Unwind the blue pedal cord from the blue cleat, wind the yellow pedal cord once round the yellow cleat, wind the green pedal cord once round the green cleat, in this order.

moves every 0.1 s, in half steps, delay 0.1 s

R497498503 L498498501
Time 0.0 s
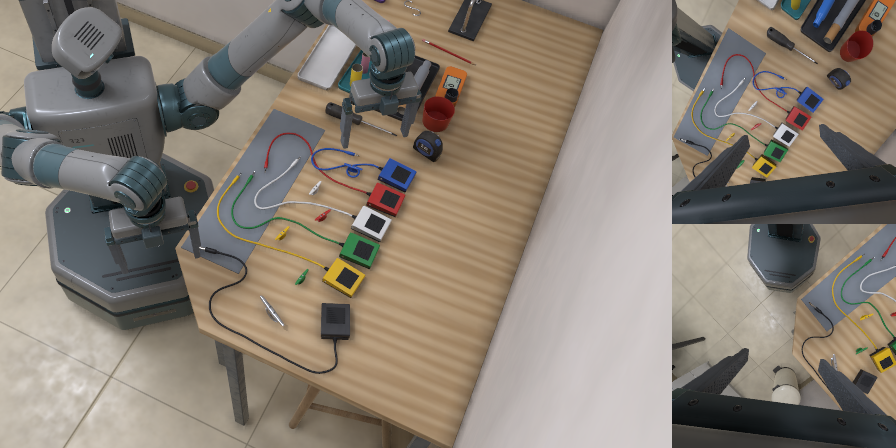C559 R436811408500600500596500528128e372784448 L542807486500600500596500528128e502771554

hold
R496496501
R496494501e504498499
R496492501e502494499
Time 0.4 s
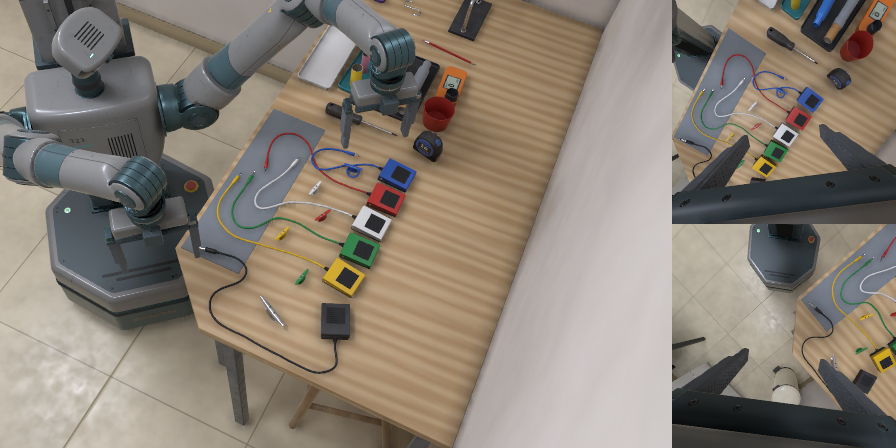C559 R435811407500600500596500528128e372784448 L542807486500600500596500528128e502771554

R497488503e502490499
R497484503e504490499
R497480503e506488500
R498478501e506484500 Le509488506
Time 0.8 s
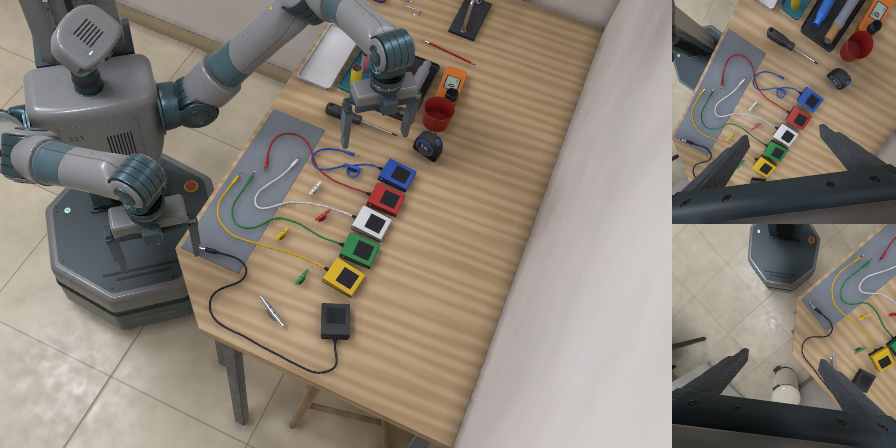C559 R436808408500600500596500528128e372782447 L542807486500600500596500529128e503769555

R496476501e506482502 Le509486506
R496472501e506478502 Le510484509
R495470503e506474502 L498500501e510482509
R497466503e506472500 Le512480509
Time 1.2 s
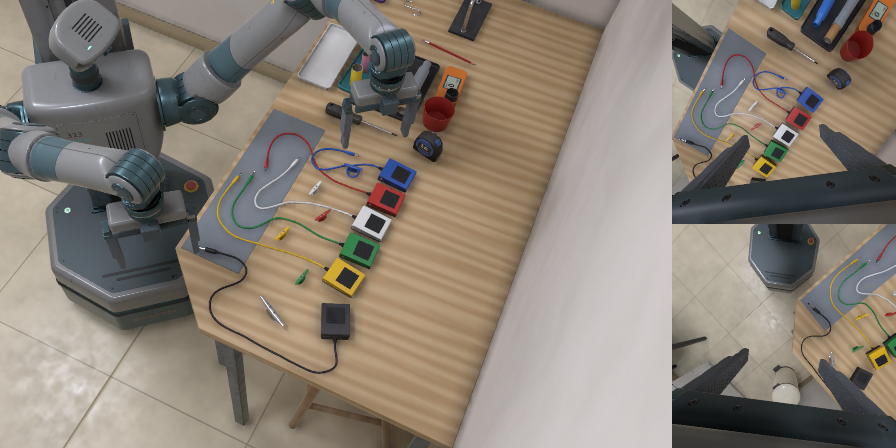C559 R435805407500600500596500528128e372779448 L542807486500600500596500528128e504767557

R497464503e506470500 Le514478510
R497460503e506468500 Le514478510
R496458501e506464500 Le516476510
R495456503e506462502 Le515474512
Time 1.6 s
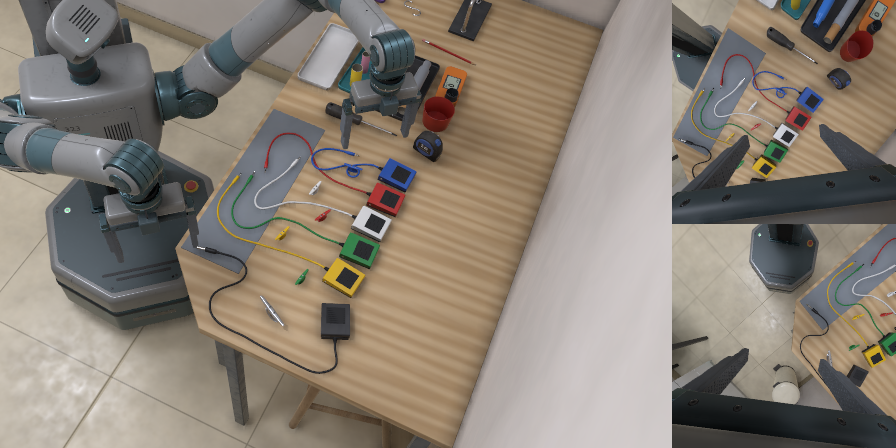C559 R436798408500600500596500528128e372771448 L542807486500600500596500528128e506763560

R496454501e506458502 Le516472510
R497452503e506456502 Le516470510
R498450501e506456500 Le518470511
R497448503e506454500 Le518468511
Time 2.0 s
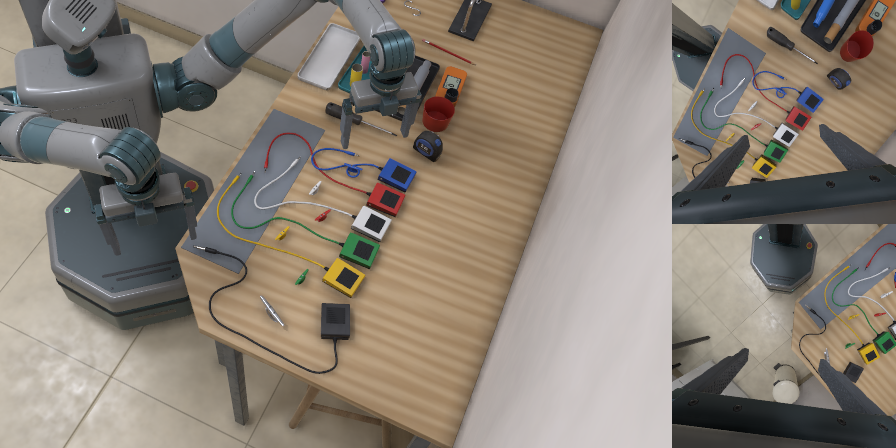C559 R435791407500600500596500528128e372765448 L542807486500600500596500529128e508759562

R495446503e506452500 Le518468511
R495444503e506450502 Le518468509
R495442503e508450502 Le518468509
R498442501e510452503 Le519468507
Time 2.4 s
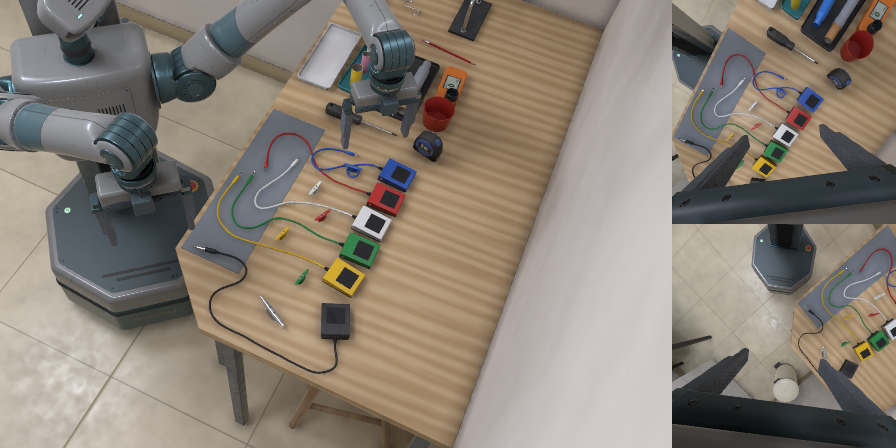C559 R435781408500600500596500528128e372754448 L542807486500600500596500529128e511752564

R498440501e512452503 Le519468507
R498440501e512450503 Le519466507
R497440503e512448503 Le517466505
R495438503e514450504 Le517466505
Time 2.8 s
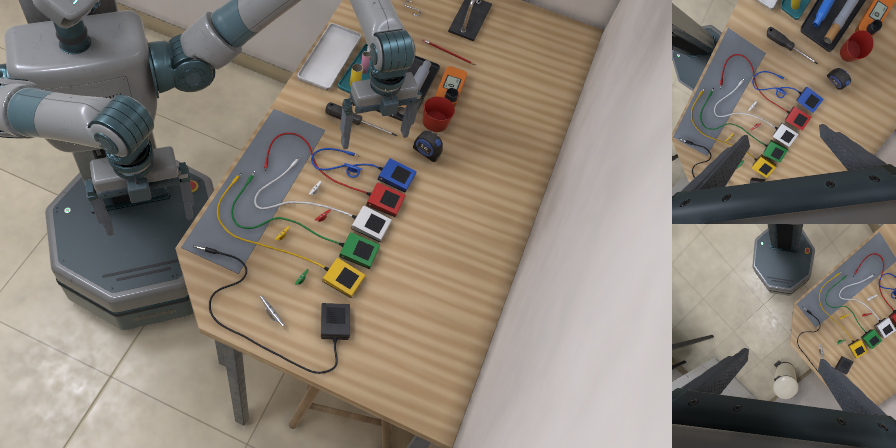C559 R436773407500600500596500528128e372747448 L542807486500600500596500528128e513748566

R495438503e515450506 Le518468503
R495436503e516450508 Le518468503
R495436503e514448510 Le518468503
R497438503e511448505 Le518468501
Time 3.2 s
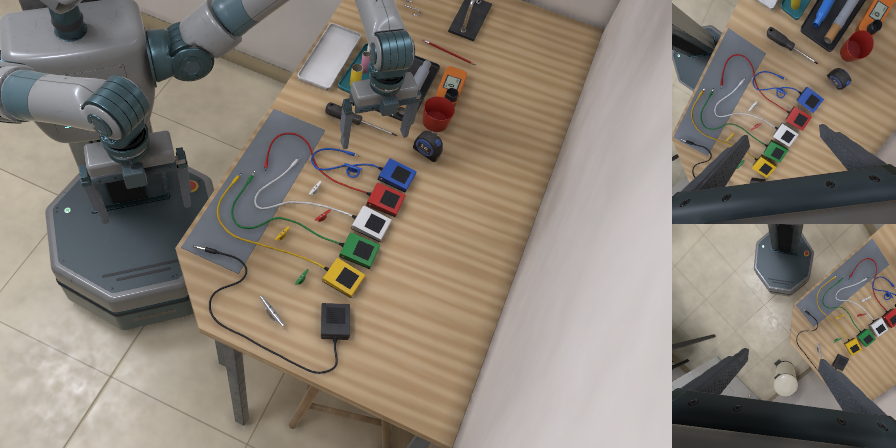C559 R436762407500600500596500528128e373738449 L542807486500600500596500528128e516742567

R495438503e510448503 Le518466501
R495440503e506448500 Le519466499
R495440503e506448500 Le517466498
R495440503e508448500 Le517466498
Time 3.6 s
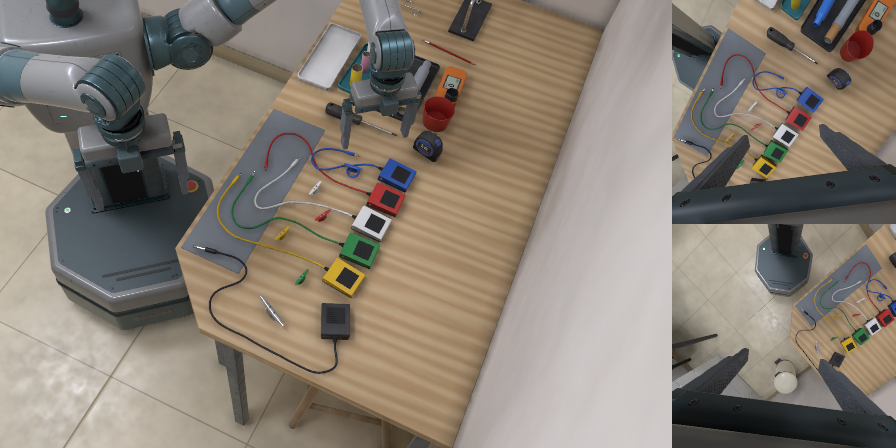C559 R436752407500600500596500528128e374728449 L542807486500600500596500529128e518736568

R495440503e508448500 Le517468498
R495440503e508448500 Le518468496
R495442503e506448500 Le518466496
R495442503e507450498 Le516466494
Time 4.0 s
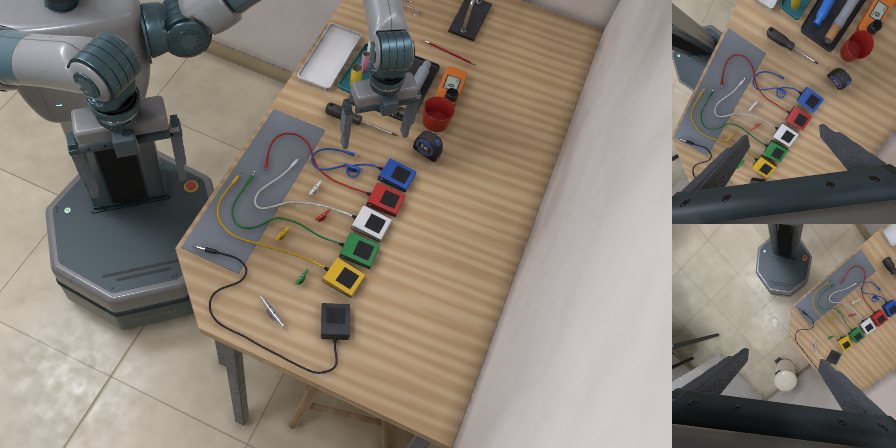C559 R436741407500600500596500528128e374716449 L542807486500600500596500529128e522728568

R495444503e505450495 Le516468494
R495446503e503452495 L498496501e516468494
R495448503e502452494 Le516470494
R495450503e500450494 Le517470492
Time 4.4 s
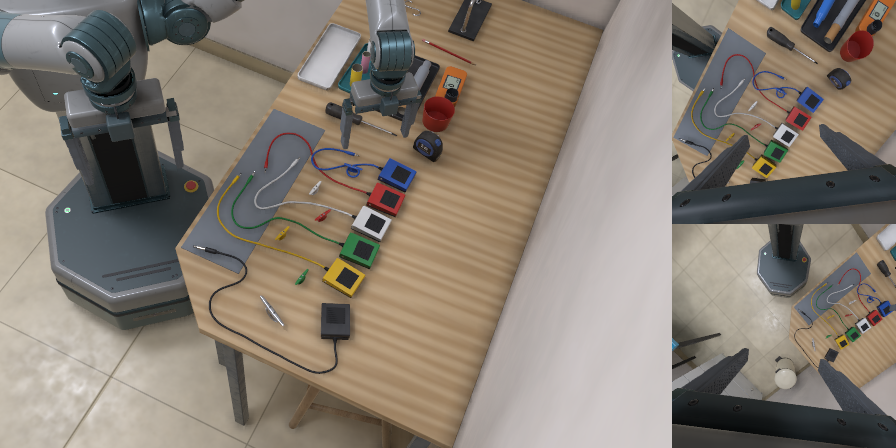C559 R436733407500600500596500528128e373709449 L542807486500600500596500529128e523724568

R495452503e497446495 Le517470492
R495454503e501452496 Le515472491
R495456505e504458499 Le515476491
R495456505e508464500 Le512478493
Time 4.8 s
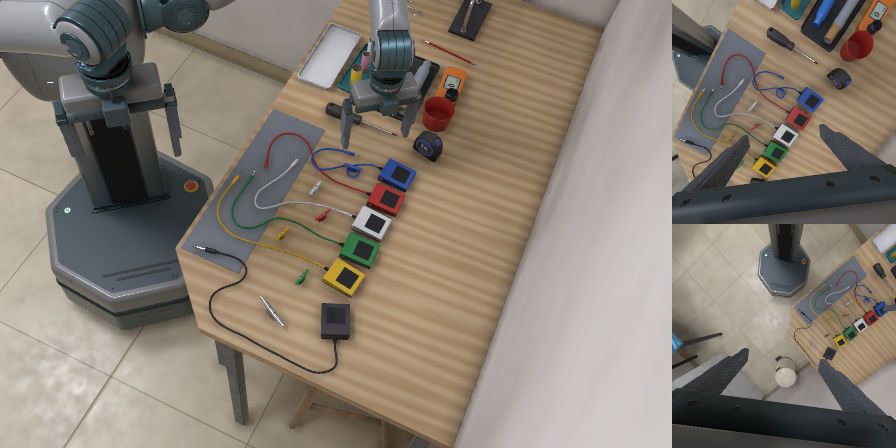C559 R436725407500600500596500528128e372699448 L542807486500600500596500528128e526718567

R495460503e510468501 Le510480492
R495462503e510470501 Le510482492
R495466503e510474501 Le510484492
R495468503e510476503 Le510486492
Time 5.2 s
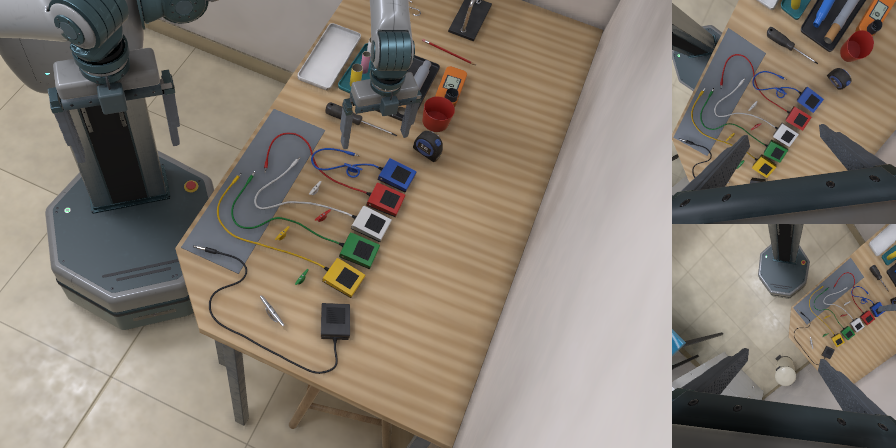C559 R436718407500600500596500528128e371691447 L542807486500600500596500528128e528714566

R495472503e510478503 Le508488494
R495474503e510482503 Le508490494
R495476505e510486503 L498494501
R495480505e510488503
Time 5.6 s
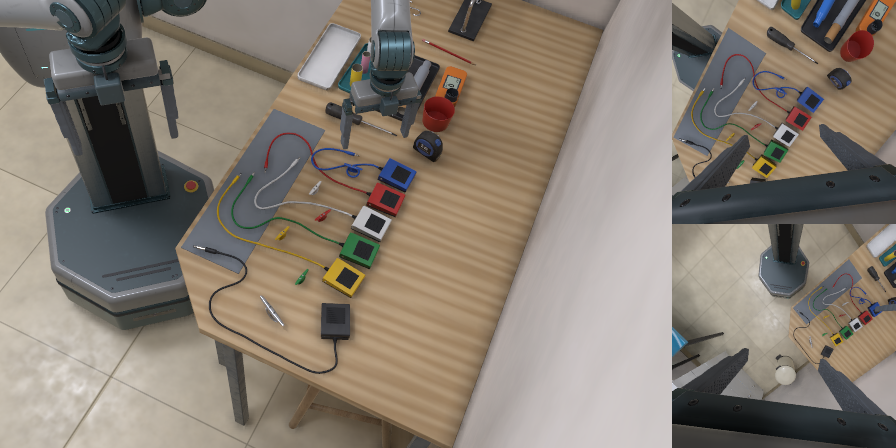C559 R436714407500600500596500528128e371686447 L542807486500600500596500529128e529711565

R495484503e510492503
R495486503e510494503
hold
R495494505
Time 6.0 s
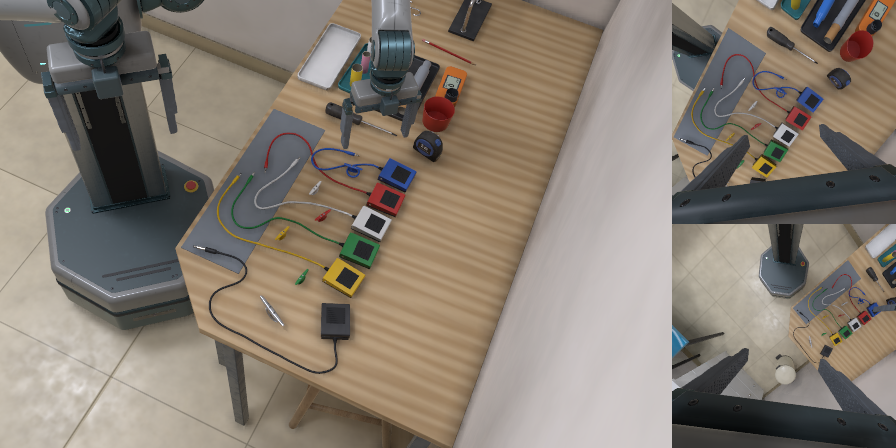C559 R436712407500600500596500528128e371684447 L542807486500600500596500528128e529710565

hold
hold
R495496503
R495494503e512502501
R495490503e510498501 L497498503
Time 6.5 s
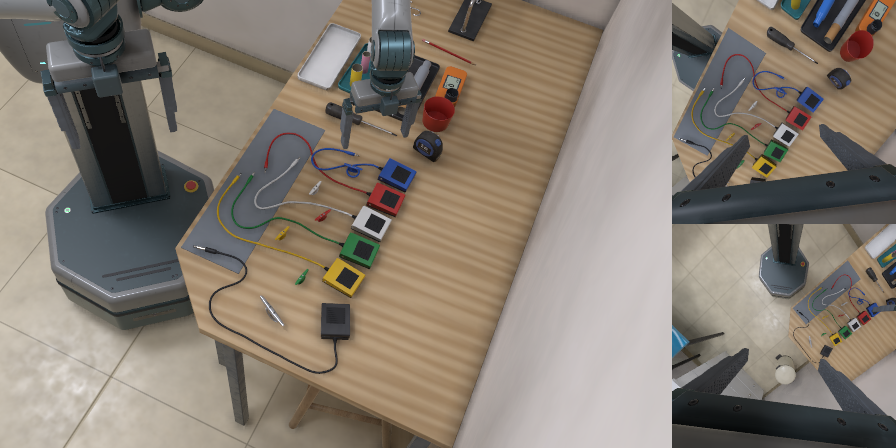C559 R436711407500600500596500528128e372684448 L542807486500600500596500528128e529710565

R495484503e506490500 Le506496493
R495478503e508484500 Le508494494
R495472503e510478503 Le508490492
R495466505e510474503 L498498501e511488490
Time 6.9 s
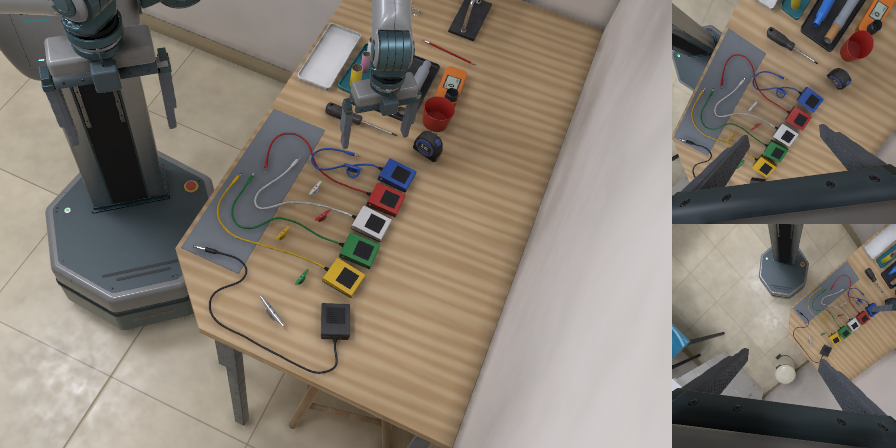C559 R436708407500600500596500528128e371682447 L542807486500600500596500528128e530709565

R495460505e510468503 Le511486488
R495456505e510464501 Le513484489
R495452503e510458501 Le513482489
R495448503e510456501 Le516482488
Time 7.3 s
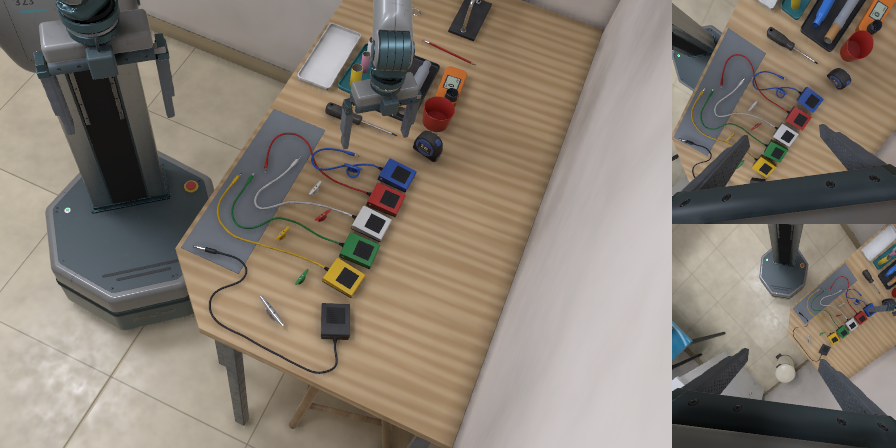C559 R436702408500600500596500528128e371676447 L542807486500600500596500529128e531706564

R495444503e510452501 Le516482488
R495442503e510450501 Le516482488
R493442502e510450501 Le516482488
R493442502e510450503 Le513484489
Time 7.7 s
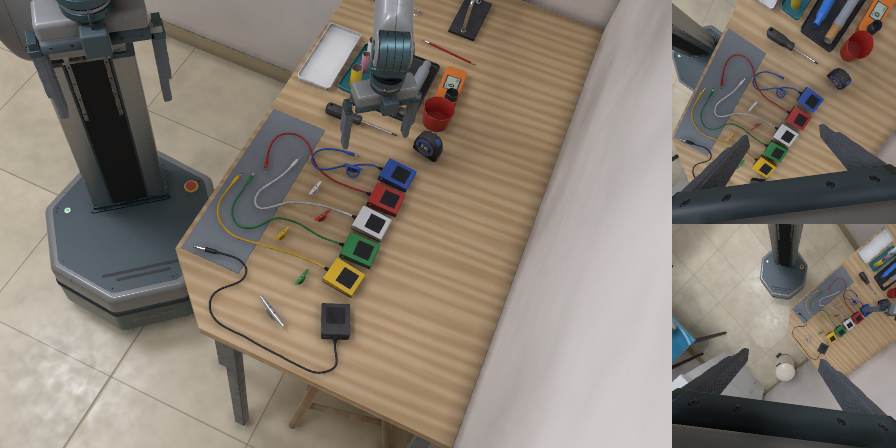C559 R436693407500600500596500528128e371667447 L542807486500600500596500529128e534702562

R493444502e512450503 Le513486489
R495444505e512452503 Le513488489
R495446505e512454501 Le513490491
R495448505e510456501 Le513492491
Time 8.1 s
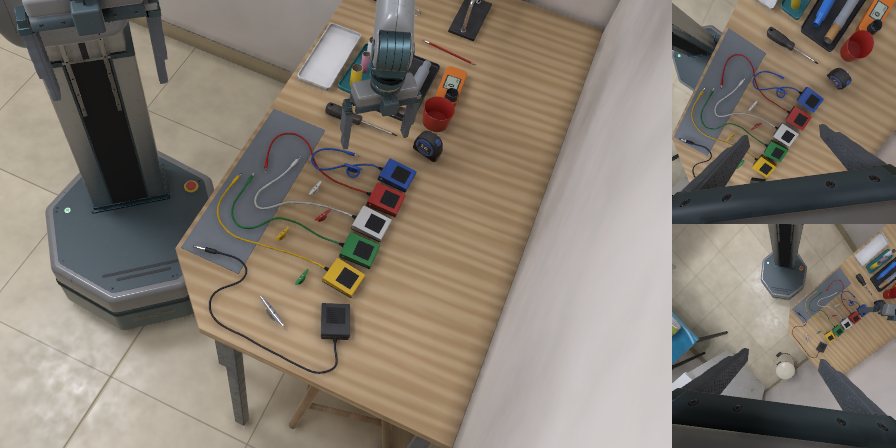C559 R436682407500600500596500528128e371655447 L542807486500600500596500529128e536698560

R495450503e510458501 Le510492492
R495454503e512462501 Le510492492
R495460503e512468501 Le508494494
R495466505e512474503 L497496503e505496495
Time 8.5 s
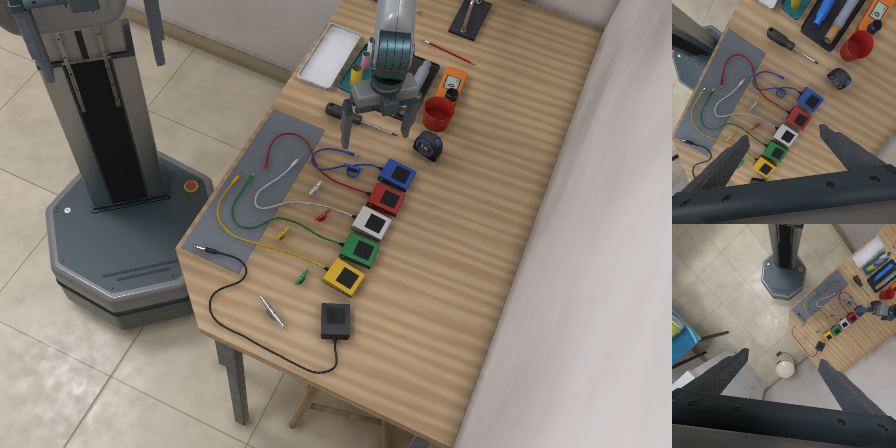C559 R436675407500600500596500528128e371649447 L542807486500600500596500528128e537696559

R495472505e512480503 Le505496495
R495476505e512486503 L497494503
R493482504e512492503
hold
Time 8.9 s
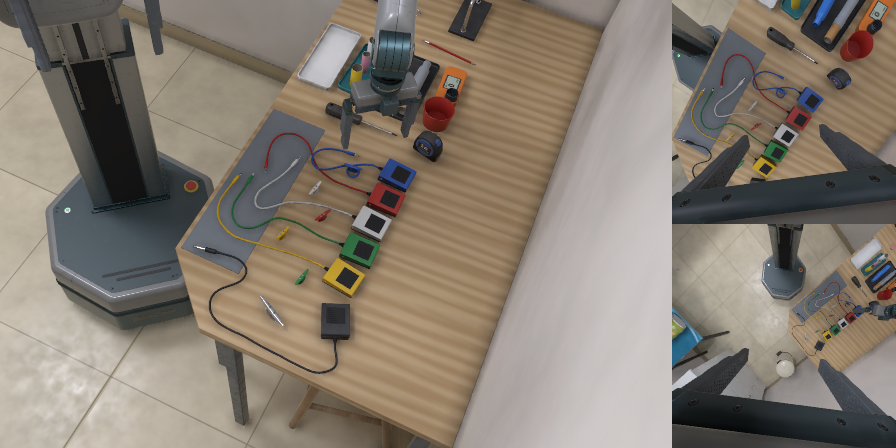C559 R436671407500600500596500528128e371643447 L542807486500600500596500528128e538695559

hold
R495498503
hold
hold
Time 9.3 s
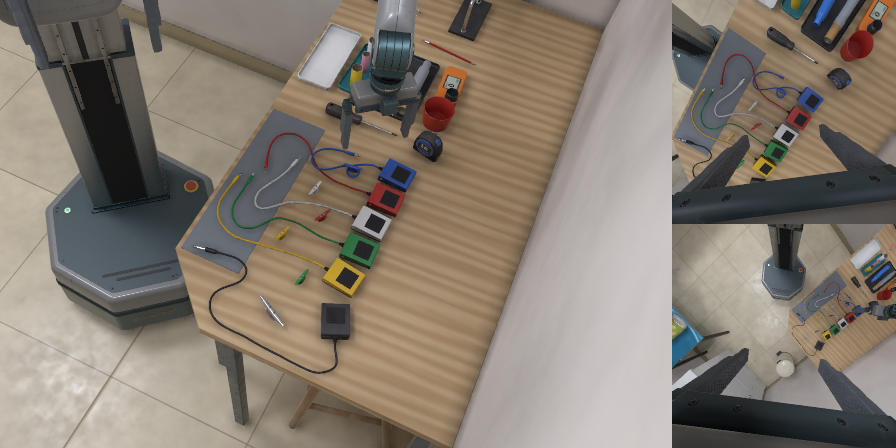C559 R436670407500600500596500528128e371642447 L542807486500600500596500529128e538695559

hold
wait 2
L499498504500498500500
L500502508501494498500
L502506517501490498500
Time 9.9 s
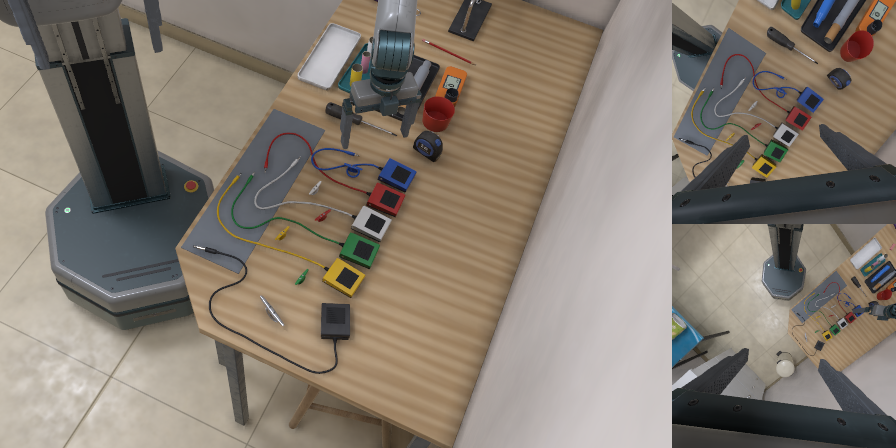C559 R436670407500600500596500528128e372643448 L542807486500600500596500529128e538695559

L504512526501484498500
L506518533499478498500
L506524539499472496500e499512518
L505530545501466496500e499514518
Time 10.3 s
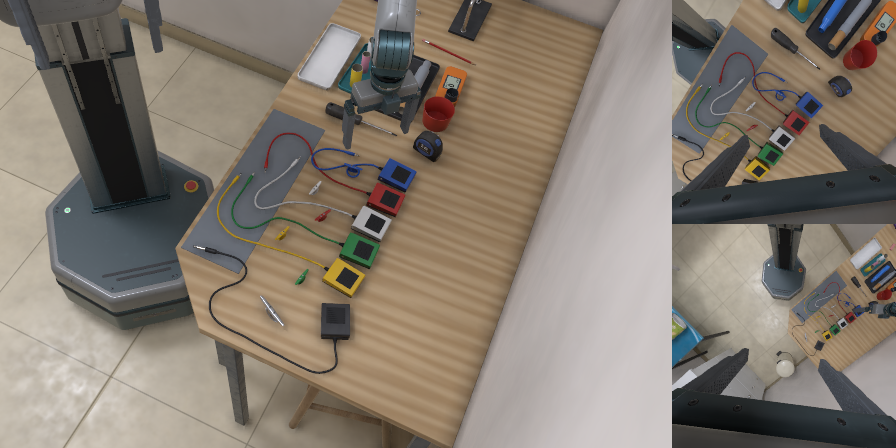C559 R436670407500600500596500528128e372643448 L544810490501600500592499538128e538695560

L504534549501464496500e499516520
L503540552501460496500e499520527
L500544556499458498500e498526531
L493546558499456498500e498526532
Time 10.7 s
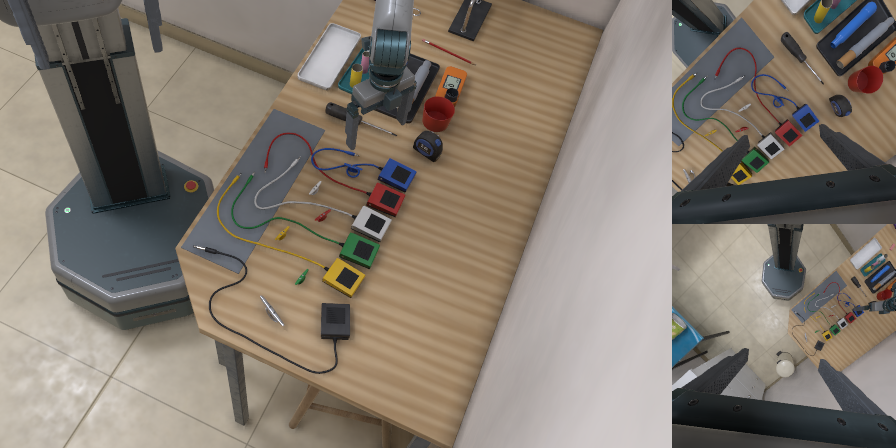C559 R436670407500600500596500528128e372643448 L545816497503600501582497557128e538696563

L489548557499456498500e497528526
Re512508501 L483550556498456499500e498528524
L480550553500456500500e499530520
L477548550499458502500e499528520
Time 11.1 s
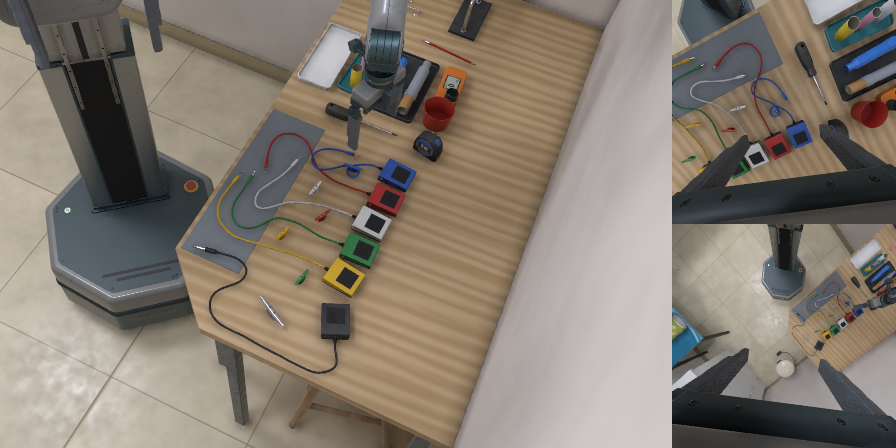C559 R436670407500600500596500528128e372643448 L543826508503600501563498578128e537700569

L473546547499460502500e498528522
L472542542498464501500e498528516
L471538538498466501500e498526514
L472532534499470502500e499520510
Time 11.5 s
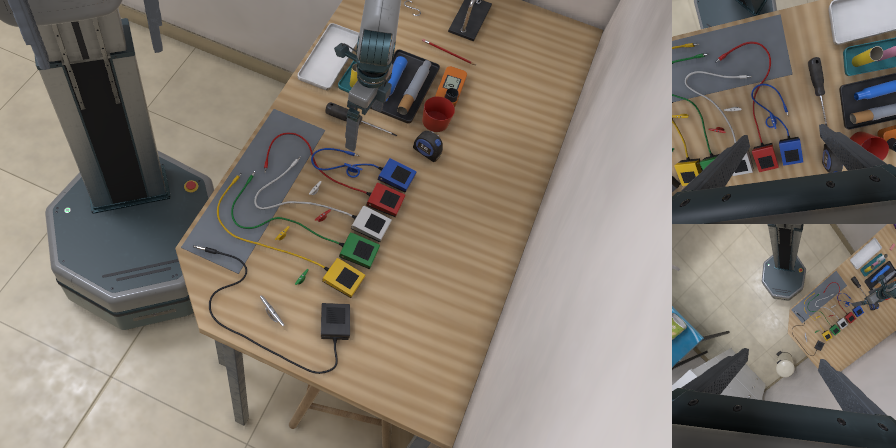C559 R436670407500600500596500528128e372643448 L539834515502600500544499590128e537703572

L474526528499476502500e499516510
L477522523499480502500e500514508
L481516518499486502500e499516502
L487510511499490502500e500514500
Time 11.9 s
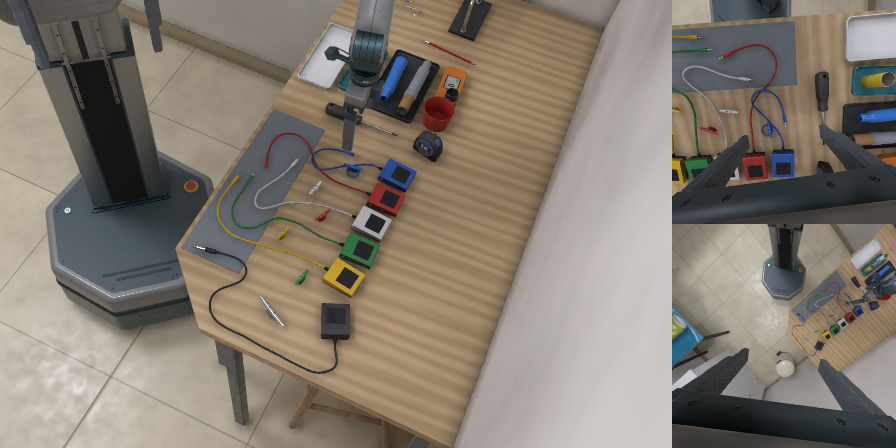C559 R436670407500600500596500528128e371642447 L536838518501600500533500595128e537705573

hold
L495500503
hold
hold
hold
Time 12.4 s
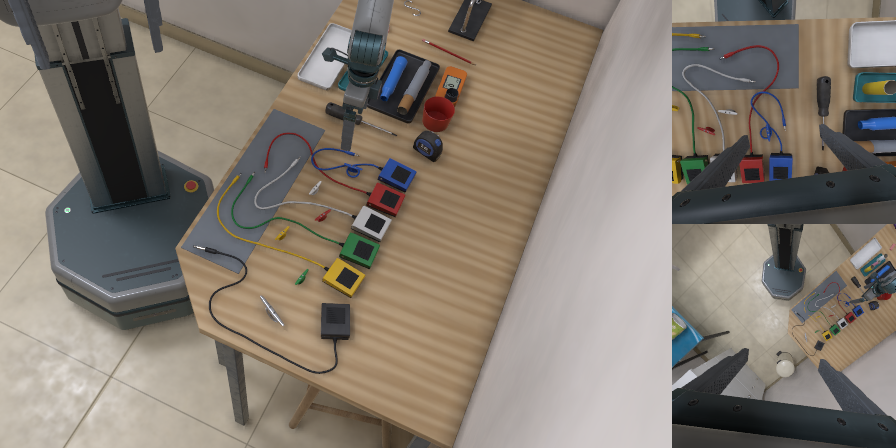C559 R436670407500600500596500528128e372643447 L534839519500600500530500595128e536706574

hold
L495496503
L495494503
hold
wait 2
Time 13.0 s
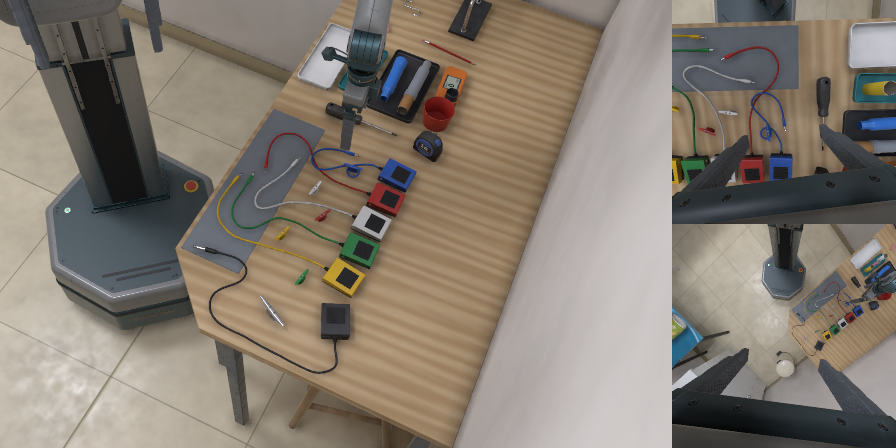C559 R436670407500600500596500528128e372643447 L534839519500600500530500595128e536705574

L498502501500500500460
L498516501500500500460
L497536503500500500460
L497556503500500500460
L498566501501500498460
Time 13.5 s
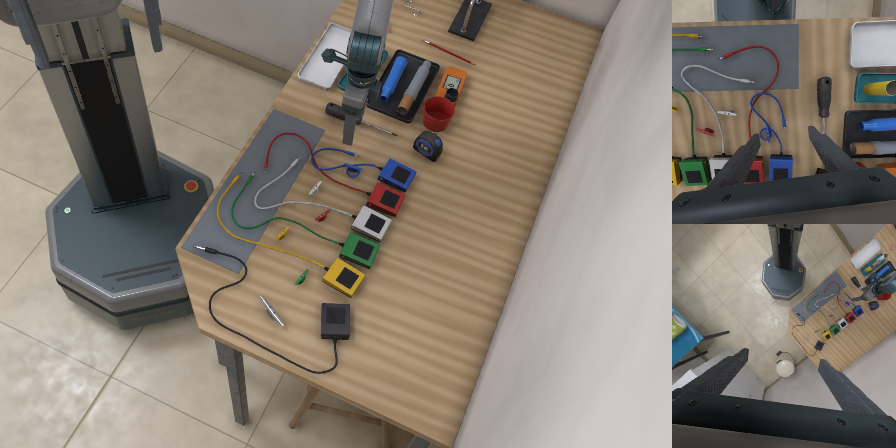C559 R436670407500600500596500528128e372643448 L534841519500600500530500595087e537707573

L498564501501500498474
L496552501
L497530503
L496514501
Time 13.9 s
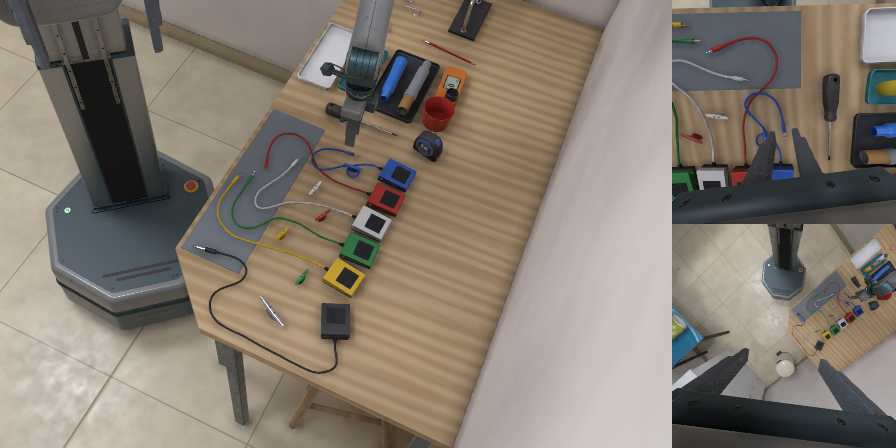C559 R436670407500600500596500528128e372643447 L534852519500600500530500595030e537716571

hold
hold
hold
hold
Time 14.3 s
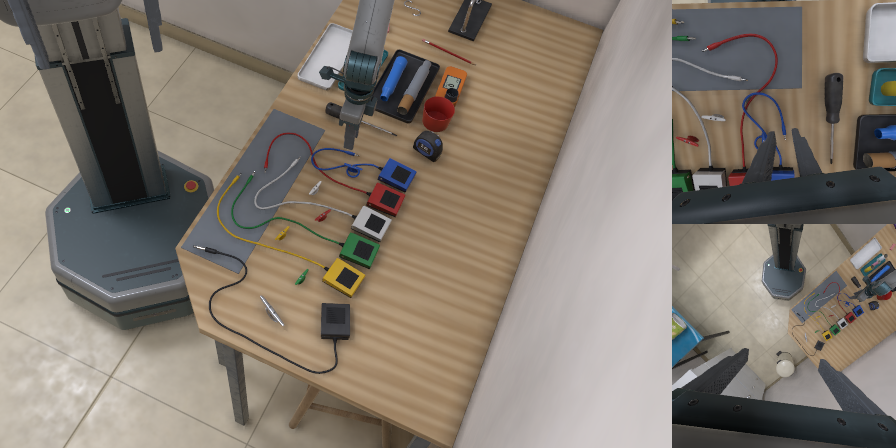C559 R436670407500600500596500528128e372643447 L534854520500600500530500595030e537718570

L500518500498498499500
L500538500
L498552499
L498552499
L498544499
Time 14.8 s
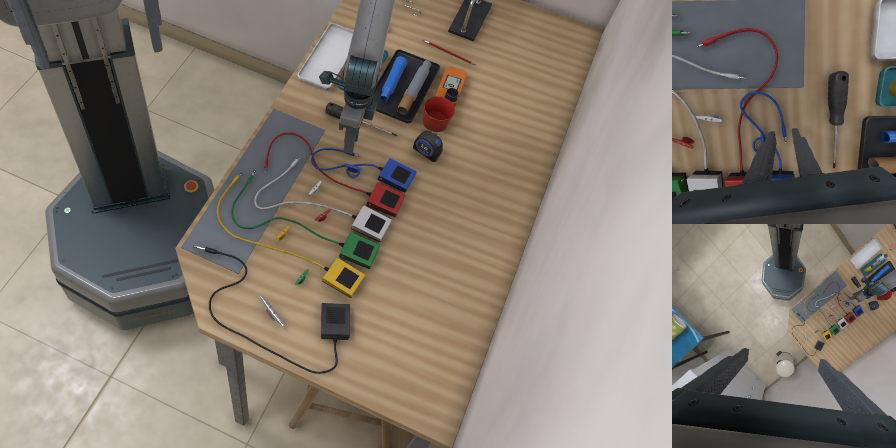C559 R436670407500600500596500528128e372643448 L534859519500600500529500596030e537722569

L498536501
hold
L498508501500500500470
L498500501
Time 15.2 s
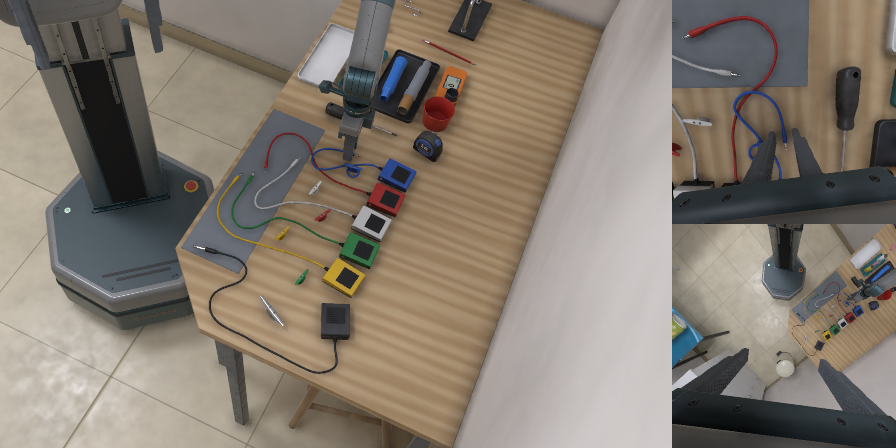C559 R436670407500600500596500528128e372643447 L534866519500600500529500596030e537728568

hold
hold
L497494503
L497476510499500496500
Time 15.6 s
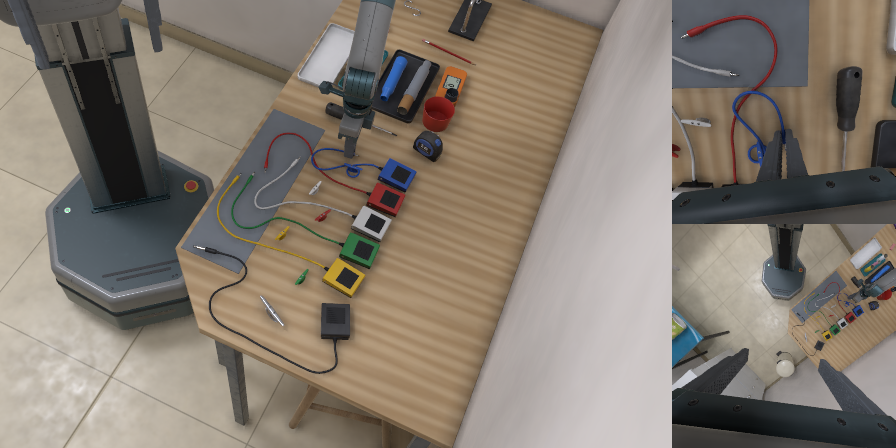C559 R436670407500600500596500528128e372643448 L534866519500600500529500596008e537728568

L497452520498502493500
L496422532497504489500
L497402543495504488500
L501394546495508486500
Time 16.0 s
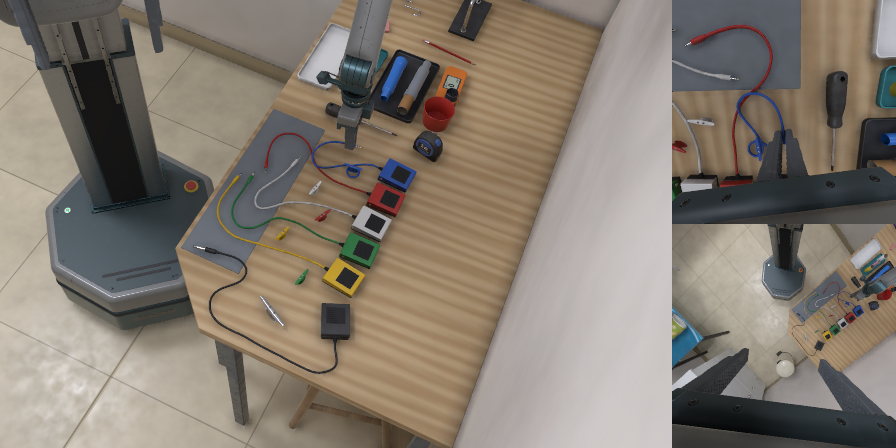C559 R436670407500600500596500528128e372643447 L534858522504600498530500595008e537722570

L509396544495510488500
L521418532496514491500
L530442520497514495500
L524470510499512498500
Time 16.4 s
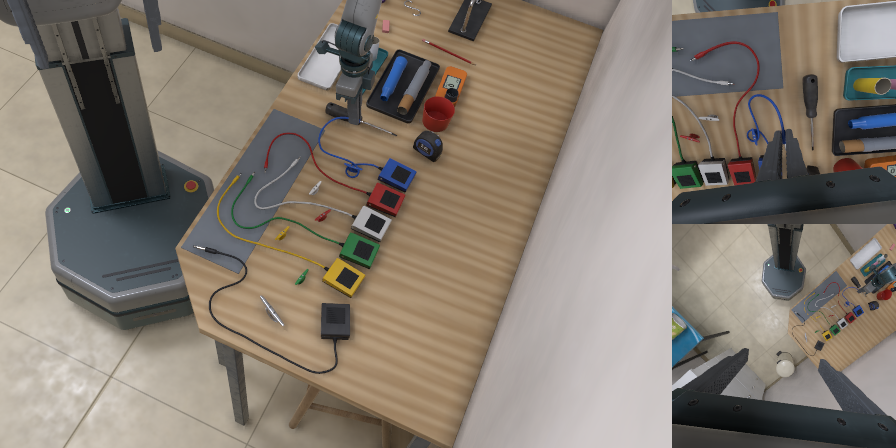C559 R436670407500600500596500528128e372643447 L536842529511599495536501593008e536703574

hold
L501494502
hold
hold
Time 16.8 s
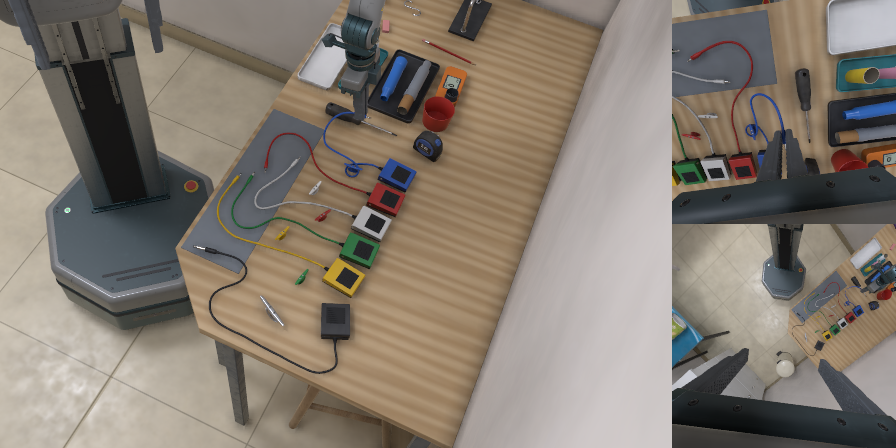C559 R436670407500600500596500528128e372643447 L539840529511599494540501592008e535698575

hold
L522502493502516501500
L550508484505534503500
L567512474507550506500
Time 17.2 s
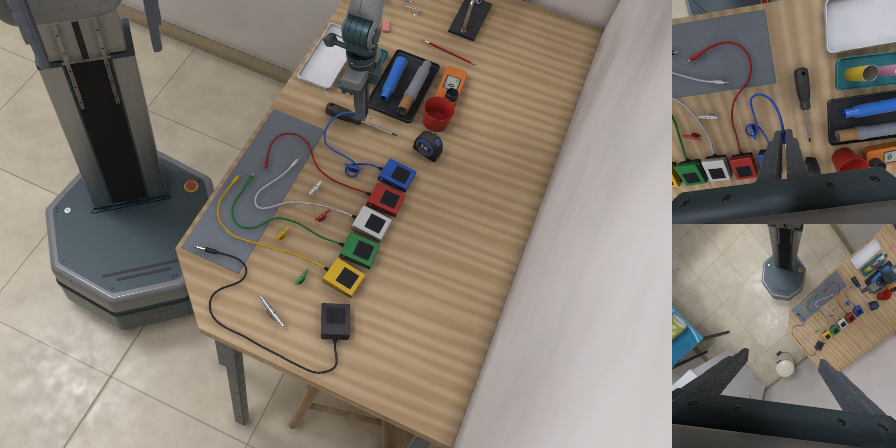C559 R436670407500600500596500528128e372643447 L542840529510599495546500589008e536699574

L571516467507558506500
L567516464507562506500
L567516457507566506500
L566516451509574506500
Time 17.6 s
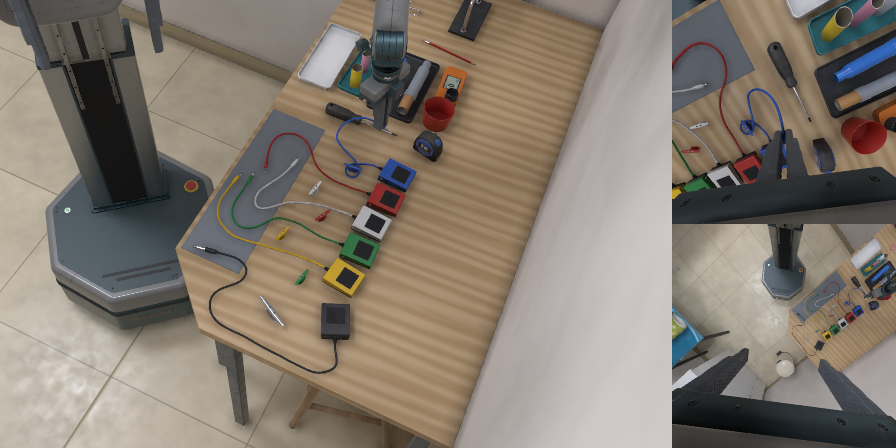C559 R436670407500600500596500528128e372643448 L553843524505600496570499571008e537703572

L567514441509582506500
L571512426509592504500
L573508411508602502500
L566498399504610499500
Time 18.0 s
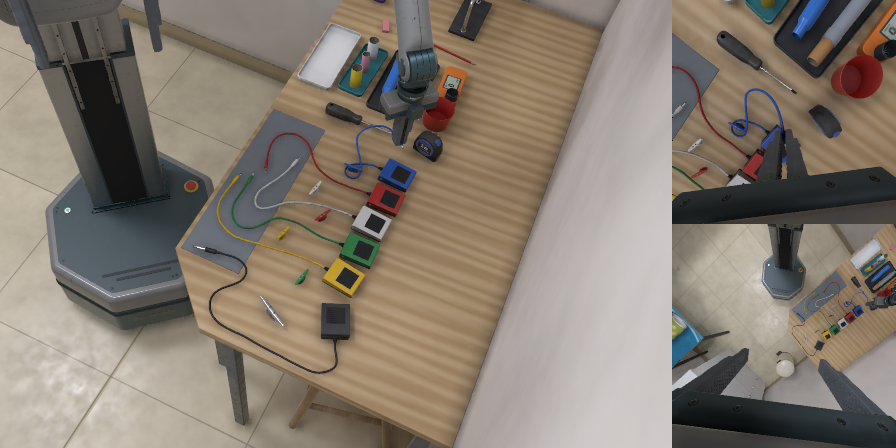C559 R436670407500600500596500528128e372643447 L566846511499600501597500524008e538722568

L552484394502614499500
L534468393501616498500
L515454396501616498500
L493444399499616498500
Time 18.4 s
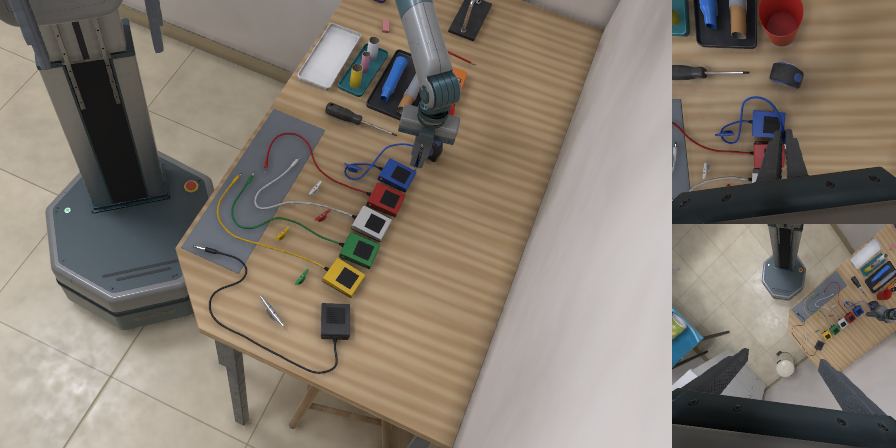C559 R436670407500600500596500528128e371643447 L574843494500600502592501460008e537735559

L474436400499614498500
L450432404498608499500
L428428411497598503500
L403426429495584513500
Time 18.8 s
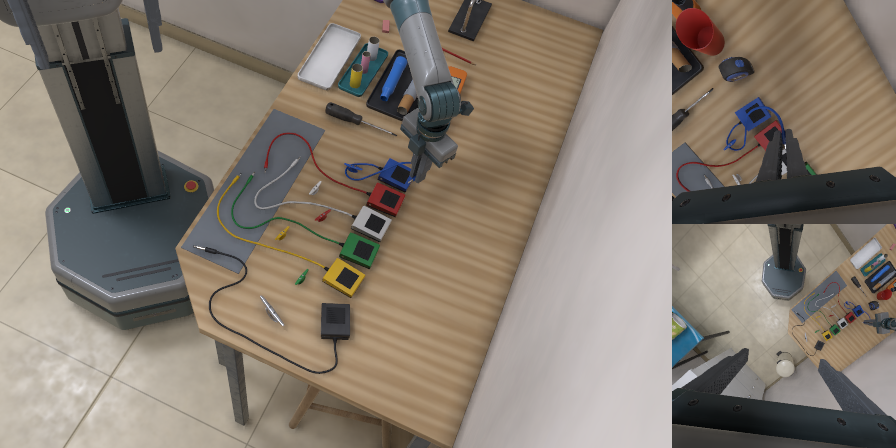C559 R436670407500600500596500528128e371643447 L568832477501600501551500414008e537738553

L383424449492572525500
L370424474490560537500
L363424495492554547500
L359430519495546550500
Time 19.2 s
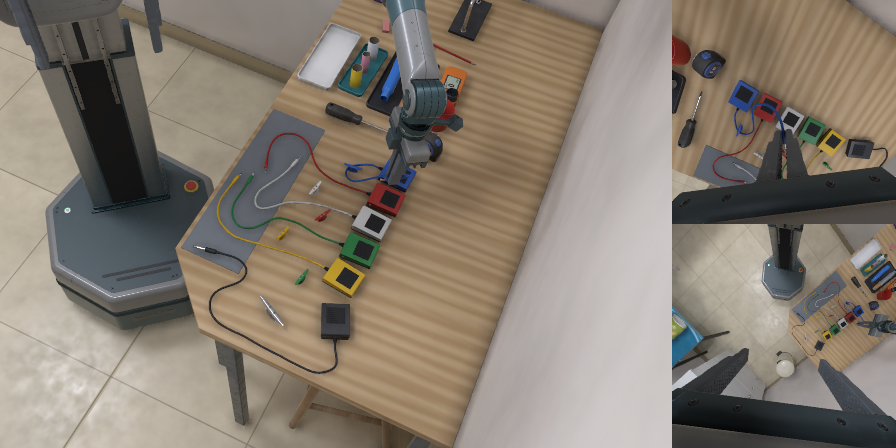C559 R436670407500600500596500528128e372643448 L548820471484599498514501401008e538735553

L358434537497540551500
L365444560500534541500
L373452576502528533500
L385464594503522521500
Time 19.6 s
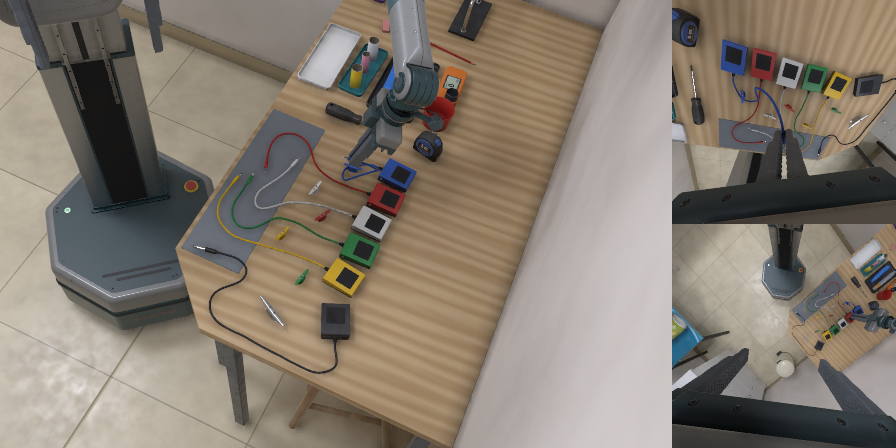C559 R436670407500600500596500528128e372643448 L529812476463593502494500400008e538732556

L398474608503518513500
L411482619502514507500
L422484626501512502500
L432486633501508498500
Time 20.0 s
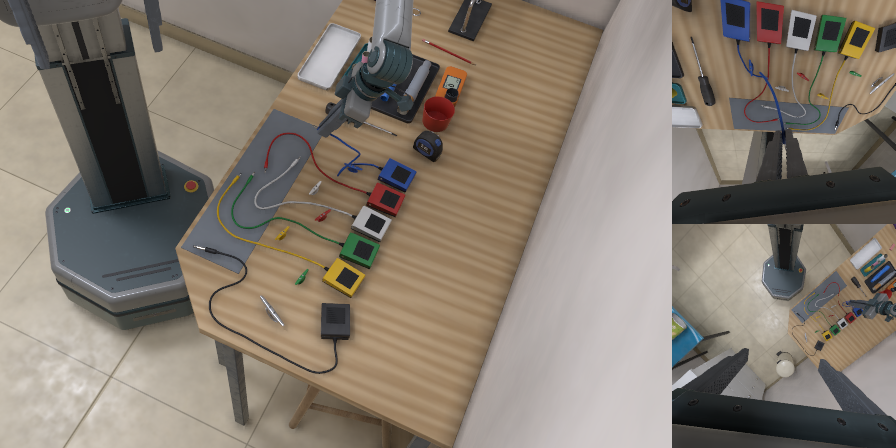C559 R436670407500600500596500528128e372643448 L511808496458590508482500402008e538712569

L442486636501506498500e476366552
L449488640501506498500
L455490641501506498500
L462490645499506496500
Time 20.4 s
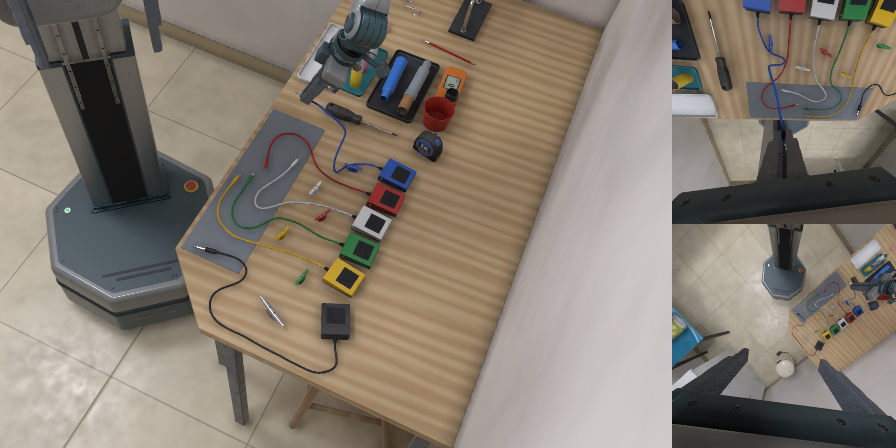C559 R436670407500600500596500528128e372643448 L502806518460591509477500403008e533690577

L467490644500508494500
L473490642500510494500
L477494637500514494500
L484512616499518496500
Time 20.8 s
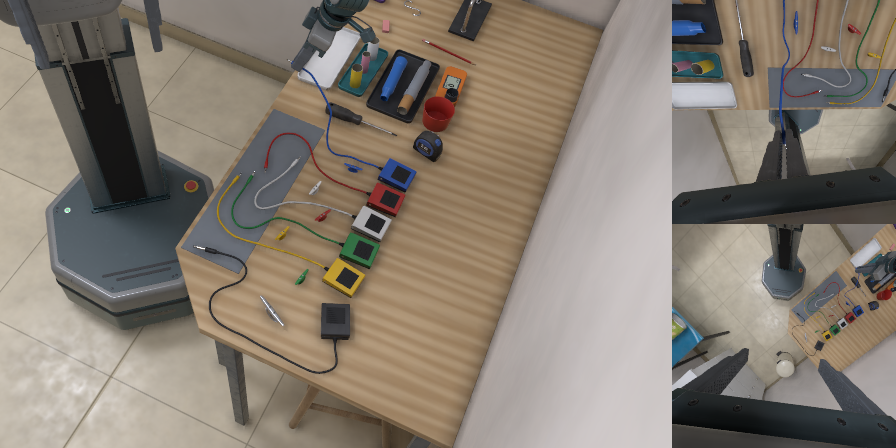C559 R436670407500600500596500528128e372643448 L497805541463592511472500404008e526673582

L491534591501524496500
L498572555501530498500
L505604528501536498500
L505628503501538498500
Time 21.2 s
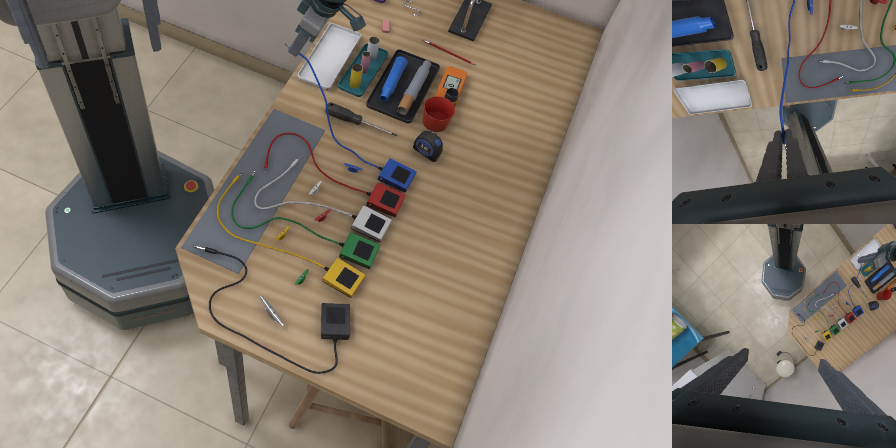C559 R435670407500600500596500528128e372643448 L496812553466593515460500408008e526672582

L507636489499538498500
L503638480499538496500
L503636474497538495500
L497636472491542487500
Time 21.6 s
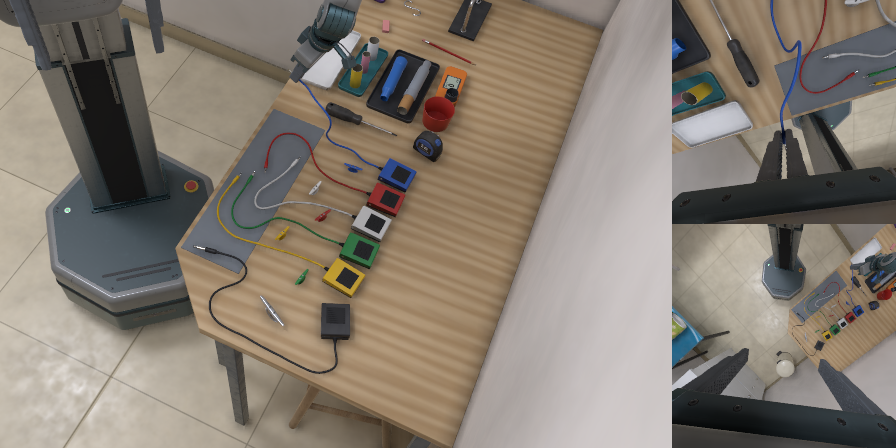C559 R436670407500600500596500528128e372643448 L498835551470593522441500419008e535695576

L493630471484544481500
L490612477474542475500
L486590482468536471500
L484568490464530472500
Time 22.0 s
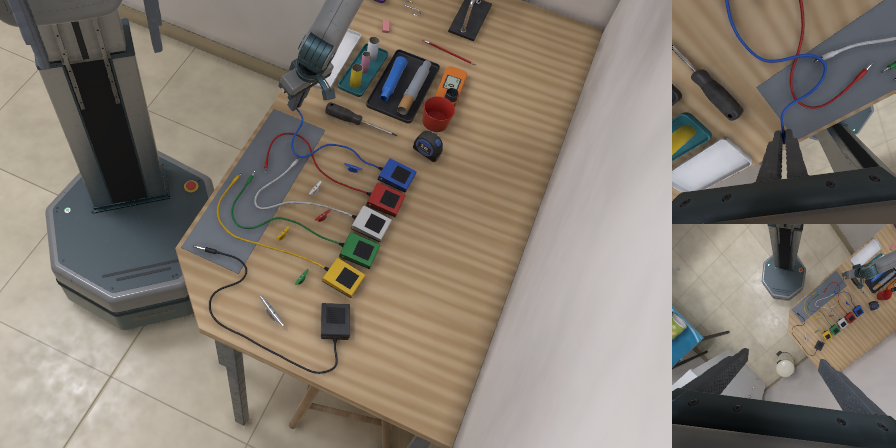C559 R436670407500600500596500528128e372643448 L497856547485597519423501436008e537719572

L483552494463524474512
L487532495472516482500
hold
L497504497493504496500
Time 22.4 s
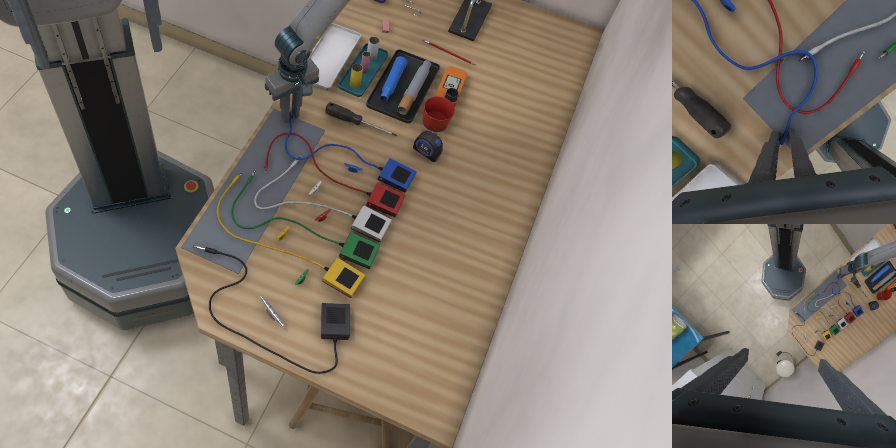C559 R436670407500600500596500528128e372643448 L495865545500600502416501447020e536728572

hold
hold
L498498501
hold
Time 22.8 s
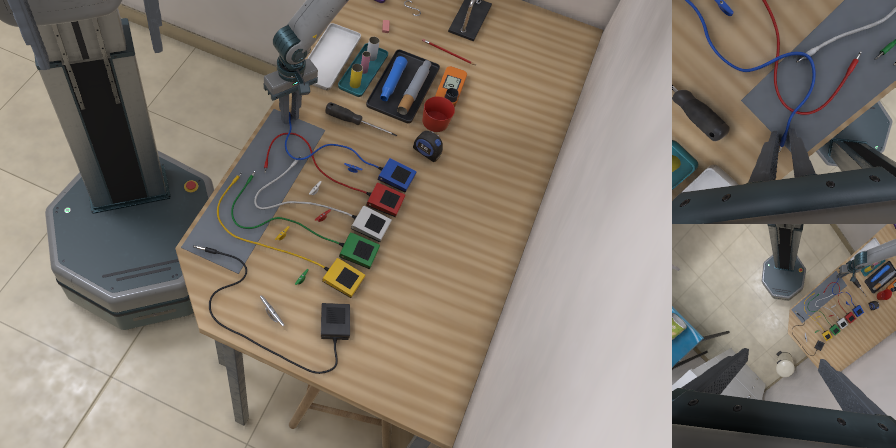C559 R436670407500600500596500528128e372643448 L495866545500600500415501447020e536729572

hold
hold
hold
hold
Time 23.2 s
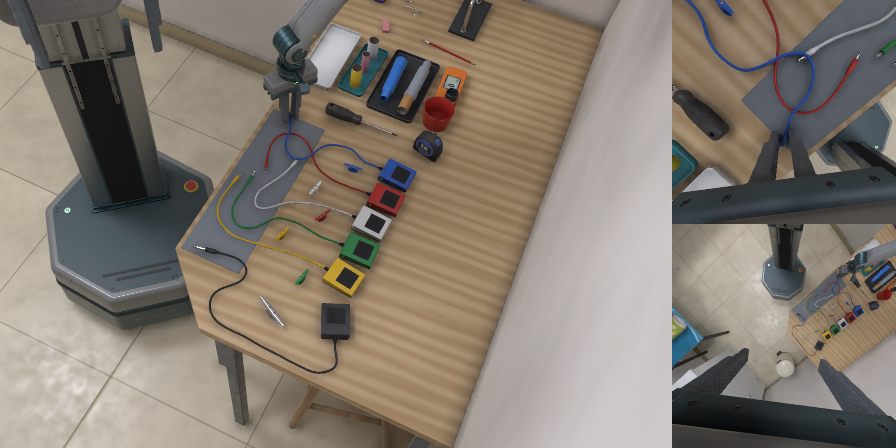C559 R436670407500600500596500528128e372643448 L495865545500600500415501447020e536729572

hold
hold
L498470501500498500500
L498442501500492500500
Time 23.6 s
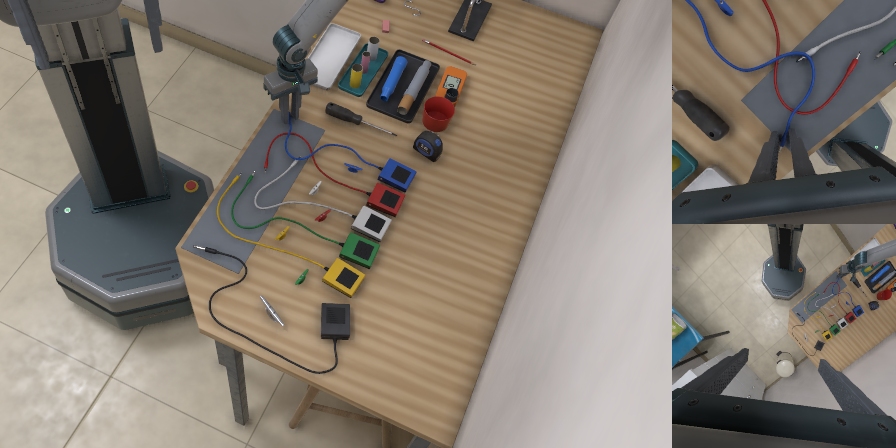C559 R436670407500600500596500528128e372643448 L495865545500600500415501447020e536729572

L493416494500466500500
L484408481500438500503
L466418454498410499500
L449436427498394499500
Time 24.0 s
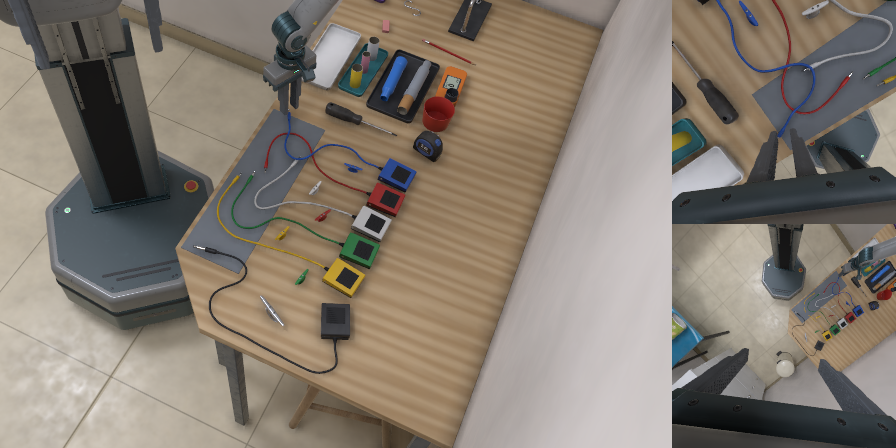C559 R436670407500600500596500528128e372643448 L493851542500600500433501425023e537718573

L431462401500382500500
L423480385500374500500
L416490377500370500500
L415494374498368499500e481640437
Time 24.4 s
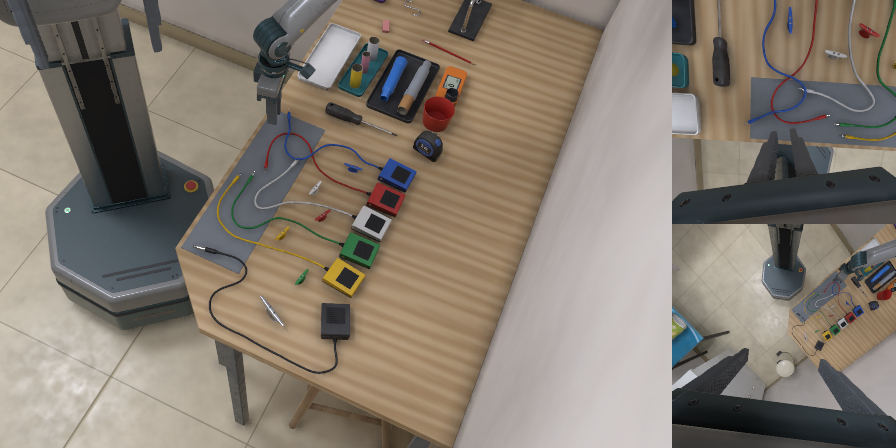C559 R436670407500600500596500528128e372643448 L483846527500600500488500401023e537726570

L415496374498368499500
L416498377498372499500
L425508390500384500500
L437518407500400500500
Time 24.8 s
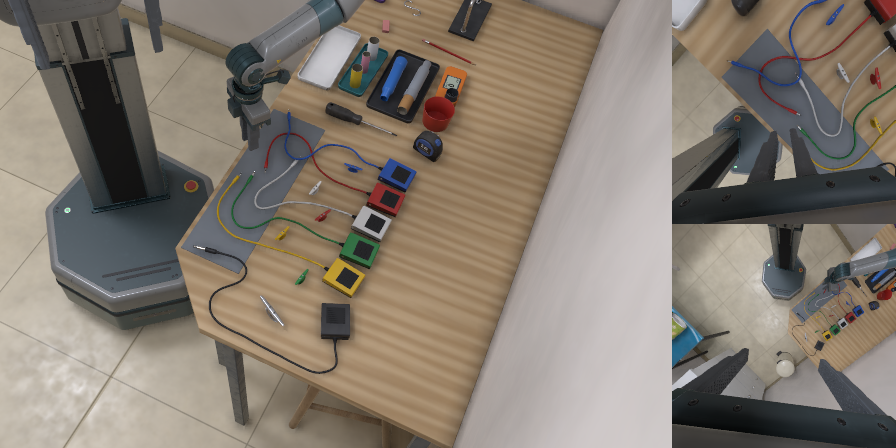C559 R436670407500600500596500528128e372643447 L470846506500600500559500419023e533750560

L453532434500430500500
L470540457500458500500
L483532479498480499500
hold
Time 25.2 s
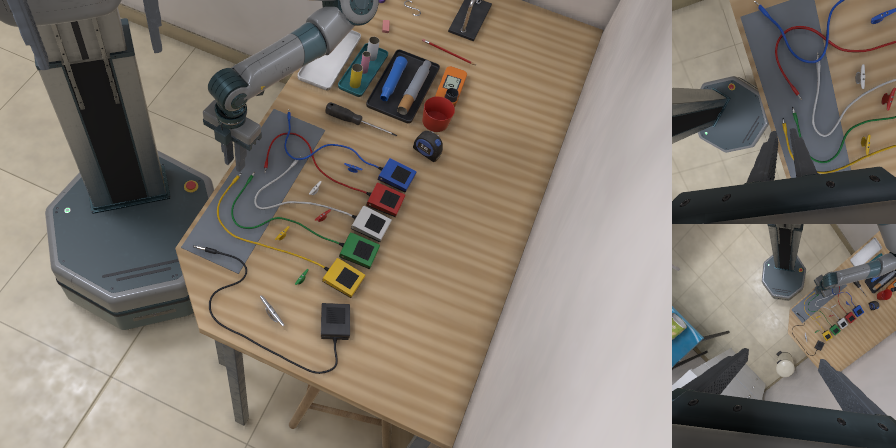C559 R436670407500600500596500528128e372643447 L463851495500600501585501448023e525767551

hold
hold
hold
L498520501500502500500
L499542502
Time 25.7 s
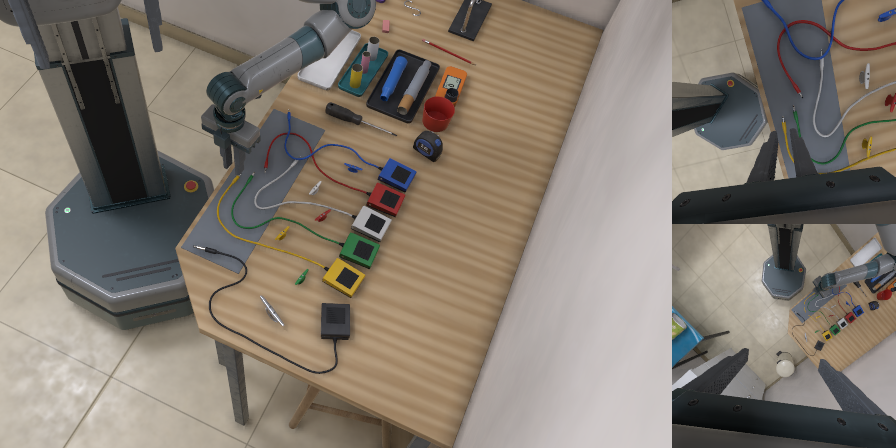C559 R436670407500600500596500528128e372643447 L463853494500600500586500450023e524770550

L499556502
L499554502
L499544502
L498536501
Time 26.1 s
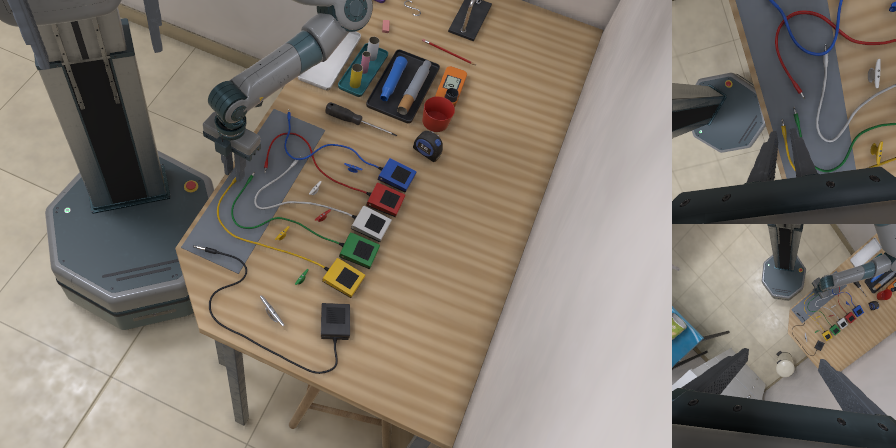C559 R436670407500600500596500528128e372643447 L463862494500600500586500449023e521773551

L498522499
L498510501500500500477
L498502501
hold
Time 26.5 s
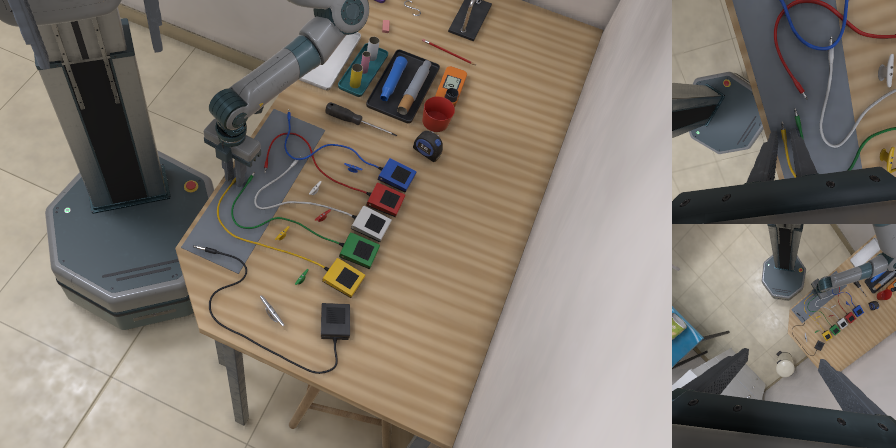C559 R436670407500600500596500528128e372643447 L463865494500600500586500449012e521774551

hold
L498496501501500498500
L499478498
L500458494503502497500
L501430488505508497500
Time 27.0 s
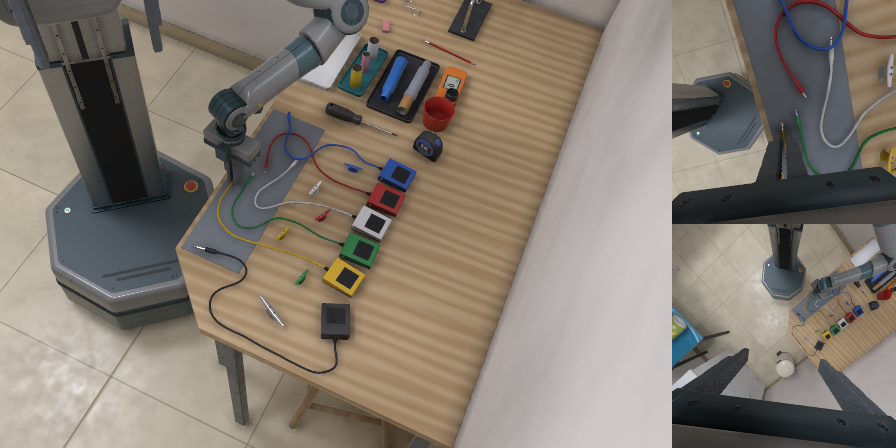C559 R436670407500600500596500528128e372643447 L463864494500600500586500449008e521774550

L504414485505514497500
L509406482505522497500
L514410479505528497500
L516426477502530499500
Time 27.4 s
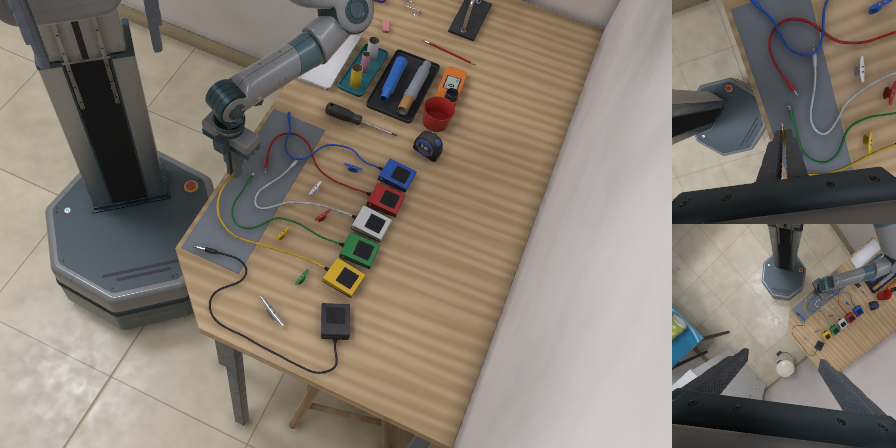C559 R436670407500600500596500528128e372643447 L464851491502600502581500442008e524769545

L518444480502528499500
L514466487500520500500
L505484495500510500500
L500494500
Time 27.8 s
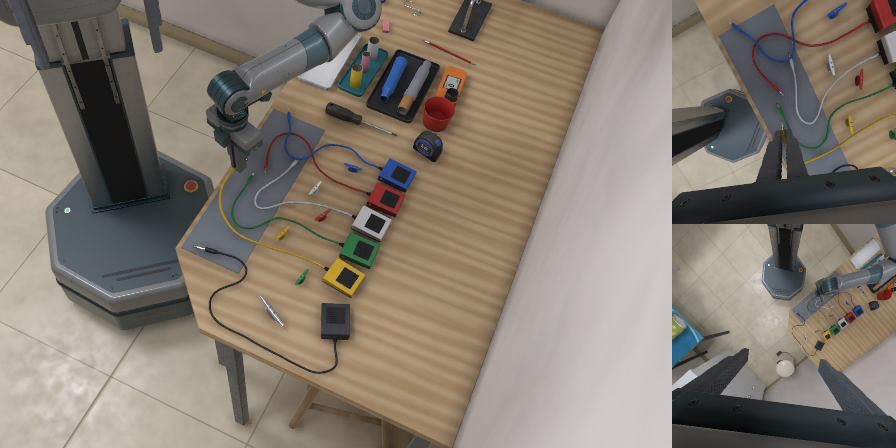C559 R436670407500600500596500528128e372643447 L467842488503600503572500431008e526765543

hold
hold
L515486491498520501500
L532476479497542503500
L556468469494568507500
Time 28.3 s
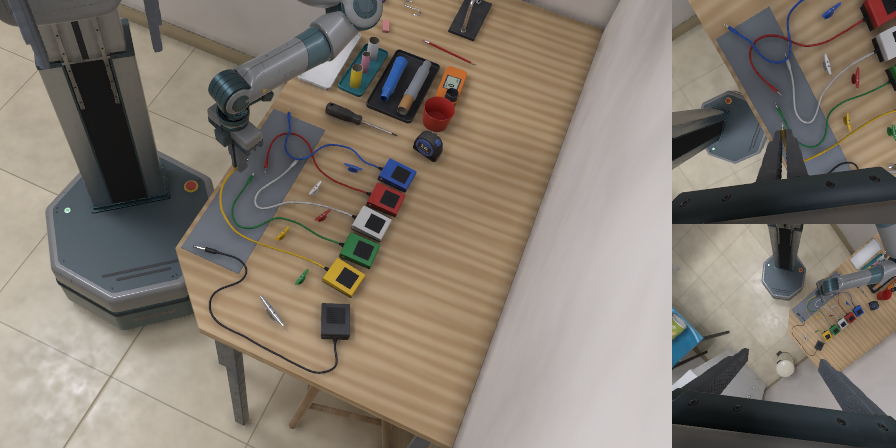C559 R436670407500600500596500528128e372643447 L467841487503600503570500429008e527765543

L570468462493586511500
L586476456496596509500
L598486451498600508500
L607500447498594499500
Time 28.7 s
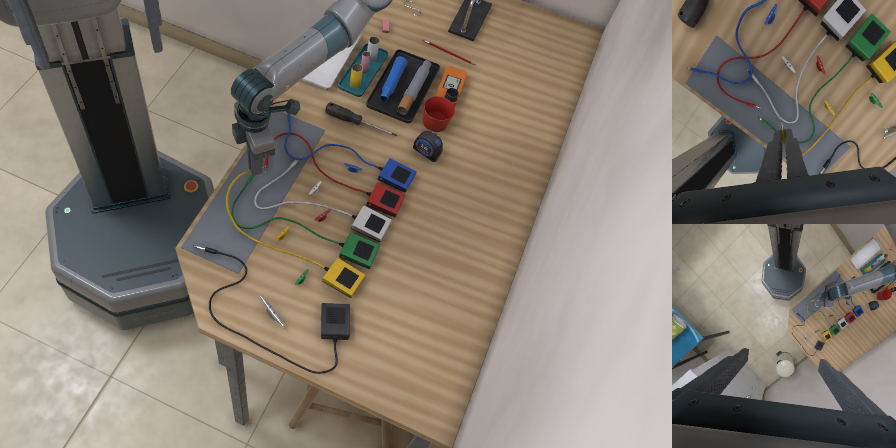C559 R436670407500600500596500528128e372643447 L480837481498600500526501403008e534750545

L613512440498590493500
L612518434497588489500
L608518427495592488500
L596514424495596488500
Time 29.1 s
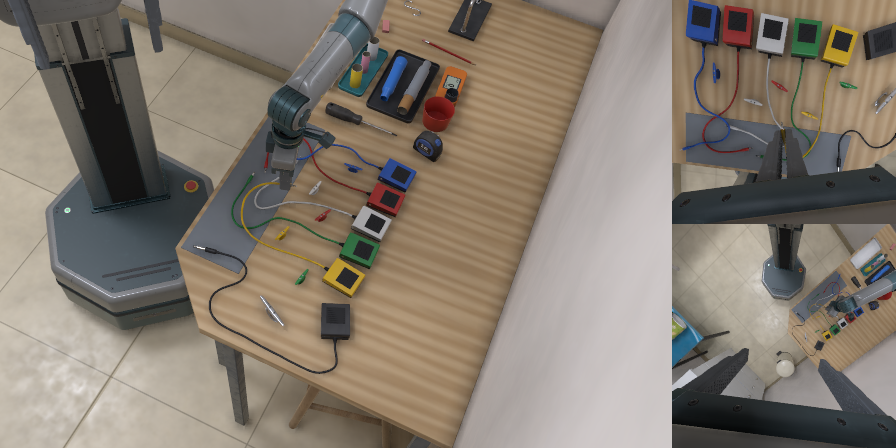C559 R436670407500600500596500528128e371643447 L497838472499600500480500402008e535746544

L582510422493602488500
L568508423490606489500
L556508421490606491500
L540514417493598494500
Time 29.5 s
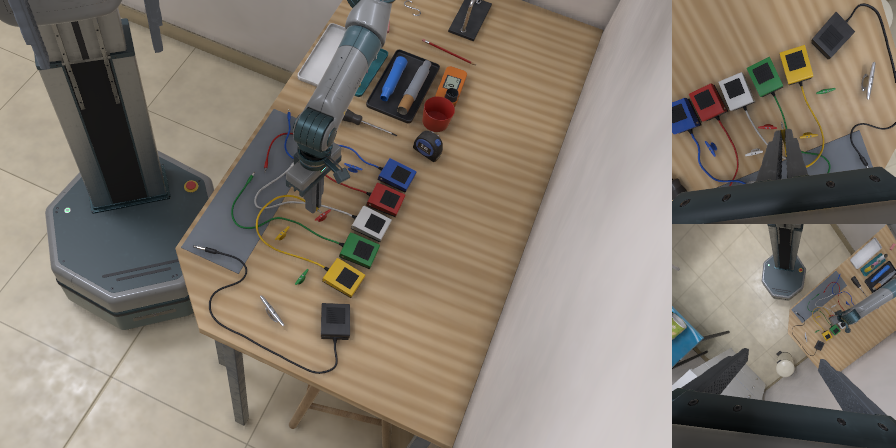C559 R436670407500600500596500528128e371642447 L513841458504600495425500434008e535746537

L519522412497588497500
L483538413502572501500
L448552420506558502500
L421562432504542499500
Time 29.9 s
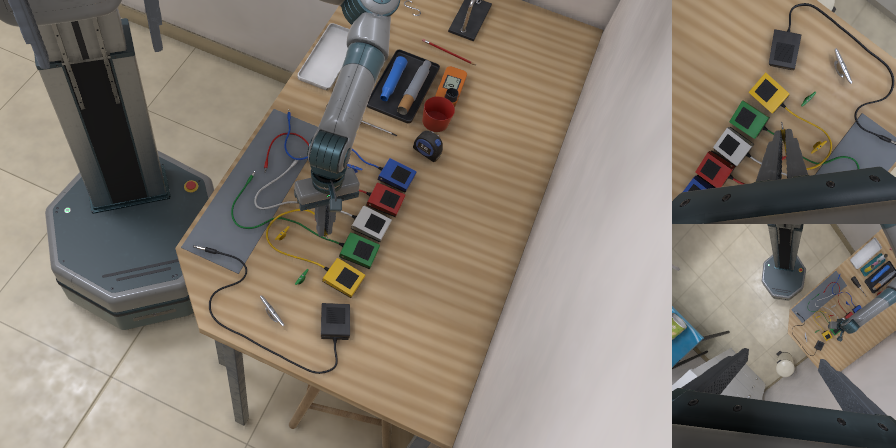C559 R436670407500600500596500528128e371642447 L516846443501600492403499477008e531752525

L405566444499530498500
L395568458492522498500
L391568474488518499500e462552463
L391554498488518499500
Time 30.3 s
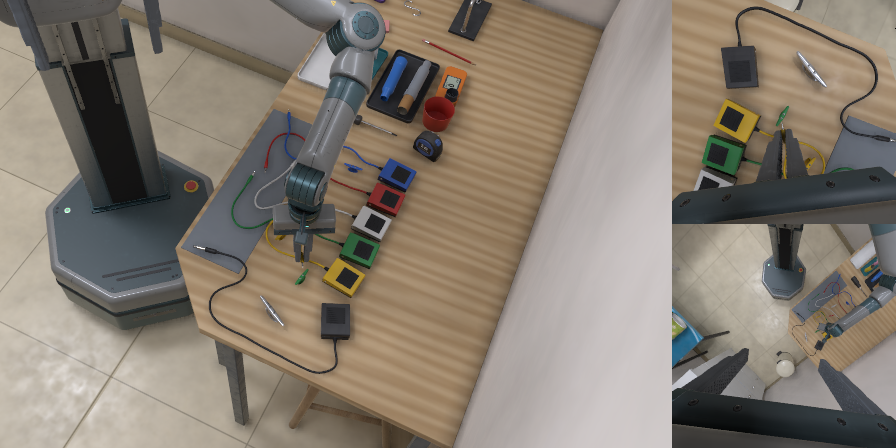C559 R436670407500600500596500528128e371642447 L501857434501600492400500494008e524762515

L393536524492520500500
L399516554498526501500
L407504573504530501500
L423500575504530501500
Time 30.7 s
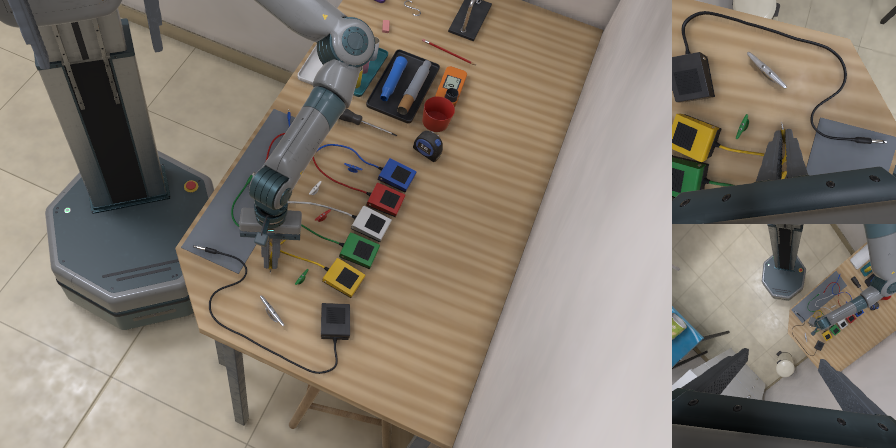C559 R436670407500600500596500528128e372643448 L486864436500599488400501505008e522765515

L437498560504524501500
L459498537
hold
L492498506502502501500
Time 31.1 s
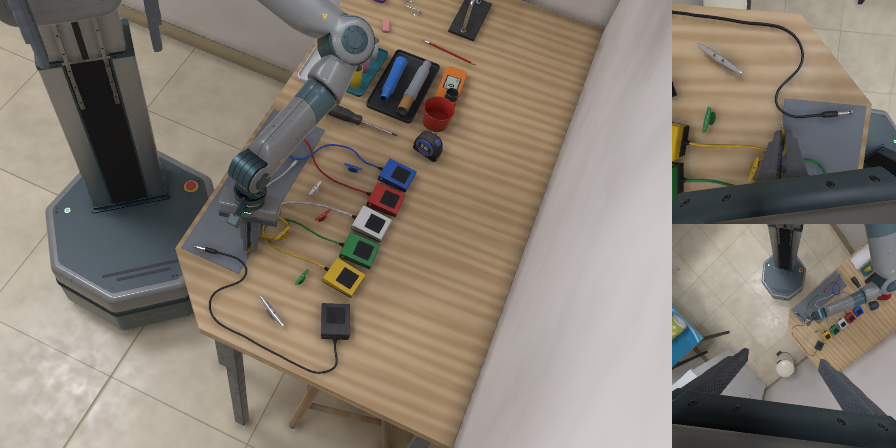C559 R436670407500600500596500528128e372643448 L475864446498599489402500519008e522766518

hold
L498498501
hold
L486498507501504498500
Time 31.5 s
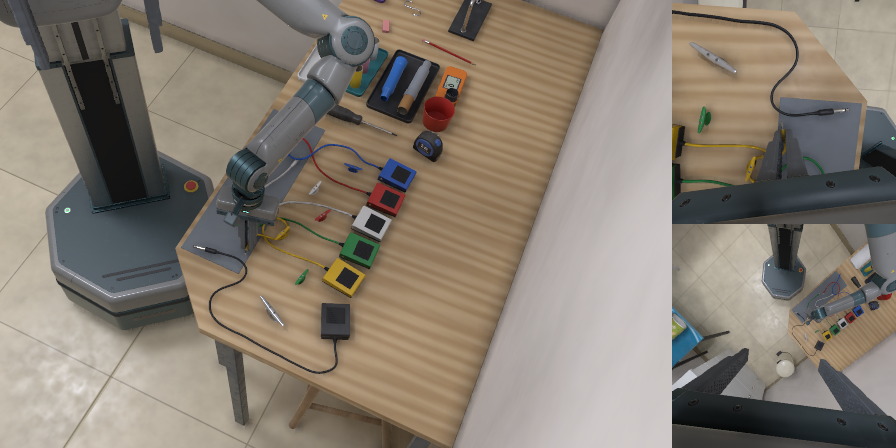C559 R436670407500600500596500528128e372643448 L474864447498600490402500520008e522766518

L464498518501508498500
L436498525502514499500
L412496529502518499500
L403494524502520499500
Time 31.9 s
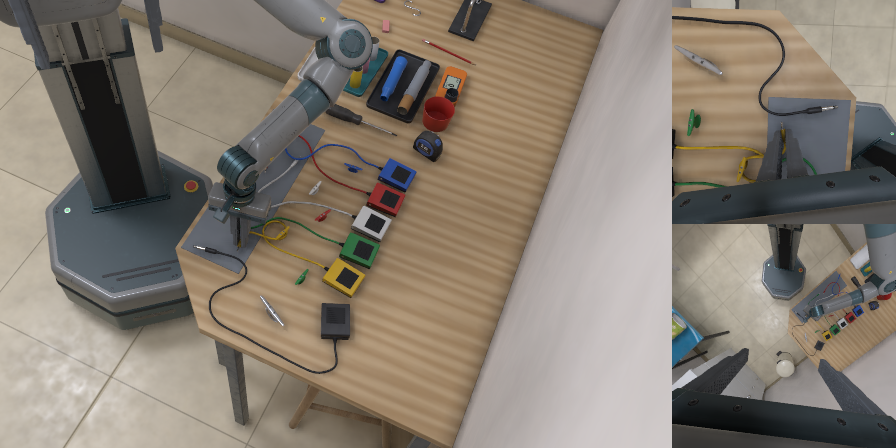C559 R436670407500600500596500528128e372643448 L468864449498600491403500525008e521768517

L407494517502518499500
L416496511502516501500
L424496505502514501500
L429494504502512501500
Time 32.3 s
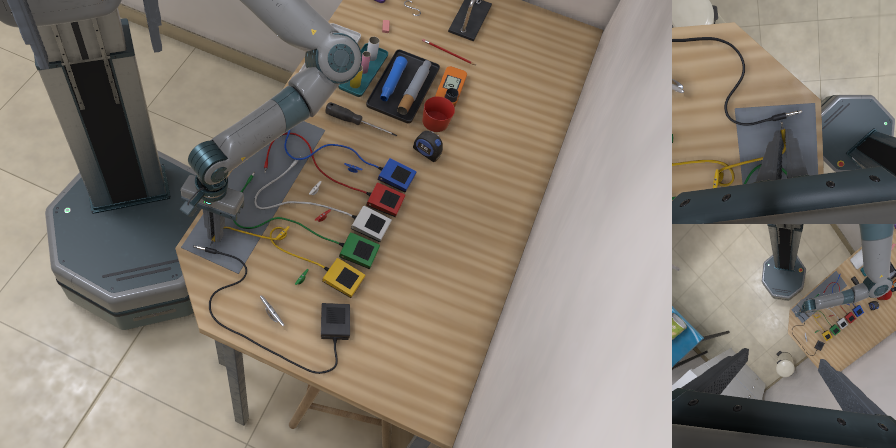C559 R436670407500600500596500528128e372643448 L451863452497600493407500536008e515773510

L433494503500510500500
L451494504502510499500
L486498507507512498500
L516504510509514496500
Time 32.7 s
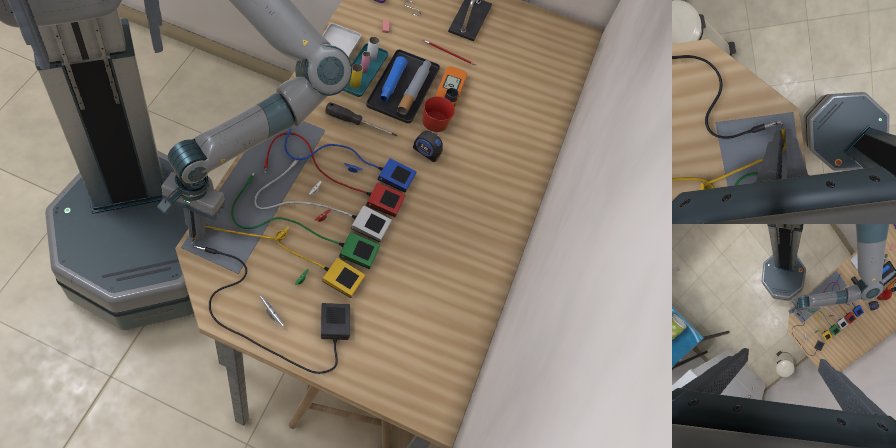C559 R436670407500600500596500528128e372643448 L443863452498600493409500541008e511776506

L534514511512514495500
L533518509510510494512
L521512506
hold
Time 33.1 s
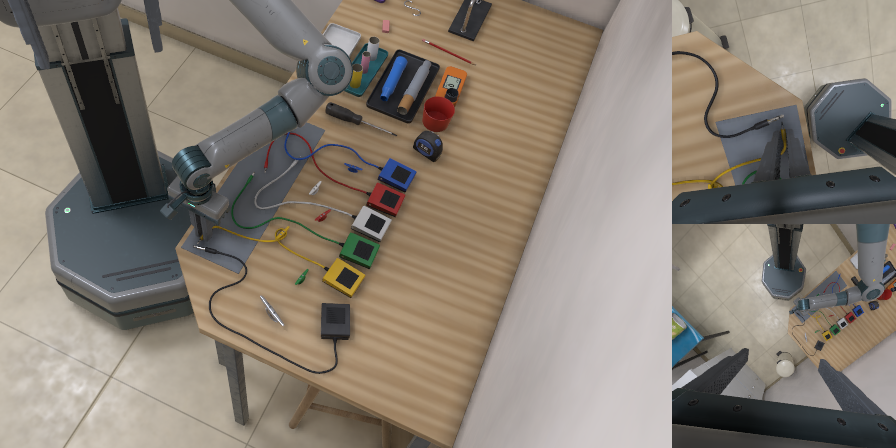C559 R436670407500600500596500528128e372643448 L448865454500600500412500548020e512774505

hold
hold
hold
hold
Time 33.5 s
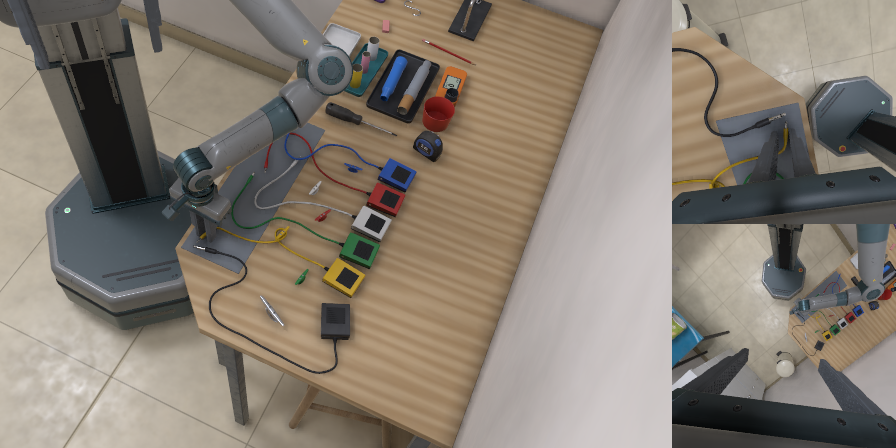C559 R436670407500600500596500528128e372643448 L449866454500600500412500548020e512774505

L498474499
L498446501
L500418506
L508408519500498500507
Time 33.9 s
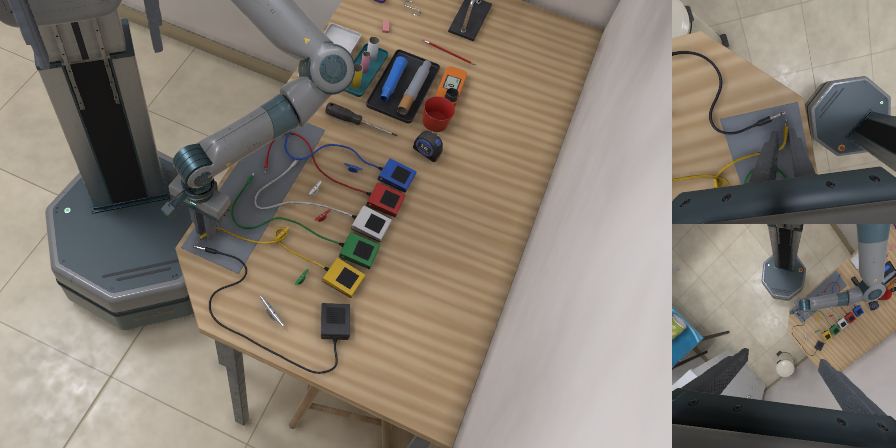C559 R436670407500600500596500528128e372643448 L449861454500600500412500548020e513773504

L523416547500496500500
L542434577500496500503
L557458606502494501500
L567478623502494501500
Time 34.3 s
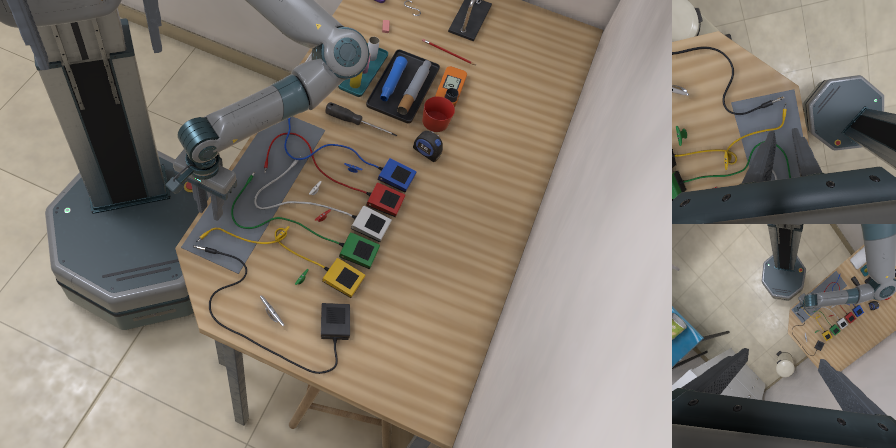C559 R436670407500600500596500528128e372643448 L453848462500600499411501546030e519766509

L570490630
L570498630500496500500
L561508615500496500500
L551518596501496498500
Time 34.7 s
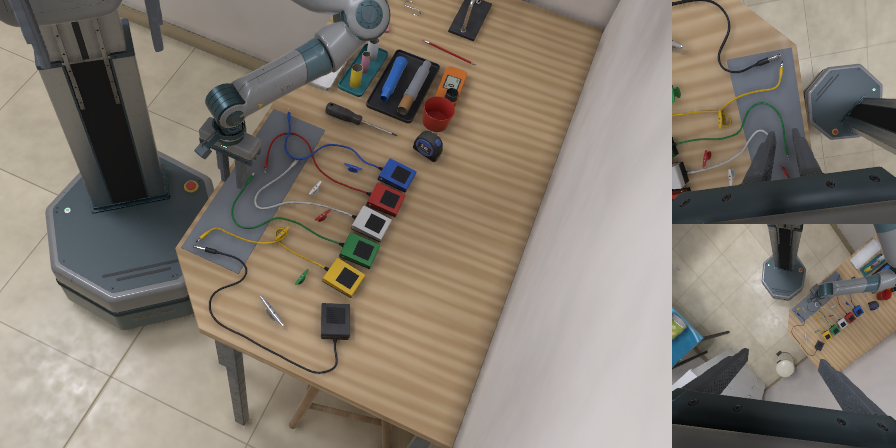C559 R436670407500600500596500528128e372643448 L466847485500600499410500543030e531755534

L534532567
L521538545
L510530523500498500500
hold
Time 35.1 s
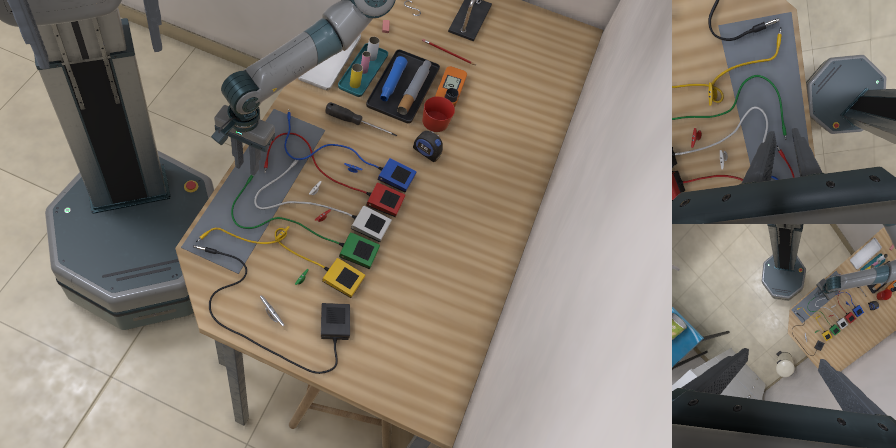C559 R436670407500600500596500528128e372643448 L471852494500600500409500542030e533753542

L501504504
hold
hold
hold
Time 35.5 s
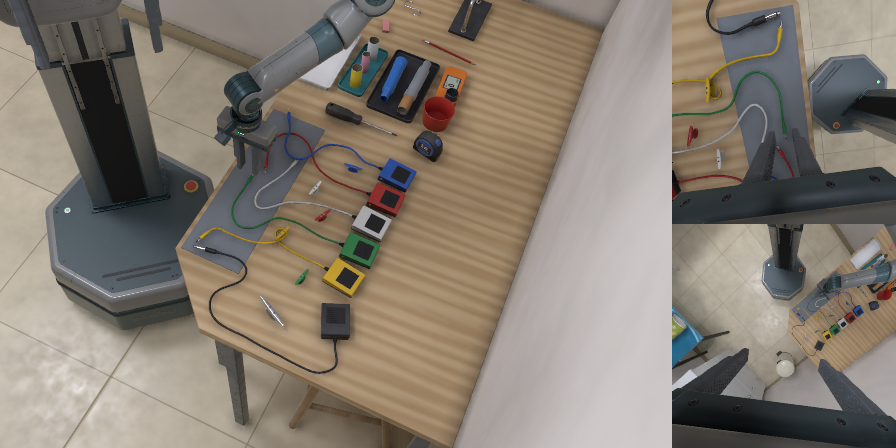C559 R436670407500600500596500528128e372643448 L472853495500600500409500542030e533752542

L498520501
L498540501
L497554503502500501500
L499552502
L498544501
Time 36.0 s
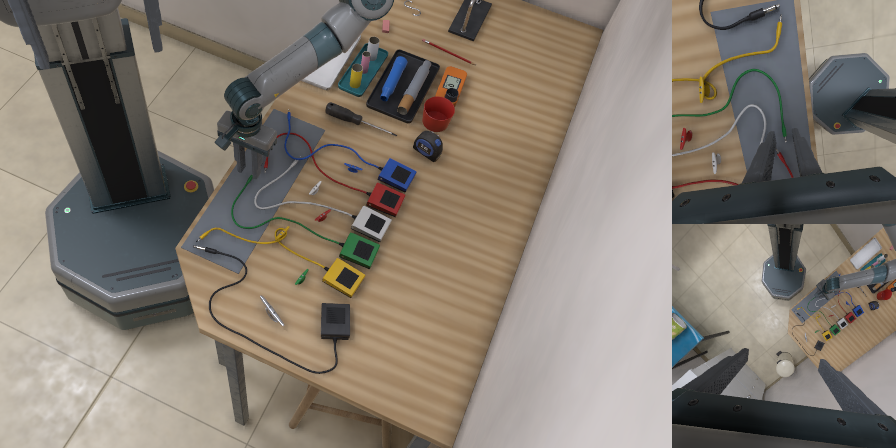C559 R436670407500600500596500528128e372643448 L472858495500600500409500542030e532755542

L498536501
L498522501
L498510501498500499470
hold
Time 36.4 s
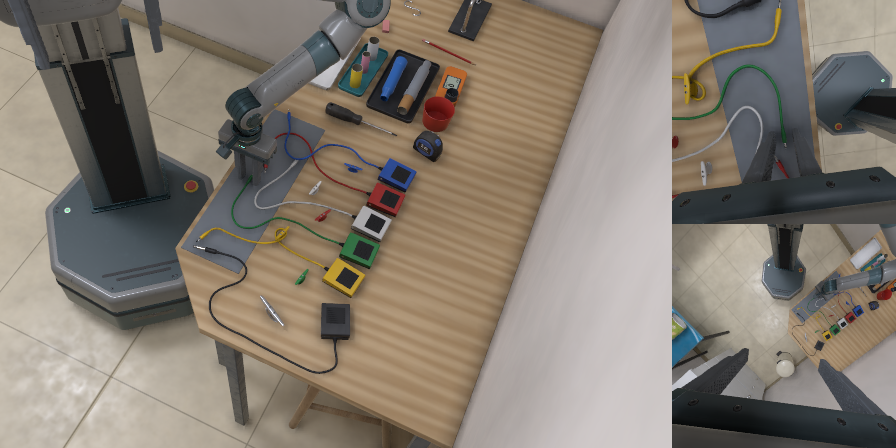C559 R436670407500600500596500528128e372643448 L472865495500600501409500542030e530758541

hold
L498498501
L498498499500496500500
L498492499504480499500
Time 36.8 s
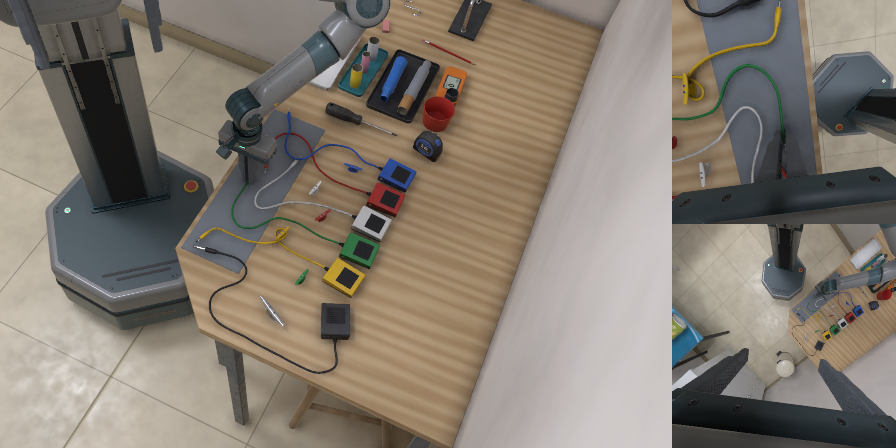C559 R436670407500600500596500528128e372643448 L472865495500600500409500541008e530758541

L497486497509460496500
L497476495511434497500
L495470495513418497500
L495468495513408497500
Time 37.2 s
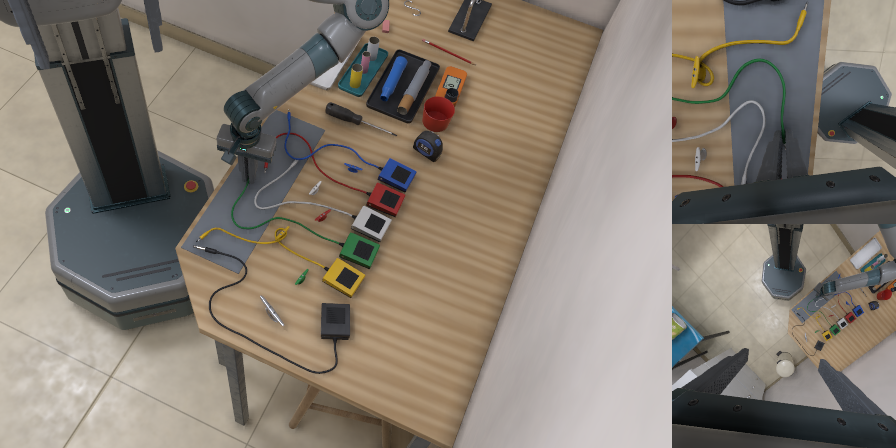C559 R436670407500600500596500528128e372643448 L471863494500600506401499511008e530759540

L493468494513410499500
L493474496510424501500
L493482496508440502500
L494490498504454501500
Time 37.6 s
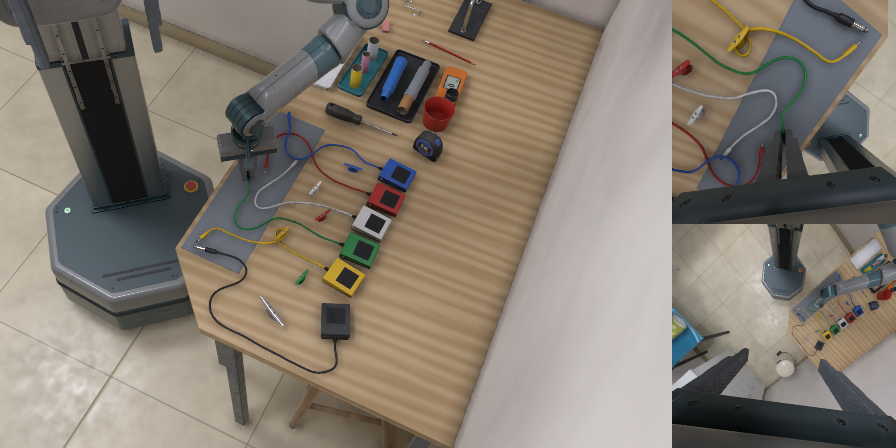C559 R436670407500600500596500528128e372643448 L471858493496599511406500466008e530760540

L495494497502458501500
L493496496502456501500
L491498494502452501500
L489498495502450501500
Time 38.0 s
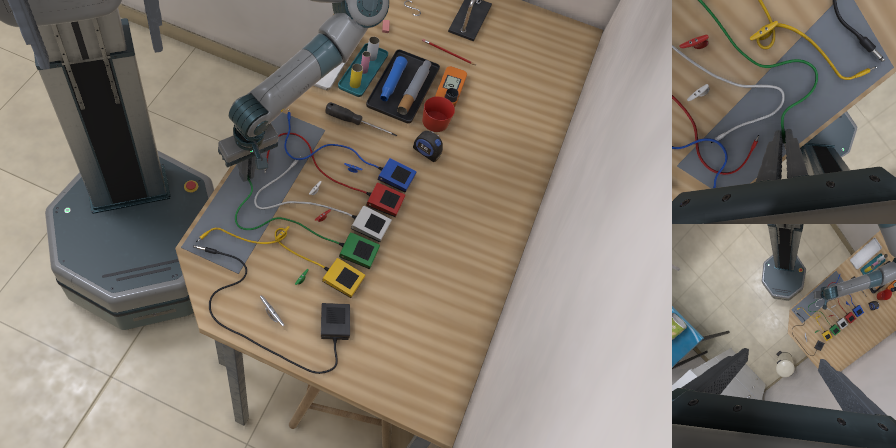C559 R436670407500600500596500528128e372643448 L470858492492599511418500443008e530760541

L491498496500454500500
L493498496500468500500
hold
hold
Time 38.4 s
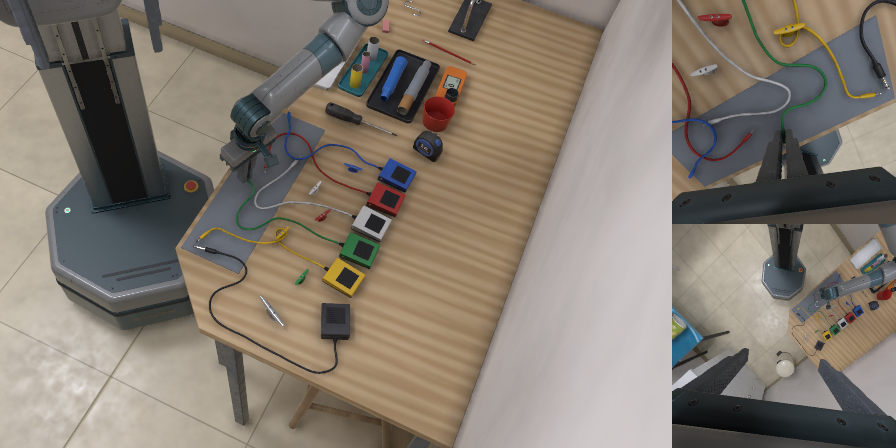C559 R436670407500600500596500528128e372643448 L469858491490599510431500428008e529760542

L498498501
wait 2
L494498498498478499500
L489498495498454499500
L482498491497428497500
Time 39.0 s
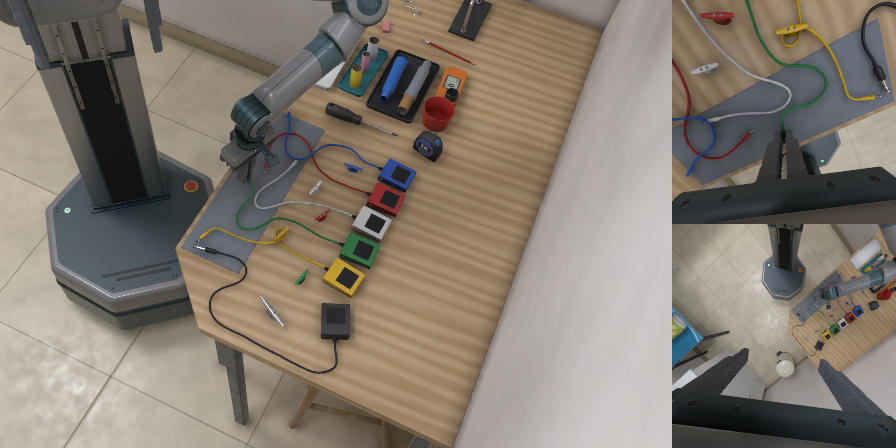C559 R436670407500600500596500528128e372643448 L469858491489599509436500423008e529761543

L478498488496412493500
L475498485496400491500
L473498483497396487500
L473498483499394487500
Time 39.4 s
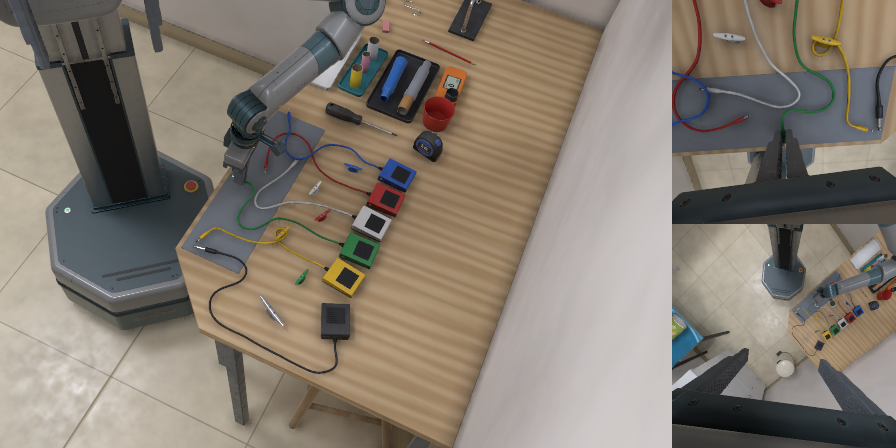C559 R436670407500600500596500528128e372643448 L466858489490599503474500404008e528764546

L472498480502394486500
L474498479501394488500
L474500479503394488500
L477498477504400493500
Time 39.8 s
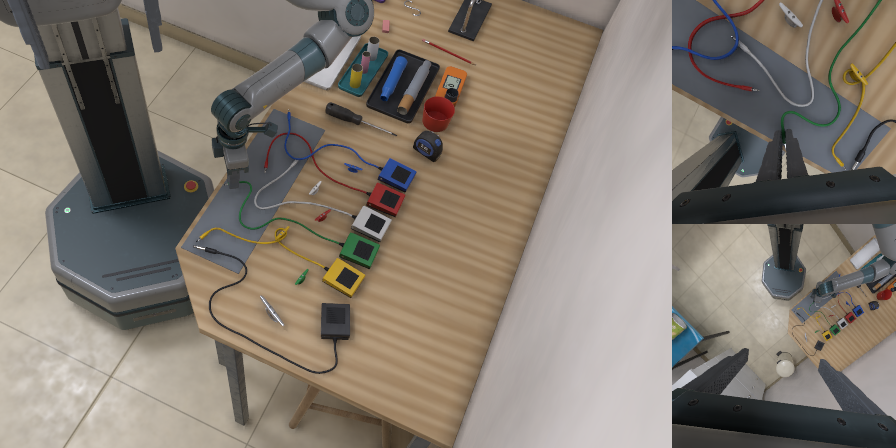C559 R436670407500600500596500528128e372643448 L462858486496600499534500406008e522773545

L479498478503406497500e453556496
L483498477501416498500
L487500480501424498500
L492502481500436500500
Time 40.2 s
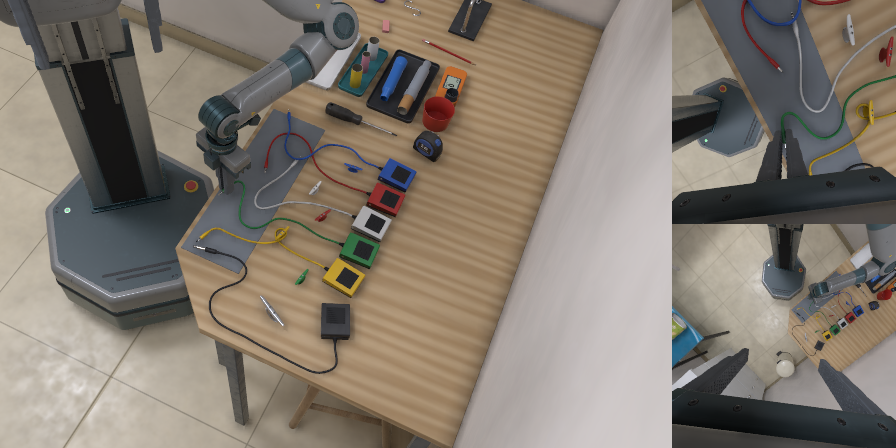C559 R436670407500600500596500528128e372643448 L458858481500600500582500442008e513784545

L494506484500444500500
L496518482498444499500
L499528479499438498500
L500534475498438499500
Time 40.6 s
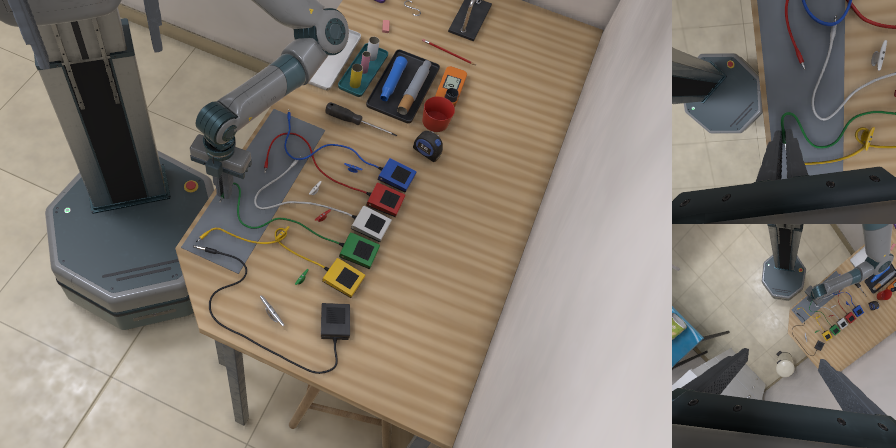C559 R436670407500600500596500528128e372643448 L458860478500600500596500473008e508789546

L502534478500444500512
L500524484500462500500
hold
hold
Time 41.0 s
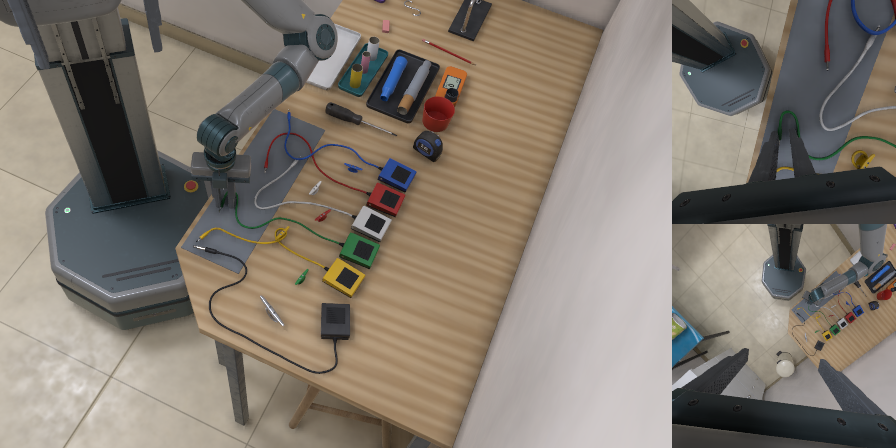C559 R436670407500600500596500528128e372643448 L458864475499600500600501501020e504793546

hold
hold
hold
L501490498499516498500
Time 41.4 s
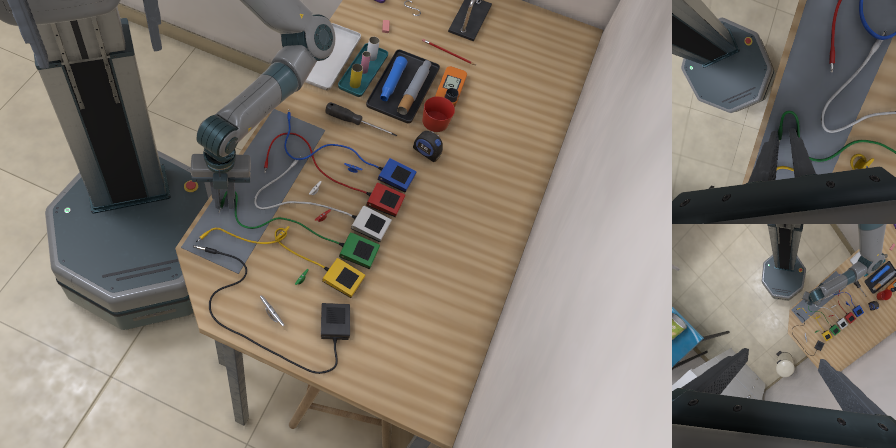C559 R436670408500600500596500528128e372643448 L458864475499600501600501504020e504793546

L501476498499536498500
R495498503 L501470498499570498503
L499472502501598498500
L497478503500620500500
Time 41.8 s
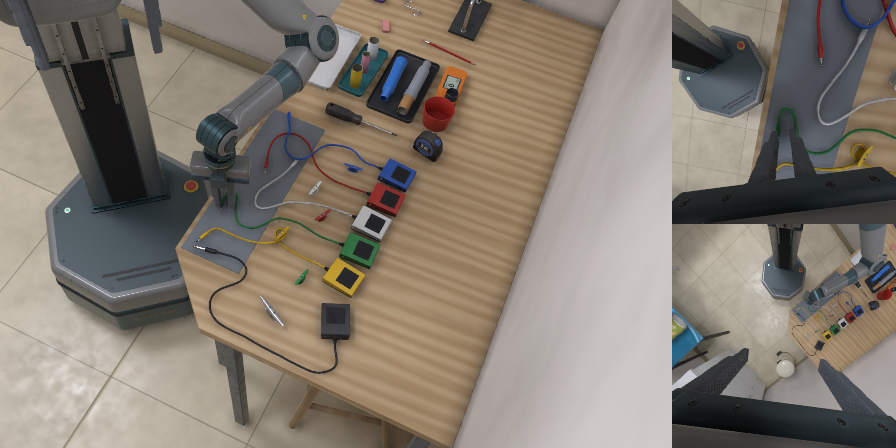C559 R436670407500600500596500528128e372643448 L458862474500600500599500487023e506791544

L497482503500628500500
L497482503500630500500
L498484501501630498500
L498484501501632498503
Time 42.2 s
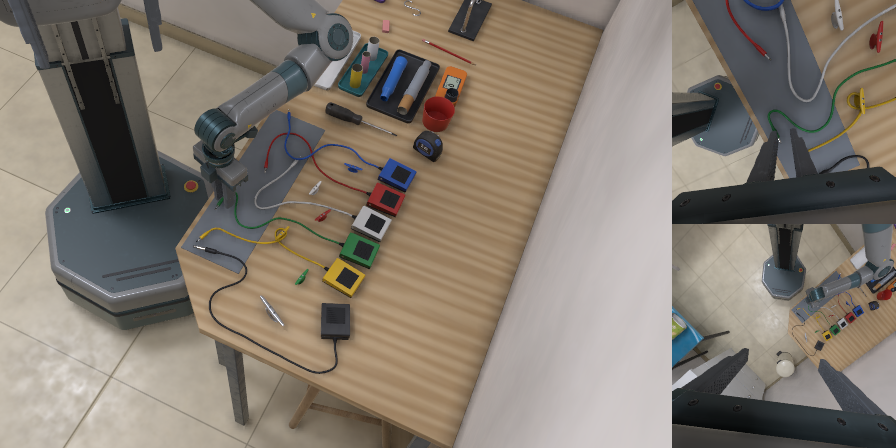C559 R436670408500600500596500528128e372643448 L458858474501600500560499420023e515781536

L495484503502630499500
L495484503502628501500
L495486503502624501500
L493486502500618500500
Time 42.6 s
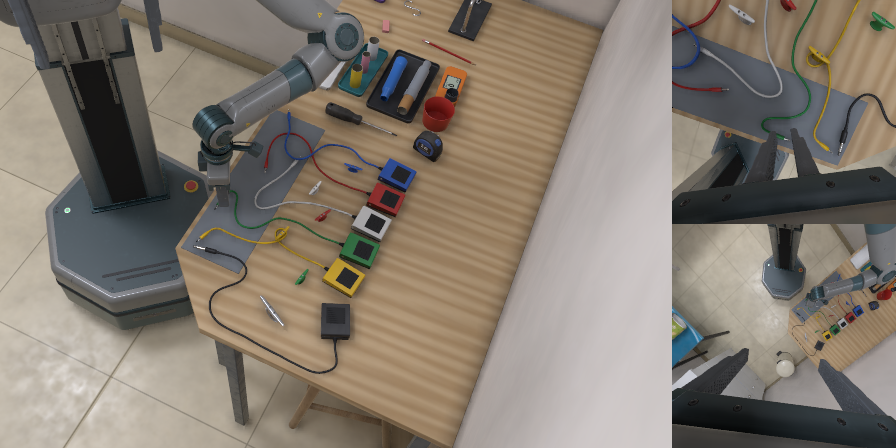C559 R436670407500600500596500528128e372643448 L458857475501600500499500400026e518776532

L493488504501612498500
L493488504501606498500
L493488504501602498503
L491488504502606501500
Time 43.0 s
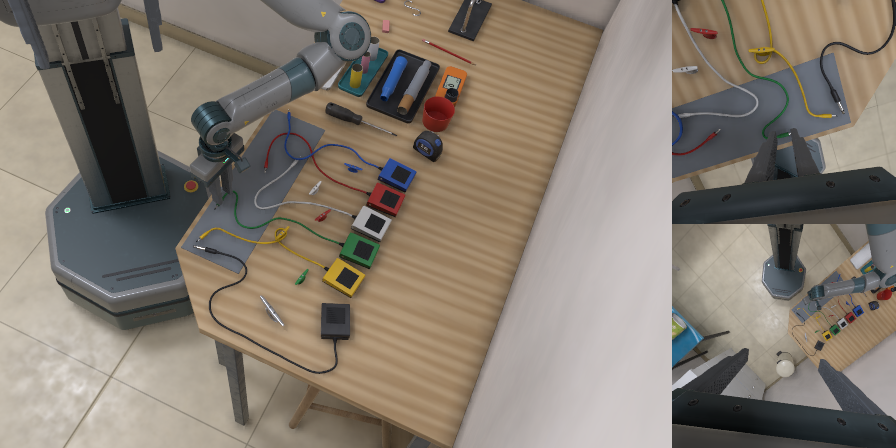C559 R436670407500600500596500528128e372643448 L457855475502600499438500422026e521771527

L488488505502614501500
L486488505502620501500
L486488507501620498500
L488488505501610498500
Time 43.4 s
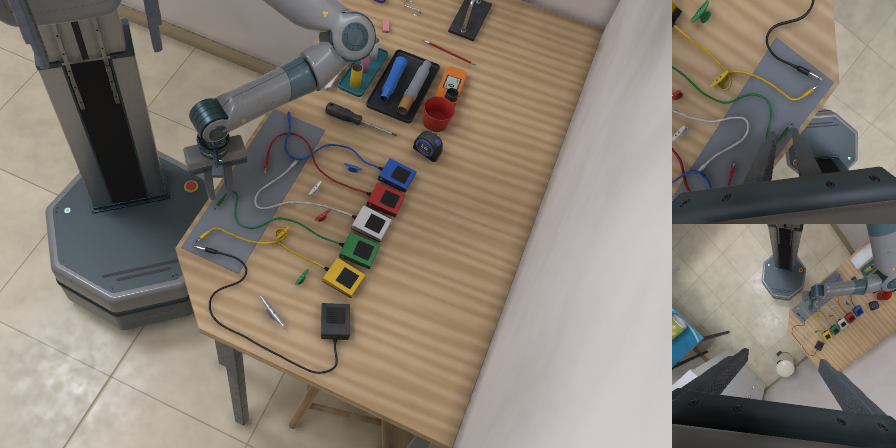C559 R436670407500600500596500528128e372643448 L456853476501600499401501483029e524765521

L488490505500592500500
L491492504502562501500
L495496503
hold
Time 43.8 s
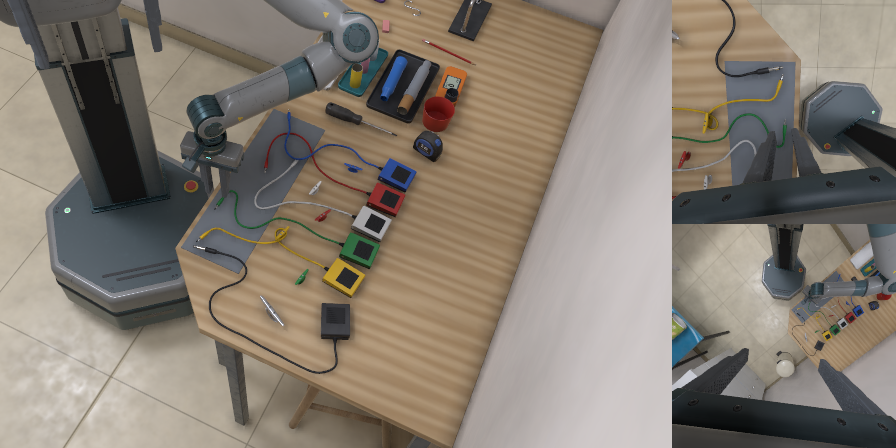C559 R436670407500600500596500528128e372643448 L454852476501600499405501532029e524762517

hold
hold
L500520506500514500500
L503544511502526501500
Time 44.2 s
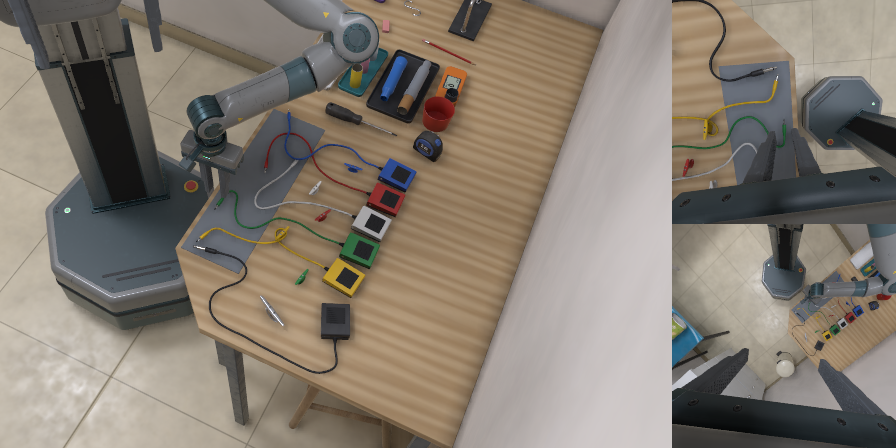C559 R436670407500600500596500528128e372643448 L454852476501600499407501536029e524762517

L503560513502526501500
L503560511
L500550506
L501540504
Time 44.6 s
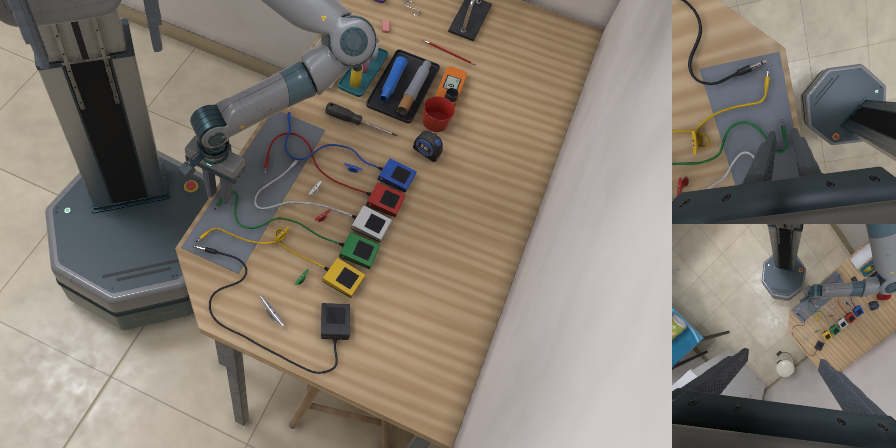C559 R436670407500600500596500528128e372643448 L455862478500600500411500546029e523765518

L499526502
L498512501500500500471
hold
hold
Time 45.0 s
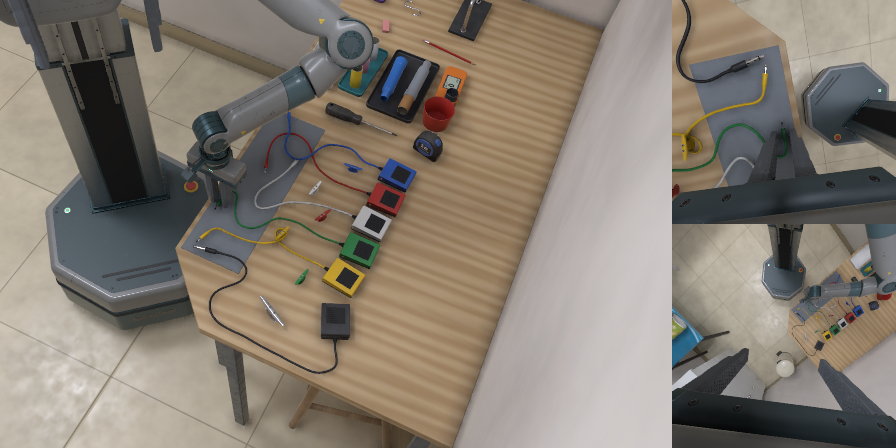C559 R436670407500600500596500528128e372643448 L455866478500600500411500546008e522766518

L498498499498500499500
L498494499
L503472495498496499500
L507444489500490500500
L513416481500484500500
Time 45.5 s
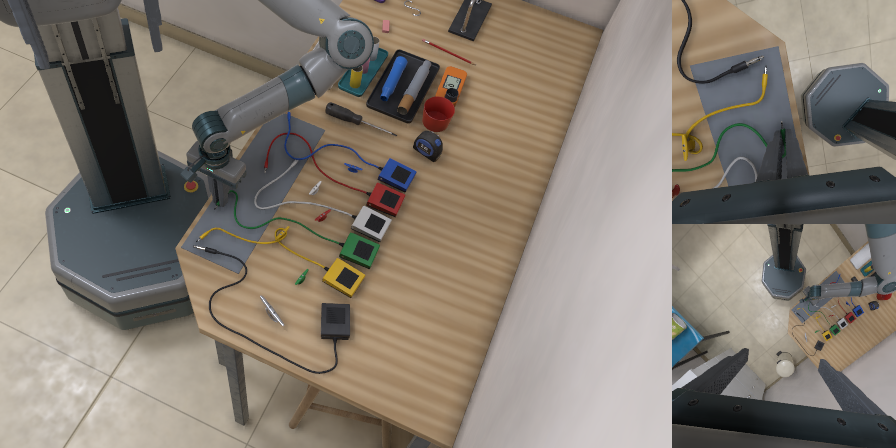C559 R436670407500600500596500528128e372643448 L455865478500600499411500546008e523766518

L516400477500480500500
L520388472500478500500
L521382468500476500500
L522378464502474501500
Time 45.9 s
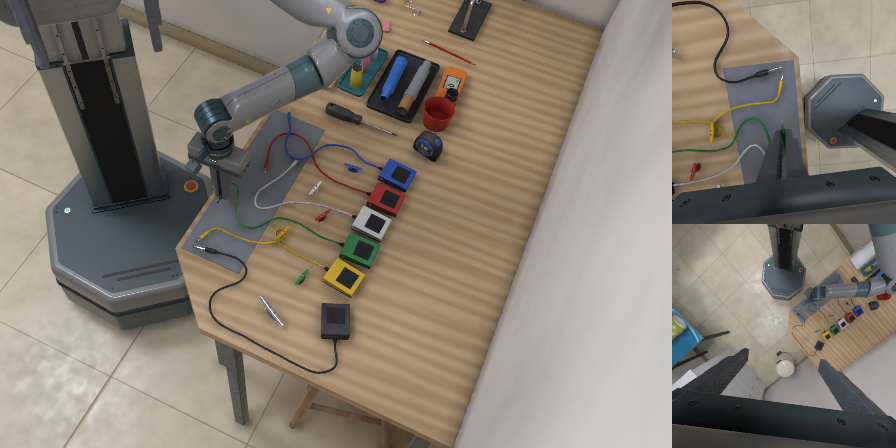C559 R436670407500600500596500528128e372643448 L459847473500600499406500535008e528756518

L520378462502472501500
L521380458502470501500
L521384452501468498500
L519388443501466498500
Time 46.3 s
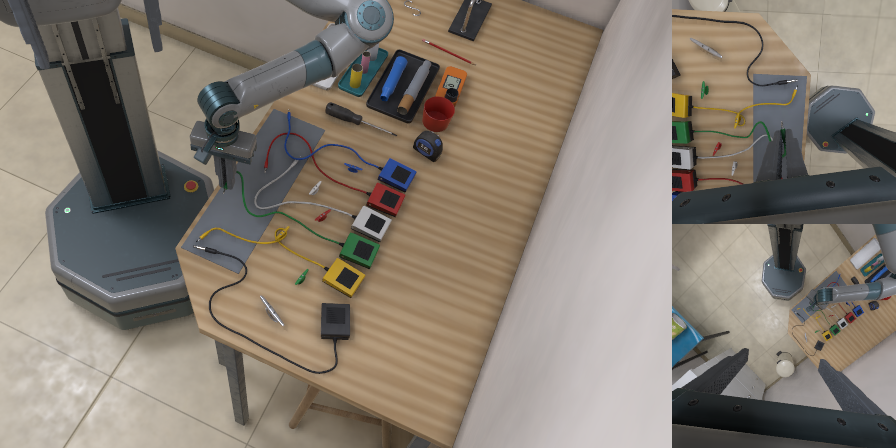C559 R436670407500600500596500528128e372643448 L463827466499600499402499519008e531747516

L518396432501464498500
L512410421500460500500
L510426414500458500500
L505450417500462500500
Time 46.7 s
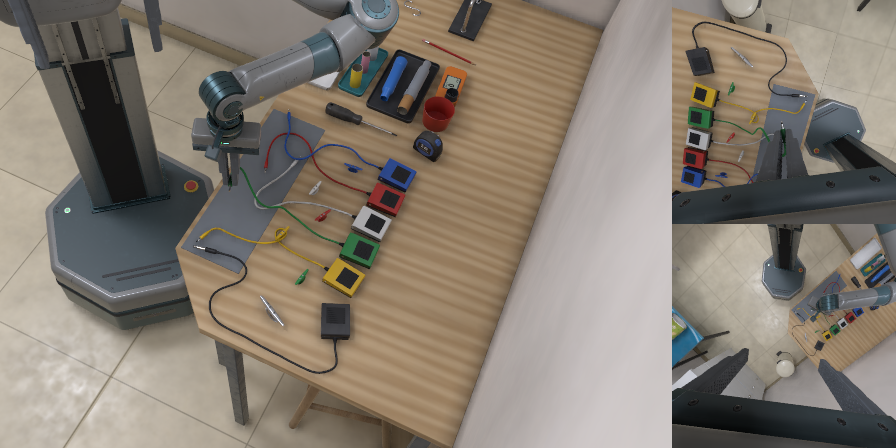C559 R436670407500600500596500528128e371642448 L466811455500600499400500498008e530741508

L502470430500470500500
L497484456
hold
L497496495
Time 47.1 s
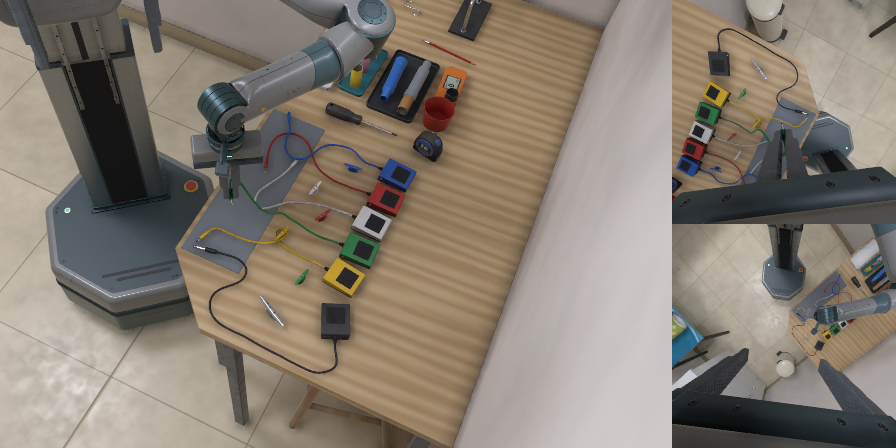C559 R436670407500600500596500528128e371642448 L467806444500600500402500482008e528740503

hold
hold
hold
hold
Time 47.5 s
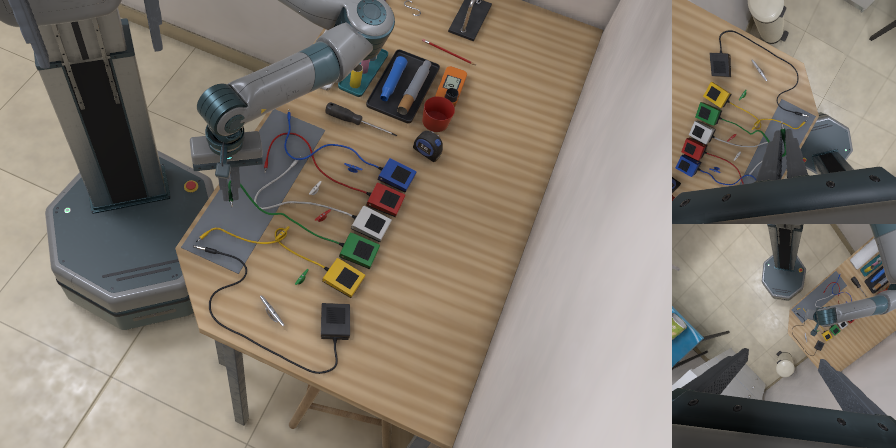C559 R436670408500600500596500528128e371642448 L467806444500600499402500482008e528740502

L494500474501490498500
L492504442502480499500
L487512406504470499500
L485522384506464502500
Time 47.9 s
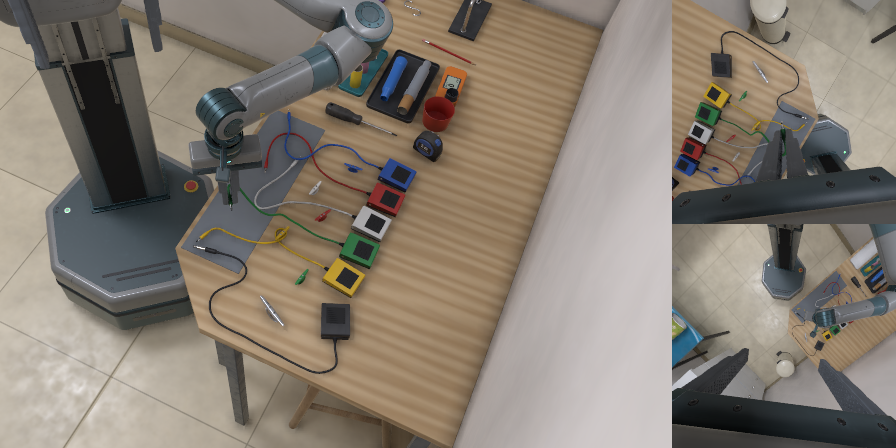C559 R436670408500600500596500528128e371642448 L466806438500600501403500475008e525741496

L483532374506462502500
L484540370508460502500
L490546371507458504500
L498552373505456503500
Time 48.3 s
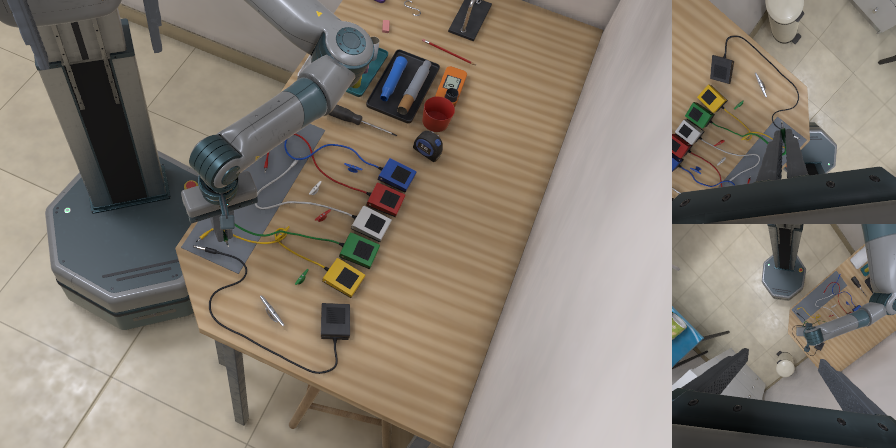C559 R436670407500600500596500528128e371642448 L464812417498600506411501455008e514745481

L511558377503450503500
R495500505 L528564385501444502500
L553568400498430501500
L575572418496418499500
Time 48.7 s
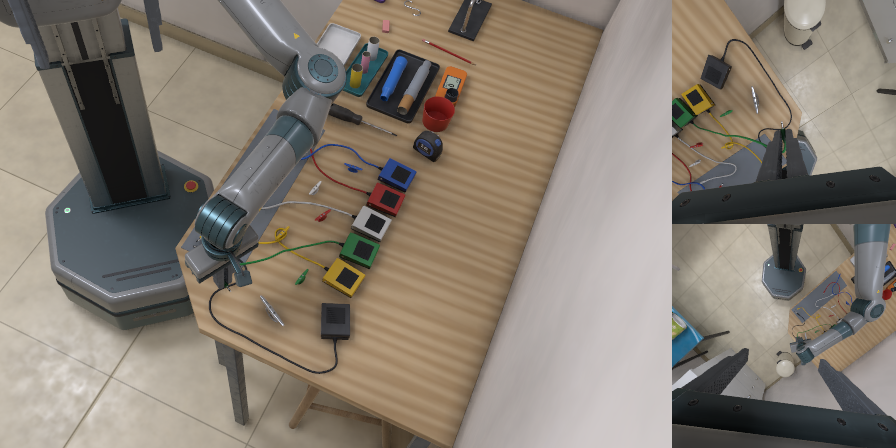C559 R436670407500600500596500528128e371642448 L467822397493599509427501431008e502749470

L596574442493404496500e479526494
L609576464491394496500e497528512
L616578485489388493500e511532528
L620578500489388493500e516536533
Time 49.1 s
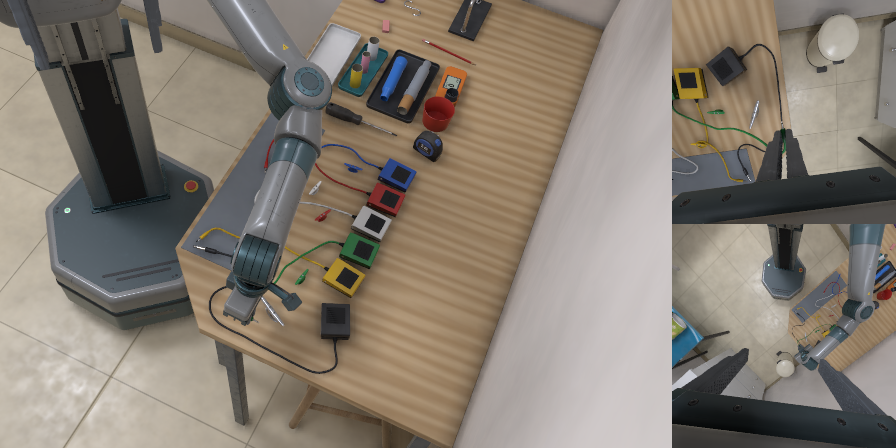C559 R436670407500600500596500528128e372642448 L483835387491600502474499404008e500753471

L623574511491390494500e516534535
L627568521492394492500
L629560529494404492500
L631550538495418488500
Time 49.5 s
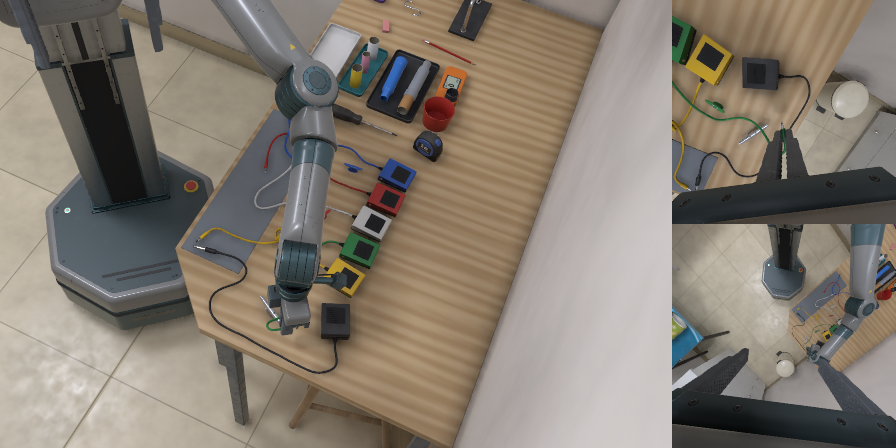C559 R436670407500600500596500528128e372643448 L500846388495600494528495404008e503757476

L632534549501438482500
L631514559508458471500
L625490574527476451500
L609468588545484437500
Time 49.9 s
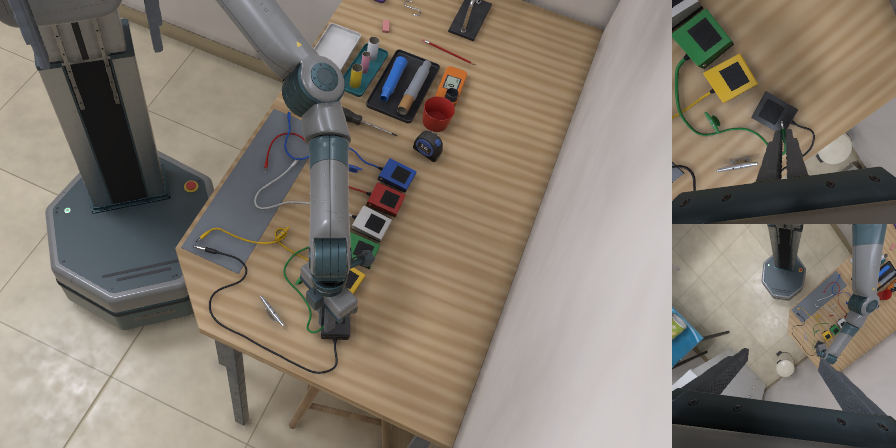C559 R436670407500600500596500528128e372643448 L523853395507600493563491423008e506760481

L583452609552484441500
L556448624547474456500e504480493
L525456641534450482500e527484524
L501466647520424501500
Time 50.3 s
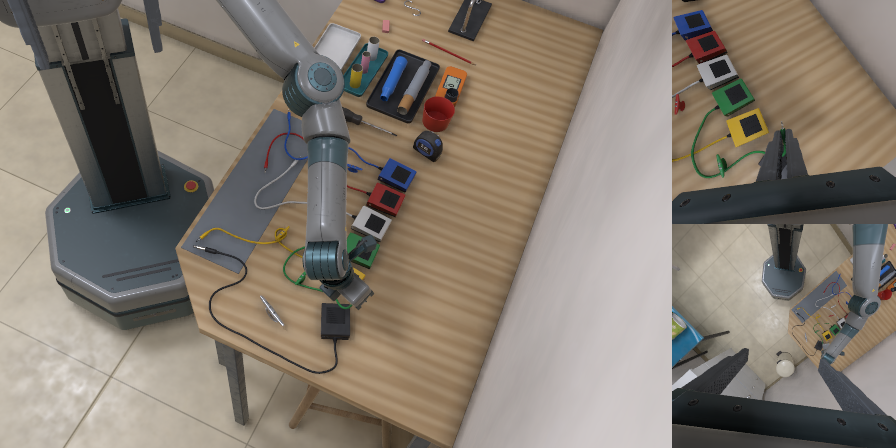C559 R436670407500600500596500528128e372643448 L538848412535591520568489428008e506757479

L474474646509402513500
L452482638504394516500
L427492630503402513500
L409502619502414509500
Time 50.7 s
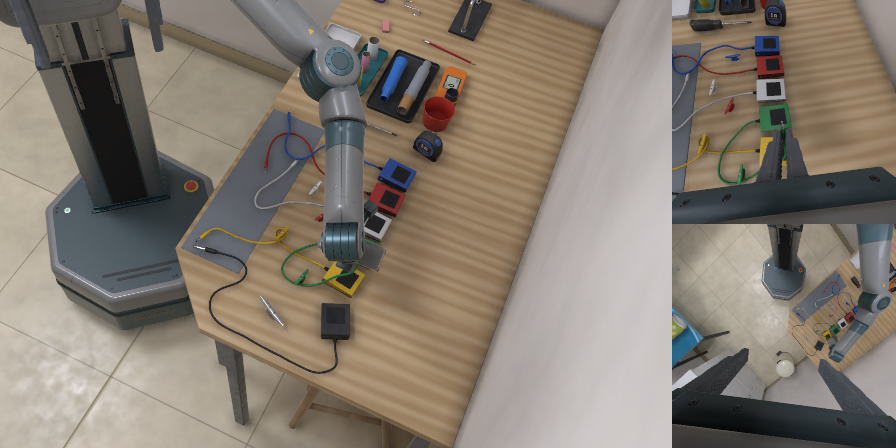C559 R436670408500600500596500528128e371642448 L536844437515590541597496474008e517757493

L392516604500428506500
L384530590497436503500e524532589
L375542575495440503500e515534578
L371546559495438503500
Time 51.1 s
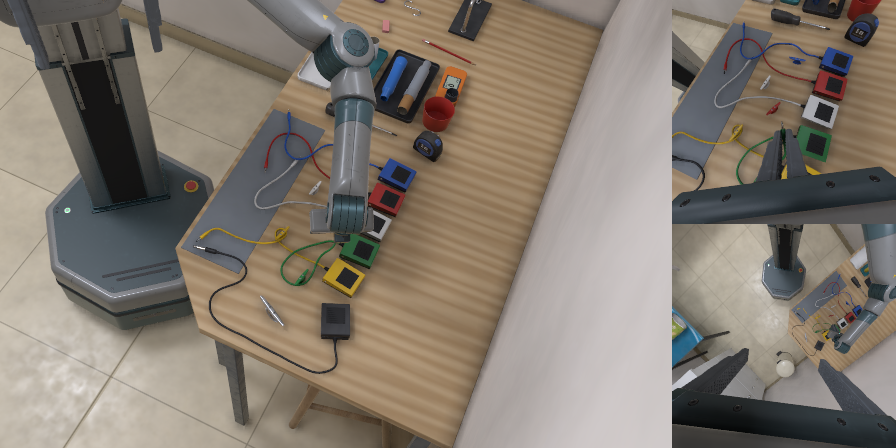C559 R436670407500600500596500528128e371642447 L519847454495591542599498516008e522762510

L363542543495428503500
L364532522495418503500
L379520504498420501500
L404510489498432501500
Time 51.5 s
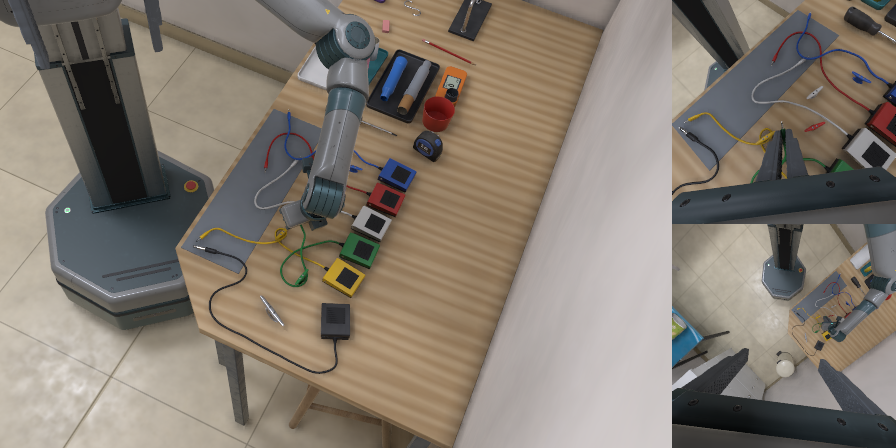C559 R436670407500600500596500528128e371642448 L500854460482592535587499549008e522767518

L437502488499456502500
L467500491
hold
hold
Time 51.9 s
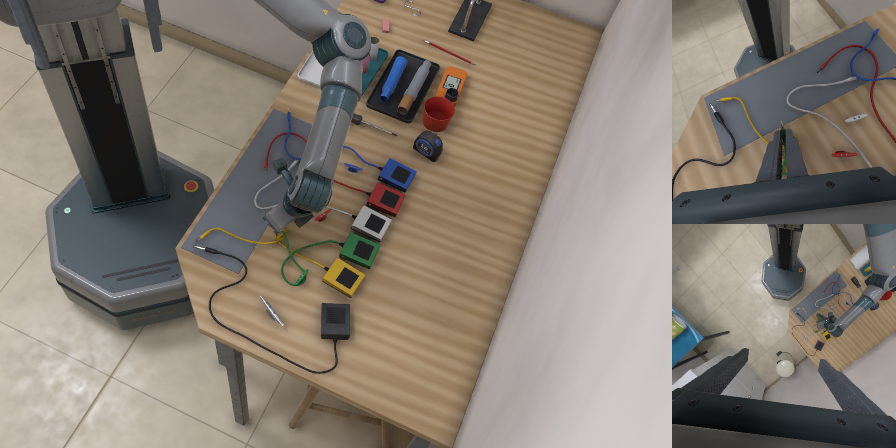C559 R436670407500600500596500528128e371642447 L488855458472592527568499573008e520771521

hold
hold
L472500489497482497500
L445502471493466494500
L415504453490448489500
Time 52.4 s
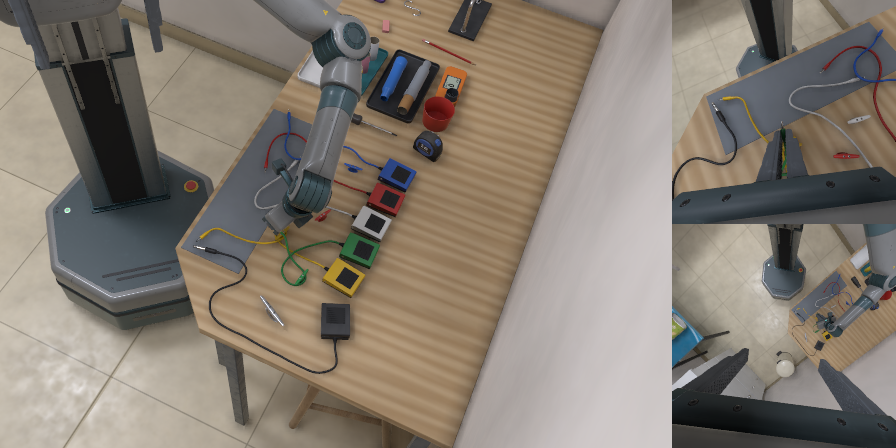C559 R436670407500600500596500528128e371642447 L486855457471592525565500576008e520772522

L400504441488442484500
L402504441489444480500
L413502446490450481500
L426500452490458481500
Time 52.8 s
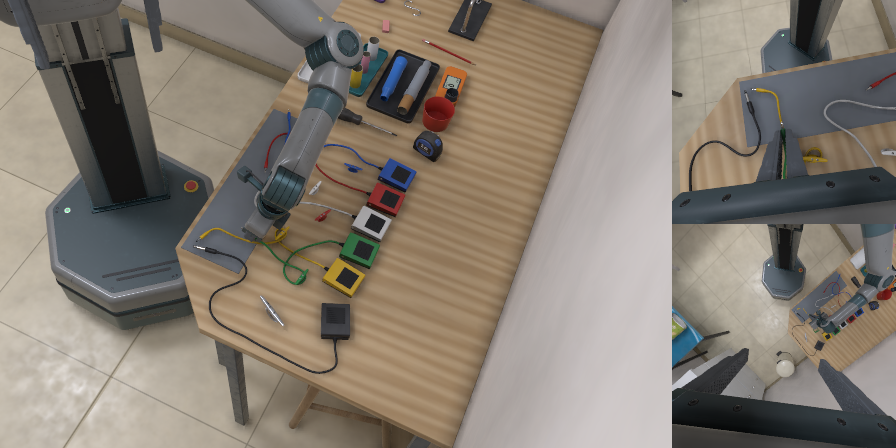C559 R436670407500600500596500528128e371642447 L473857449473596513541500591008e516776521

L434500458492464481500e464528464
L438500461495466480500
L440500462495466480500
L442500460497468481500
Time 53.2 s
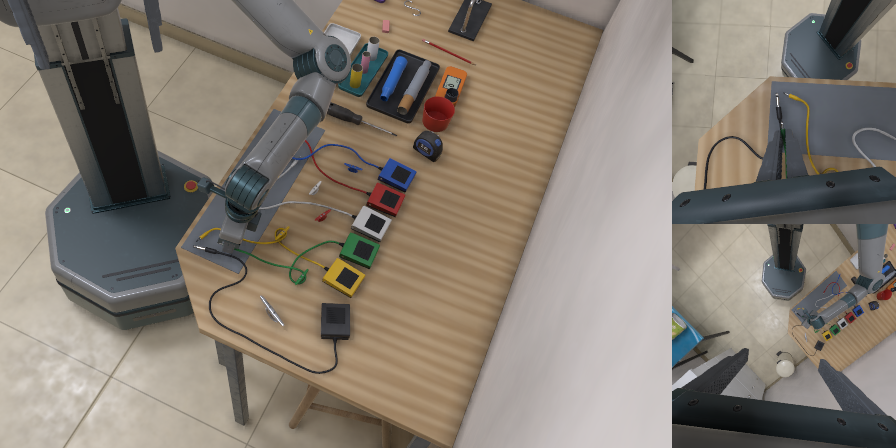C559 R436670407500600500596500528128e372643448 L461857440484599503517500599008e508783513

L454502463497472481500
L481510462499478481500
L510522463499484481500
L522536471500490485500
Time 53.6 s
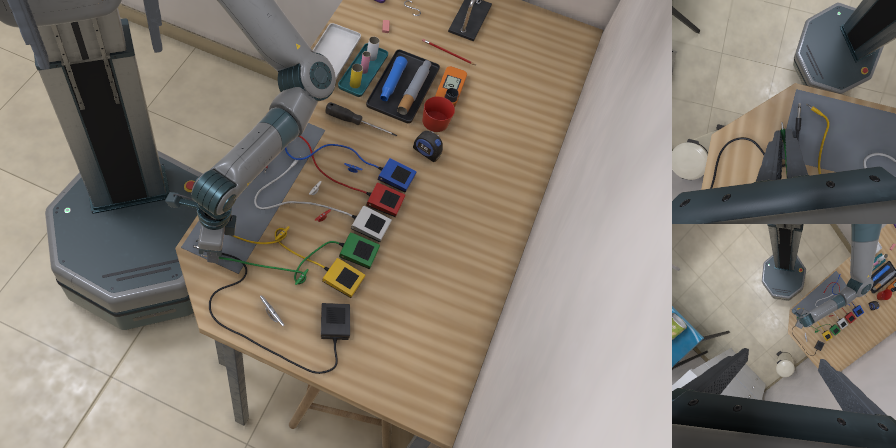C559 R436670407500600500596500528128e372643448 L455858434494600500501500600008e501787506

L520544480499494489512
L510534492
L503518497
L500504500
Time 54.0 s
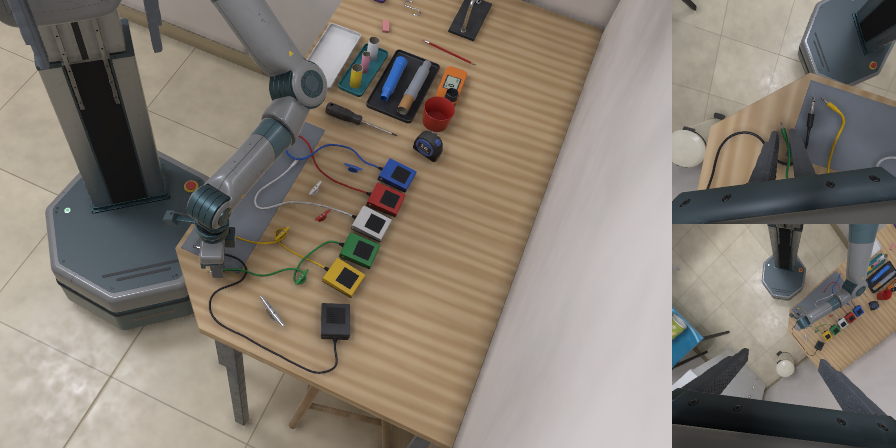C559 R436670407500600500596500528128e372643448 L458865430500600500498500600020e498788505

hold
hold
hold
L498470499
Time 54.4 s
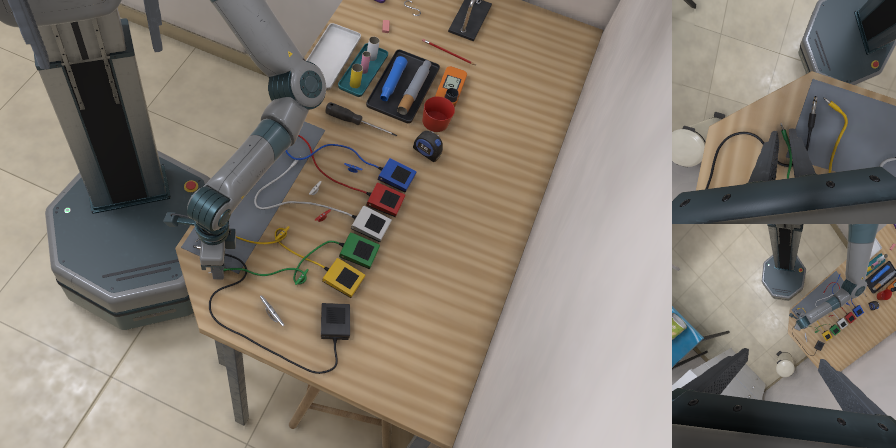C559 R436670407500600500596500528128e372643448 L458865430500600500498500600020e498788505

L498440499500500500539e516480488
L498398499e525466482
L498372499502502501540e529458475
L497352495502502501540e528452466
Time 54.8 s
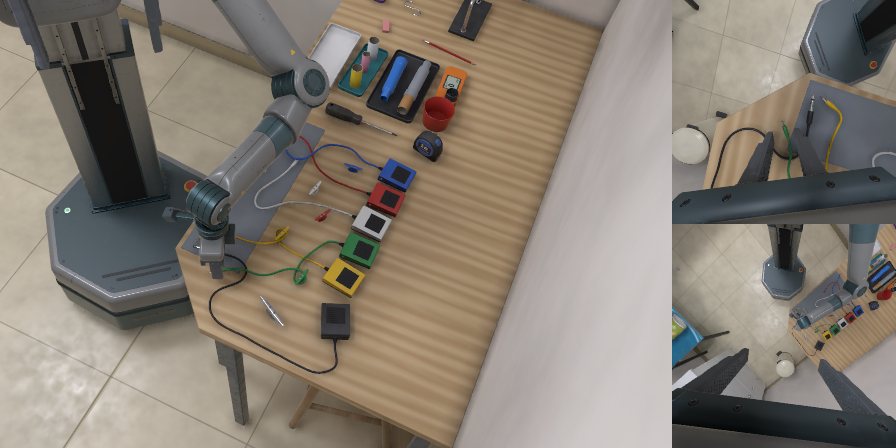C559 R436670407500600500596500528128e372643448 L458858430500600499498501600052e500786504

L496344491502504501540e526444455
L495344486502502501538e535422443
L495354486502504501500e543398437
L497378487e542396441
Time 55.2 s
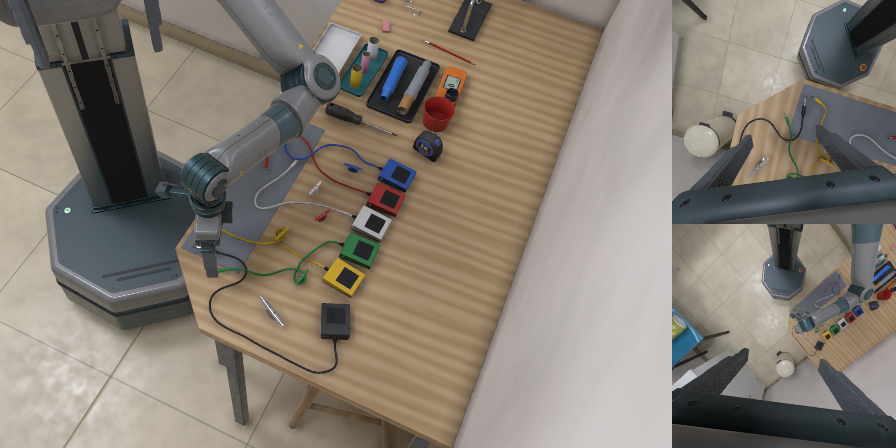C559 R436670407500600500596500528128e372643448 L458830428500600499499501600128e508773496

L498406491e533410453
L499444496e520444472
L498470499
hold
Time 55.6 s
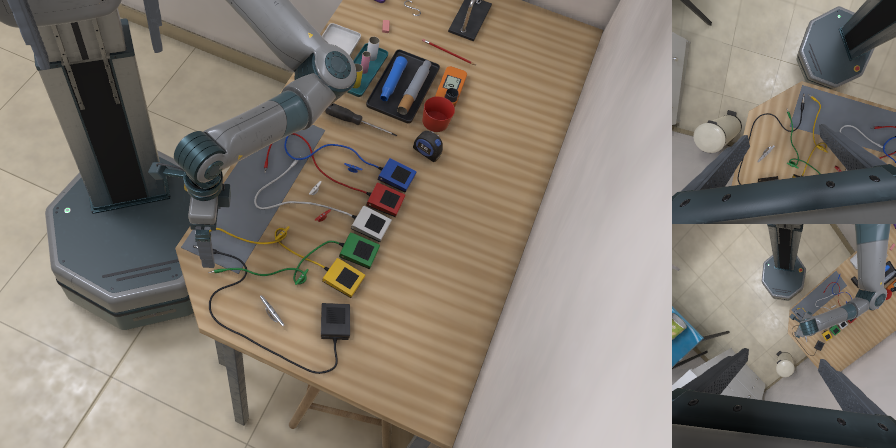C559 R436670407500600500596500528128e372643448 L458816426500600500500500600128e512761490

hold
hold
hold
hold
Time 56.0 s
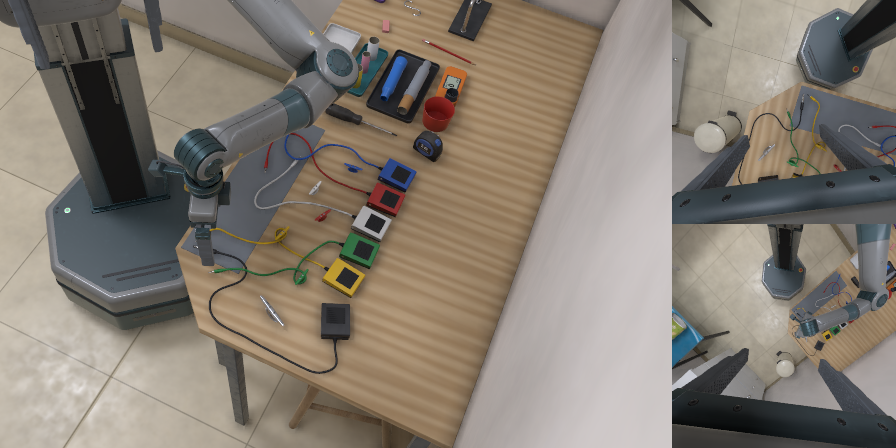C559 R436670407500600500596500528128e372643448 L458815426500600500500500600128e512761490

hold
hold
L498498501
hold
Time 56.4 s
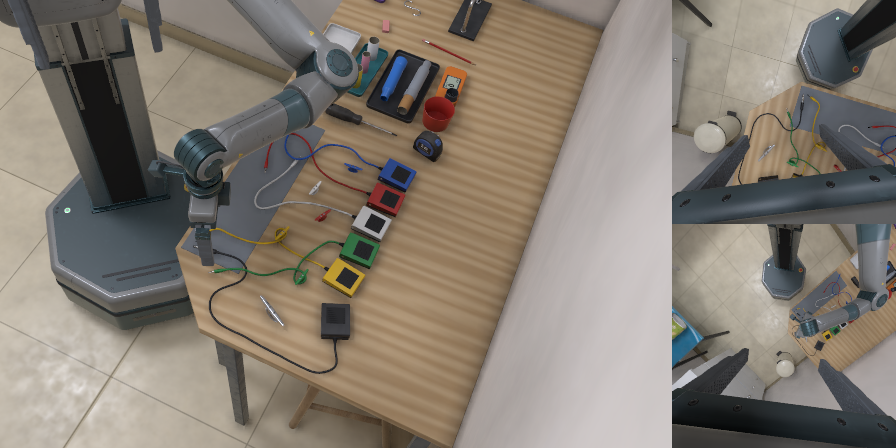C559 R436670407500600500596500528128e372643448 L458815426500600500500500600128e512761490

hold
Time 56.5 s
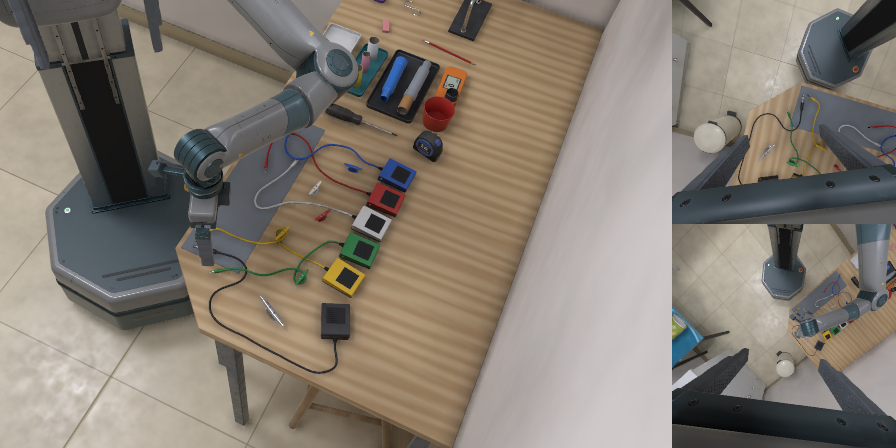C559 R436670407500600500596500528128e372643448 L458815426500600500500500600128e512761490

hold
hold
L498498501
done
